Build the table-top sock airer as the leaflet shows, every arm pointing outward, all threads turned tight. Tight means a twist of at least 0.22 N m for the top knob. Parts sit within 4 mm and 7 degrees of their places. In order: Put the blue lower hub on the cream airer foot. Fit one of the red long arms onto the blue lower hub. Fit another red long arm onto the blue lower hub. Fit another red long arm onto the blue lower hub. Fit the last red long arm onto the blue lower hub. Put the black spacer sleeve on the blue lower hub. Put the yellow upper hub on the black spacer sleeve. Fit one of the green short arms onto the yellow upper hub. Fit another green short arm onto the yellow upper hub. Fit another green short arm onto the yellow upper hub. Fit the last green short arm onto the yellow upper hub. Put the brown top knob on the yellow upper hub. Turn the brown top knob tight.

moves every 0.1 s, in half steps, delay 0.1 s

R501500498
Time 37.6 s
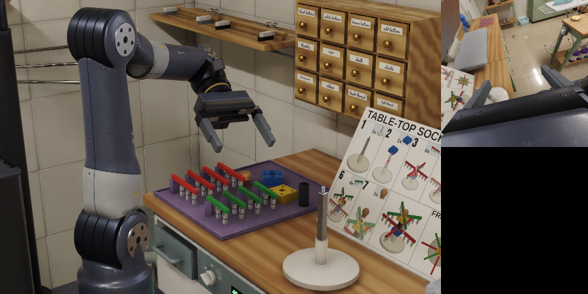C519 R514618584540550423414490449110e452558559

R504504506502494501500
R509512518503486503491
R517526539508470507500
R523542564511452510482
R520552591515436513500
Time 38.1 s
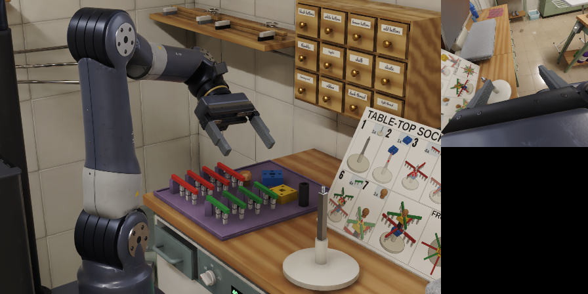C519 R516622590550555433424490435097e452558559

R515558614516426516491
R500556628516420516500
R483552635516416514493
R468542622513422511500
R460534607512432508500
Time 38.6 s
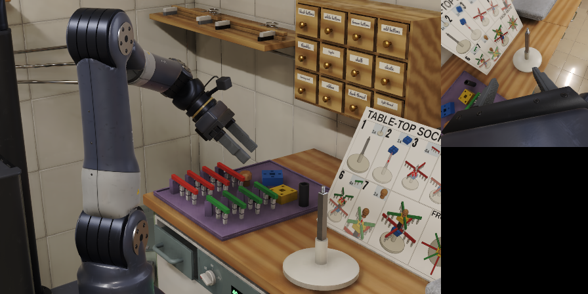C519 R516637623571569486486494401077e451558559

R466522577510452508500
R476512547507468504500
R486506523504482501500
R494502511502492501500
R499500504
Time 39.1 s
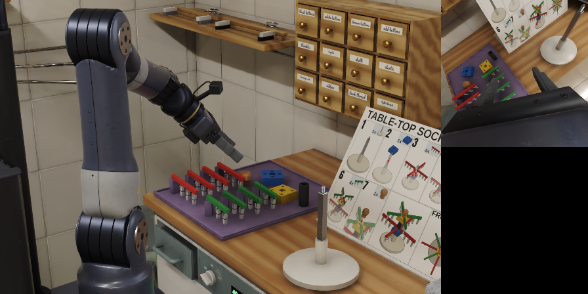C519 R509641638569572513519499402077e450558558

R500500500
hold
hold
hold
hold
hold
R501498496
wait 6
R505504510
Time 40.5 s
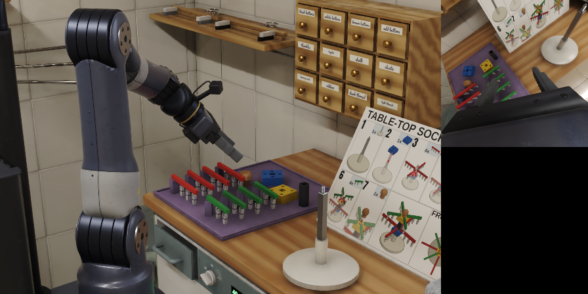C519 R509641638568572513519500402077e450558558

R511508525
R518514548
R524520567500502500500
R532528588500506500500
R538534603502508501500
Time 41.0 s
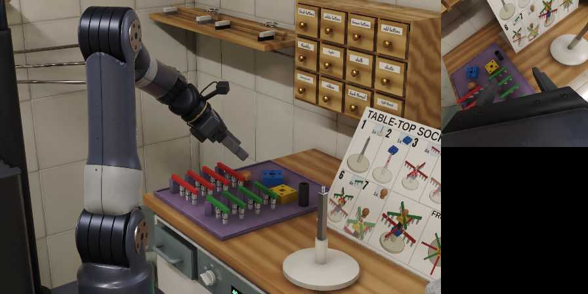C519 R513645650568572512518499402077e454559570

R539538610502510501500
R539540610500512500500
R538540607500512500500
R539542606503510499500
R539546606503510499500
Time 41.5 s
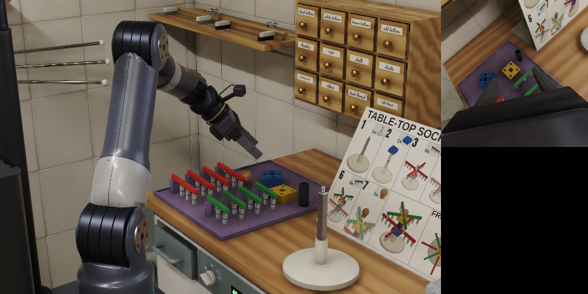C519 R524656680569572504507499400077e463571602

R537548605502512501500
R536552600502510501500
R534558595503508499500
R525564576501506498500
R517562550
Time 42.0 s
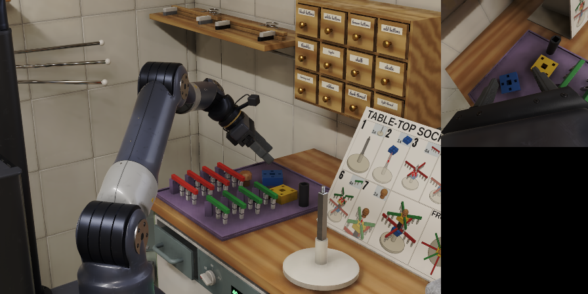C519 R534672707569572498497500400077e471598629

R509544524
R502526507
R500512500
R501506498
hold
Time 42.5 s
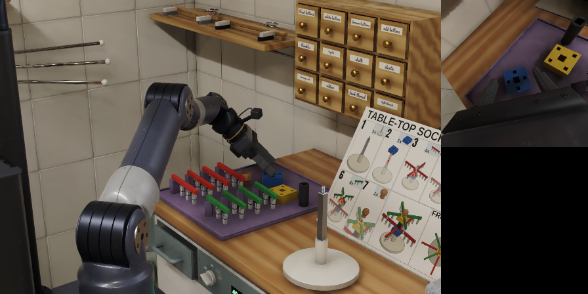C519 R535682713569572498497500400077e473612636

hold
R499498497
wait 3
R499496496
R497496495
hold
hold
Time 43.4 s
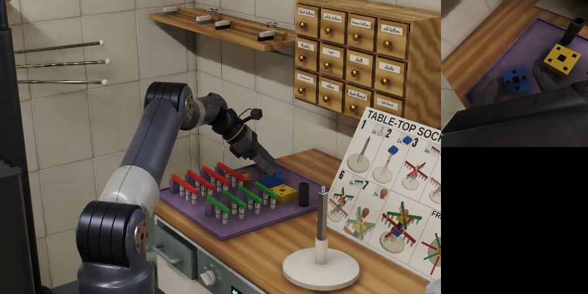C519 R535682712569572498497500400077e473611636

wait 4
R501504498502500501492
R503512499
R503524499500500500500
R501532498
R501528498
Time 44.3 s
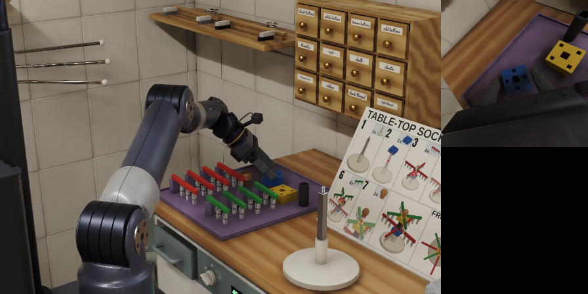C519 R535686712569572498497500400069e473613636

R501516498
R501506498
hold
hold
R499498496500500500477
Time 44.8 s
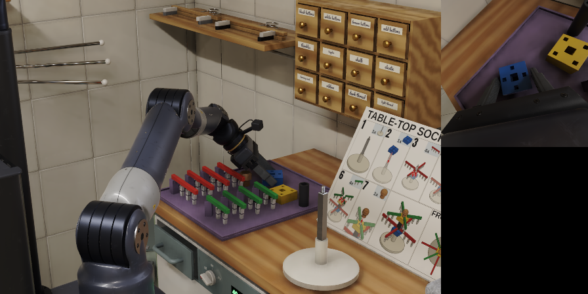C519 R536689713569572498497500400069e474615637

hold
R499498497
hold
hold
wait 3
R499486497
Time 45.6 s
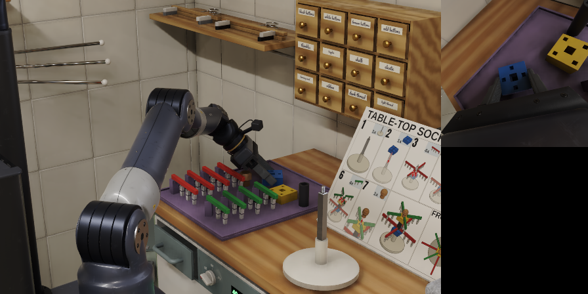C519 R535689712569572498497500400055e474615637

R500470494
R502448475
R505434453500504500500
R508424425500510500500
R509424402500520500500
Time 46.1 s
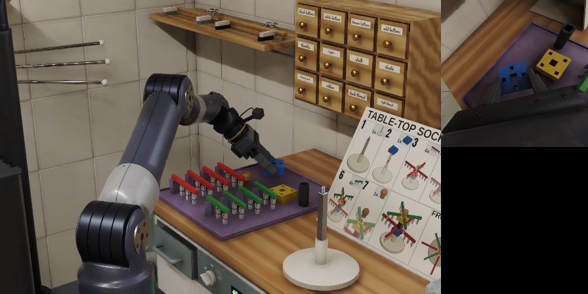C519 R536678706569572497495500400055e473606633

R510424387500528500500
R509432383500536500500
R508436380500540500500
R509438379497540501500
R509440379497538501500
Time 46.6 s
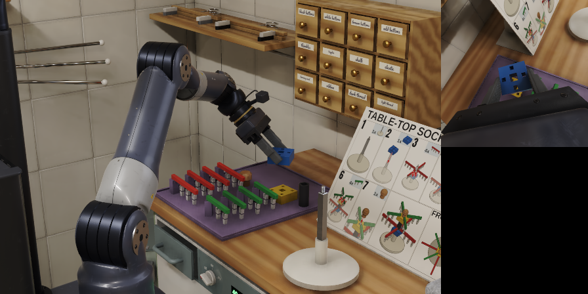C519 R539659676566572478467501406055e473585617

R509442379500538500500
R507446378500540500500
R508448374498540499500
R509450372498540499500
R506454373499538502500
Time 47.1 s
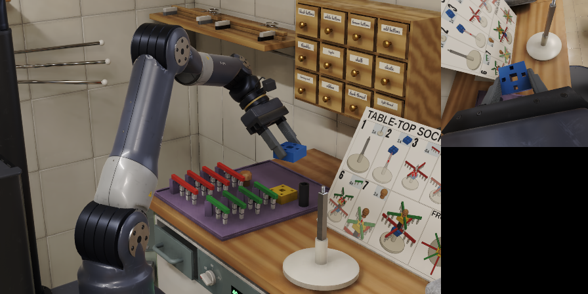C519 R542645643554572456436501423055e473572600

R507458376499536502500
R507464376500532500500
R507478389500522500500
R507490408498512499500
R506504443498506499500
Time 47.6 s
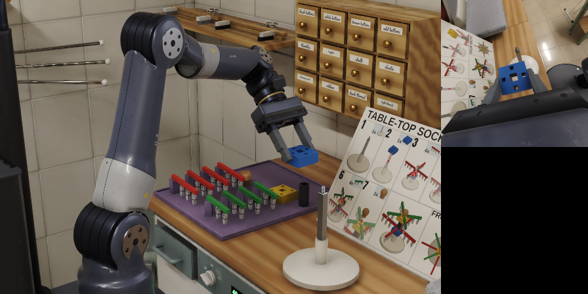C519 R544636611540572444418501443055e471564583

R503512472
R501510490
R499506496
hold
hold
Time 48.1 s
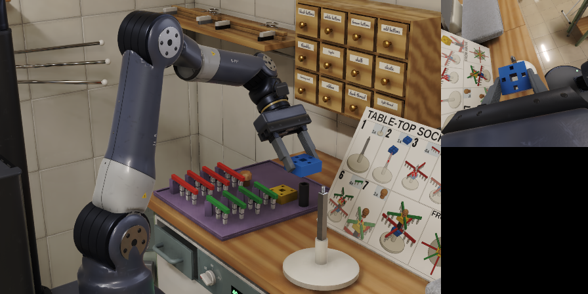C519 R544638605539572442417500444055e470563579

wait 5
R501500498
hold
hold
hold
R503498492500498500500
R509498484500496500500
R519498468502492501500
R525500456501490503500
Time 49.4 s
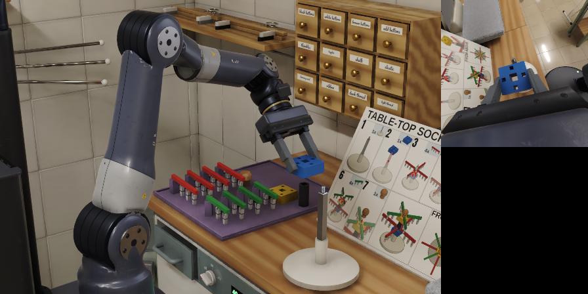C519 R546638603540572443418500442055e470563579

R529498451499488502500
R530502453499488502500
R523510463
R514520477
R506524489
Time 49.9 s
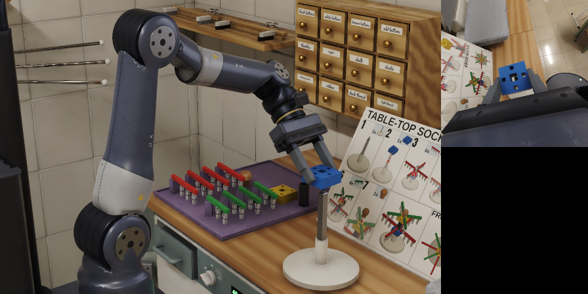C519 R553640592543573447423499436055e469561573

R501526496
R498522499
R498518499
R498510499
hold
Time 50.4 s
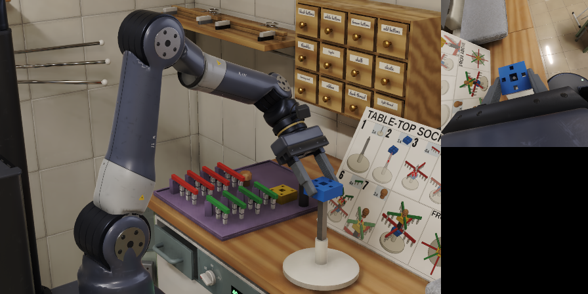C519 R553646592543573447423499436055e471562574

hold
R501508498
R501518498
R501532498
R500544500
R500552500
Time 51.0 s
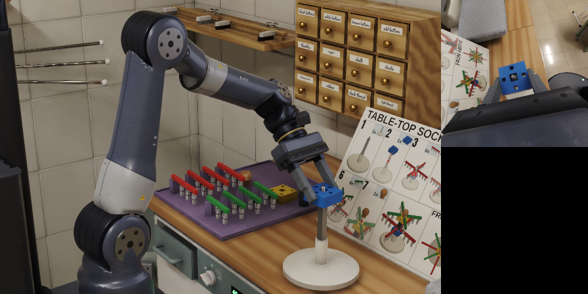C519 R553650591543573447423499436055e473563575

R500556500
R500556500
R502554501
R502544501
R502534501501498498500
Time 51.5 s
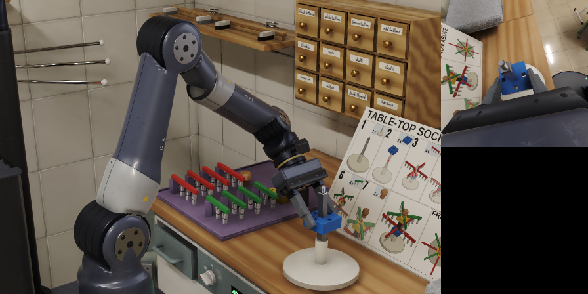C519 R553665591543573447423499436055e479566581

R502524501
R502516501
R502508501
hold
hold
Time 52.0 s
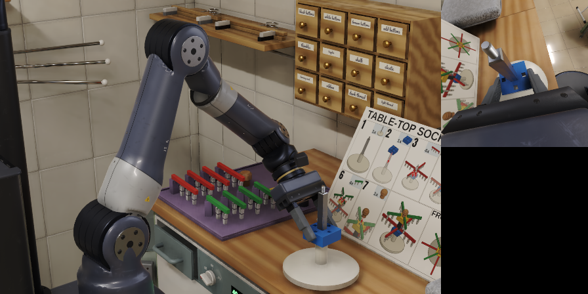C519 R553671591544572447423500436055e482568583

R500500500500500500500
hold
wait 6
R500500500500500500514
hold
hold
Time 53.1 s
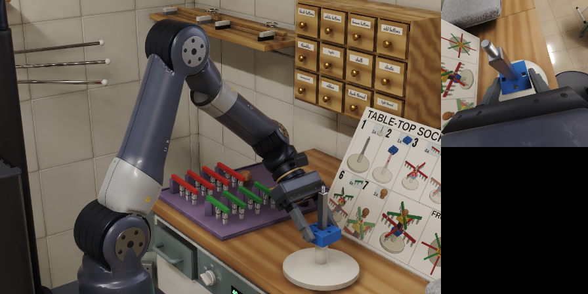C519 R553671592544572447423500436065e482568583

hold
hold
R499498497
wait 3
R497490503502500501500
R493478508
R486460523
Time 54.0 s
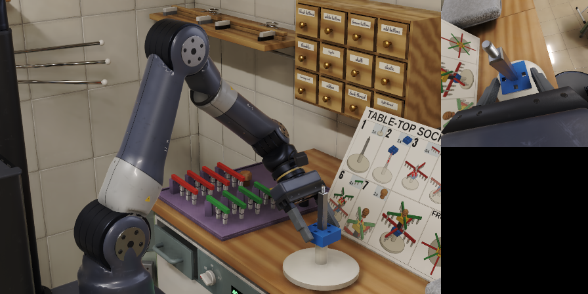C519 R553670592544572447423500436069e481568583

R476448541499504502490
R462450570502518501500
R453466592502536501485
R450482595507556504500
R451492585516572508495
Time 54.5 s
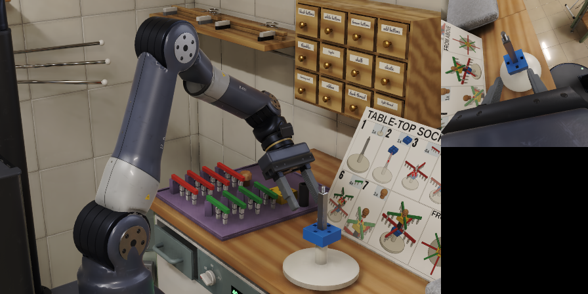C519 R545659607536573442415500447053e478568588

R455498578529576508500
R460502575540572507495
R465504575550570502500
R471504575552568494495
R472502577553570486500
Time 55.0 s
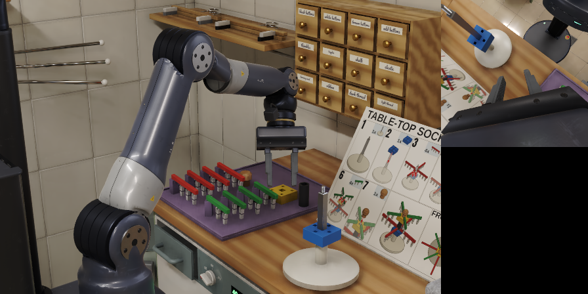C519 R534659629496590456400501510043e484574595

R475504576548570482495
R474502578535574482500
R474502578520578490497
R469502574503578503500
R467502567489574520500
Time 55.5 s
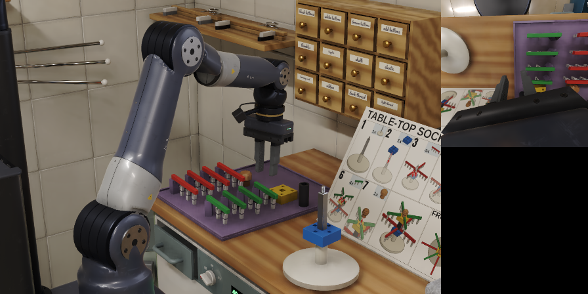C519 R526659651495600494429500571030e479570592

R463502566482572536500
R464502564484568547500
R463502566489566553500
R463500568495566553500
R464500570503568549500
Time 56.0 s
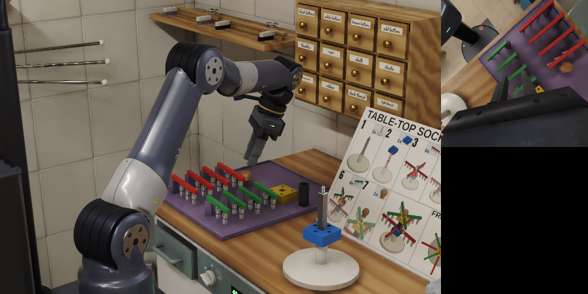C519 R516660670458591495489500599030e490585607

R466500577508572545500
R470504583511576531500
R474510590511580518500
R474516599508580509500
R474526603505574504500
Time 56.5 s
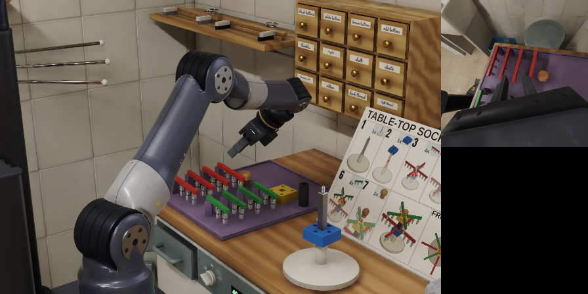C519 R508662692441572537554501584030e493588608

R475536589504550499500
R480546567503528499500
R490540537
R499528510501504498500
R501514498
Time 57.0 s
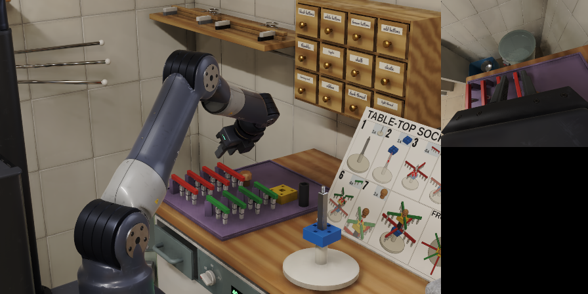C519 R502672714459570559582501557030e487590615

R499508496
hold
hold
hold
R499498497
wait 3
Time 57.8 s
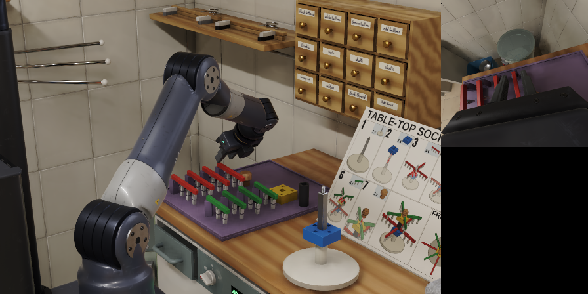C519 R502674714460570559583500556030e487591615

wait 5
R500502494502502501493
R498510493
R496522494500502500500
R497530497
R499526496
R499516496
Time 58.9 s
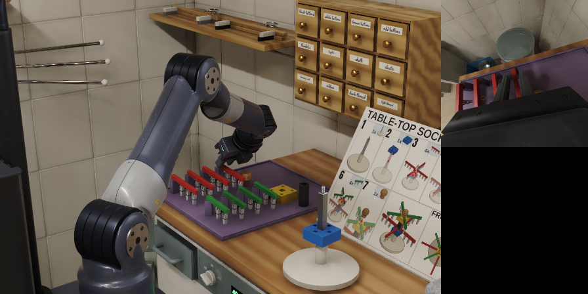C519 R501679713461570560584500555023e487592616

hold
R499500497
R499498497500500500477
hold
hold
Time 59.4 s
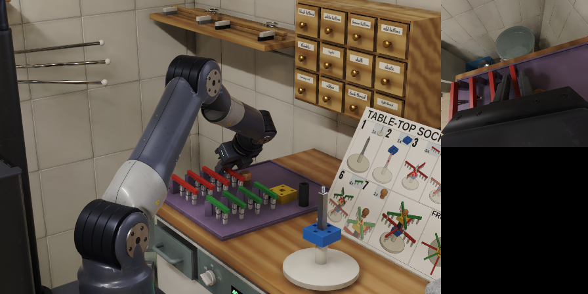C519 R501681713461570560584500555021e488593617

hold
hold
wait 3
R501486496
R501472496
R500460494
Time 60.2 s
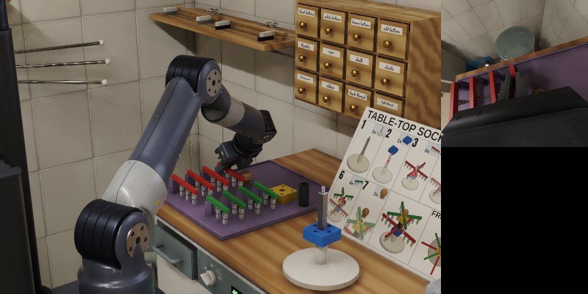C519 R501681713461570560584500555009e488592617

R500454487
R502446463
R503438434502504501500
R506442405500516500500
R510450386498526499500
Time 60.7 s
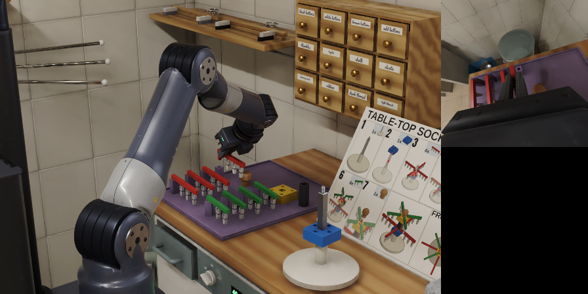C519 R502668705462569561584500553009e485583608

R516458377498536499500
R522466370498546499500
R526472372498550499500
R528476370498550499500
R533478370496550501500
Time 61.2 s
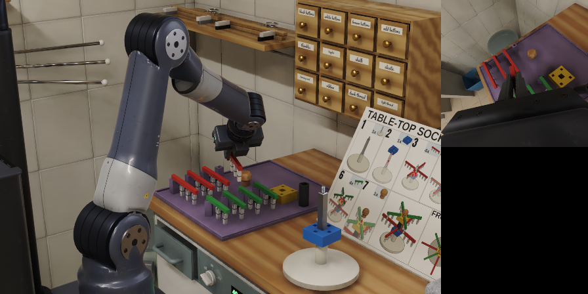C519 R507657672486570570598500520009e471564580

R538480365496552501500
R542484366498552499500
R545488370498552499500
R550490367496552501500
R554492368496552501500
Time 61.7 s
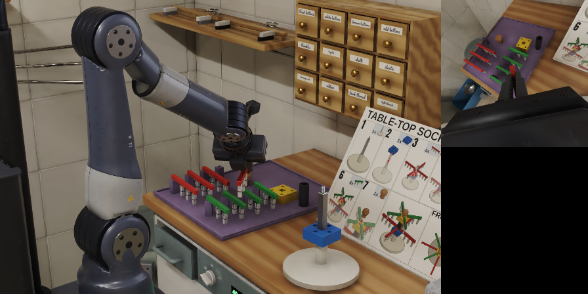C519 R517652637519571568596500473009e452558557

R560494368497554501500
R564498370497552501500
R567504373496546501500
R572512378496540501500
R567524398497528501500
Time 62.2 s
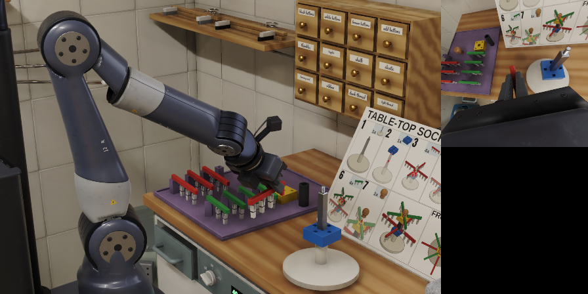C519 R532650602546572551574500433009e439558553

R560532421498516499500
R538532454
R519526481
R506516496
R503508499
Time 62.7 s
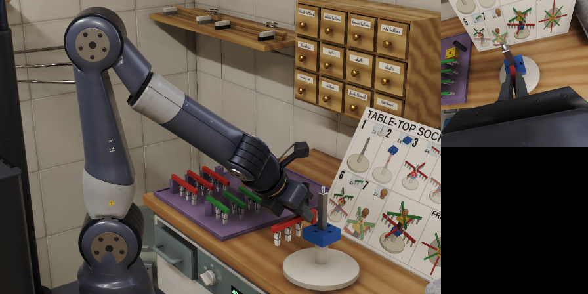C519 R544658585552573544565500424009e450558556

R503504499
hold
hold
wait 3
R499500502
hold
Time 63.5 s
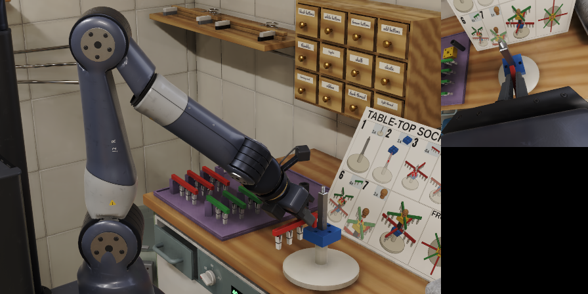C519 R544659584553573544564499424009e452558556

hold
R500500500
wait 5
R502502501
R504504501502502501500
R504506501
R502508501500502500500
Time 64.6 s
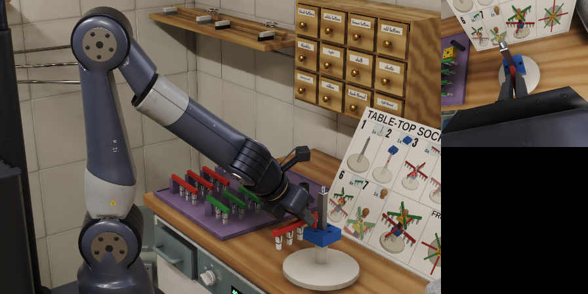C519 R545659585553573544564500423009e453558556

R501508503
R501508503
R502506501
R500504500
R500504500
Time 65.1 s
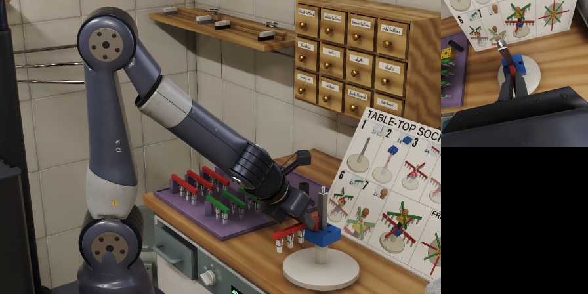C519 R545662586553573543563500423009e455558556

R500504500
R502504501
R502504501
R500506500
R500508500
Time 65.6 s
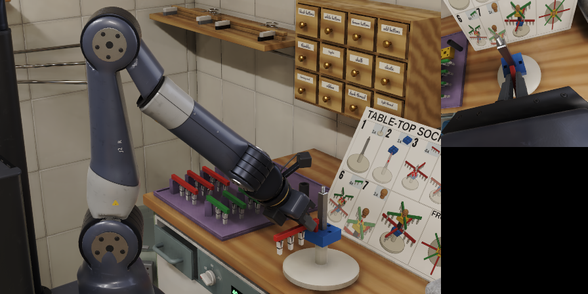C519 R545663586553573543563500423009e456558556

R501510498
R501510498
R500510500
R500510500
R500510500
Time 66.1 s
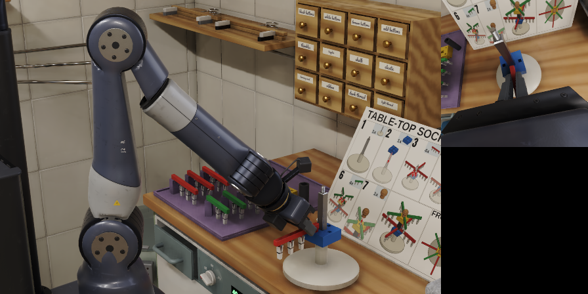C519 R545665586553573543563500423009e459558557

R500510500
R500506500
hold
hold
R500500500500500500500
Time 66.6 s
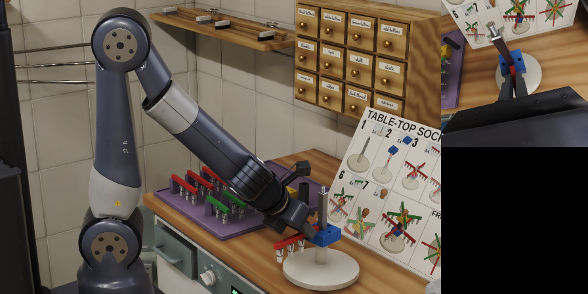C519 R545667586553573543563500423009e460558557

hold
hold
hold
R500500500500500500514
hold
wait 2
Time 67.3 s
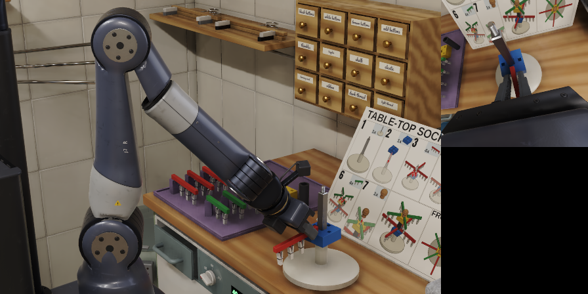C519 R545667586553572543563500423022e460558557

hold
hold
R497490495499500502500
R491478495
R475464511
R458458532499498502503
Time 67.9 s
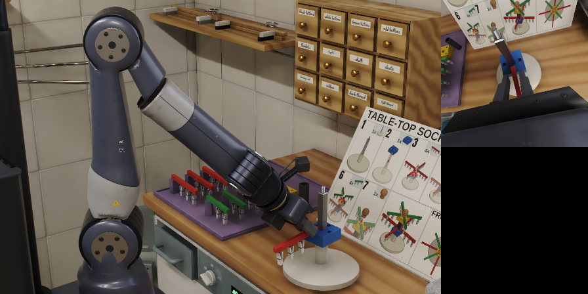C519 R544664585553573543563500423023e457558556

R441464565496490505500
R429476592493478508500
R422488607487464513500
R421494611482454517500
R421498613477448518500
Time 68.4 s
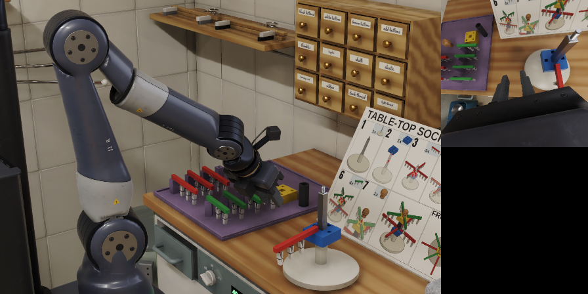C519 R526657608539580546578499437026e442558553

R423502611476446515503
R424506610477444513500
R424508610475444511500
R423508611474444508500
R426510610473444506500
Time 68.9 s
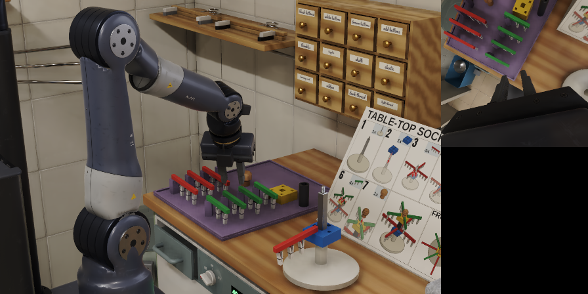C519 R505658638508593537598499482029e453558559

R429512607474444502500
R431514606473444499500
R433518606473444498500
R436522605475448494500
R435526607479452493500
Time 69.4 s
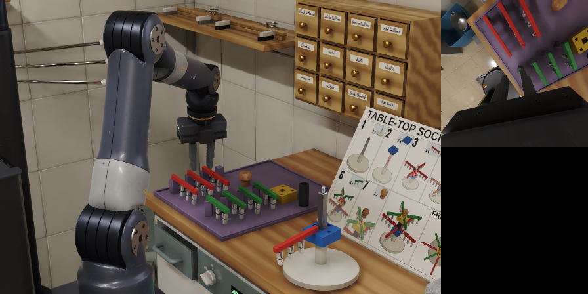C519 R487662667496599511594500533029e462564586

R438532604484462492500
R450540587491476495500
R463546566497488497500
R480540535
R492528510
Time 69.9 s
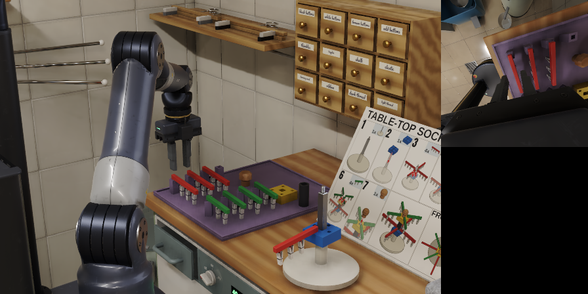C519 R473672691501600498583500556029e460578613

R501514498
R501508498
hold
hold
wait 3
R499498496
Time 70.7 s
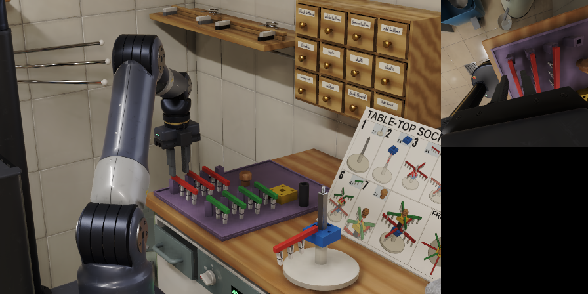C519 R473676691500600499583500556029e460580615

hold
R501498496
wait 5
R499504497500500500494
R498512499
R498522499502500501500
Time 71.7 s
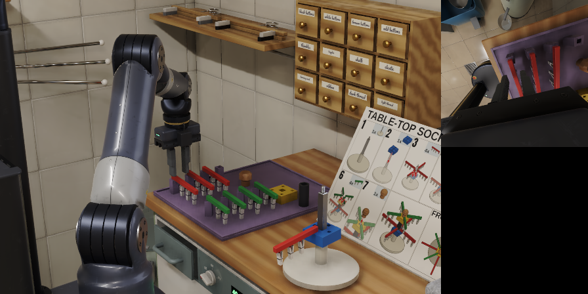C519 R473676691500600499583500556023e460580615

R499528497
R501524498
R501516498
hold
R499502497
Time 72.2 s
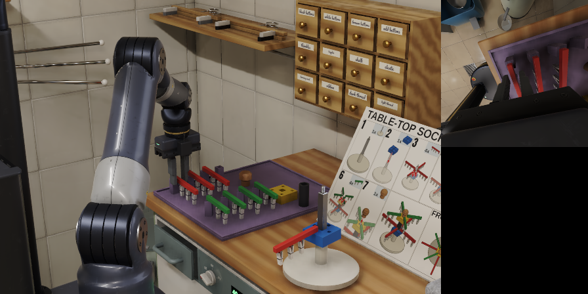C519 R473682691500600500583500556023e461582617

R499498497500500500477
hold
R501498498
hold
hold
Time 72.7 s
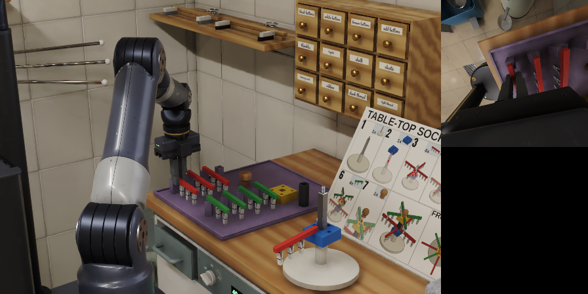C519 R472683691500600500583500556009e461582617

hold
R501488498
R501476496
R501464496
R505456491
R521450475
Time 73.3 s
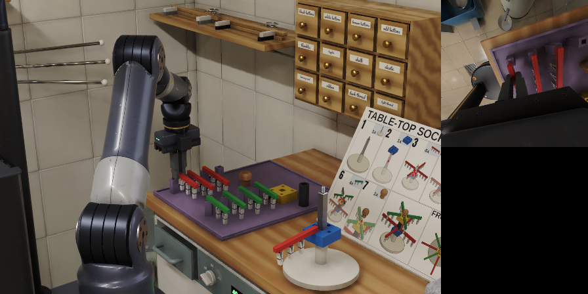C519 R473677691500600500583500556009e460581616

R542448455500496500500
R564450435500484500500
R577456420498472499500
R586462413498458499500
R591466408498446499500
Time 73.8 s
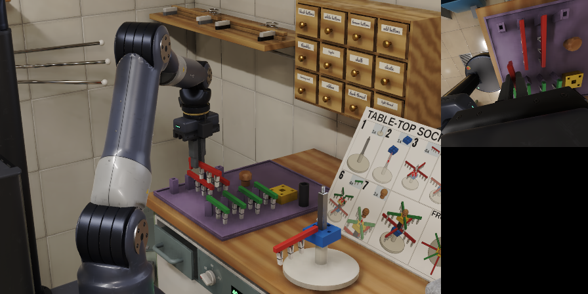C519 R488664676500600500573500568009e464572603

R589470409499442497500
R589474409499442497500
R591476408497440497500
R591480410497440497500
R591482410499440497500
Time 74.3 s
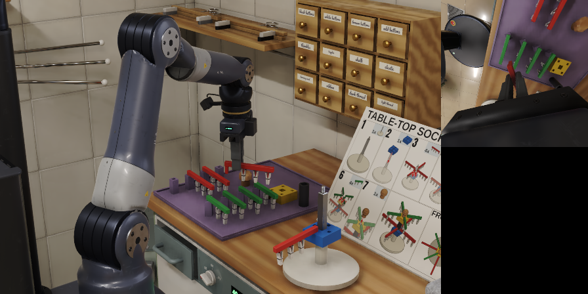C519 R513657651502600499527500596009e469565587

R593482409499440497500
R594484407499440497500
R593488409499440497500
R595490409501440496500
R593494409501442496500
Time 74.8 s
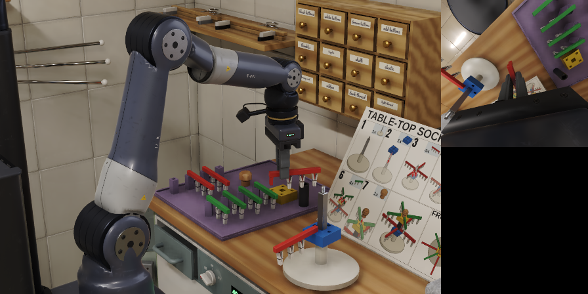C519 R538653627503600501472500596009e474563577

R593500409499448497500
R590506414499456497500
R580516423501472498500
R562526439501486498500
R535528465
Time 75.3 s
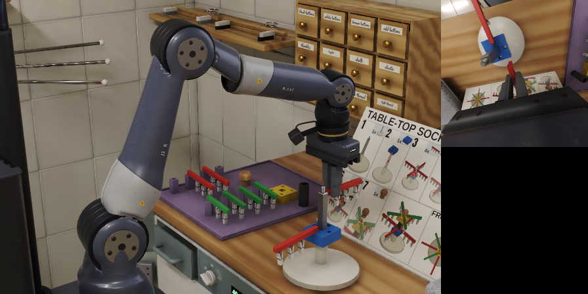C519 R561655604503600503438499578009e485566571

R513522487
R503514499498500499500
R500508500
hold
hold
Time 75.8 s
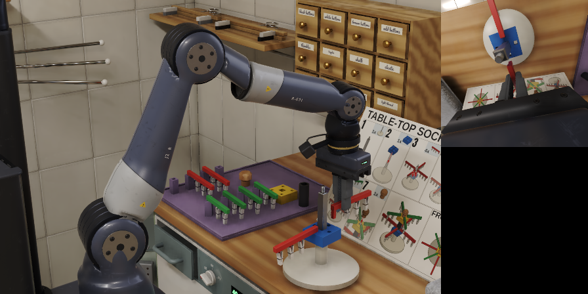C519 R564660601503600502437500577009e489568571

hold
hold
hold
hold
R498500499
hold
R498498499
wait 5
R497500497
R493500496
R491500495
R490502492500498500500
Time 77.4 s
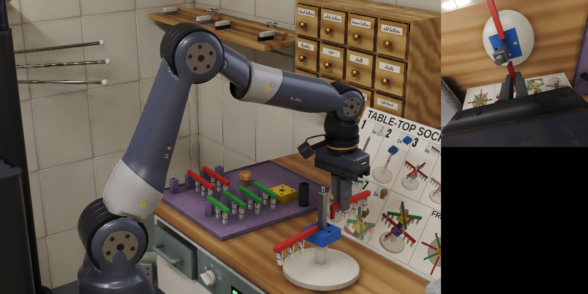C519 R564660601504600502437500577009e489568571

R490502492
R490500492
R491502495
R493504496
R497504497
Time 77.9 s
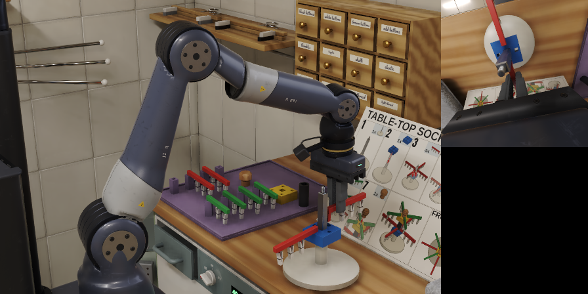C519 R561661600503600502436500577009e487567570

R501506498
R502508501
R502506501
R503504499
R501504498
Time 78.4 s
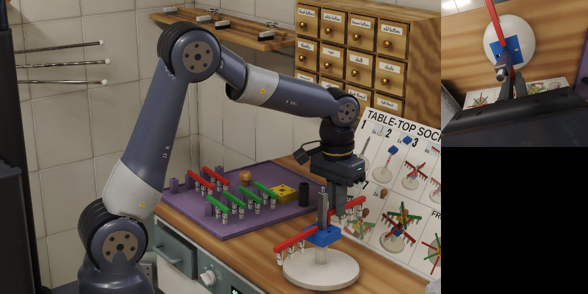C519 R561663600503600502436500577009e488567570

R500504500
R500504500
R498504499
R499506497
R499508497
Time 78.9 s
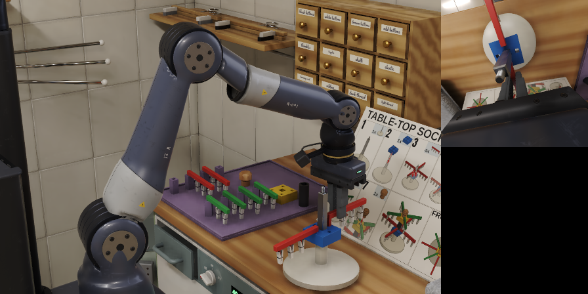C519 R562664600503600502436500577009e488568571

R498510499
R498510499
R498510499
R499510497
R499508497
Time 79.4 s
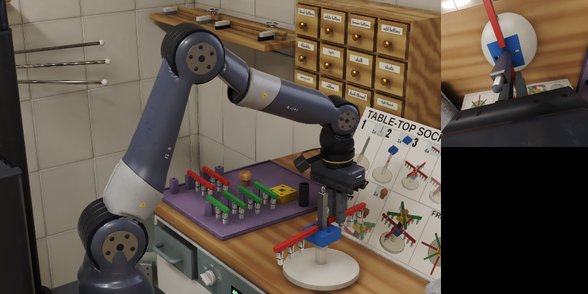C519 R561667600503600502436500577009e489568571

R500506500
hold
R498502499
hold
R498502499503500499500
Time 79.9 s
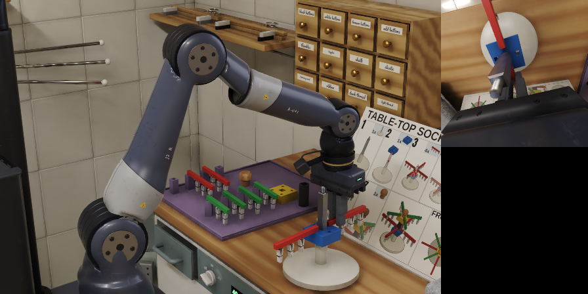C519 R561668600503600502436500577009e490568571

hold
hold
R498500499500500500500
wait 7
R498498499500500500514
hold
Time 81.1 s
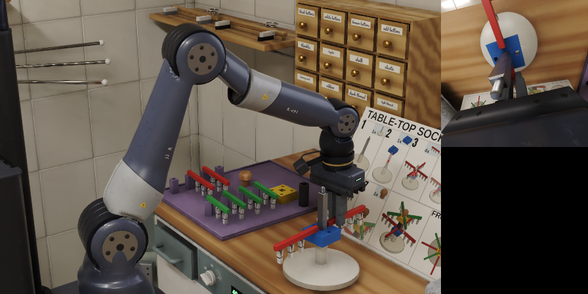C519 R561668600504600503436500577009e490568571

hold
R501500498
hold
hold
hold
R498486499
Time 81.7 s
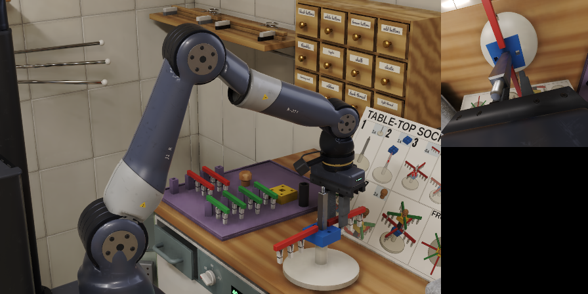C519 R561668600503600503436500577023e490568571

R496474501
R484460516
R469454536500502500503
R445460564500512500500
R428474584500524500500
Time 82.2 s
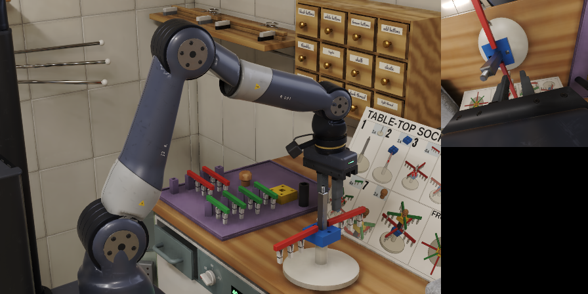C519 R557659605504600503437500578026e485566571

R422484596500538500500
R419490599501552503500
R416494601501560503500
R417498599501562503503
R419504598501560503500
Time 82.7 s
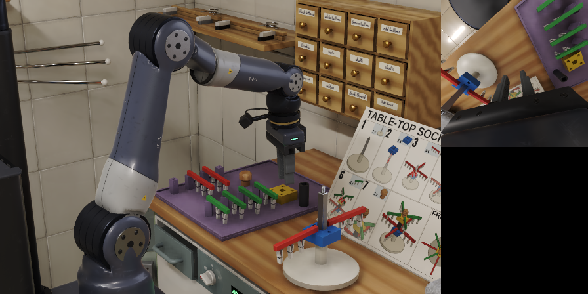C519 R535656632504600500477501597026e475564578

R419506598501560503500
R418506601501562503500
R419510599503562503500
R418512601503564503500
R419514598503562503500
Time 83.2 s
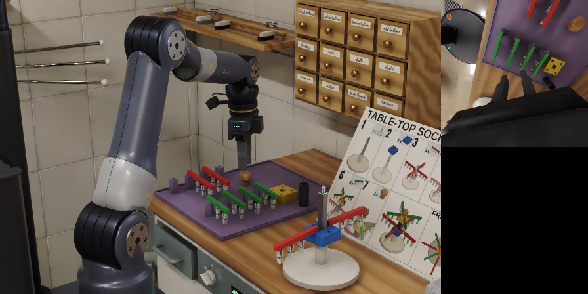C519 R512658660503600499534500594029e472567590

R421518600503560503500
R418522601501560503500
R421526598501554503500
R425532593502544501500
R436542578502528501500
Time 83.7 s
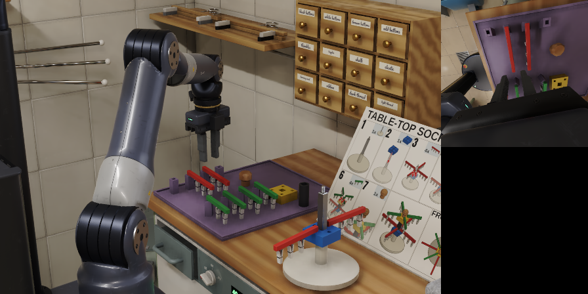C519 R491664687501600499577500564029e468577609

R453548558502512501500
R478538529504504501500
R493526508
R501514498
R501508498500500500500
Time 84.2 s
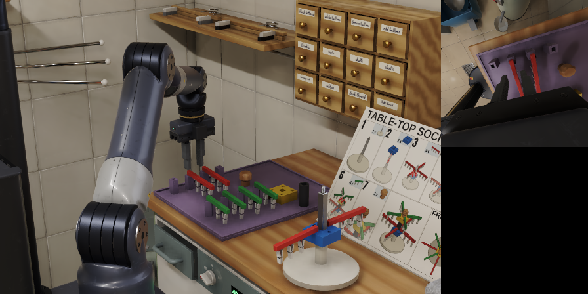C519 R482674698500600500583500556029e465586620

hold
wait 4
R501500496
hold
R501498496
hold
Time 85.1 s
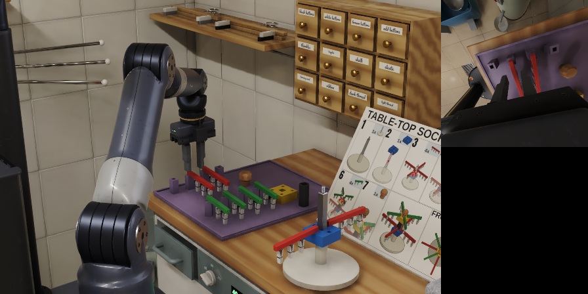C519 R482675698500600500583500556029e465586620

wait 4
R499504497500502500494
R499512497
R501524498
R501530498
R501524498
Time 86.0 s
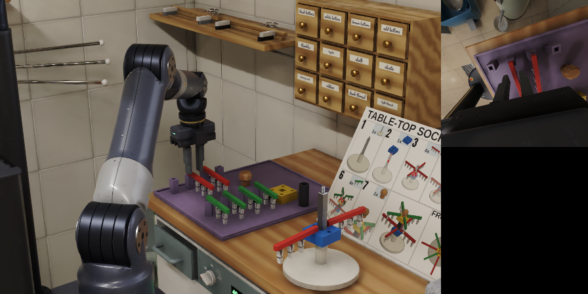C519 R482678698500600499583500556023e465587621

R501514498502500501500
R499506497
hold
hold
R501498496500500500477
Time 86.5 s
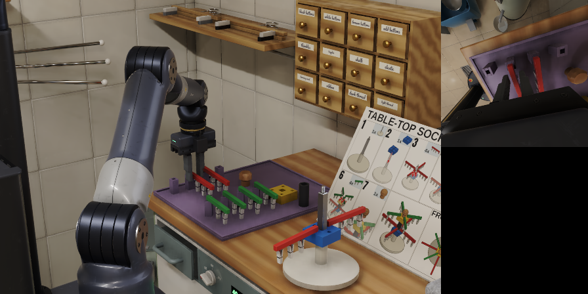C519 R482682698500600500583500556023e465588622

hold
hold
hold
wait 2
R499488497
R499474497
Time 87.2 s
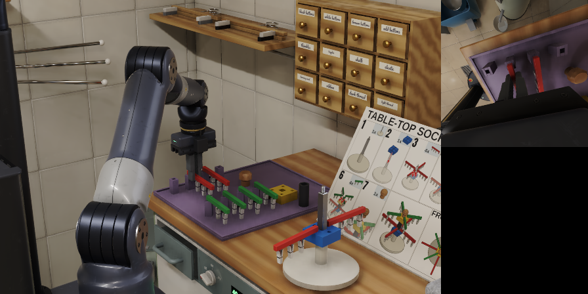C519 R482682698500600500583500556009e466588622

R501462496
R502454494
R501436485
R500416475
R503404453
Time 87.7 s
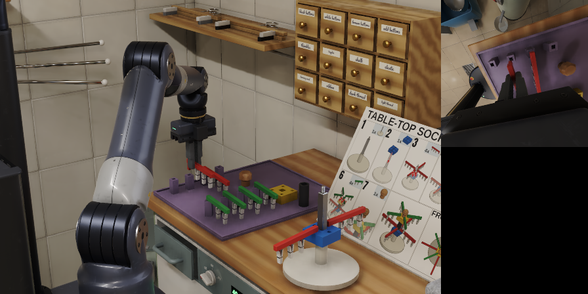C519 R483672697500600500583500556009e465584618

R506400430
R509402410498498499500
R512410399
R517422392498498499500
R520432389498496499500
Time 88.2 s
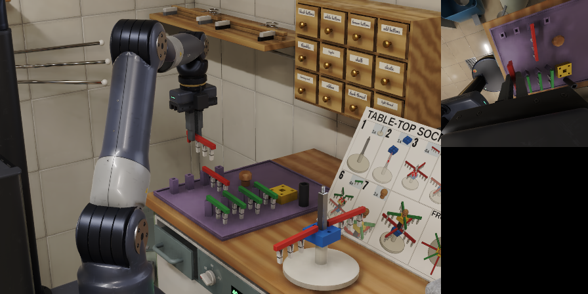C519 R485646678500600500583500556009e462569597

R528438385
R533444382498498499500
R538452384498496499500
R544456380496496499500
R550462382
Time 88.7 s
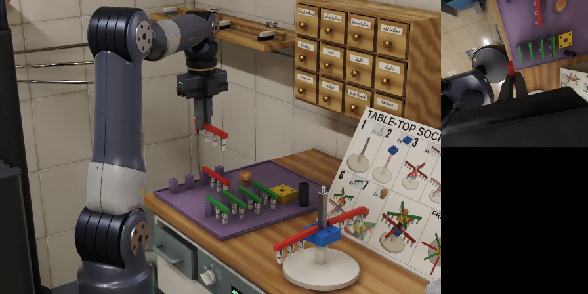C519 R492630648501600500581499559009e457559571

R557468384498498499500
R565476387498496499500
R572482389
R579490394497498497500
R586496398497498497500
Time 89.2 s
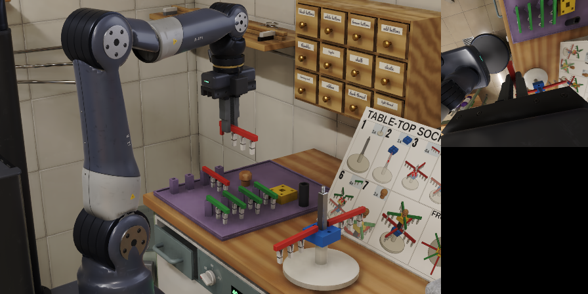C519 R508622617501600499579500561009e450558556

R595506405496496499500
R601516411
R604528423497498497500
R607538430497498497500
R605554442499496497500
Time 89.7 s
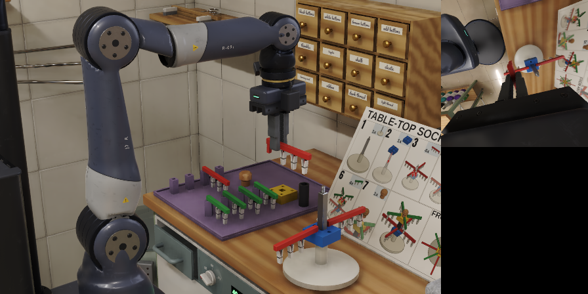C519 R533624593502600498578500563009e455558558

R604570452
R594586464499498497500
R580598474
R555600487
R532592494
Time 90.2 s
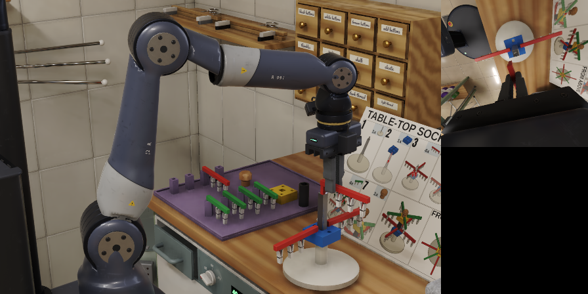C519 R558644581502600497577500564009e477562563

R513564498
R504538499
R501518498
R500510500
hold
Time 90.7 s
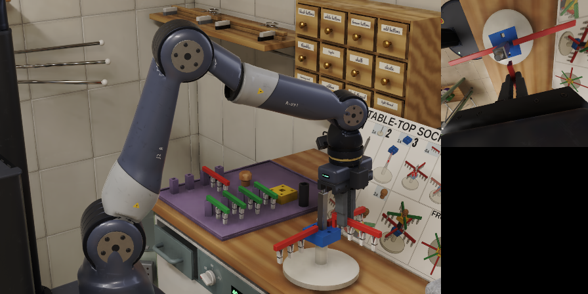C519 R562660580503600497577500564009e485565564

hold
hold
hold
hold
R498500499
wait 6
R497500501
R494500506
R493500508
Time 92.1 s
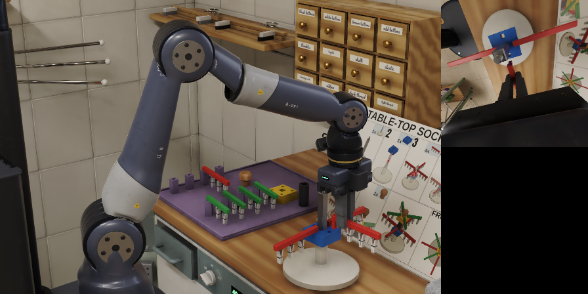C519 R562660581503600497577500564009e485565564

R493502508498498499500
R493502508
R493500508
R494502504
R495504503
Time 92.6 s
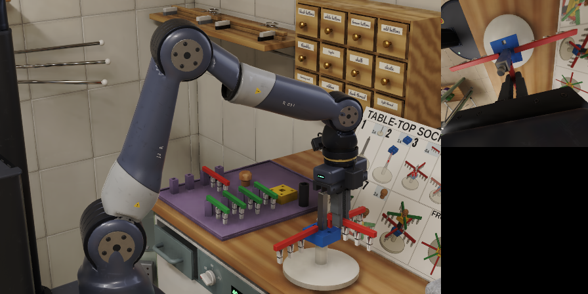C519 R560661583503600496576500565009e485565565

R496506501
R498508499
R499508496
R499506496
R499504497
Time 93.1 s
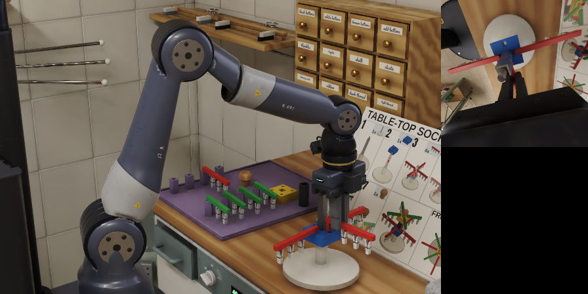C519 R560663583503600496576500565009e485565565

R501504498
R501504498
R499504497
R498504499
R500506500
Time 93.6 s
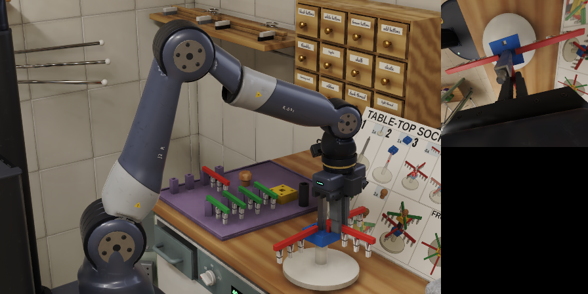C519 R560664583503600496576500565009e486565565

R500508500
R498510499
R498510499
R500510500
R498510499
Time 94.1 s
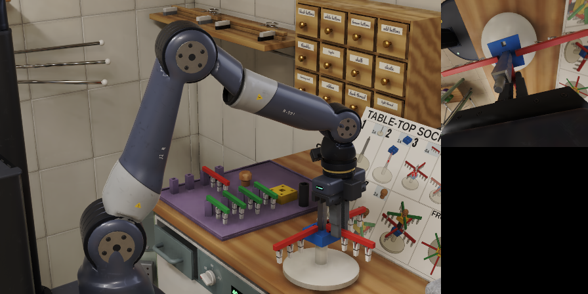C519 R560667583503600496576500565009e487566566

R498508499
R499506497
hold
hold
hold
R500500500500500500500
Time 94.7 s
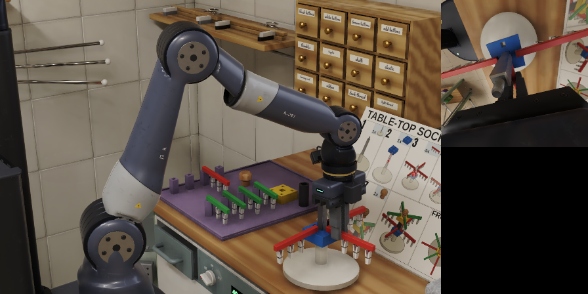C519 R560668583503600497576500565009e487566566

hold
hold
hold
R498500499500500500514
hold
hold
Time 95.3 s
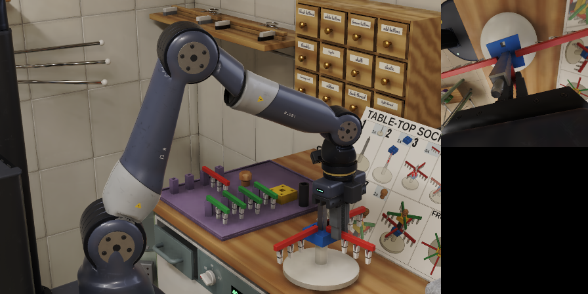C519 R560668583503600497576500565013e487566566

hold
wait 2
R499488497
R498472499
R493442502
R487412508
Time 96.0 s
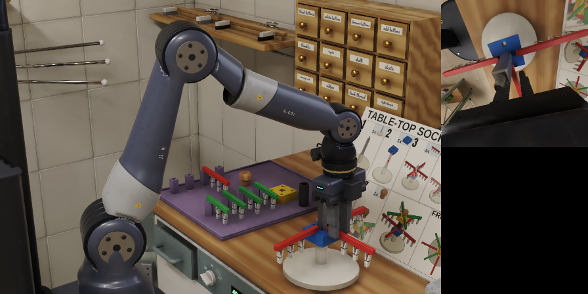C519 R560666583503600497576500565023e486566565

R472392522503500503500
R454388537506500506503
R438398553510502509500
R424410570513502511500
R417430584516502514500
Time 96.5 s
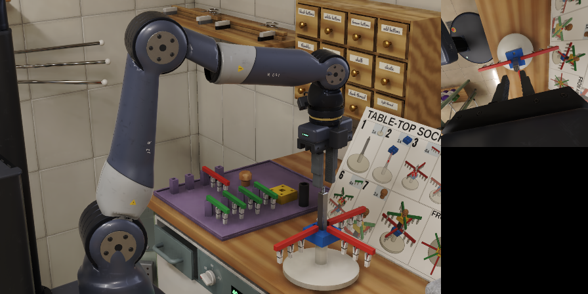C519 R551639591499600501576500565026e472561564

R414444594518504516500
R416460601518504516500
R417470612520502517503
R419482617520502517500
R423492618520504515500
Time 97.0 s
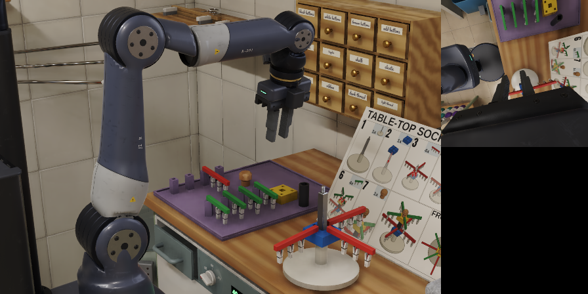C519 R528624617487598516578500563026e463559564

R428500622520504515500
R432508623520502515500
R438518625520502515500
R441526626520504515500
R448536626520504515500
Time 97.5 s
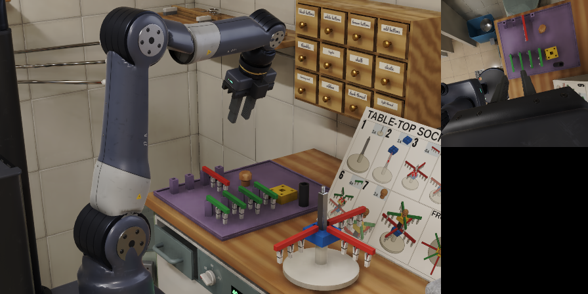C519 R509625650475591533579500561029e465560570

R453544623520504515500
R458552621520504515500
R460560620520504515500
R467570611521504513500
R472582604521504513500
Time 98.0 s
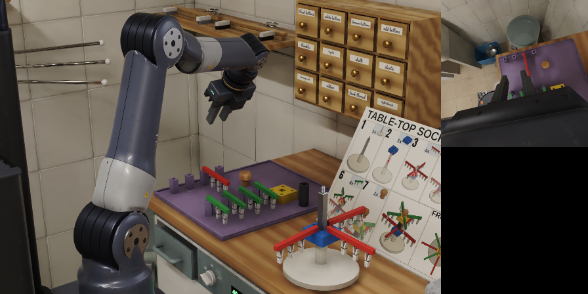C519 R497637683465580548581501558029e471566587

R479596590517504512500
R486606575512504508500
R492606550507502504500
R498596525506502502500
R499568508
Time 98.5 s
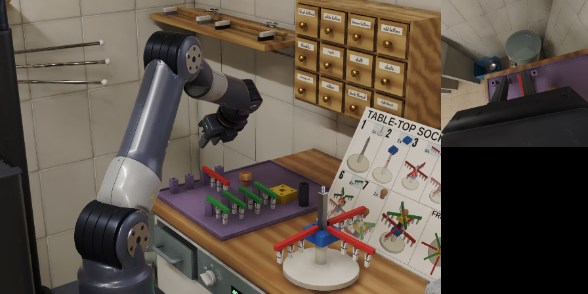C519 R491663705459571558582501557029e479579607

R500538500
R501520498
R501510496
hold
hold
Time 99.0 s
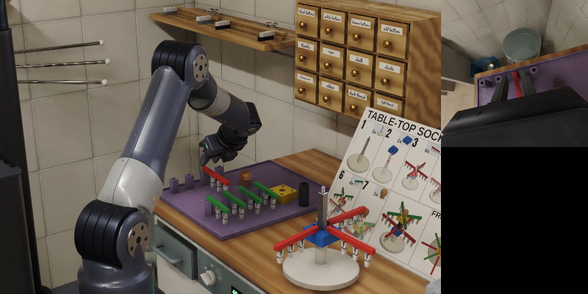C519 R491674707459570559583500556029e481583611

R499498497
hold
hold
hold
hold
R501496496
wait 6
R499506496500502500494
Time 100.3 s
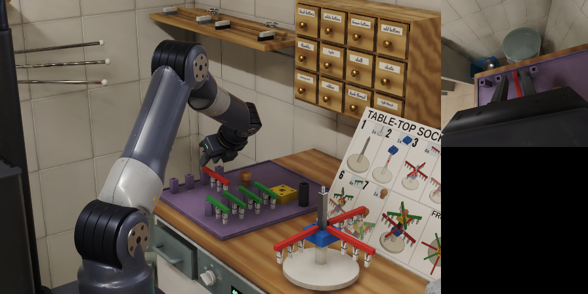C519 R491674706460570559583500556029e481583611

R499514496
R499524497
R499530497
R499528497
R499518497
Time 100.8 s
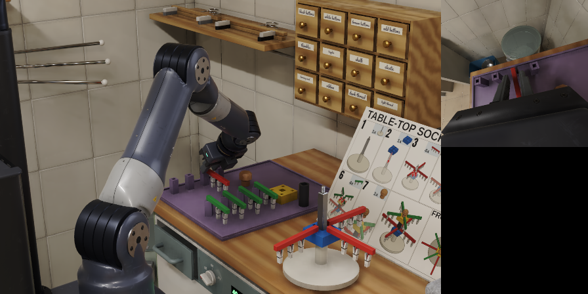C519 R491680706460570560583500555023e482585613

hold
R501500496
R501498496500502500477
hold
hold
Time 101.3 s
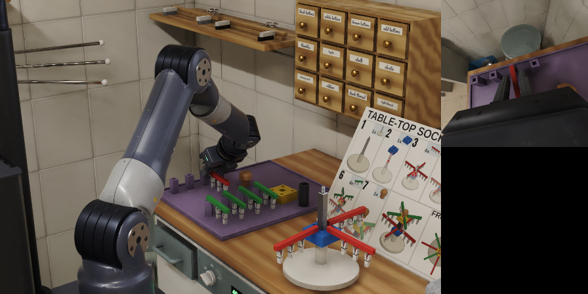C519 R491682706461570560584500555013e483586613

hold
hold
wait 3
R499486497
R499474496
R501462496
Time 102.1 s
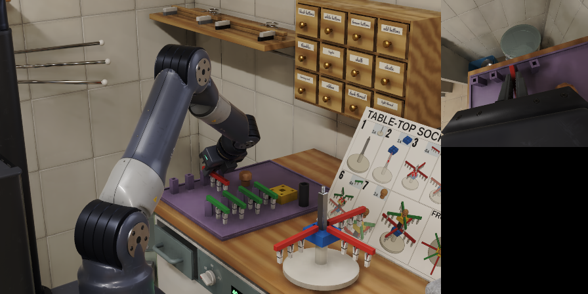C519 R491681706461570560584500555009e482586613

R504454489500498500500
R514446465500494500500
R525442437500484500500
R532448416500460500500
R533460406499436497500
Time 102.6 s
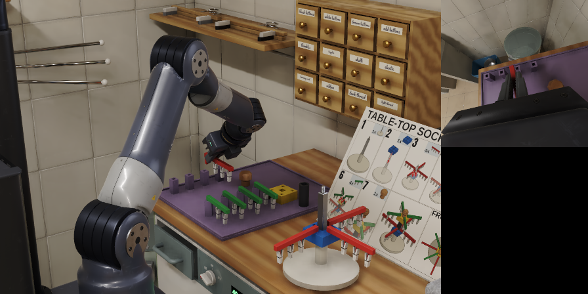C519 R494668699457570558581500559009e482579605

R534468404497420495500
R531476407495414490500
R531484413490416478500
R535488421490422465500
R537490426496426454500
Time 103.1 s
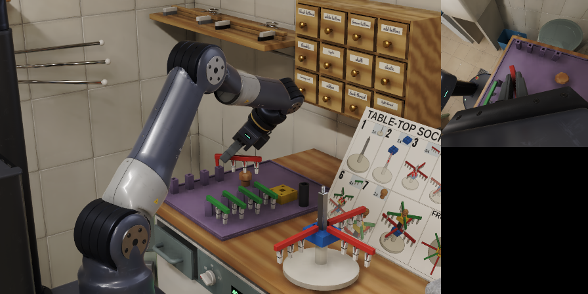C519 R503660676438576517524499597009e490583604

R538492430502430448500
R538492435509432446500
R542490438515430448500
R541490440519426456500
R540490437520424466500
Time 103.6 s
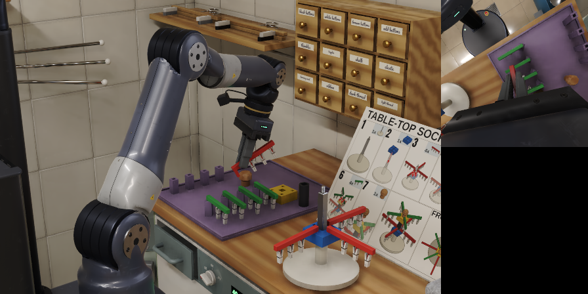C519 R514658658478597491459498591009e480573597

R538488430509420486500
R534488429491422503500
R531490426473424512500
R529490425459426516500
R531490426449430513500
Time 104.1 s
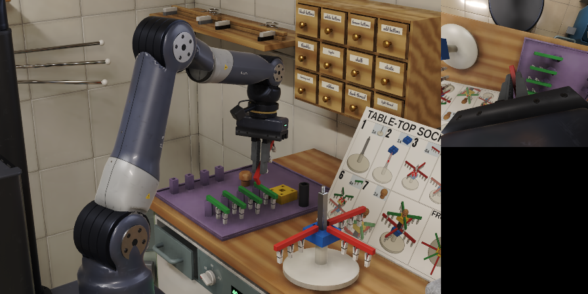C519 R523655639494598484408501540009e476567587

R532488428445432507500
R537488428448430499500
R541490427452428493500
R547494423466424489500
R550500420478426491500
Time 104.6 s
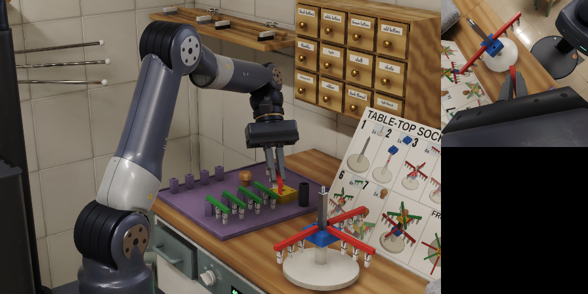C519 R533653620515580442403500474009e478570592

R548510419489444494500
R544522424497464497500
R526528452501482498500
R509526480
R501518496
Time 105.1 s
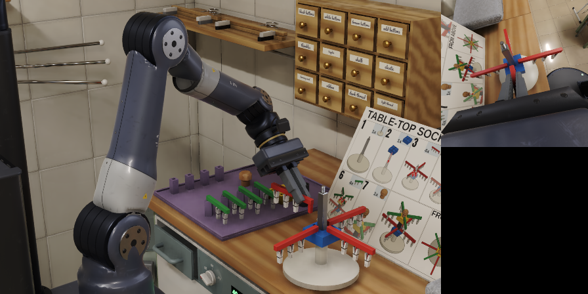C519 R545657601544573448424500435009e472564580

R501510498
hold
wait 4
R500500500
hold
hold
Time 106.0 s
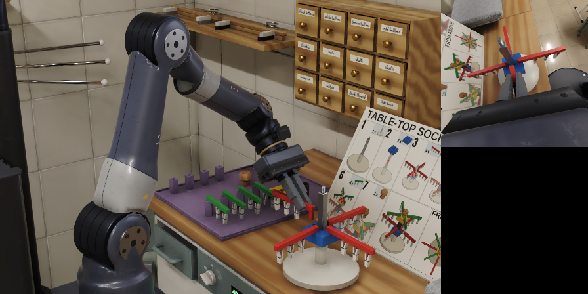C519 R545659601544573448424500435009e473564581

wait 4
R501500496
R503500492
R504502493503500499500
R504504495
R504506495
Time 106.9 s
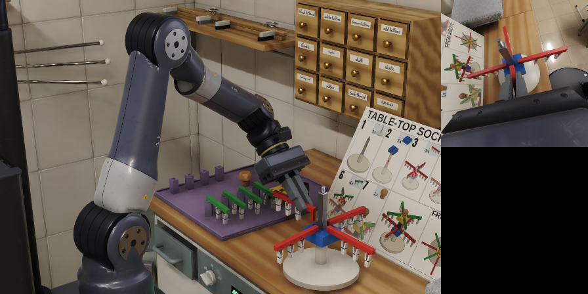C519 R545660600545573449424501435009e473564581

R504506495
R501506496
R501506498
R501504498
R503504499
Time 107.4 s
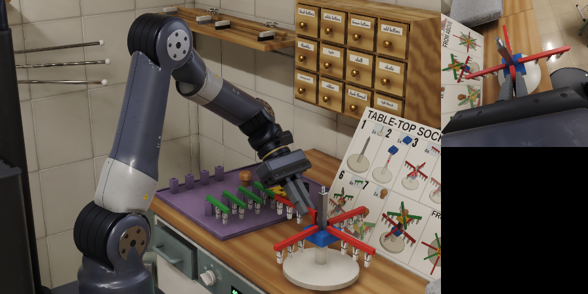C519 R546662599545573449424501435009e474565581

R501504498
R501504498
R499504497
R498508499
R498510499
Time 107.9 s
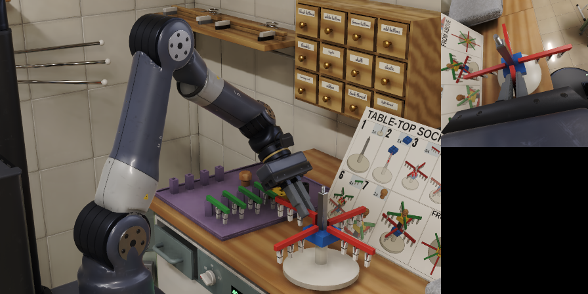C519 R546663599545573449424501435009e475565582

R500510500
R501508498
R501508498
R499510497
R498510499
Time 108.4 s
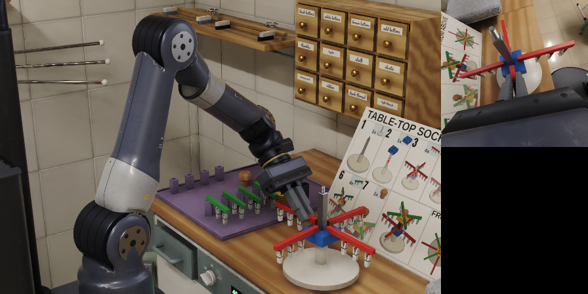C519 R546666599545573449424501435009e476566583

R500508500
hold
hold
R501500498
hold
R501500498500500500500
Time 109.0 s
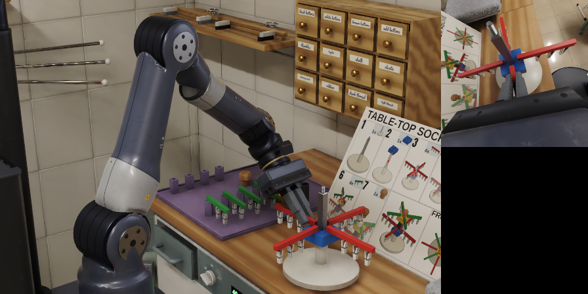C519 R546667600545573449424501435009e477566584

hold
R499500497500500500514
hold
hold
R500498500
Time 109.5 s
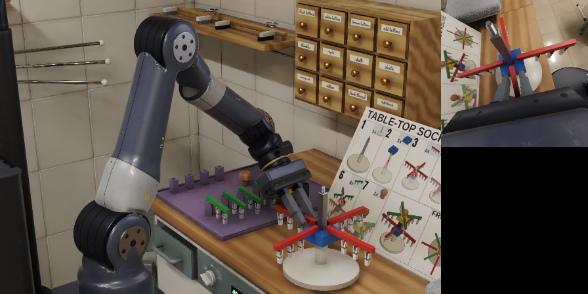C519 R546667599545573448424501435023e477567584

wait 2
R497488501
R493474508502500501504
R490458530502498501500
R492448556500492500512
R503456594499468497500
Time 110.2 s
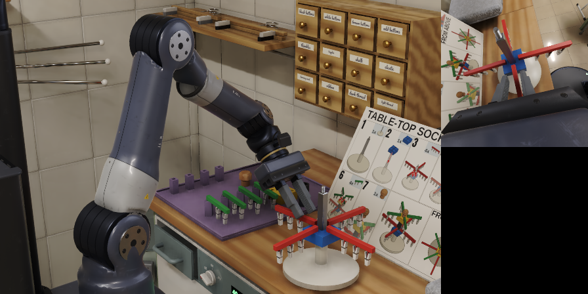C519 R545662603545573449424501435027e474565583

R513474620497442497509
R519488633497424497500
R522500636497416497503
R524508638499414496500
R521516640500412494500
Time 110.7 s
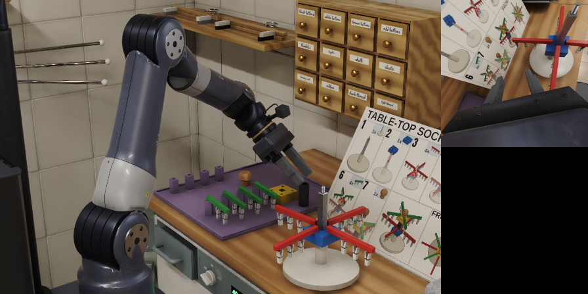C519 R548656635567571478469500405047e471566588

R518528637502412494500
R515540632501418496500
R514552606501442496500
R510558573503468499500
R505548535502486501500
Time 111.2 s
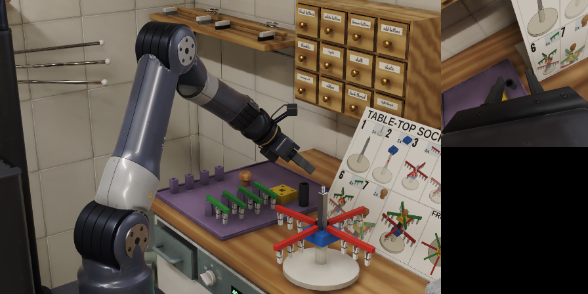C519 R553665670567569527538499408047e477572597

R501532509
R501518498
R499508497
hold
hold
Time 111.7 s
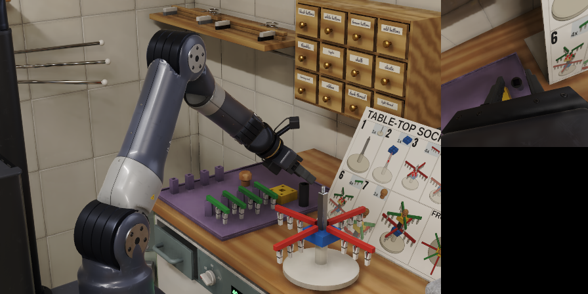C519 R553673675565569532544500410047e480576602

hold
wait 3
R501508498501500498494
R499518497
R498532499
R498540499
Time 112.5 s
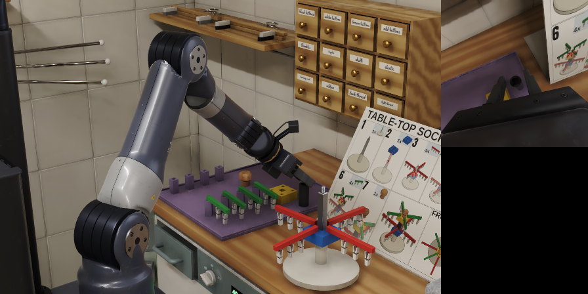C519 R553676675566568532544500410041e481577603

R501536498
R499524497
R499510497
hold
hold
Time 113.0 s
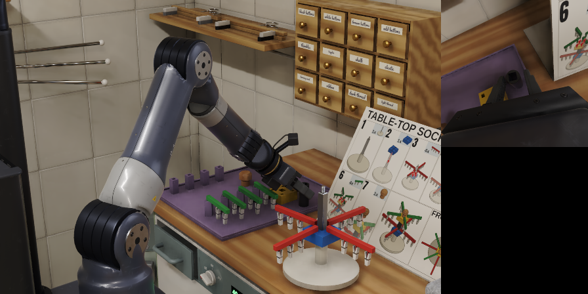C519 R553683675566568532544500410041e483581607

R501498496500502500475
hold
hold
hold
hold
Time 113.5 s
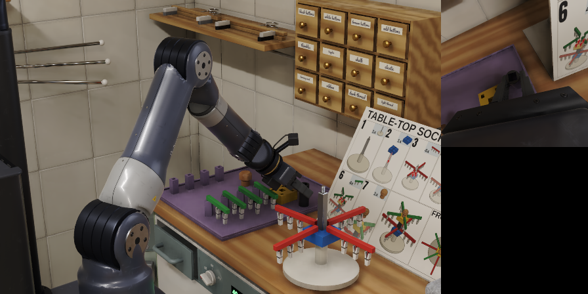C519 R553683675566568531543500410025e483581607

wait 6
R499496497
hold
hold
hold
R499488497
R500472494
R497450482
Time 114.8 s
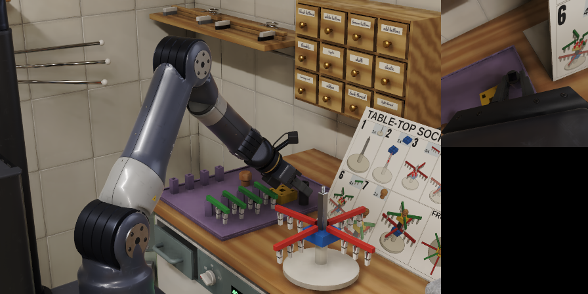C519 R553682675566568531543500410025e483580606

R497432465500506500500
R495416439500522500500
R492412417500542500500
R490412402500558500500
R488416395500568500500
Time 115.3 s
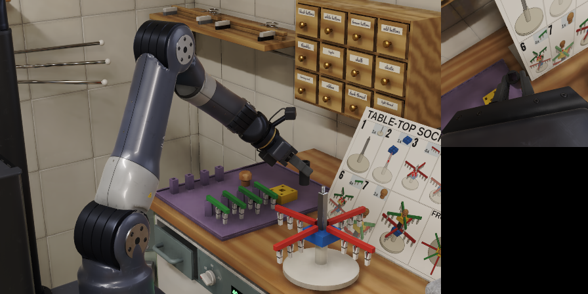C519 R552661660571568517522500403025e475570594

R488422391500572500500
R486424388500574500500
R484426383499574502500
R482430382499572502500
R483434381498570499500
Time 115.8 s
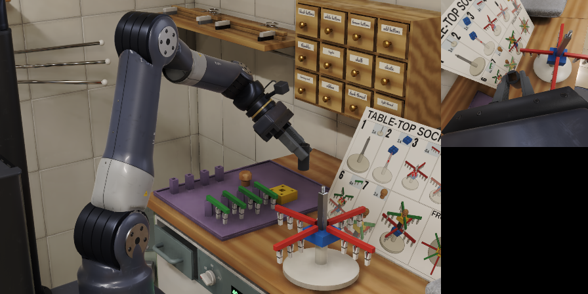C519 R548640630566569470458501409025e468564584

R481442386498564499500
R482460395498548499500
R487478413498528499500
R493498445498514499500
R497510476
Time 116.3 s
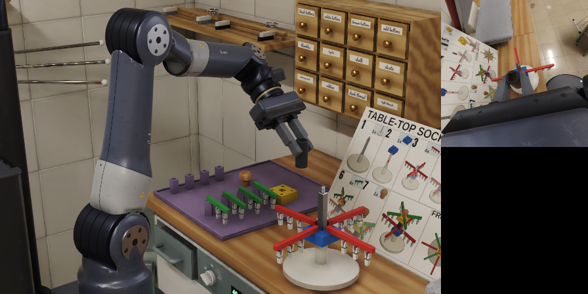C519 R544630604548568445424500435025e465561575

R501510490
R500506494
hold
hold
hold
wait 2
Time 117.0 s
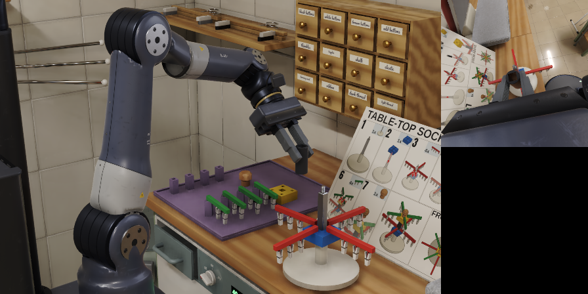C519 R544632602547568444424500436025e465561574

hold
R508500490
R517500480
R528500465
R538502456
R535508457
R530516466
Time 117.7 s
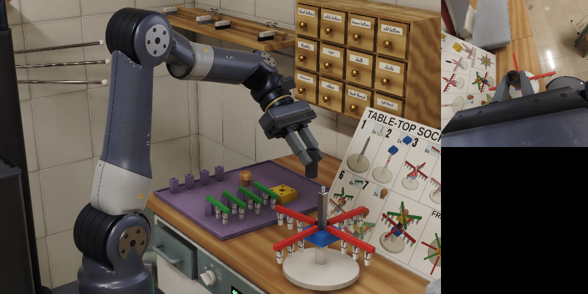C519 R550632596547568444424500436025e466561572

R517524480500500500500
R507528492
R501526498
R498522499
R498512499
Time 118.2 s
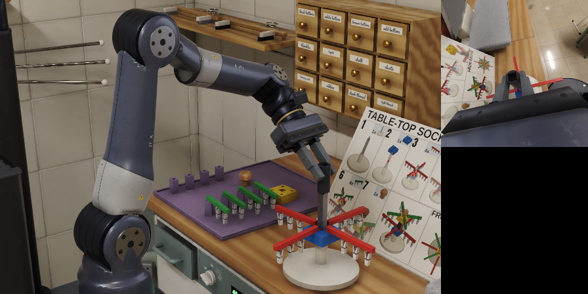C519 R554638591547568444423500436025e469561573

hold
hold
R501508498
R501518498
R501534498
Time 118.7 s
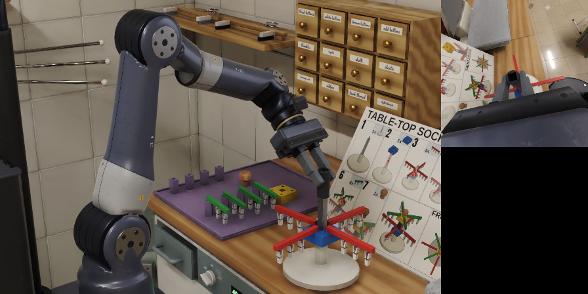C519 R554641591547568444423500436025e470562573

R501546498
R501554498
R501554498
R501548498500500500500
R501536498
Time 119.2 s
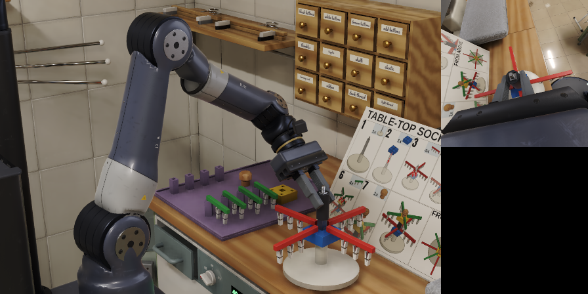C519 R554654591547568444423500436025e475564578

R501526498
R501516498
R501510498
hold
hold
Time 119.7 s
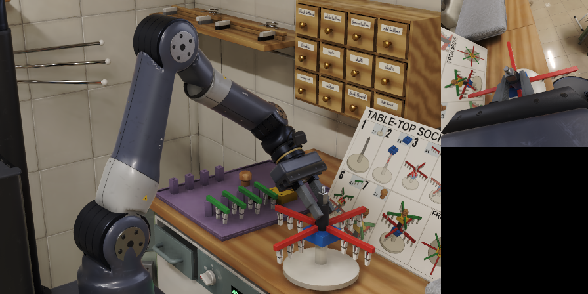C519 R554659591547568443423500436025e477565580

R501500498
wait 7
R501500498500500500517
hold
hold
hold
hold
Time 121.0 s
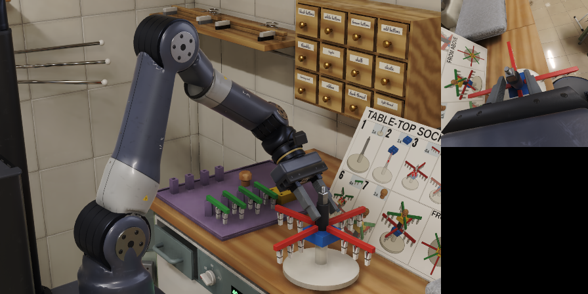C519 R554659591547568443423499436042e477565580

hold
R495490503
R491478510
R485456520
R480440535500498500509
R477446568501488503500
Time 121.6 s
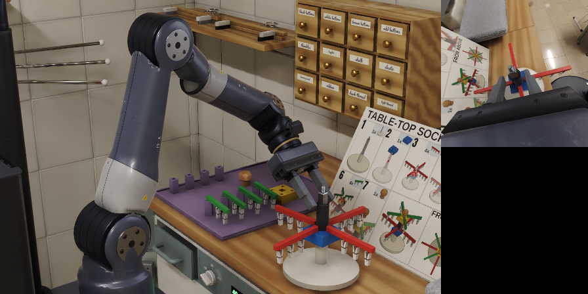C519 R552652594547568444423500436042e475564579

R481468597503476503516
R482492618505454504500
R486510630504436506511
R487522635504426508500
R488532637504422508505
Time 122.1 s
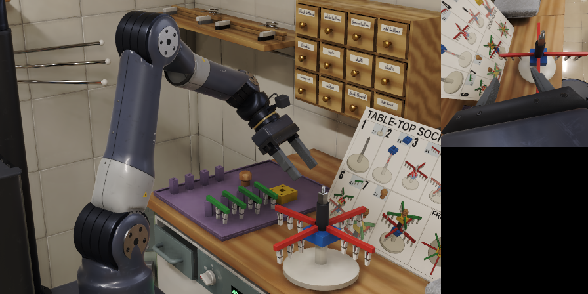C519 R547648624562571467454499411071e469564582

R487538635504422508500
R485546634503422509500
R484552632501422511500
R483556627499422508500
R485562621499426508500
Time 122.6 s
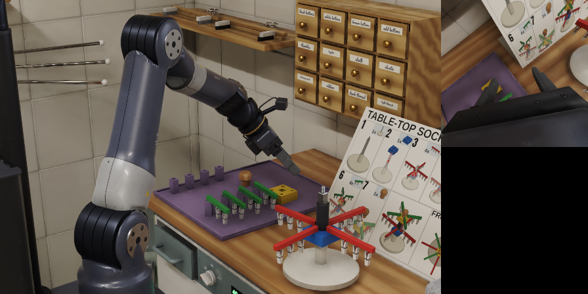C519 R542660661562577514523498403075e470567590

R484570613499434508500
R490572587501456504500
R493568559502478501500
R497552528502492501500
R499534508
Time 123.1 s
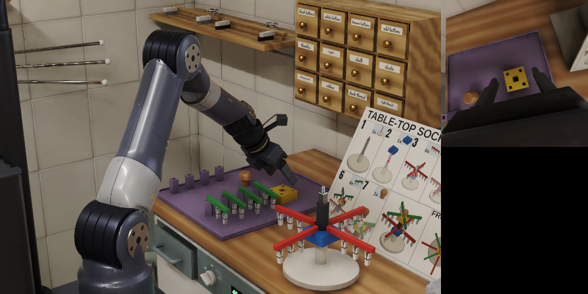C519 R539678685548580536560499420075e478577604

R501516498
R499510496
hold
hold
hold
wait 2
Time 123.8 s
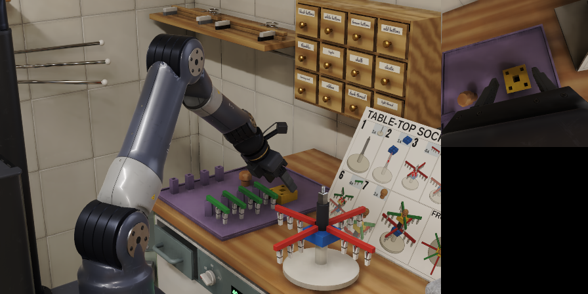C519 R539682685548580536561500420075e479579607

hold
R501504498500500500494
R501512498
R503524499
R501530498
R501526498
R499518497
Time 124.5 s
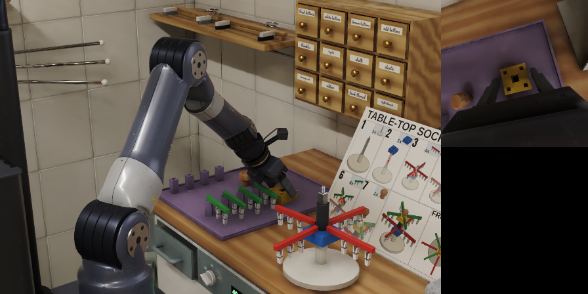C519 R540687685548580536561500420069e481582609

hold
hold
hold
R501498498500500500477
hold
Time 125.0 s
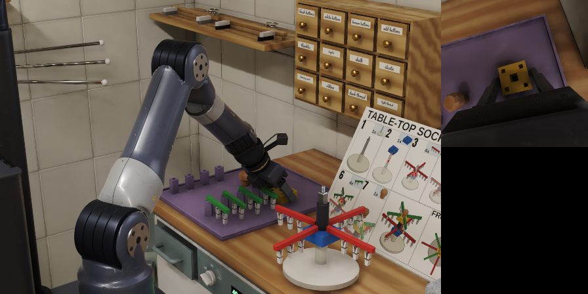C519 R539689685548580536561500421069e481583610

hold
hold
hold
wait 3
R499484496
R500468494
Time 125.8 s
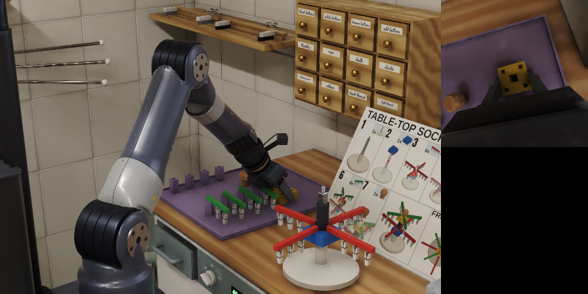C519 R540689685548580536561500421055e482583610

R501444477500502500500
R502426454500508500500
R506414424500530500500
R509410402500552500500
R509412389500568500500
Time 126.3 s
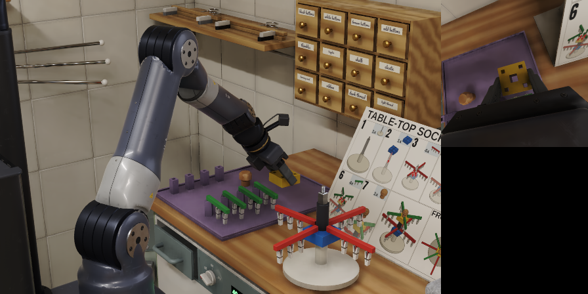C519 R541672673553580529548500412055e477574600

R510418381500578500500
R509424379500580500500
R507426376498580499500
R505428375498582499500
R504432373498582499500
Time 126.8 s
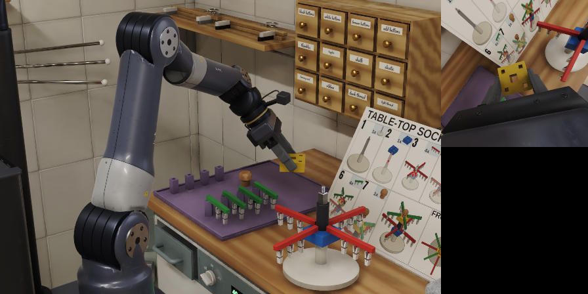C519 R543650641559580488479500402055e468565585

R501438370498580499500
R501444370498576499500
R501460382498556499500
R502478404500532500500
R502496435500516500500
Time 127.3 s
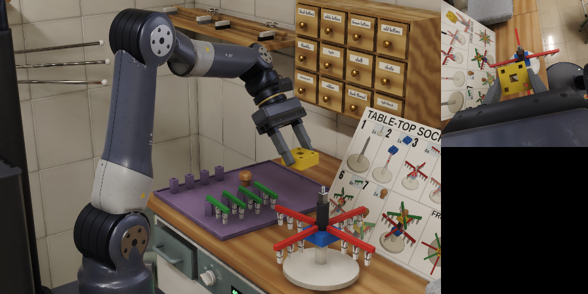C519 R544636609541580456426500433055e467562576

R500510468
R500512487
R502508494
hold
hold
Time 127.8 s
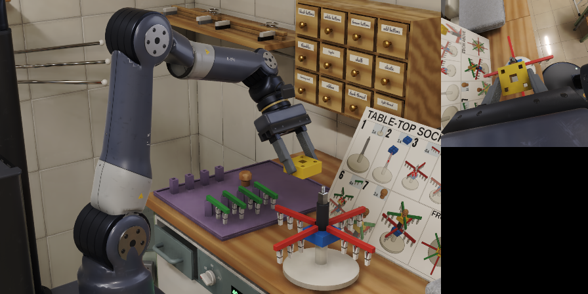C519 R544638602539580454423500436055e466561572

hold
hold
hold
R498500499
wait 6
R507498492
R515498480498500499500
R528500465
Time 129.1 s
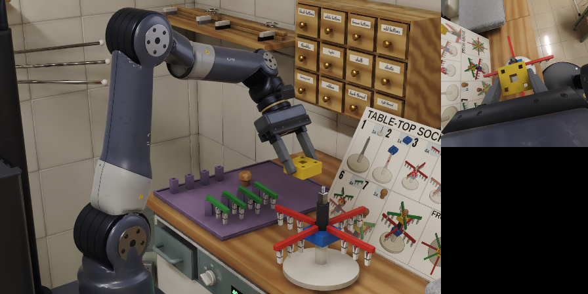C519 R544638602539580454423500436055e466561572

R536502455
R535508457
R526514465
R515522480498500499500
R505528491
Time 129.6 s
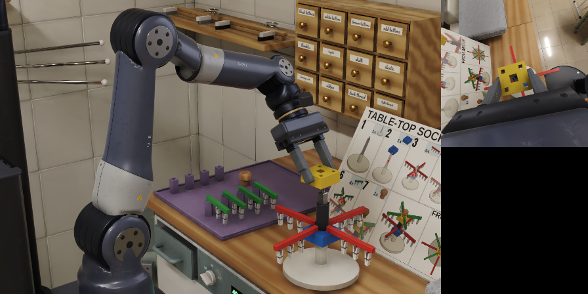C519 R553640592539579453423500436055e468561571

R501526498
R500522500
R498512499
hold
hold
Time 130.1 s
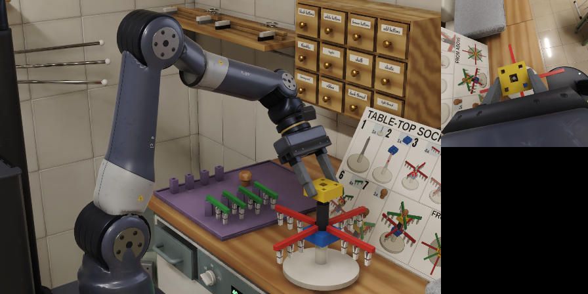C519 R553647592539579452423499436055e471562572

hold
R501504498
R501510498502500501500
R500516500
R498518499
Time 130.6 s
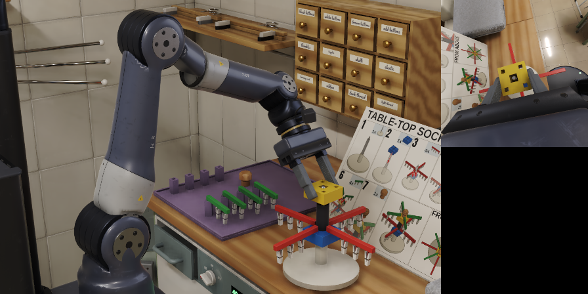C519 R553648591539579453423500436055e471562572

R501516498
R501512498
hold
hold
R501500498
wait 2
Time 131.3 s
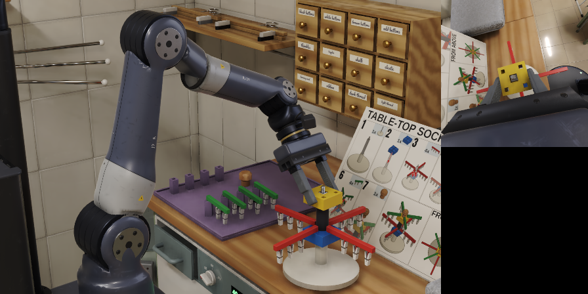C519 R553651591539579453423500436055e472562573

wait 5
R501500498500500500514
hold
hold
hold
R498498499
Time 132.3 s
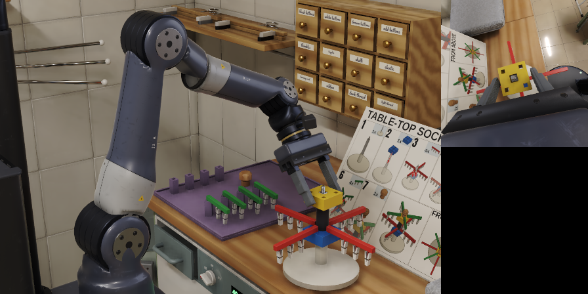C519 R553651591539580453423499436069e472562573

hold
hold
hold
R497490501
R494478506
R483460520
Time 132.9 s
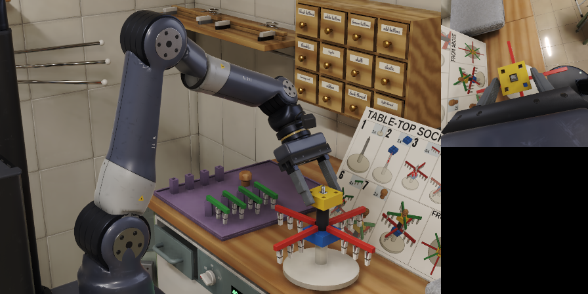C519 R553650592539579453423499436069e472562573

R472450533500504500489
R457462553501522503500
R446484567505544504483
R446500568509562505500
R451508558513574506495
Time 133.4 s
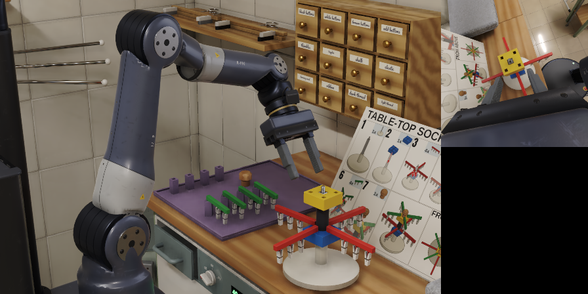C519 R544641603530581449414500449052e471563577

R456514551522580505500
R458514549528578503495
R463514549537574497500
R468516553543572491495
R472516552545572485500
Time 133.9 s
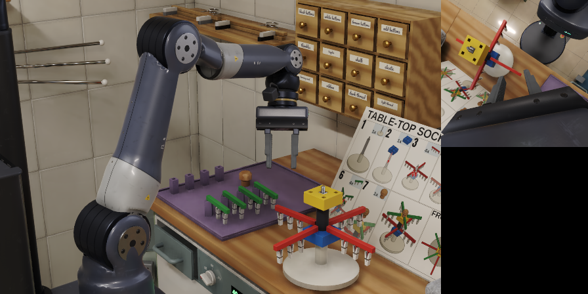C519 R532644619494592460401501517042e478567583

R475516551542572482494
R473516550531574483500
R472518547517576487500
R470518547502580501500
R466518546493580515500
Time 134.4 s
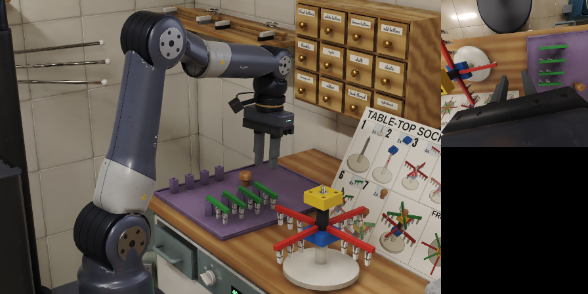C519 R525649633495600495435501576031e471563578

R466520546494582517500
R468522546499582510500
R470524547500584500500
R472524547499584491500
R474526546497584484500
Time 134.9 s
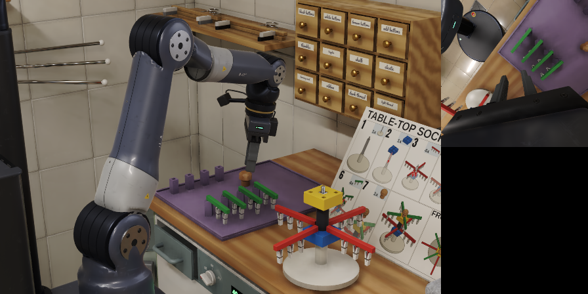C519 R516655646484599500506501600031e474566584

R477528545495582484500
R474532546492582487500
R472538547493576489500
R473552544496554492500
R475560538499532497500
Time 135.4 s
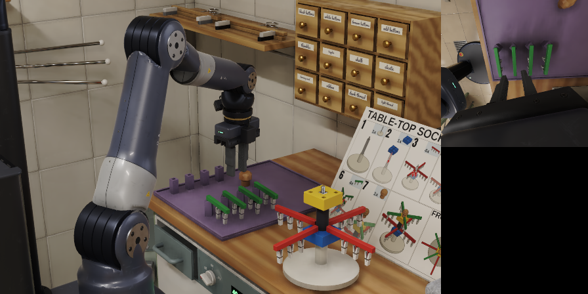C519 R509663659498600501573501568031e471568592

R485548520500516500500
R494530506
R499514497
R501508496
hold
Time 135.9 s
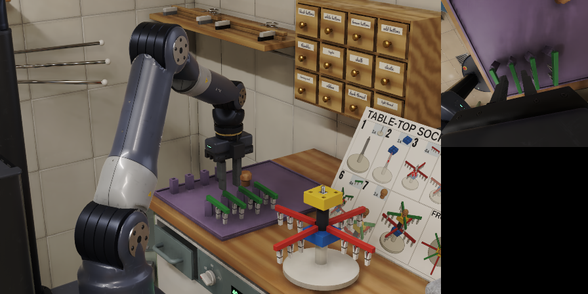C519 R505675665500600500583500556031e472572599

hold
hold
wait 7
R499504496500500500492
R500512494
R500522494
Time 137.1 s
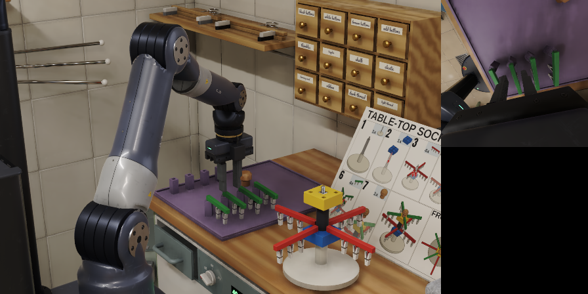C519 R505676664500600500583500556027e473572599

R499530496
R499526497
R499516497
R499508497
R501502498
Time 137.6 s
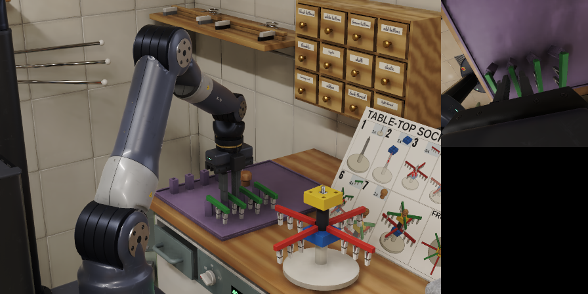C519 R505682664500600500583500556023e474574602

hold
R501498498500500500478
hold
hold
hold
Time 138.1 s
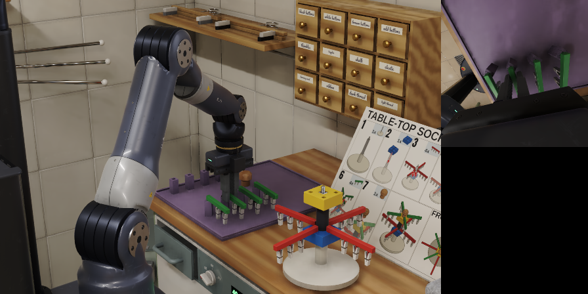C519 R505682664500600500583500556010e474574602

hold
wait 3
R499486496
R499474496
R502462494
R505454491
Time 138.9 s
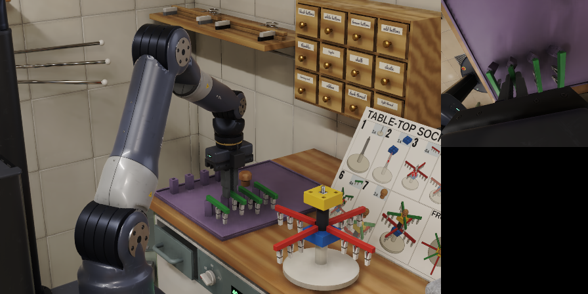C519 R505679664500600500583500556009e473573601

R516440476500494500500
R530428459500482500500
R540430448501458498500
R546436444499434497500
R546446444499420497500
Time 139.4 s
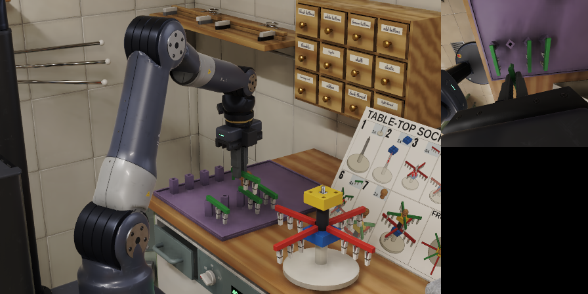C519 R513662655501600500568499574009e471567590

R546450444499414497500
R546454444499412497500
R548456444499410497500
R548458444499412497500
R549458442499410496500
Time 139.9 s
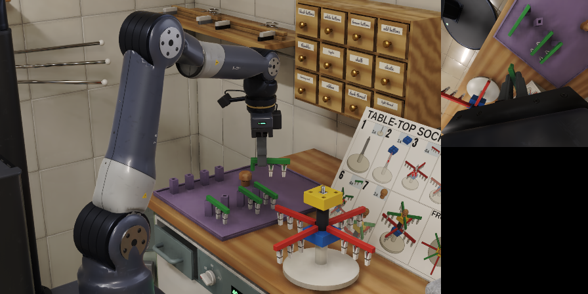C519 R525649640502600501494499600009e471563580

R547462442499410496500
R546464444501414496500
R549466442501414498500
R549468440501412498500
R552470439501412498500
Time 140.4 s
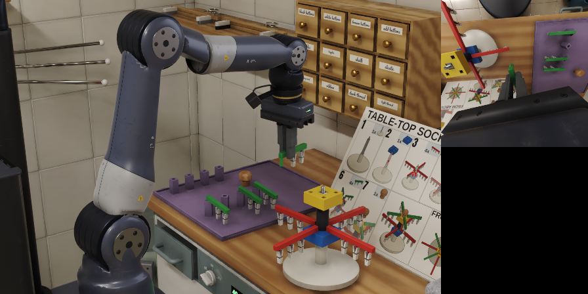C519 R539639625502600504422499563009e471562572

R553474435503418499500
R556488434501436498500
R553502435501458498500
R533516458500480500500
R512520483
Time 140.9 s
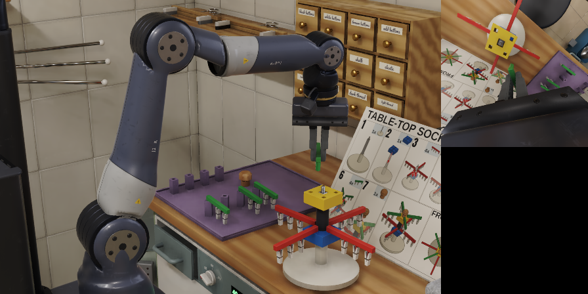C519 R553636608500600507400499510009e476563569

R501516498
R500510500499500497500
hold
hold
hold
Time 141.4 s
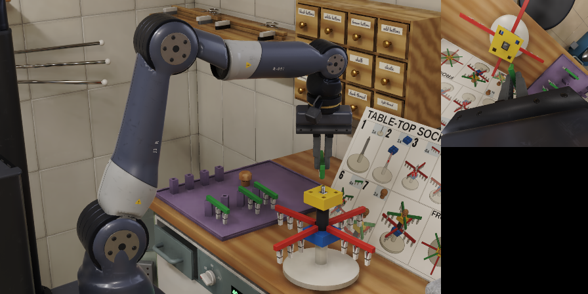C519 R554639607501600506400500509009e478563569

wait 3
R499500496
R499500491
R497500489
R497500491
R499502491
R499502489
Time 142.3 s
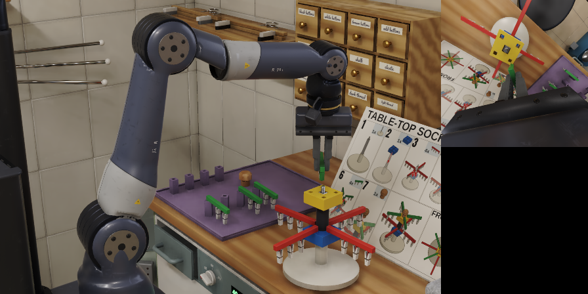C519 R553640605501600506400500509009e477563568

R497500489
R497500489503500499500
R499502491
R499504496500500500500
R500506500
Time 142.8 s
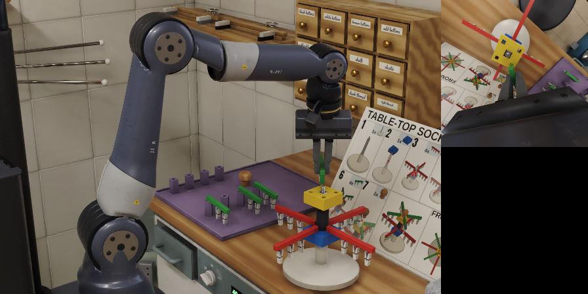C519 R553641603501600507400500509009e476562567

R502508501
R502506501
R499504502
R499504502
R500504500
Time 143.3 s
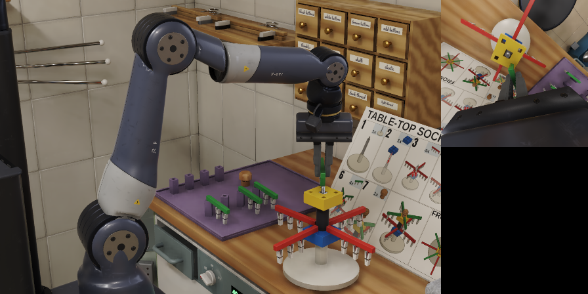C519 R554642603501600506400500509009e477563567

R500504500
R500504500
R499506497
R499508497
R499508497
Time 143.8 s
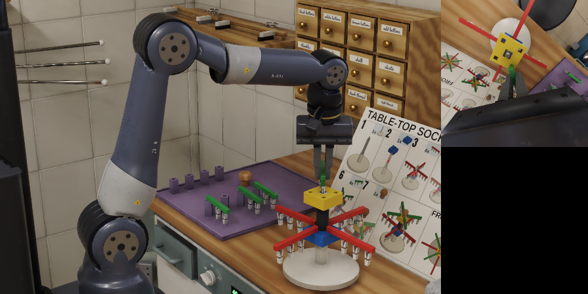C519 R554644604501600507400500509009e478563567

R499510497
R501510498
R501510498
R501510498
R499510497
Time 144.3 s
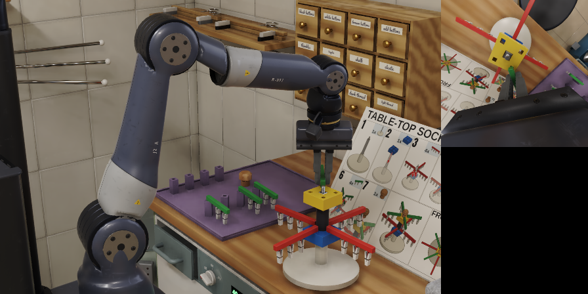C519 R554647604501600507400500509009e478563568

R499506497
hold
hold
R501502498500500500514
hold
hold
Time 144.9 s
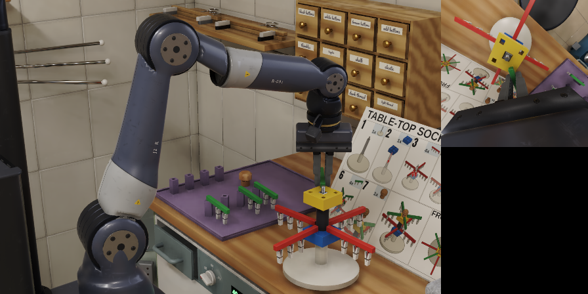C519 R554648603501600506400500509014e478563568

hold
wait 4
R497500501
hold
hold
hold
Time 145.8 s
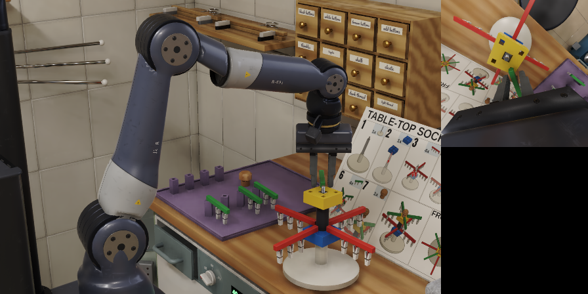C519 R554648604501600506400500509023e479563568

R499486497
R496470501
R486458516500502500500
R475458538498508499503
R463478560493530502500
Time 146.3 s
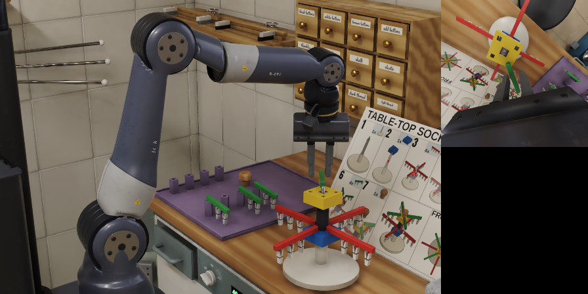C519 R552642606501600506401500510023e477563568

R457502572491554503500
R455516573488572504500
R459518567490582505500
R462520563497586503500
R463522561501586503503
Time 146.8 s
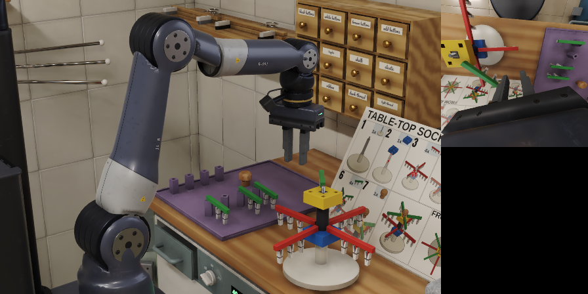C519 R541643625499600497423501564026e476564575

R460524556495582515500
R462524551488576530500
R462524551488570542500
R457522553492570550500
R459522554499572548500
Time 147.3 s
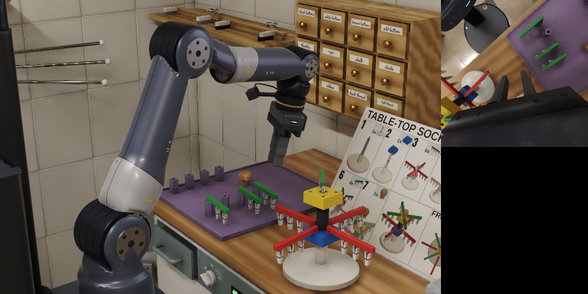C519 R530650641473596497486500599029e484570586

R462524559505574542500
R464526564510578535500
R465530566513582530500
R469536570517584525500
R471542568517578518500
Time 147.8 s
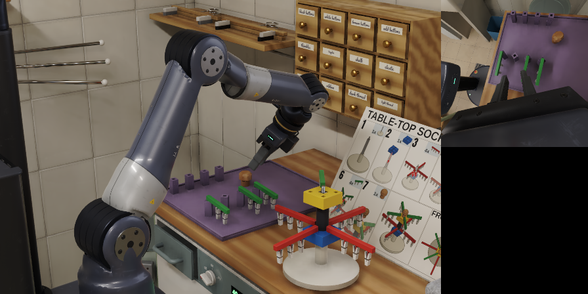C519 R520658658451581532555500583029e490574590

R476554560513558511500
R480564548507536504500
R489552528504518501500
R496532507
R501516498
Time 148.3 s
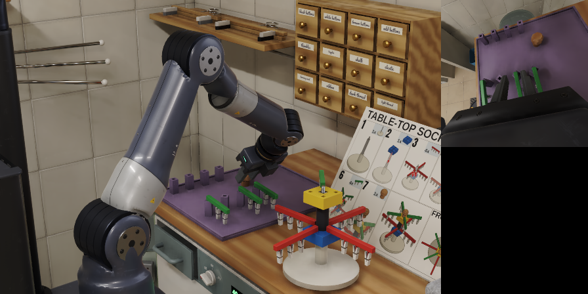C519 R515672671462574555583501556029e489575592

R501508496
hold
R499500497
hold
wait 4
R499504497500502500494
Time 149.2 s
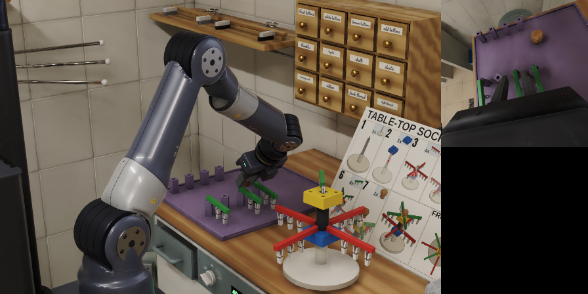C519 R515674671462574555583500556029e490576593

R499512497
R499524497500502500500
R501532498
R501528498
R499518497
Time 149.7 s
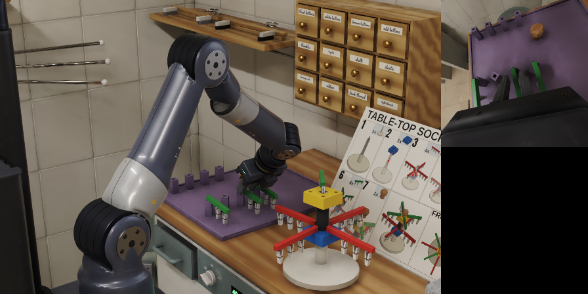C519 R514680671463574556583500555023e491577595

R499508497
hold
hold
R499498497500500500477
hold
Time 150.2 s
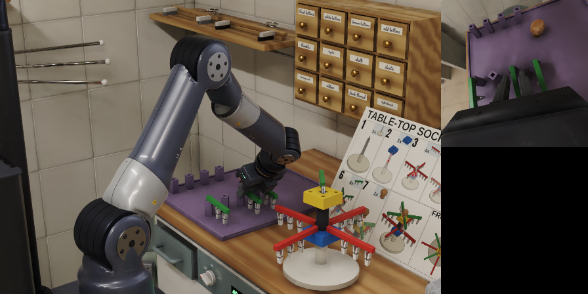C519 R514682671463574556583500555023e492579596

hold
hold
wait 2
R501488496
R501476496
R499466496
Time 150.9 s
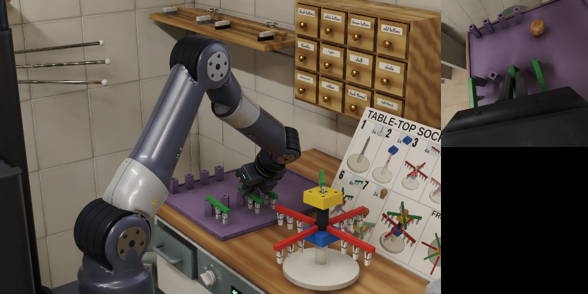C519 R515681671463574556583500555009e492578595

R501458492
R508446477
R516436459500502500500
R524430434500506500500
R532430416498512499500
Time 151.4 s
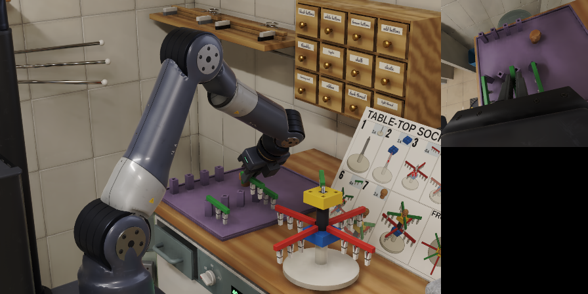C519 R517668666464574556584500554009e487572588

R538430405498520499500
R539436401498524499500
R541438396496528499500
R541444396496528499500
R543448396496526499500
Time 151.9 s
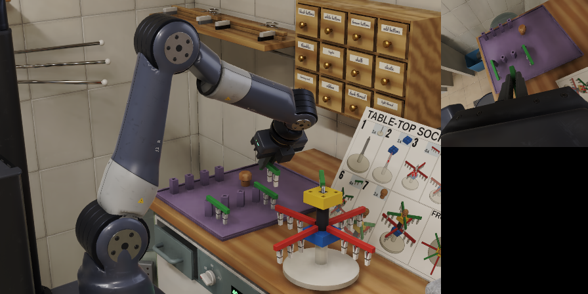C519 R527650641476575561593500537009e476563570

R543450396496526499500
R544452392496528501500
R545456390497528501500
R546462387498528499500
R548468387496526499500
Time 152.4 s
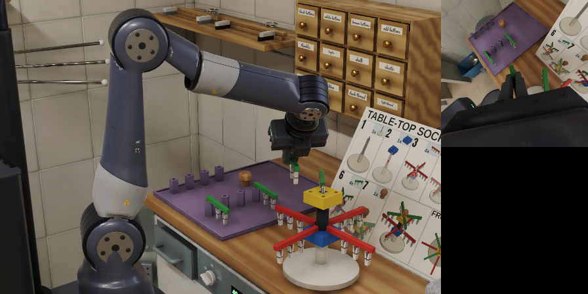C519 R539637612492577563599500512009e466559559

R548476387496524499500
R543490394497520501500
R536510411497514501500
R526530435
R515534467
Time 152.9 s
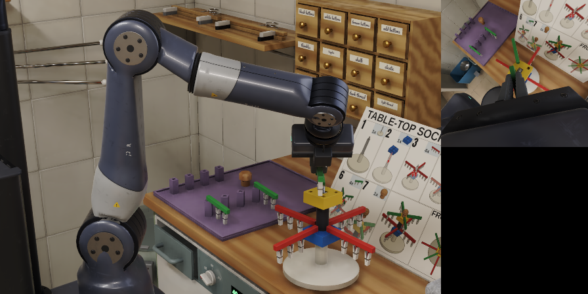C519 R550632583504578562600501492009e467559554

R506526489
R501516498
R500508500
hold
hold
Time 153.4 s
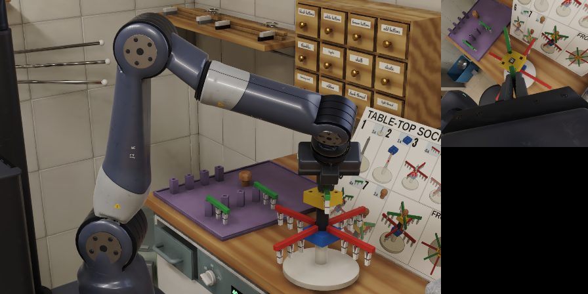C519 R552639579505578562600500492009e471560553

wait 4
R499500502500502500500
R498500506502504501500
R497502508
R500504506502502501500
R501506504
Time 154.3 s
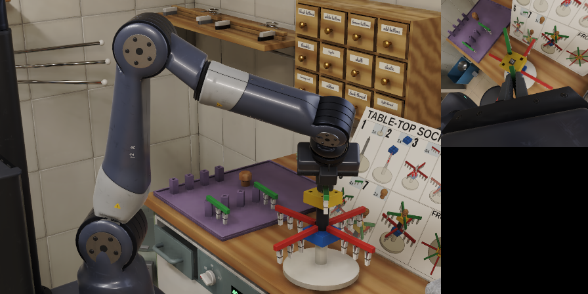C519 R552639580505578562600501490009e471560553

R499508504
R497508501
R497506501
R498504499
R499504502
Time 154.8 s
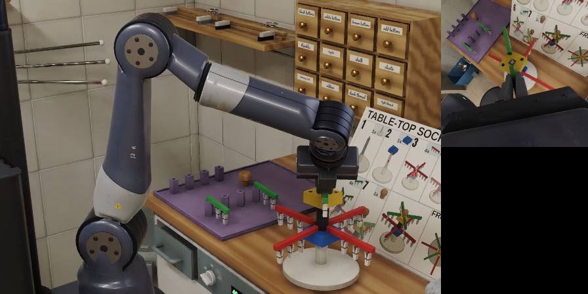C519 R552641581506578563599501490009e471560553

R500504500
R500504500
R498506499
R500508500
R501508498
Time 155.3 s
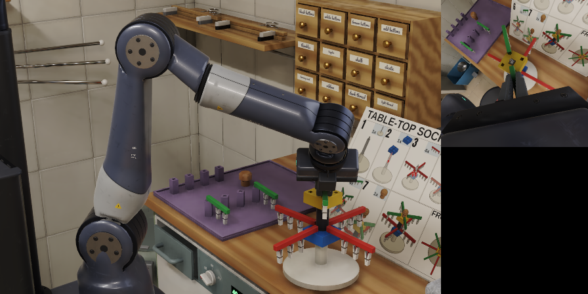C519 R552642581506578563599501490009e472560553

R501510498
R498510499
R500510500
R500510500
R500510500
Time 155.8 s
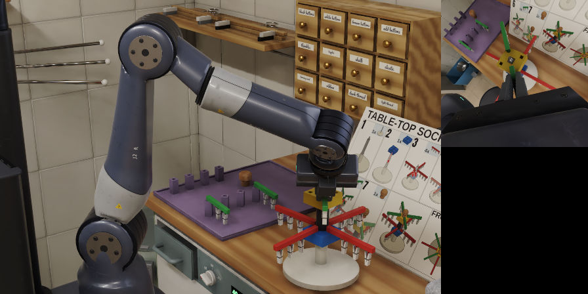C519 R552646581506578563599501490009e473561553

R498506499
hold
hold
hold
R500500500500500500514
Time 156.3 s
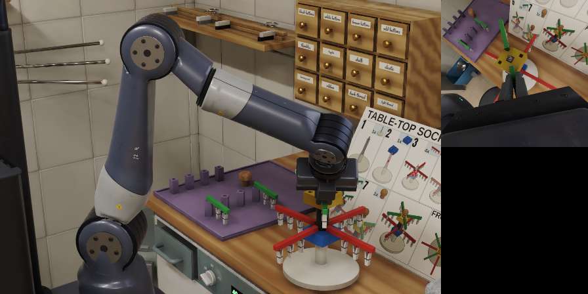C519 R552647581506578563599501490009e474561553

hold
hold
hold
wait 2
R499488496
R496474492
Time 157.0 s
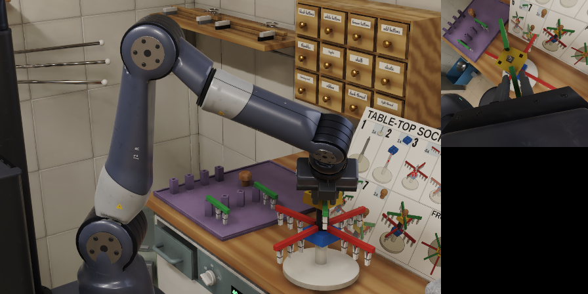C519 R552647581506578563599501490023e474561553

R487464502
R473462518500500500503
R455476548496496501500
R438496574491490501500
R427510592483480501500
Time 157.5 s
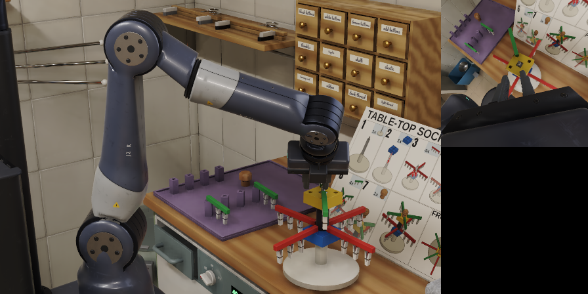C519 R546639585505578562600501491026e465559555

R427518594477474499500
R429526592473472498500
R427530592472470497503
R432532591472470497500
R434534590472470495500
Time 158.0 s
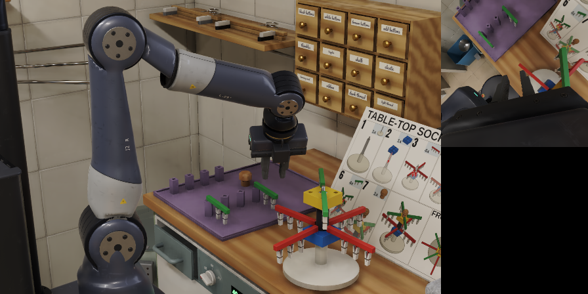C519 R526645611494590543599500514029e457558559

R434536590473470493500
R437538589473470491500
R439542589474470489500
R439546589475470487500
R441552588478474489500
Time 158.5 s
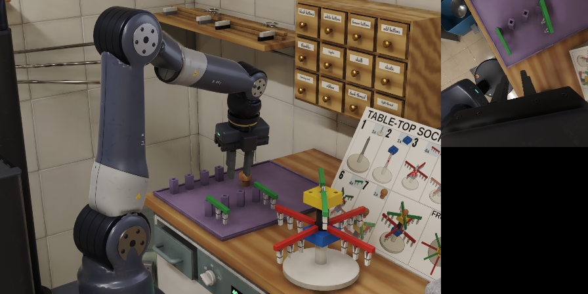C519 R509655636493599515591500541029e462560570

R445556583482478490500
R457560568490486492500
R469558549497494497500
R486544523500498500500
R496528505
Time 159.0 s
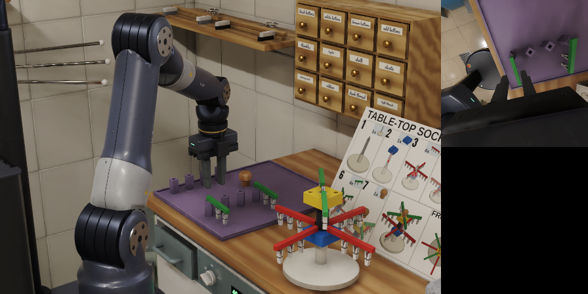C519 R495671656500600500583500556029e466566590

R501514498
R501508498
hold
hold
hold
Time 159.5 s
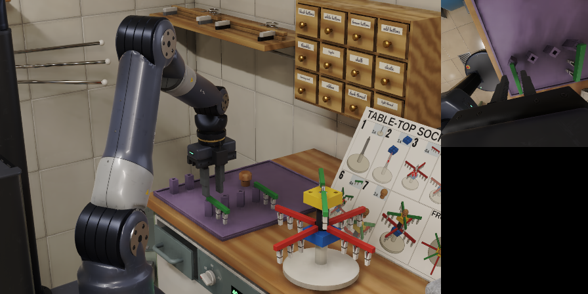C519 R495675657500600500583500556029e467567593

hold
hold
R501498496
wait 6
R501506496500500500494
R501514496
R501524498
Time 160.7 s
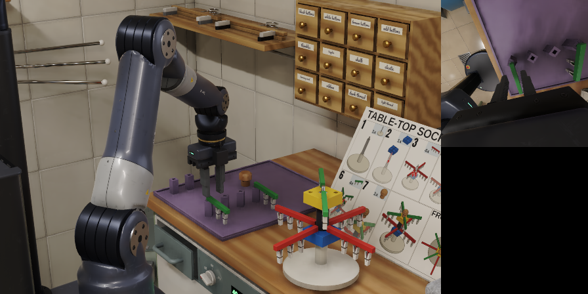C519 R495676657500600500583500556027e467567593

R501530498
R501524498
R501516498
hold
hold
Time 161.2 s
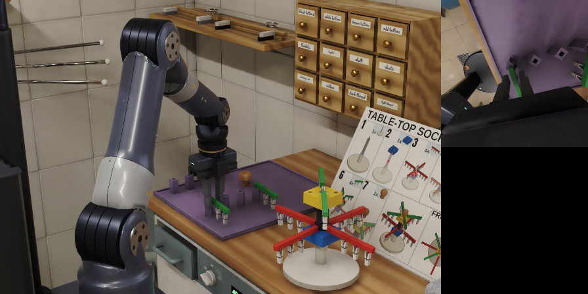C519 R495682657500600500583500556023e469569596

R499498497500500500477
hold
hold
hold
hold
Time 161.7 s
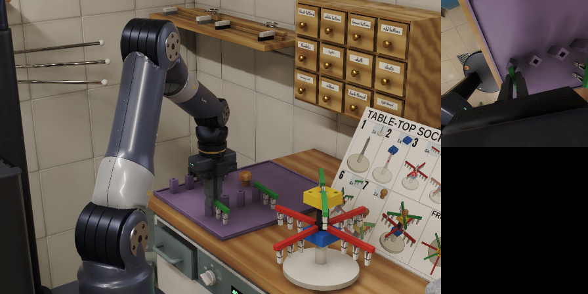C519 R495682657500600500583500556010e469569596

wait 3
R501488496
R501476496
R501464496
R502456494
R511440487
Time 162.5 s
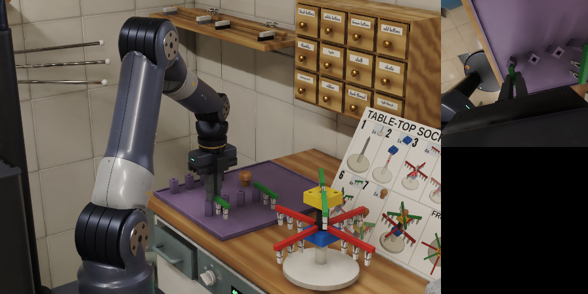C519 R495678657500600500583500556009e468568594

R520424477500498500500
R538414462500490500500
R556408447501482498500
R568416434499474497500
R574424430496468499500
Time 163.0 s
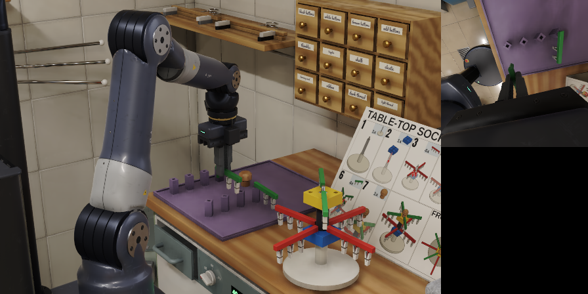C519 R504657649500600501578499562009e465563581

R580434425496464499500
R583440422497464497500
R586446419497464497500
R588452419499464497500
R591458416499464497500
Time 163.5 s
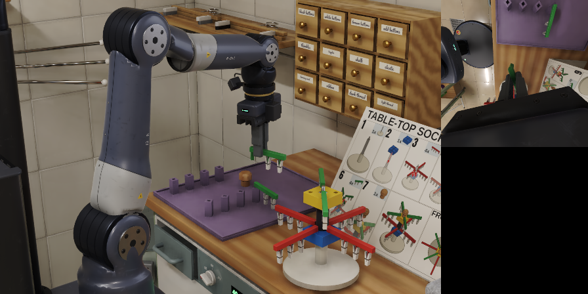C519 R525639629502600499555500584009e465560571

R591464416497466495500
R593472417497466495500
R596478414499464497500
R596490414499468497500
R590506420499474497500
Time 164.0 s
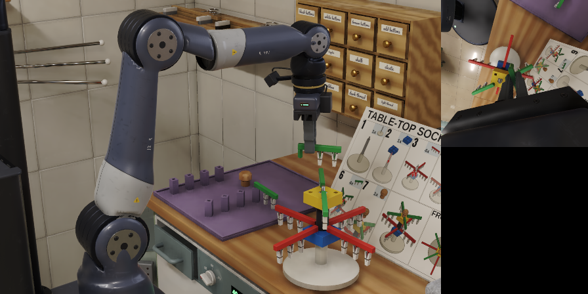C519 R550630606504600500524499597009e473561567

R575526432499482497500
R552540452499492497500
R527538475
R509530492
R501518498
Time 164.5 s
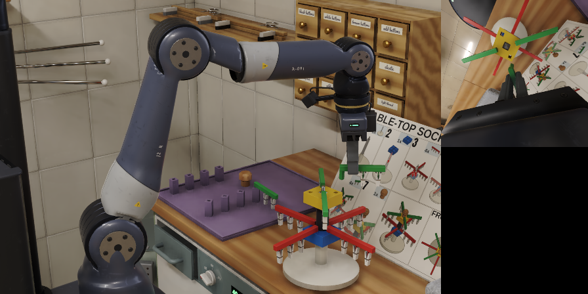C519 R567637591505600500510499599009e484565566

R500508500
hold
R498500499
hold
hold
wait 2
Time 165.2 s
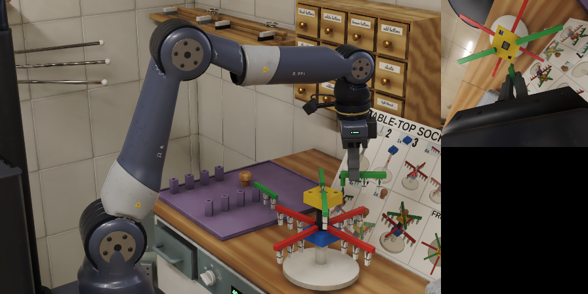C519 R568639591505600500510500599009e484565566

R498500499
hold
hold
R498498499
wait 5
R496500499
R494502500
R491502501500498500500
R489500501
R489500501498498499500
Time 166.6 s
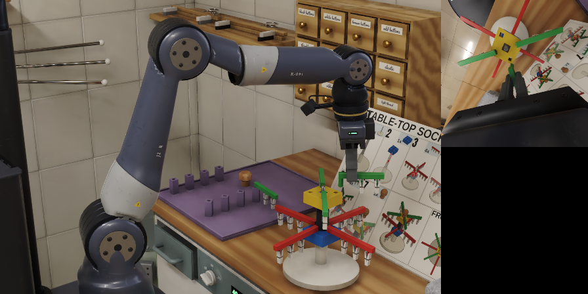C519 R566640591505600500510500600009e483565566

R489500501
R491502501
R491502501
R491502501500498500500
R494504498
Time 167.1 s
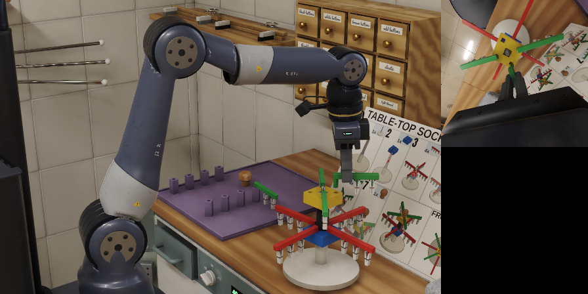C519 R564640592506600499509501600009e481564566

R499506497
R501506496
R503506497
R503506499
R501504498
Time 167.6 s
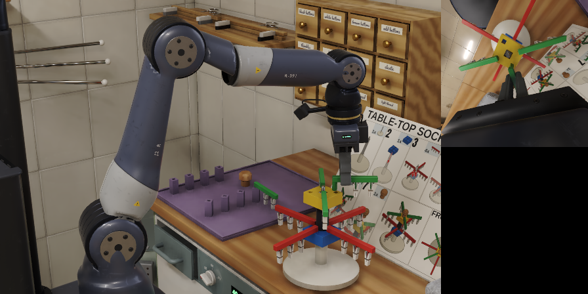C519 R564642591506600499508501600009e482564566

R501504498
hold
R501504498
R498504499
R498508499
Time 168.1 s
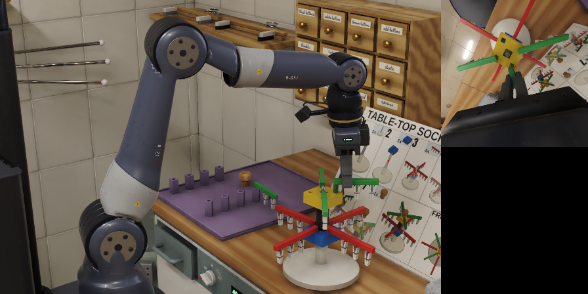C519 R564643591506600499508501600009e482564566

R498508499
R498510499
R498510499
R498510499
R498508499
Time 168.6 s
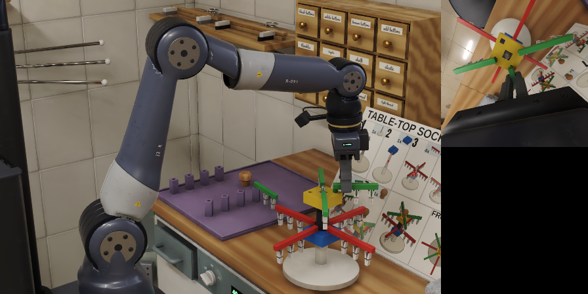C519 R564646591506600499508501600009e483564566

R499508497
R499508497
hold
R498502499
hold
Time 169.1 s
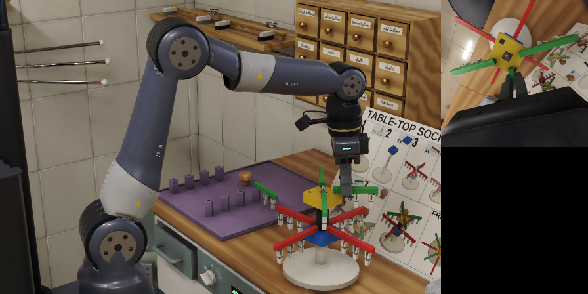C519 R564648591506600499508500600009e483565566

hold
R498500499
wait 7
R498500499500500500514
hold
hold
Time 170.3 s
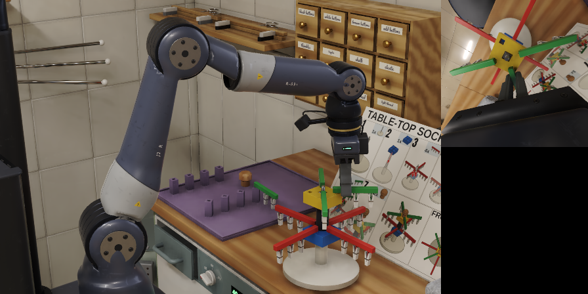C519 R564648591506600499508501600010e483565566

R501498498
hold
hold
hold
R498488499
R497474503
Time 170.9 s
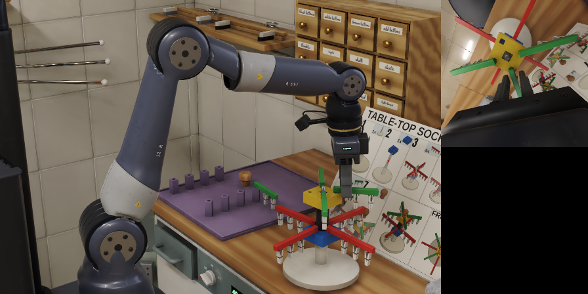C519 R564648591506600499508501600023e483565566

R487460519
R478456541499502502503
R462470576501510511500
R450492601504520520500
R441508615507532530500
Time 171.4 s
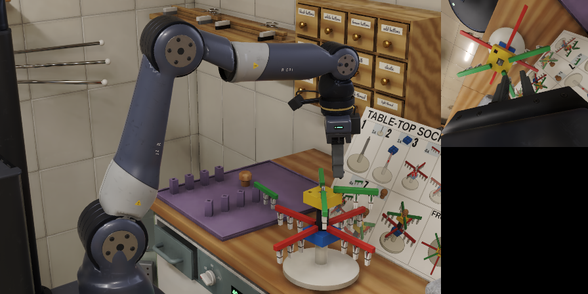C519 R559639601503600499511501599026e481564569

R437516620511540537503
R439524621515542539500
R441530622517542537500
R443534622521544539500
R445538623523544537500
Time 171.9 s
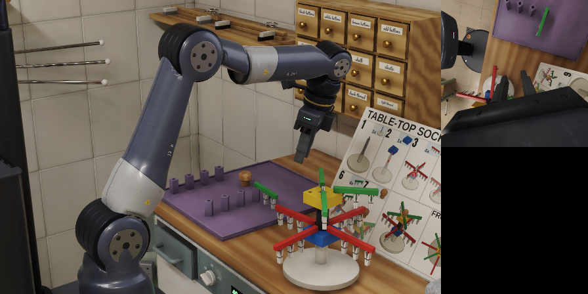C519 R543644633474596513544500590029e489570580

R447542622527544534500
R448548620530544531500
R453558611531540527500
R460564601529536522500
R470572577520526515500
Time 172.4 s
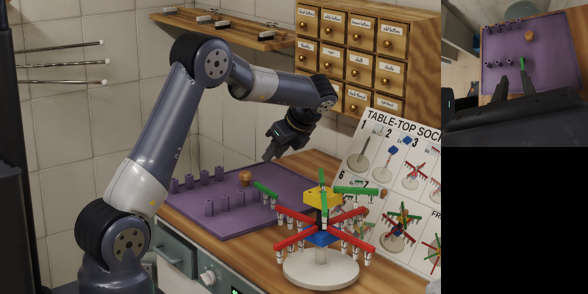C519 R529657666458578547575500566029e493576589

R480574548510512508500
R491556520
R498534506502502501500
R501516498
R501508496
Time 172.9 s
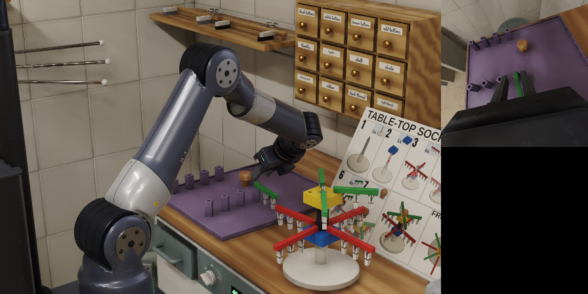C519 R524673678459570559582501557029e497582597

hold
R499500497
hold
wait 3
R499498496
hold
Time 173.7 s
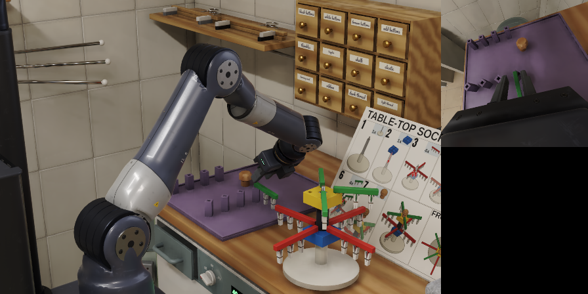C519 R524674678459570559583501556029e497583597

hold
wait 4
R501504498503502499494
R501512498503504499500
R499524497
R499530497
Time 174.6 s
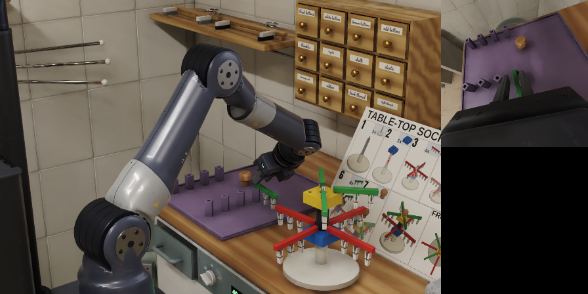C519 R525676677461569560584500555023e497583597

R499526497
R499518497
R499508497
hold
hold
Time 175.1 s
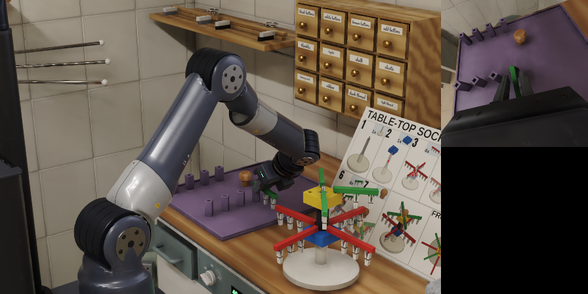C519 R524682677461569560584500555023e499585599

R501498498500500500477
hold
hold
hold
hold
hold
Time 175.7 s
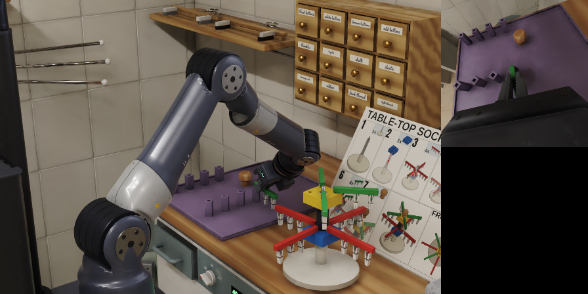C519 R525682677460569560583500555009e499585599

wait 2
R499486497
R499474496
R500462494
R501454490500498500500
R501440471500492500500
R500432449498480499500
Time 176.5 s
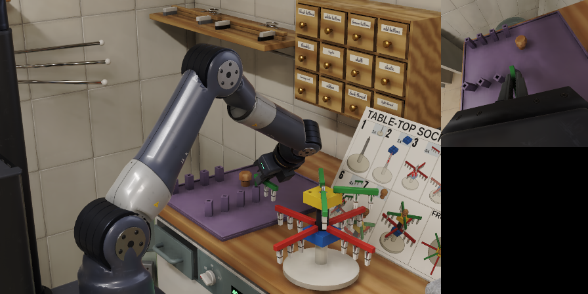C519 R525674677460569560583500555009e497582596

R497440438497456497500
R497450432494432494500
R499466434490422486500
R501474439487420477500
R504478444486422466500
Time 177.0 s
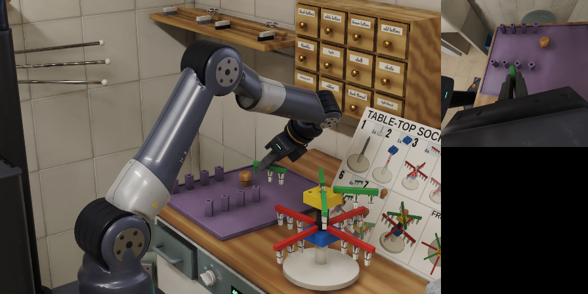C519 R525660661443575535551499586009e498580593

R508482450489426456500
R512482451495428450500
R513482454502428450500
R514480456509428453500
R514478458513426456500
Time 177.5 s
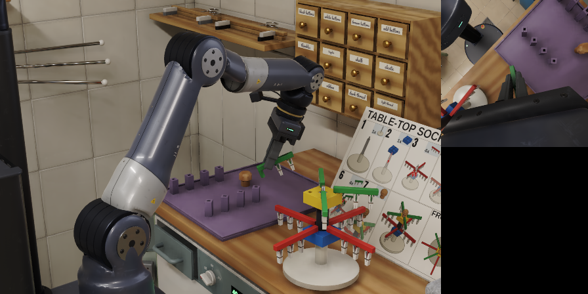C519 R528655648468595496483499599009e488575593

R510478457512424470500
R508476456507420485500
R505476453495420503500
R502476448481422513500
R502478448467426517500
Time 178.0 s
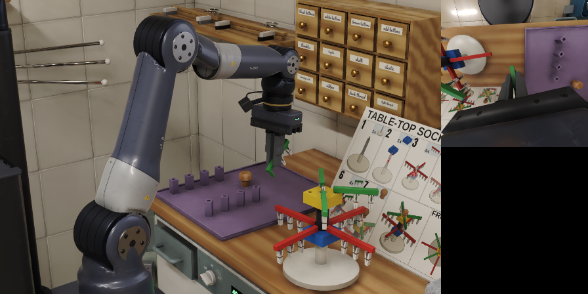C519 R530649636494599491421500561009e477566583

R503478446456428517500
R507478447450430511500
R509476446448428504500
R511474447453428497500
R515474448460424493500
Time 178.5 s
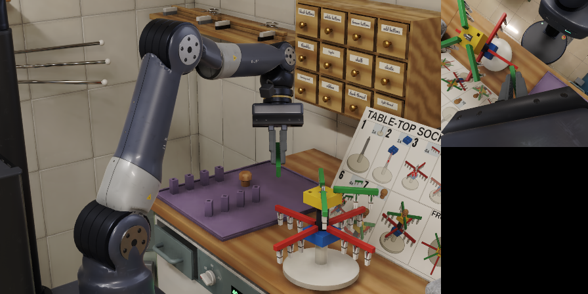C519 R532643622502587451400501497009e478568588

R516476451473420491500
R518478453486416491500
R517480455494414494500
R514482456499412497500
R511484455500416500500
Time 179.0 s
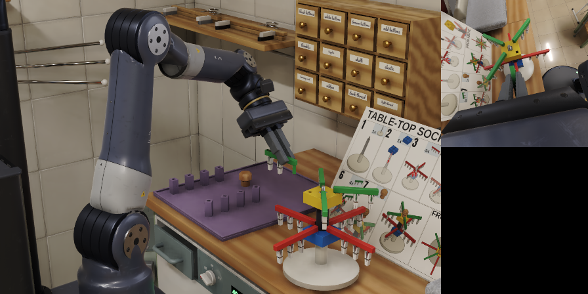C519 R537637610548574453430500428009e463560574

R510486451500418500500
R509496440502434501500
R507506433502454501500
R505514453500474500500
R502518482
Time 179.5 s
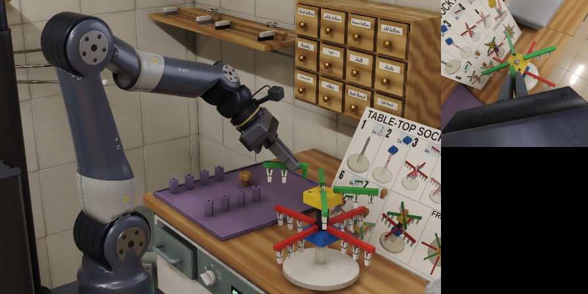C519 R540635595567574492488500401009e441558549

R501516498
R501510498
hold
hold
hold
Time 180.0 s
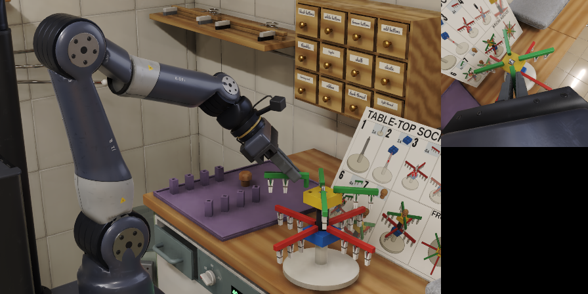C519 R540638593567574495492500400009e440559548

hold
R502500501
R501502503
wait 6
R503500499
R506500500498500499500
R508502501
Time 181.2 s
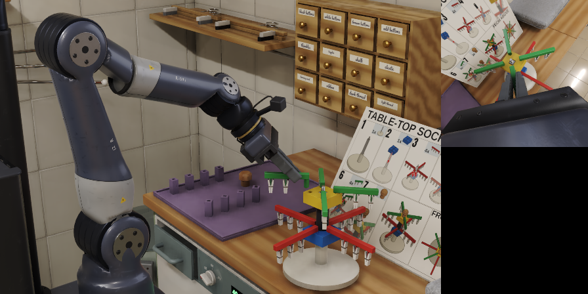C519 R540639593567574495492500400009e440559549

R506504500
R504506499
R503506499
R502506501
R502506501
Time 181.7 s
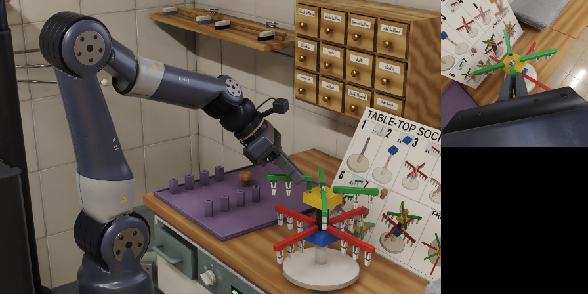C519 R541640593567574494492499400009e442558550

R503504499
R503504499
R500504500
R500504500
R501506498
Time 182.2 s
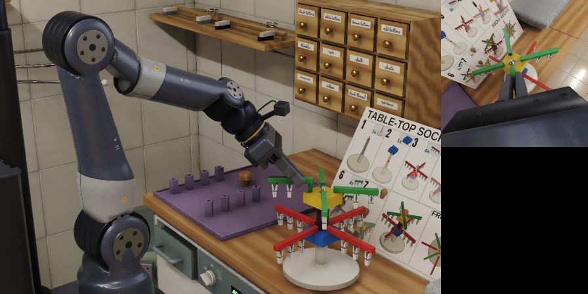C519 R542641593567574494492499400009e443558551

R501510498
R500510500
R500510500
R501510498
R501510498
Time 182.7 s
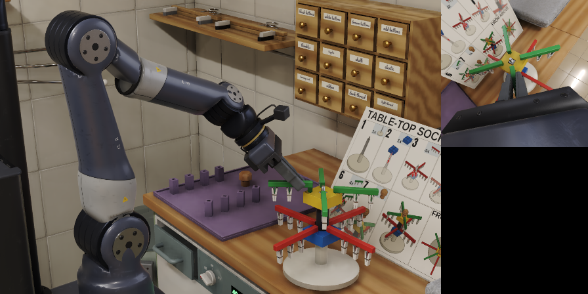C519 R542644593567574494492499400009e444558552

R500510500501502498500
R500510500
R500508500500500500500
hold
hold
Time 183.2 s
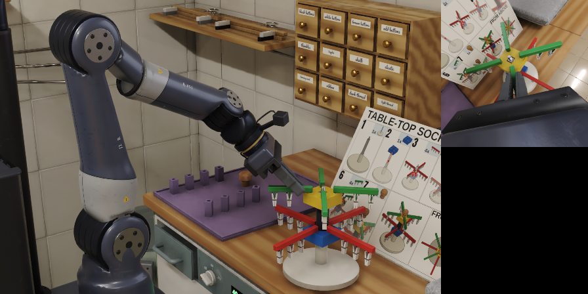C519 R542646593568573494491499400009e445558553

R501502498499500502514
hold
hold
hold
hold
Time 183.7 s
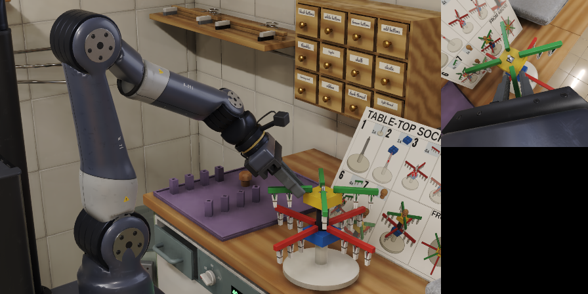C519 R542647593567574493491499400023e446558553

hold
R494486500
R488472504502500501503
R479466525
R474466554500498500510
R470482591501492498500
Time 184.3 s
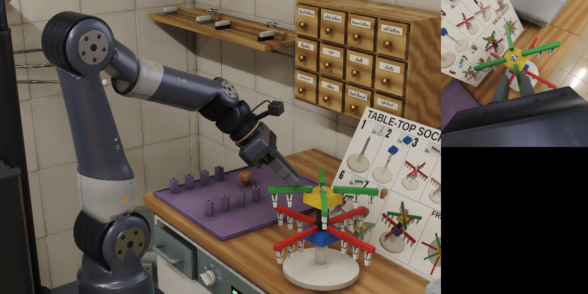C519 R538641597567574494492500400030e443558550

R472500617501488498509
R474514628500480500500
R475522633501474498508
R476528635501472498500
R476532635501470498507
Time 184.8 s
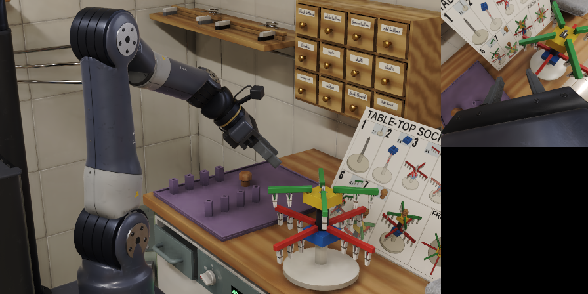C519 R530643630569572505508499400050e453558561

R477534634503470499500
R476538635503470499500
R479540634503470499500
R479542632503468497500
R478546630503470497500
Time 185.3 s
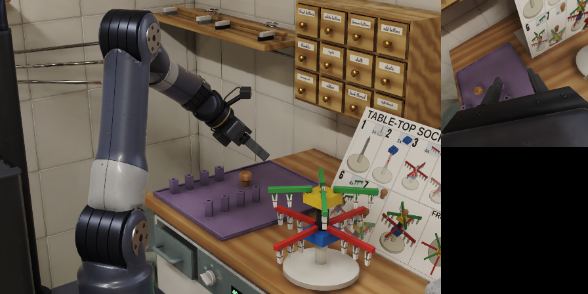C519 R524653666566571523534499406057e461563584

R478550630503470499500
R479554628503472499500
R482558618503476499500
R484564600503484499500
R491564573503492499500
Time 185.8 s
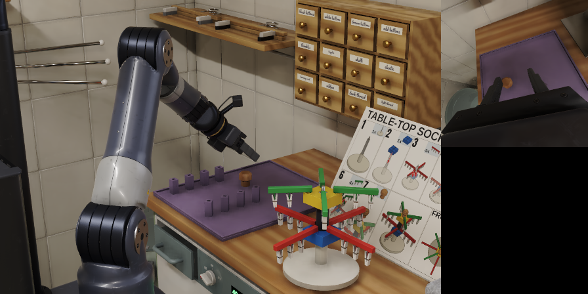C519 R518668700560570539555499417057e465575608

R495550540
R501532511502498501500
R501518498
R501510496
hold
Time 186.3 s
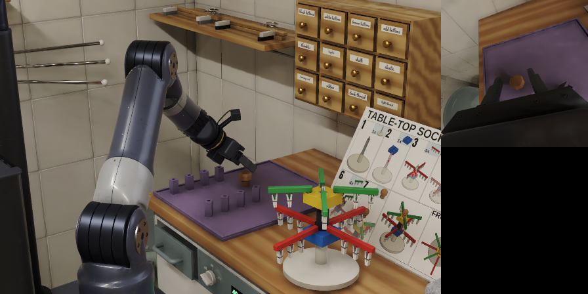C519 R517678708559570541557500418057e466584618

hold
hold
hold
hold
R499496496
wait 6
R502506501500500500494
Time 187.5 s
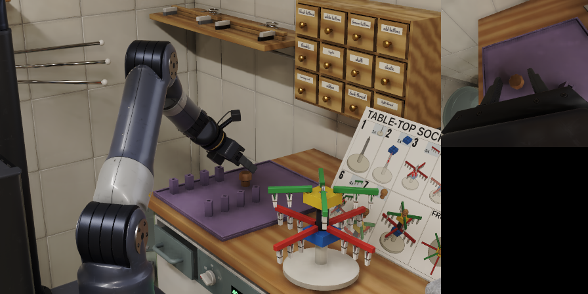C519 R517678708559570541557500418057e466584618

R502514501
R502528501
R500536500
R500532500
R501520498
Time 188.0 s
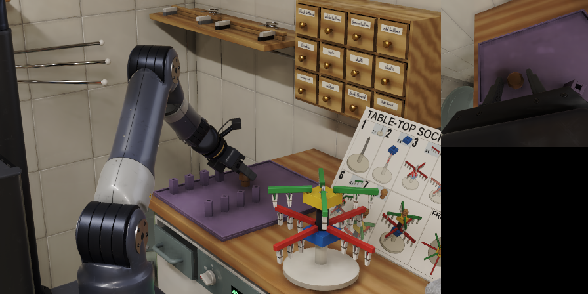C519 R517685708559570541557500418051e467587621

R501508496
R499502496
hold
R499498497500500500473
R501498498
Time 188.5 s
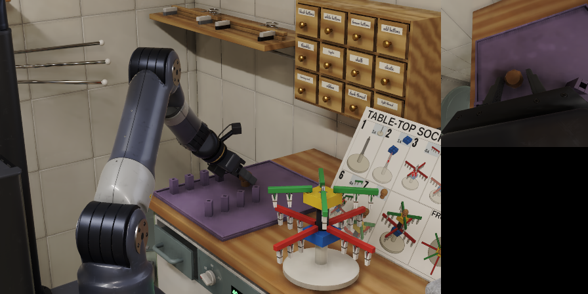C519 R517687708559570541557500418051e467589622

hold
hold
hold
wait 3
R499486497
R500472494
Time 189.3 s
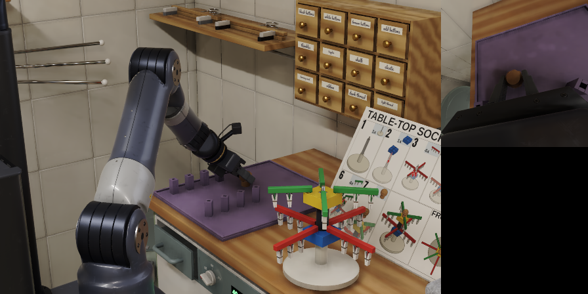C519 R517687708559570541557500418034e467589622

R503452478
R510438457
R518430428500506500500
R523428406500514500500
R525430392500522500500
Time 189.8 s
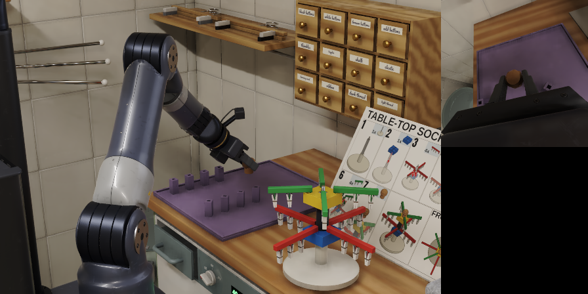C519 R520672697560570540555500417034e467579612

R524436388500528500500
R528438385500530500500
R528440383500532500500
R528444385500532500500
R527446380498532499500
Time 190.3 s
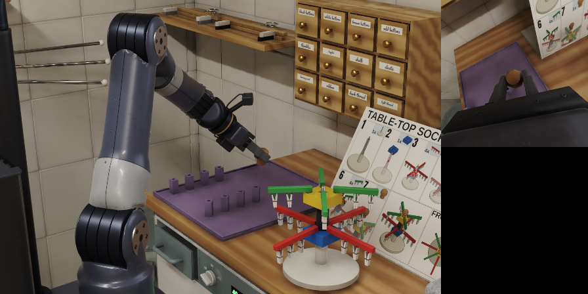C519 R527655667568569524532501405034e463566591

R527448380497532501500
R526450382499532502500
R527452380500530500500
R528454379498530499500
R526456376498532499500
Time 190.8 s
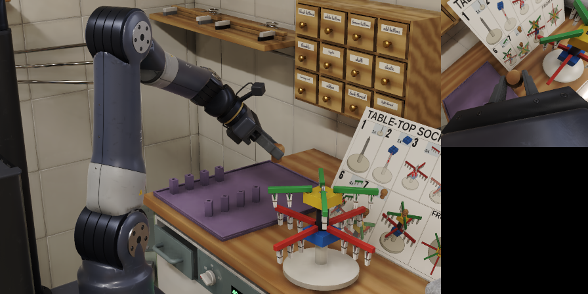C519 R534642635572570504505501400034e457559570

R526458376500532500500
R526464378500528500500
R527472380498522499500
R524486396498514499500
R519502418500508500500
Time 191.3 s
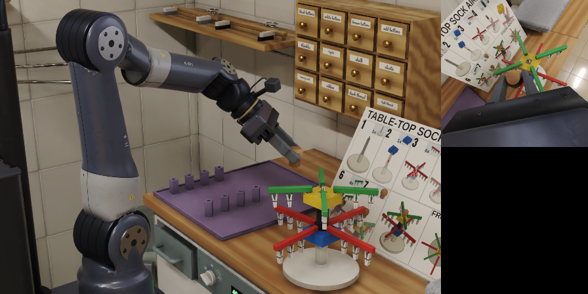C519 R542632603571570487481501402034e448558554

R513512449
R504518480
R501514496
R502508501
hold
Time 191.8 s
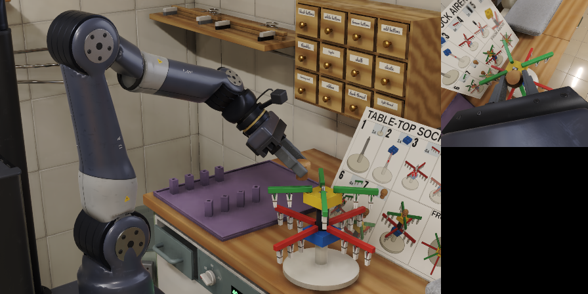C519 R544635594570570485479501402034e445558552

R501500498
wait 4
R500502500
hold
hold
R500500500
hold
hold
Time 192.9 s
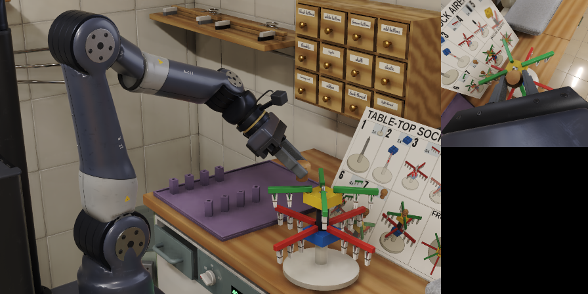C519 R544636594570570485479501402034e445558552

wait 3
R509500497
R521500494
R537502491498500499500
R546502490
R539502492
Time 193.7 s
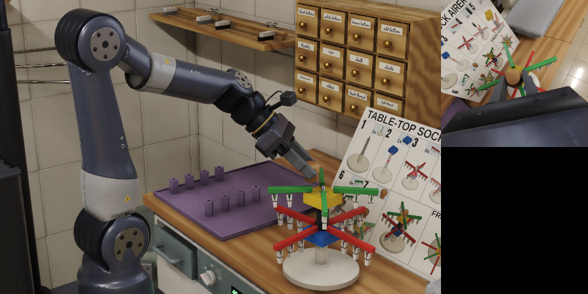C519 R549636593570570485479500402034e448558554

R525500494
R512500496
hold
hold
hold
R498500499500502500500
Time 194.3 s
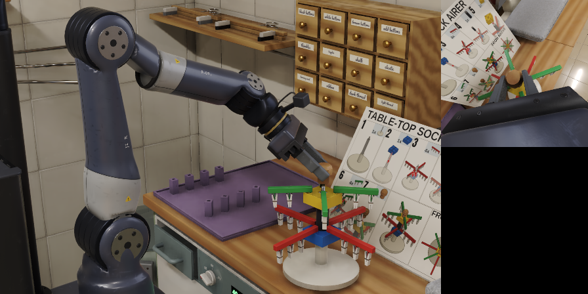C519 R554637592570569485479500402034e451558557

R496500499
R499502497
R501506498
R503508499
hold
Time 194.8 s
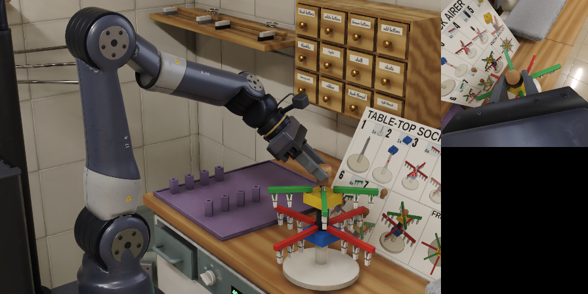C519 R554638592570569484478500402034e451558557

R500504500
R500504500
R500504500
R501504498
R501506498
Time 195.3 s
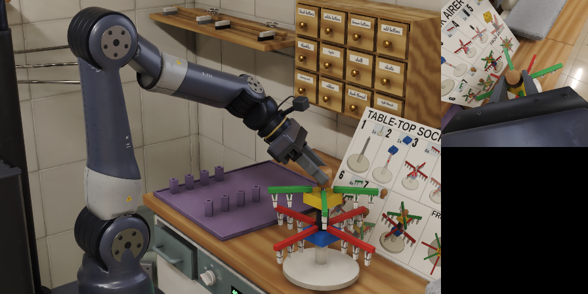C519 R554639592570569484478500402034e452558558

R501508498
R500508500
R498506499
R499504497
hold
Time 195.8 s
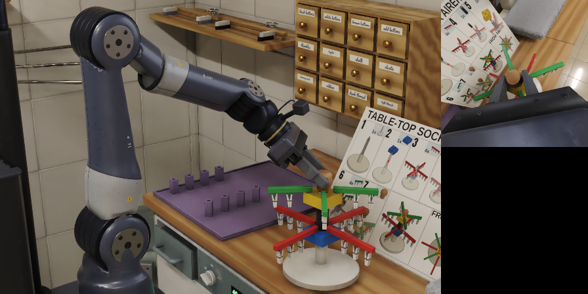C519 R554641592570569484478500402034e453558558

hold
R498500499500500500517
hold
hold
hold
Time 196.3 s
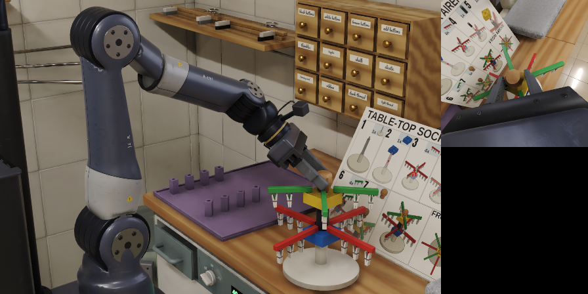C519 R554641592570569484478500402048e453558558

R501500498501500503500
R501500498503498511500
R500500500505496523500
R497500501507494536500
R496500501508492547500
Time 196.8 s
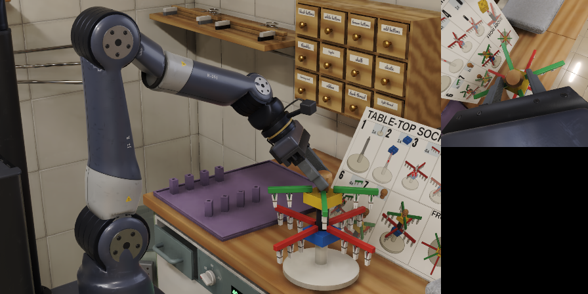C519 R554641592562578487480500402051e453558558

R496500501510490554500
R495500503510488554500
R497500503508488553500
R497500503506490551500
R497500501505492542500
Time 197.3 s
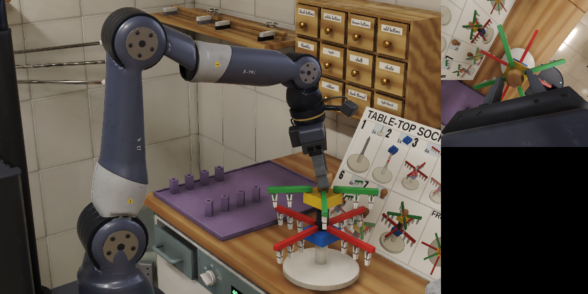C519 R553641593518598498489500401051e465559562

R496498499503494528500
R498498499501498515500
hold
R499500497
hold
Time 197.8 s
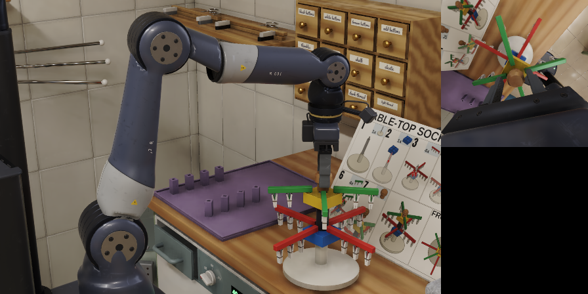C519 R553641593500600500492500400051e475562565

hold
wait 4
R499500496500500500473
hold
hold
hold
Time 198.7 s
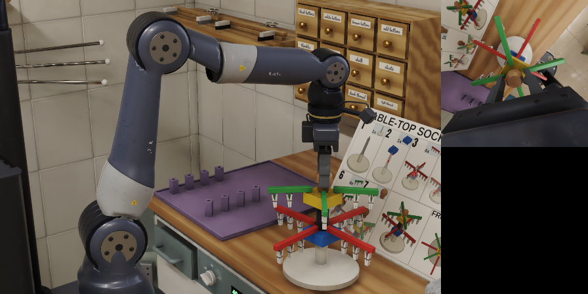C519 R553641592500600500492500400041e475562565

hold
hold
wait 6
R498500499500520500500
R498502499500558500500
R498502499500586500500
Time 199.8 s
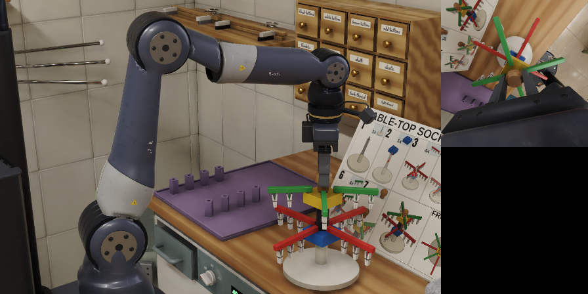C519 R553641592500600500486500401035e475562565

R498504499500592500500
R498504499500594500500
R498504499500596500500
R498502499500596500500
R498502499500596500500
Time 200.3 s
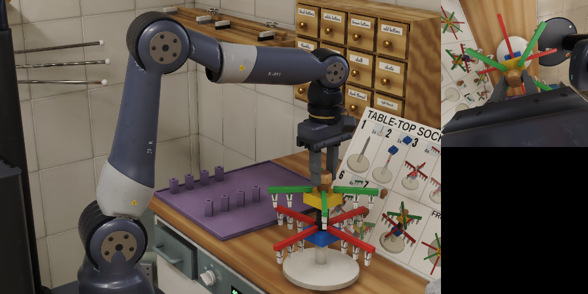C519 R553641592500600500417500444035e475562565

R498504499500594500500
R498504499500594500500
R498502499500596500500
R498502499500580500500
R498502499500554500500
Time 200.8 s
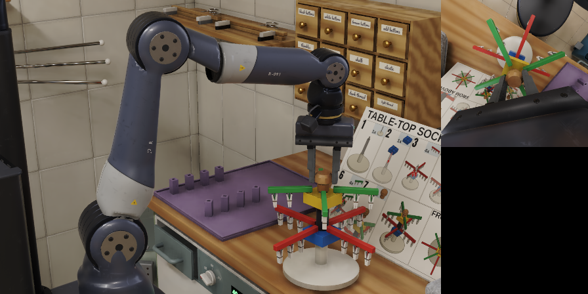C519 R553641592500600500404500529035e475562565

R498502499502536501500
R498502499502532501500
R498504499500532500500
R498502499500532500500
R498502499502532501500
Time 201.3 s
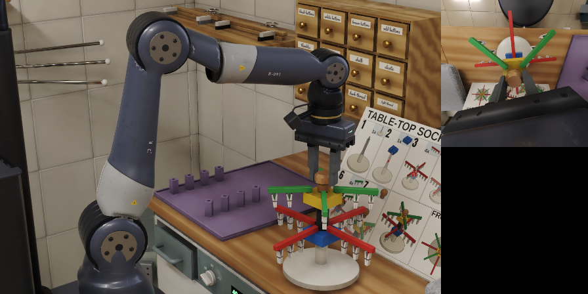C519 R553641592500600500424500564035e475562565

R498504499500550500500
R498502499500576500500
R498502499502590501500
R498502499502594501500
R498502499502594501500
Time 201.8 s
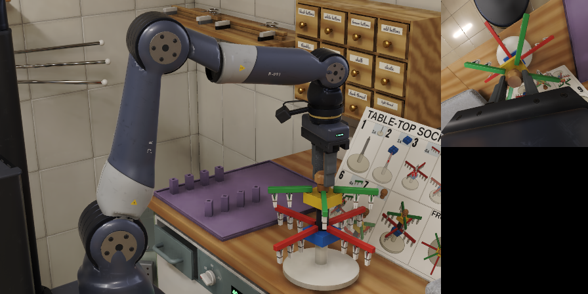C519 R553641592500600500471500596035e475562565

R498502499502594501500
R498502499502594501500
R498502499502594501500
R498504499502592501500
R498502499502568501500
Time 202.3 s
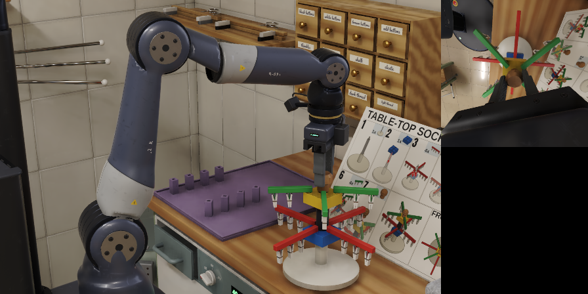C519 R553641592500600500555500583035e475562565

R498504499502544501500
R498502499502534501500
R498502499502532501500
R498502499500530500500
R498502499500530500500
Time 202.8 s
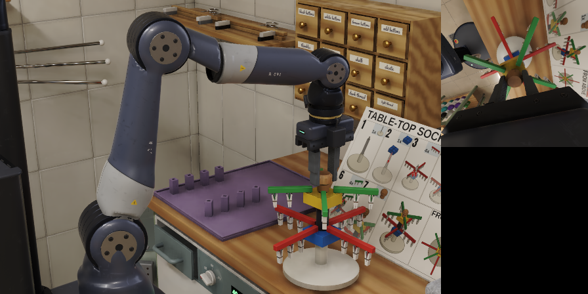C519 R553641592500600500587500550035e475562565

R498502499502540501500
R498502499502564501500
R498504499500580500500
R498502499500564500500
R498502499500542500500
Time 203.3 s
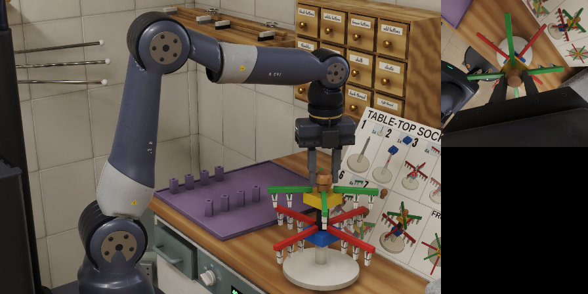C519 R553641592500600500600500502035e475562565

R498504499500532500500
R498502499500530500500
R498504499500530500500
R498502499500530500500
R498502499500542500500
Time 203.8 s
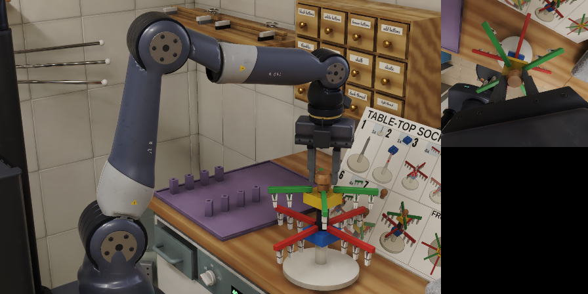C519 R553641592500600500595500468035e475562565

R498502499500568500500
R498502499500574500500
R498502499500548500500
hold
hold
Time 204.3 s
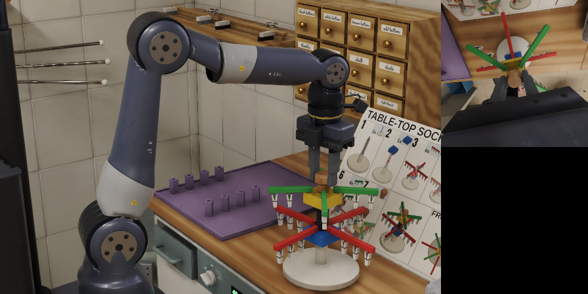C519 R553641592500600500568500427035e475562565

R498500499500500500511
R498500499500492500500
R500500500501454498500
R501500498501416498500
R499498497500402500500
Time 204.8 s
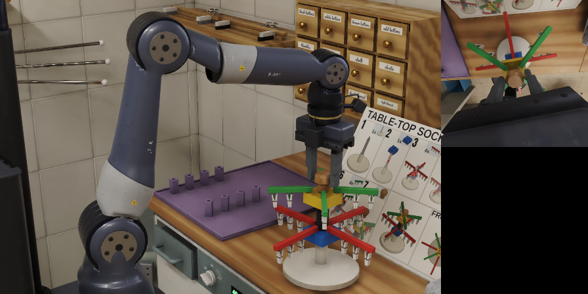C519 R553642592500600500577500437046e475562565

R499498497500398500500
R498500499500396500500
R498500499500396500500
R500500500500394500500
R501500498500396500500
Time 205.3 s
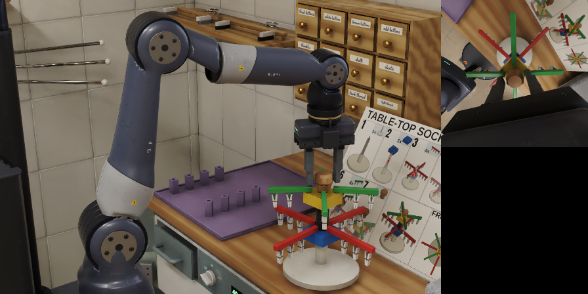C519 R552642592500600500596500527046e474562564

R499500497500396500500
R498498499500398500500
R500498500500396500500
R500500500500394500500
R499500497500394500500
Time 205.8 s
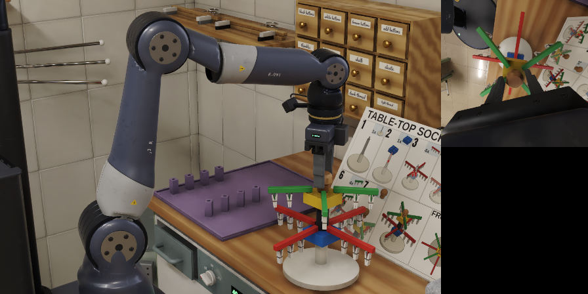C519 R553642592500600500532500595046e475562565

R499498497500398500500
R500498500500398500500
R500500500501396498500
R500500500501398498500
R499498497500396500500
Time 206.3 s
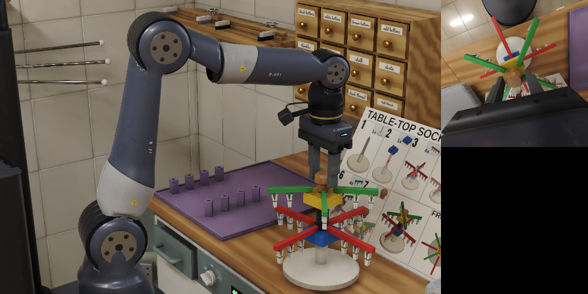C519 R553642592500600500439500579046e475562565

R499500497498396499500
R501500498500396500500
R498498499500394500500
R498500499500396500500
R500500500501396498500
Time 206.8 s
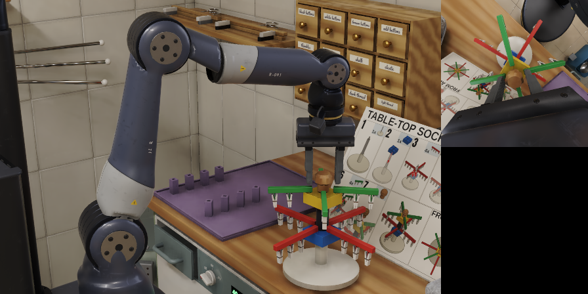C519 R553642592500600500400500493046e475562565

R500500500501396498500
R499498497500396500500
R499498497500394500500
R500500500500396500500
R500500500500404500500
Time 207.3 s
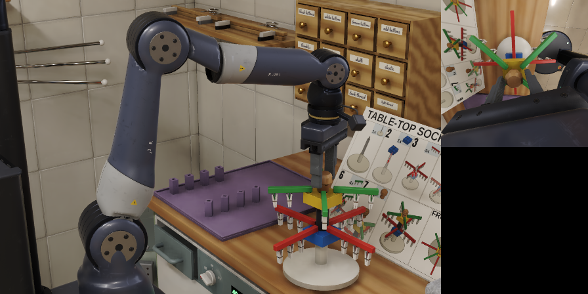C519 R553642592500600500450500413046e475562564

R498500499500438500500
hold
hold
R501498498501500498479
hold
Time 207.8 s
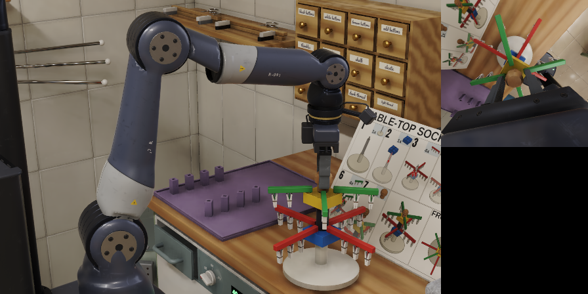C519 R552642592500600500494500400046e475562565

hold
hold
hold
hold
R498500499499522502500
R498502499499560502500
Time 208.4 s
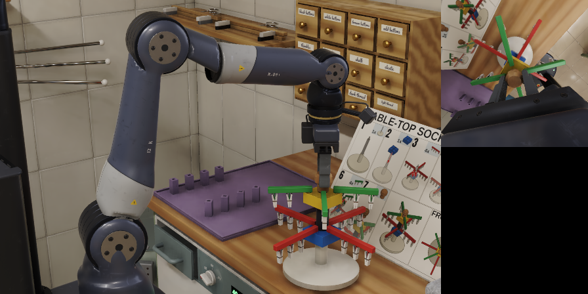C519 R553642592501600500495500400035e474562564

R498504499500586500500
R498504499500594500500
R498504499499594502500
R499504497499594502500
R499502497502594501500
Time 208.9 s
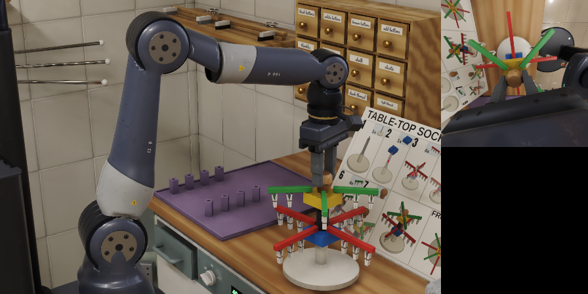C519 R553642592500600500429500430035e475562565

R498502499502596501500
R498504499501596503500
R498502499502596501500
R498502499500594500500
R498502499502594501500
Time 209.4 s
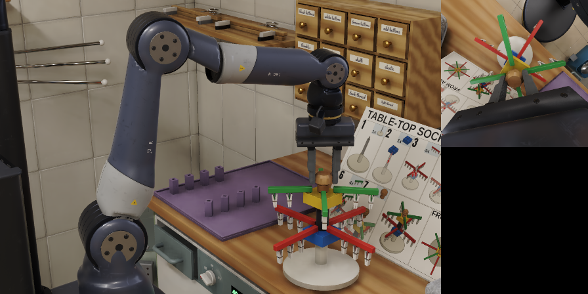C519 R553642592500600500401501511035e475562565

R498502499502596501500
R498502499502596501500
R498502499502596501500
R498502499501594503500
R498502499502594501500
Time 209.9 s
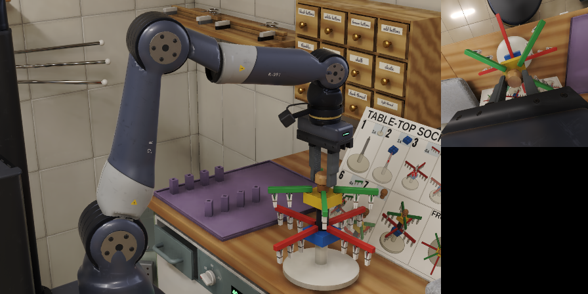C519 R553642592500600500446501584035e475562565

R498502499502594501500
R498504499502594501500
R498502499502596501500
R498502499502594501500
R498502499502596501500
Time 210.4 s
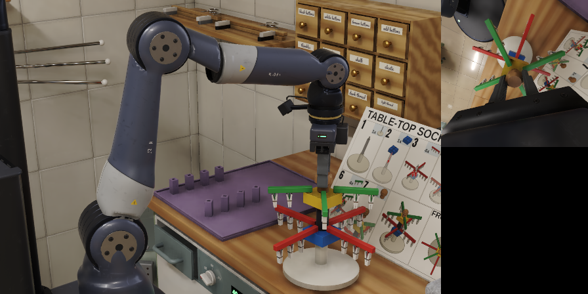C519 R553642592500600499531501595035e475562565

R498502499502594501500
R498502499502594501500
R498502499502594501500
R498504499502594501500
R498502499503594499500
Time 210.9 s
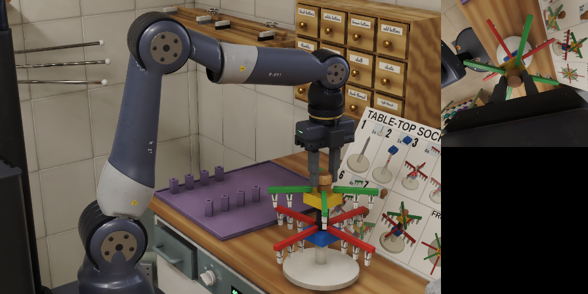C519 R553642592500600500594500535035e475562565

R498502499501594498500
R498502499500596500500
R498502499500594500500
R498502499500594500500
R498502499500566500500
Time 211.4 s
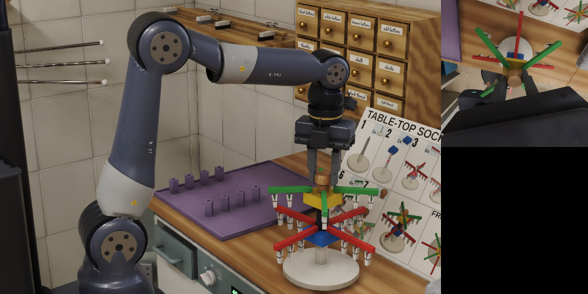C519 R553642592500600500586500449035e475562565

R498502499500528500500
hold
hold
R498500499500500500511
R498500499500492500500
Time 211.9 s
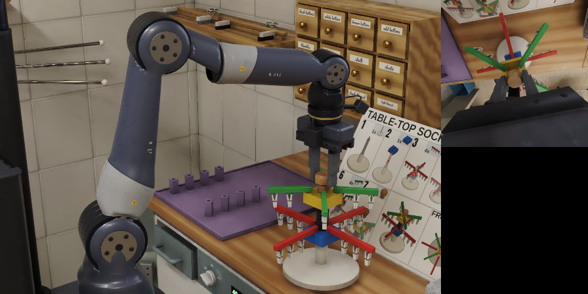C519 R553642592500600500567500426035e475562565

R500500500501456498500
R501498498501418498500
R499498497500400500500
R498500499500396500500
R500500500500398500500
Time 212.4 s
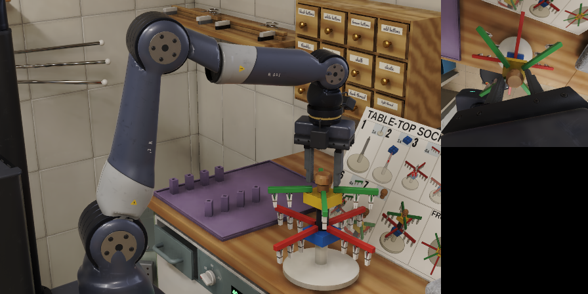C519 R553642592500600500595500469046e475562564

R500498500500398500500
R499500497500394500500
R499500497500394500500
R499498497500396500500
R500498500500396500500
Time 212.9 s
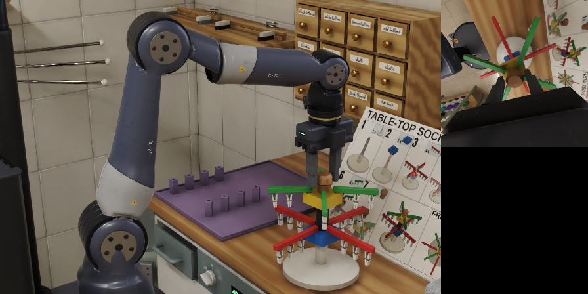C519 R553642592500600500579500561046e475562565

R500500500500396500500
R500500500500396500500
R499500497500396500500
R499500497500394500500
R500498500500396500500
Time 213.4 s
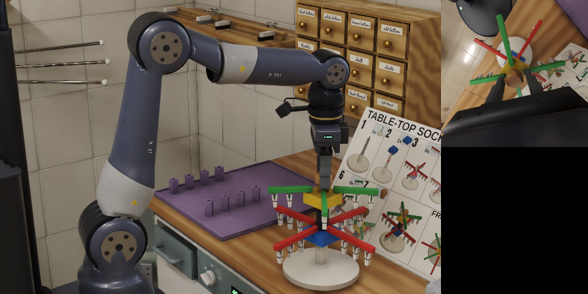C519 R553642592499600500493500600046e475562565

R500498500500396500500
R498500499500396500500
R499500497500398500500
R501498498501396498500
R501498498501398498500
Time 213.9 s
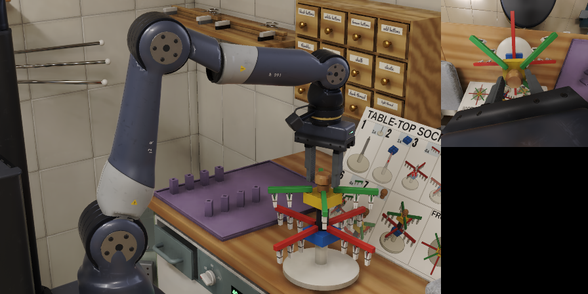C519 R552642592499600499413500549046e475562565

R498500499500396500500
R498500499500394500500
R500500500500394500500
R499500497500396500500
R498500499500396500500
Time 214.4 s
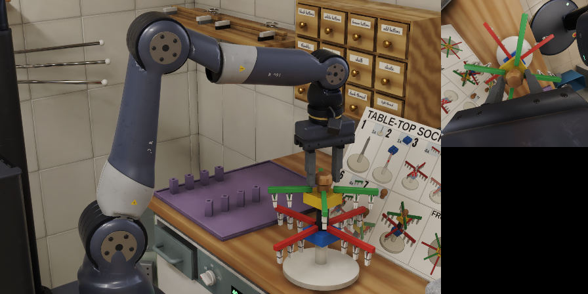C519 R553642592500600500410500456046e475562565

R498498499500398500500
R500498500501396498500
R501500498501404498500
R499500497500440500500
hold
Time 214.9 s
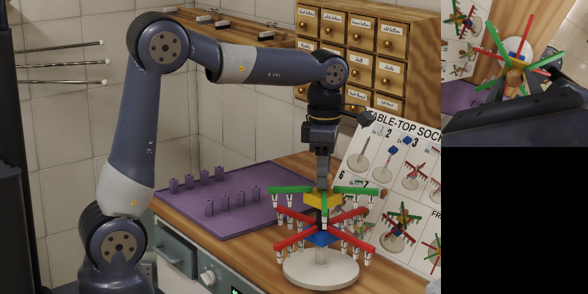C519 R553642592500600500485500401046e475562564

hold
R500498500500500500479
hold
hold
hold
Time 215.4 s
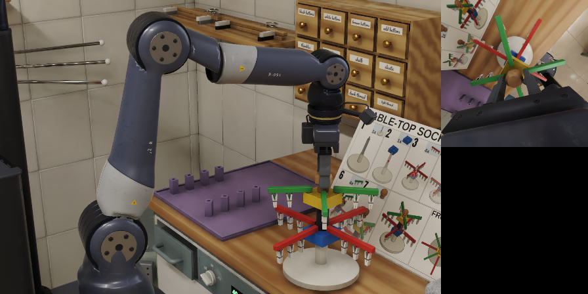C519 R553642592500600500494500400036e475562565

hold
hold
R498500499500522500500
R499502497500560500500
R499504497500584500500
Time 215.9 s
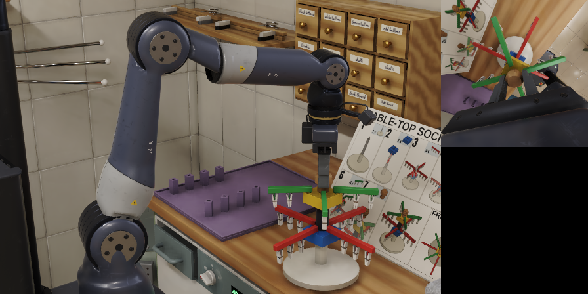C519 R553642592500600500481500402035e475562565

R499504497500592500500
R499504497500596500500
R498504499500596500500
R498504499500596500500
R499504497500596500500
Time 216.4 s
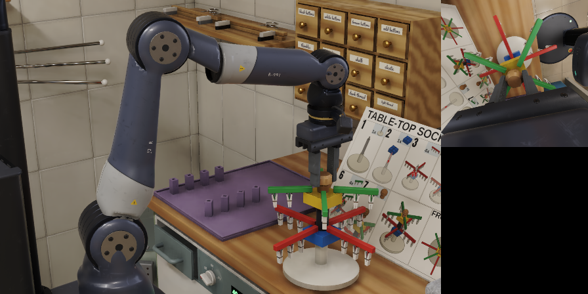C519 R553642592500600500413500451035e475562565

R499502497500594500500
R499504497500594500500
R499502497500594500500
R498502499500594500500
R498502499500594500500
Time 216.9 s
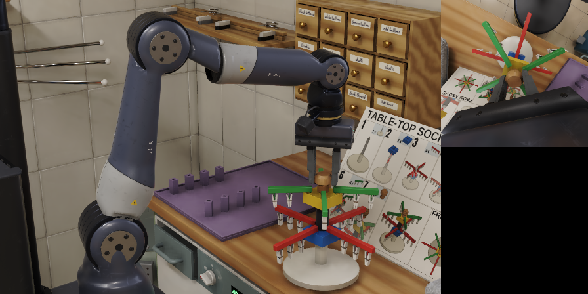C519 R553642592500600500407500537035e475562565

R498504499502596501500
R498502499502594501500
R498502499500596500500
R498502499502594501500
R498502499502594501500
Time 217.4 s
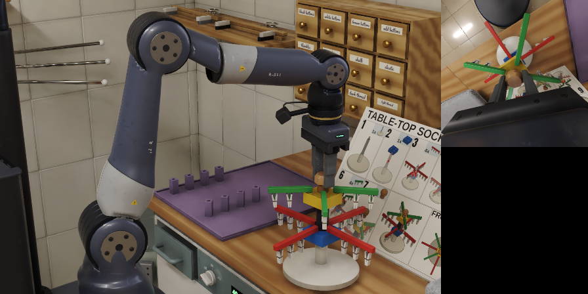C519 R553642592500600500470500596035e475562565

R498502499502594501500
R498502499502596501500
R498504499502594501500
R498502499502596501500
R498502499502596501500
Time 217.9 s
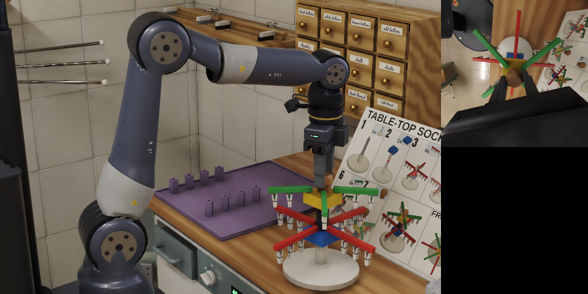C519 R553642592500600500556501583035e475562565

R498502499502594501500
R498502499502594501500
R498502499502594501500
R498504499502594501500
R498502499500594500500
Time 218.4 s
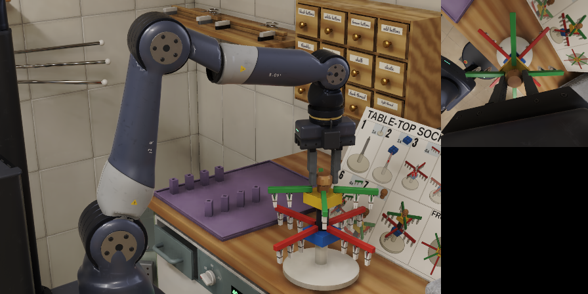C519 R553642592500600500600500509035e475562565

R498502499500594500500
R498504499501596498500
R498504499500596500500
R498502499500566500500
R498502499500528500500
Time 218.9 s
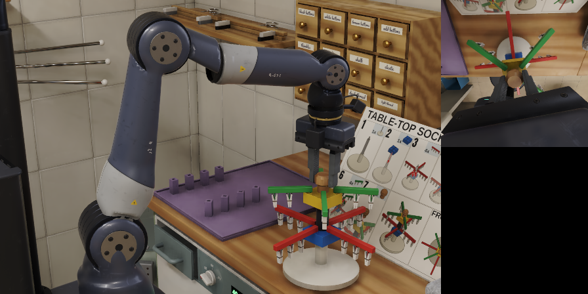C519 R553642592500600500572500430035e475562565

hold
hold
R498500499500500500511
R498500499500492500500
R498500499500456500500
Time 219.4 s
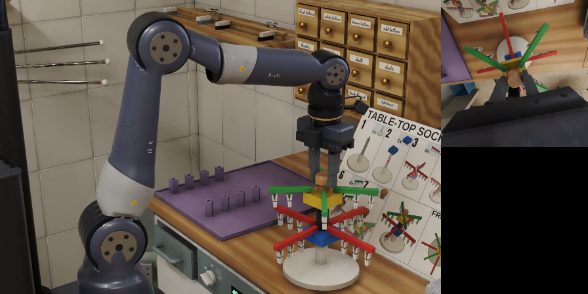C519 R553642592500600500567500426040e475562565

R501498498501416498500
R501498498501400498500
R498500499500398500500
R498500499500398500500
R501500498500396500500
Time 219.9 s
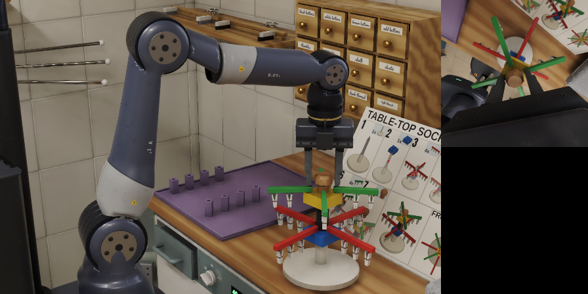C519 R552642592500600500600500497046e475562565

R501498498500396500500
R498500499500398500500
R498500499500396500500
R498498499500394500500
R501498498500398500500
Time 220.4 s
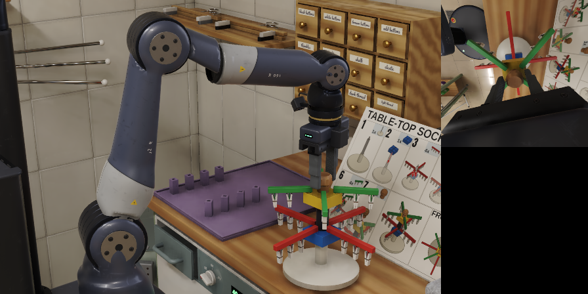C519 R552642592500600500557500582046e475562565

R501500498500398500500
R501500498500396500500
R498500499500396500500
R498500499501396498500
R498498499501394498500
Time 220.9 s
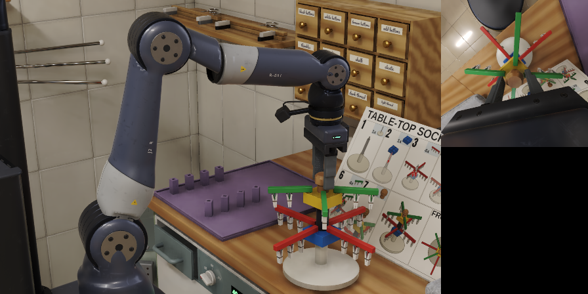C519 R553642592499600500465500594046e475562565

R499498497500396500500
R501500498500398500500
R500500500500398500500
R500500500498394499500
R498500499498394499500
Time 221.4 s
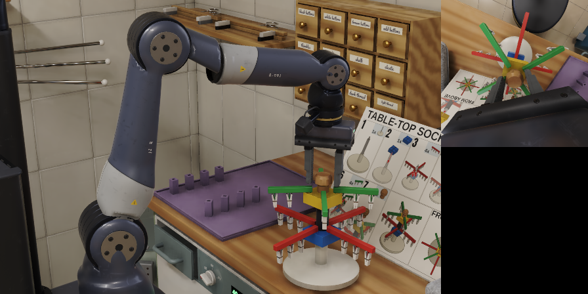C519 R553642592500600500403500523046e475562565

R498498499500396500500
R499498497500396500500
R501498498500394500500
R501500498500398500500
R500500500500398500500
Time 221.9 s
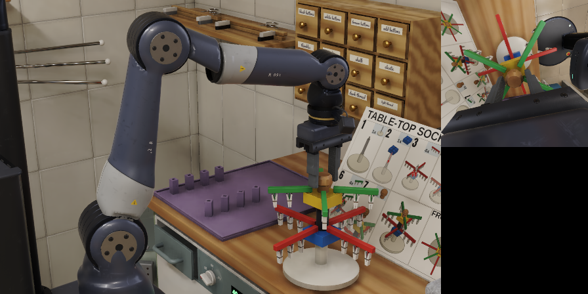C519 R553642592500600499427499432046e475562565

R498500499500396500500
R498498499502402501500
R499498497503440499500
R501500498
R500500500500498500500
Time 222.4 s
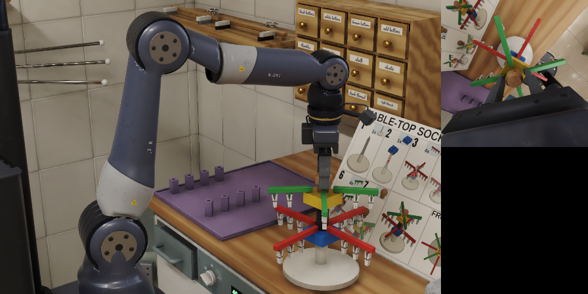C519 R553642592500600500494500400046e475562564

R500500500500500500479
hold
hold
hold
hold
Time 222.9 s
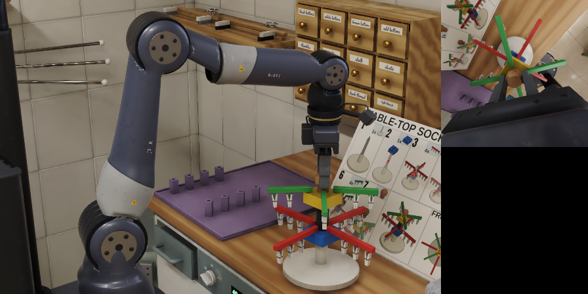C519 R553642592500600500494500400035e475562564

hold
R498500499500522500500
R498502499500560500500
R498502499499584502500
R498504499499592502500
R498504499499594502500
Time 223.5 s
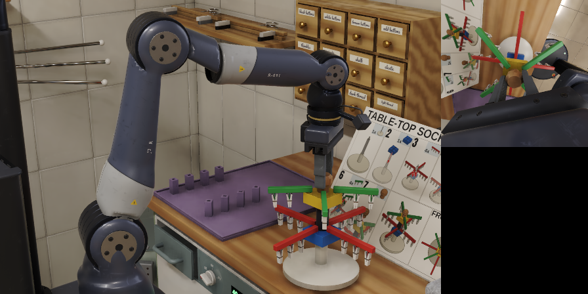C519 R553642592501600500450500413035e475562565

R498504499499596502500
R498504499499598502500
R498504499499598502500
R498502499501594503500
R498502499502594501500
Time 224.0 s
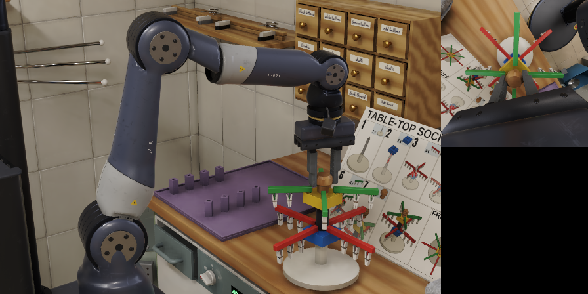C519 R553642592501600499401500485035e475562565

R498502499502596501500
R498504499501596503500
R498502499502594501500
R498502499502596501500
R498502499502596501500
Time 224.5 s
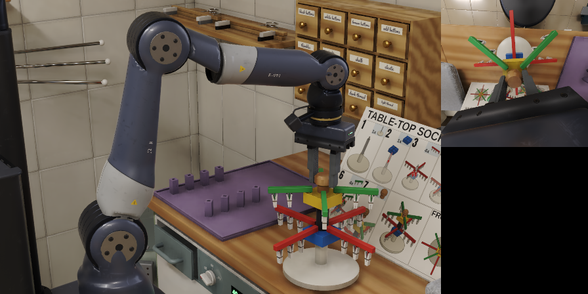C519 R553642592500600499426501567035e475562565

R498502499502594501500
R498502499502594501500
R498502499502594501500
R498502499502594501500
R498502499502594501500
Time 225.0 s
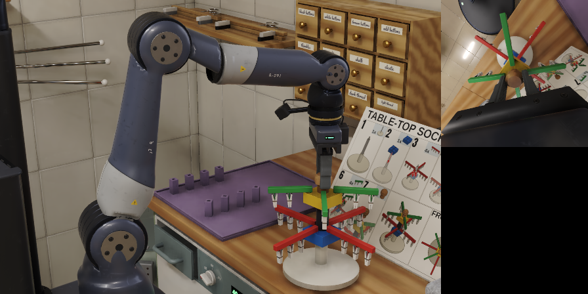C519 R553642592500600499506501600035e475562565

R498502499502594501500
R498502499502596501500
R498502499503594499500
R498502499503594499500
R498502499503594499500
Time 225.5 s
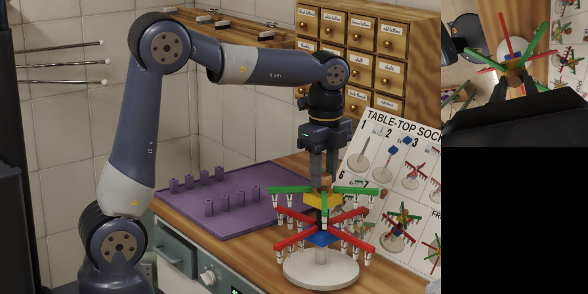C519 R553642592499600500581501559035e475562565

R498502499503596499500
R498502499501596498500
R498502499501596498500
R498502499501596498500
R498502499501596498500
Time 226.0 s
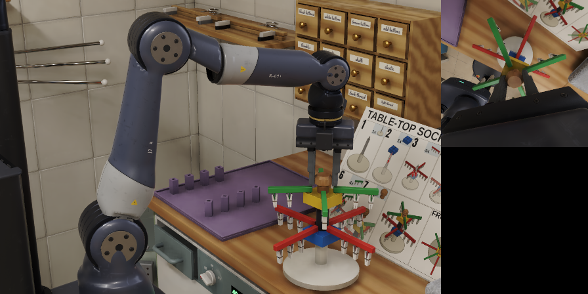C519 R553642592500600500596500473035e475562565

R499502497501594498500
R499502497500566500500
R498502499500528500500
hold
hold
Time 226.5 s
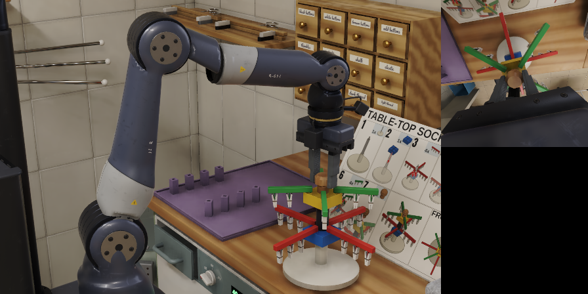C519 R553642592500600500567500426035e475562565

R498498499500500500511
R499498497500492500500
R501498498499454497500
R501500498499416497500
R498500499500398500500
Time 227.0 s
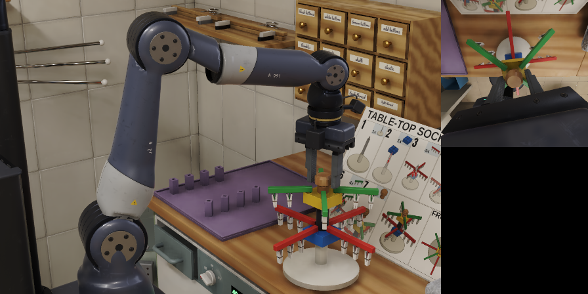C519 R553642592501600500582499443046e475562565

R498500499500396500500
R500498500500396500500
R500498500500396500500
R501500498500396500500
R499500497500396500500
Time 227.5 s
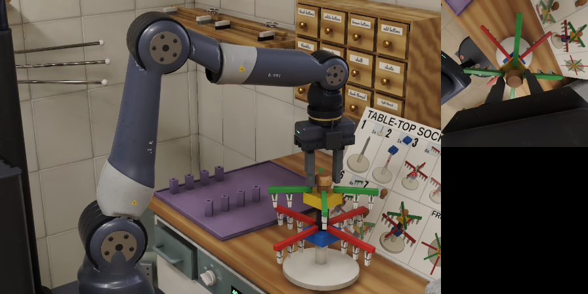C519 R553642592500600500593500537046e475562565

R498500499500396500500
R498500499500394500500
R498500499500394500500
R499498497500396500500
R501498498500394500500
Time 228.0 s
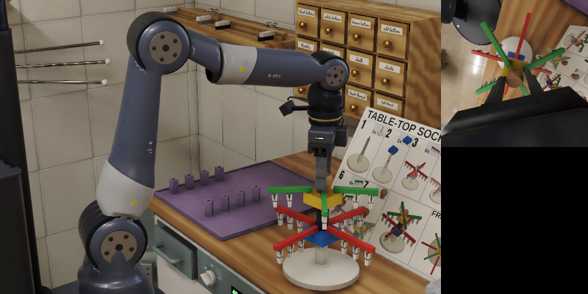C519 R552643592500600500520500598046e475562565

R500498500500396500500
R498500499500394500500
R498500499500394500500
R501500498500396500500
R501500498500396500500
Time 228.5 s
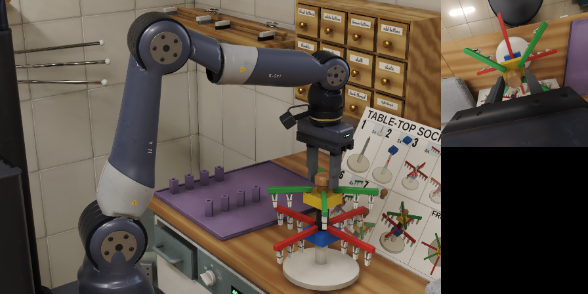C519 R552642592499600500429499570046e475562565

R499498497501394498500
R498498499501394498500
R498500499500396500500
R500500500498394499500
R501500498500394500500
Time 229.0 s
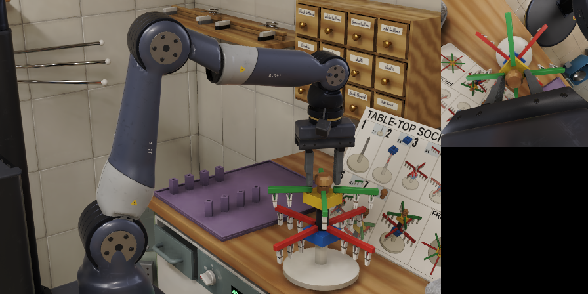C519 R552643592499600500402499479046e475562565

R500498500500400500500
R499500497500438500500
R498500499501478498500
hold
R500498500500500500479
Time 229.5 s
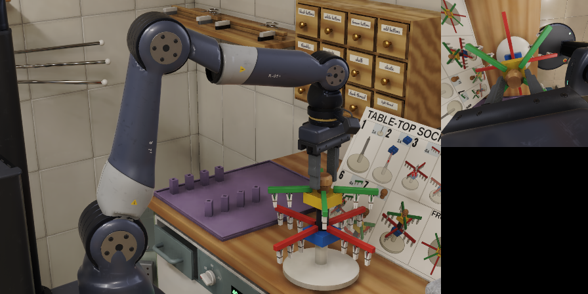C519 R553643592500600500430500429046e475562565

hold
hold
hold
hold
hold
R499502497500522500500
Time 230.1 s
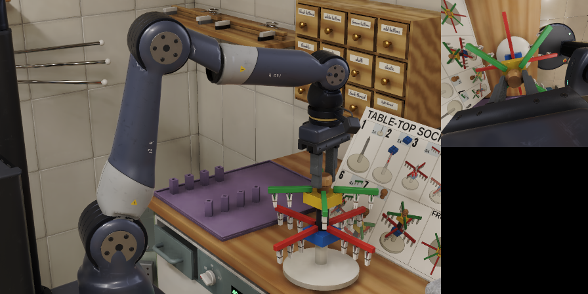C519 R553642592500600500430500429035e475562565

R499504497500558500500
R499508497500582500500
R498508499500592500500
R498508499500594500500
R498508499500592500500
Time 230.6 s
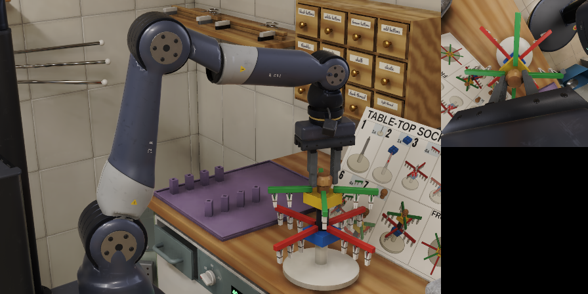C519 R553642592500600500401500484035e475562565

R498508499500592500500
R499508497500594500500
R499506497500592500500
R498508499500592500500
R498508499500594500500
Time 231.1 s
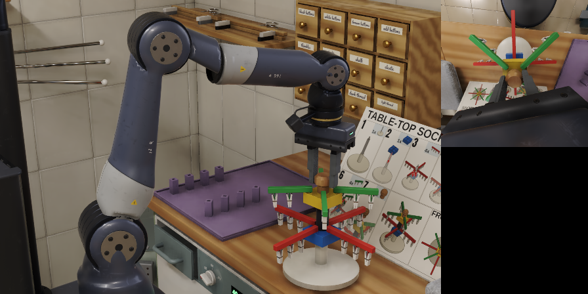C519 R553642592500600500423500564035e475562565

R498506499502594501500
R498506499502594501500
R498506499500592500500
R498506499500594500500
R499508497502590501500
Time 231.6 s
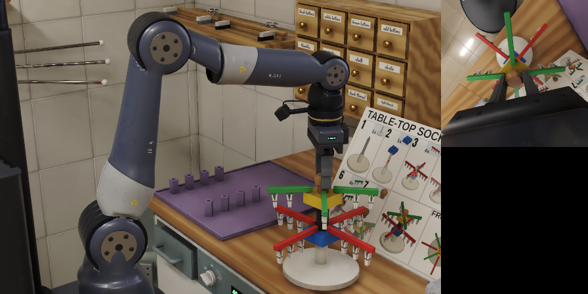C519 R553643592500600500500500600035e475562565

R499508497502578501500
R499508497500570500500
R498506499500564500500
R498508499500562500500
R498506499500562500500
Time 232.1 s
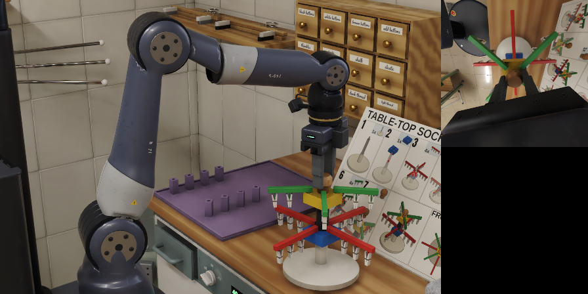C519 R553643592500600500563500578035e475562565

R499506497500564500500
R499508497500564500500
R499508497500560500500
R501500498500488500500
hold
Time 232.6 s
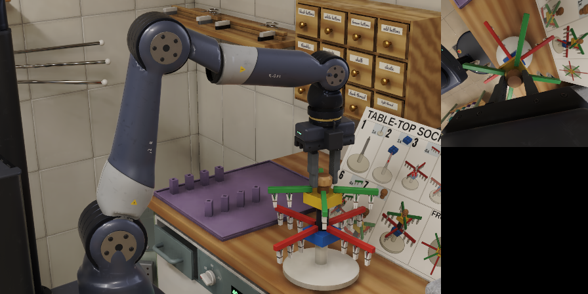C519 R553643592500600500592500538035e475562565

hold
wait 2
R500500500500500500500
R500504500500506500500
R500508500500514500500
R501510498500520500500
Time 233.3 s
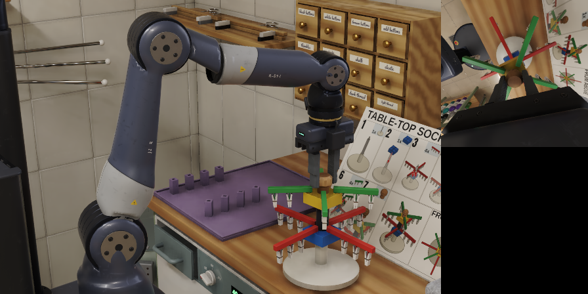C519 R553643592500600500587500549035e475562565

R501510498500522500500
R501510498500522500500
R501510498500520500500
hold
R500510500500506500500
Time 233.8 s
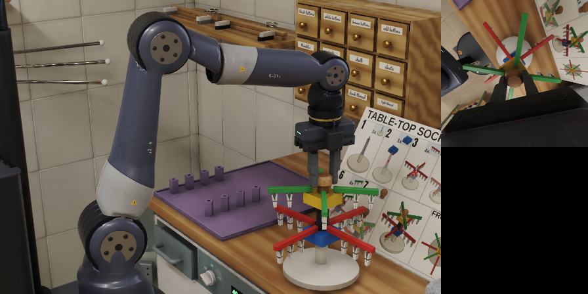C519 R553643592500600500594500535035e475562565

hold
hold
R500500500500500500517
hold
hold
hold
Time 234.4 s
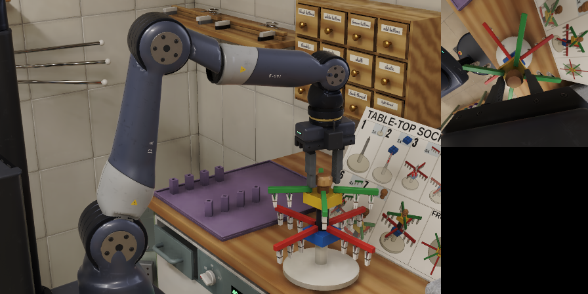C519 R553643592500600500594500535050e475562565

hold
R499494497500502500500
R499482497500504500500
R495460496
R485442495
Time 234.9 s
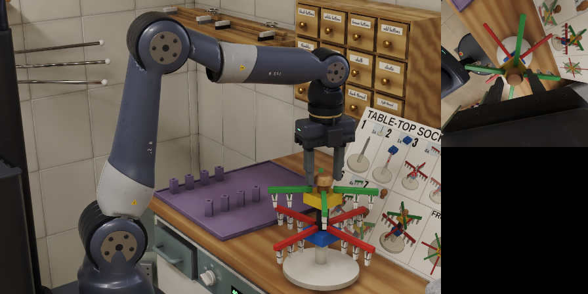C519 R553640592500600500594500533052e475562565

R463438486
R444442479
R438454477
R444464479
R461476485
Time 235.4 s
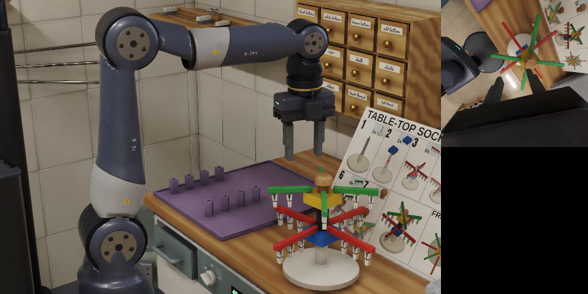C519 R539624587500600500594500533052e459558559

R478488491
R489494496
R496498499
hold
hold
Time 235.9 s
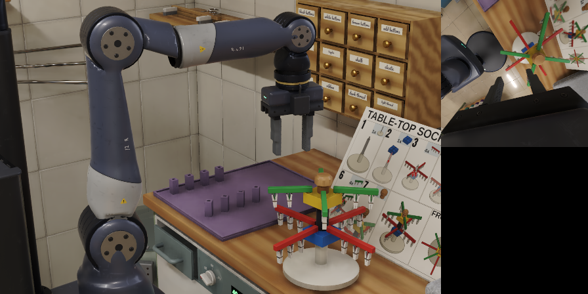C519 R536623586500600500594500533052e456558558

hold
hold
hold
hold
hold
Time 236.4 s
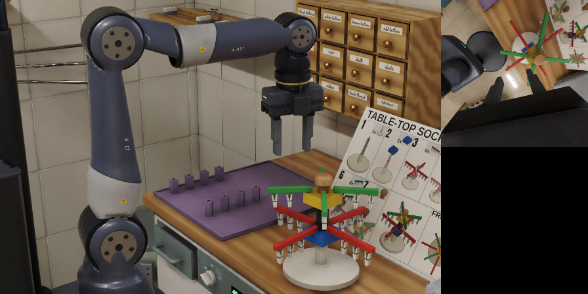C519 R536623586500600500594500533052e456558558

hold
hold
hold
hold
hold
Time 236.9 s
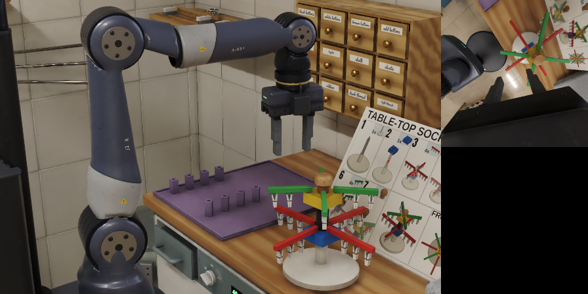C519 R536623586500600500594500533052e456558558

done
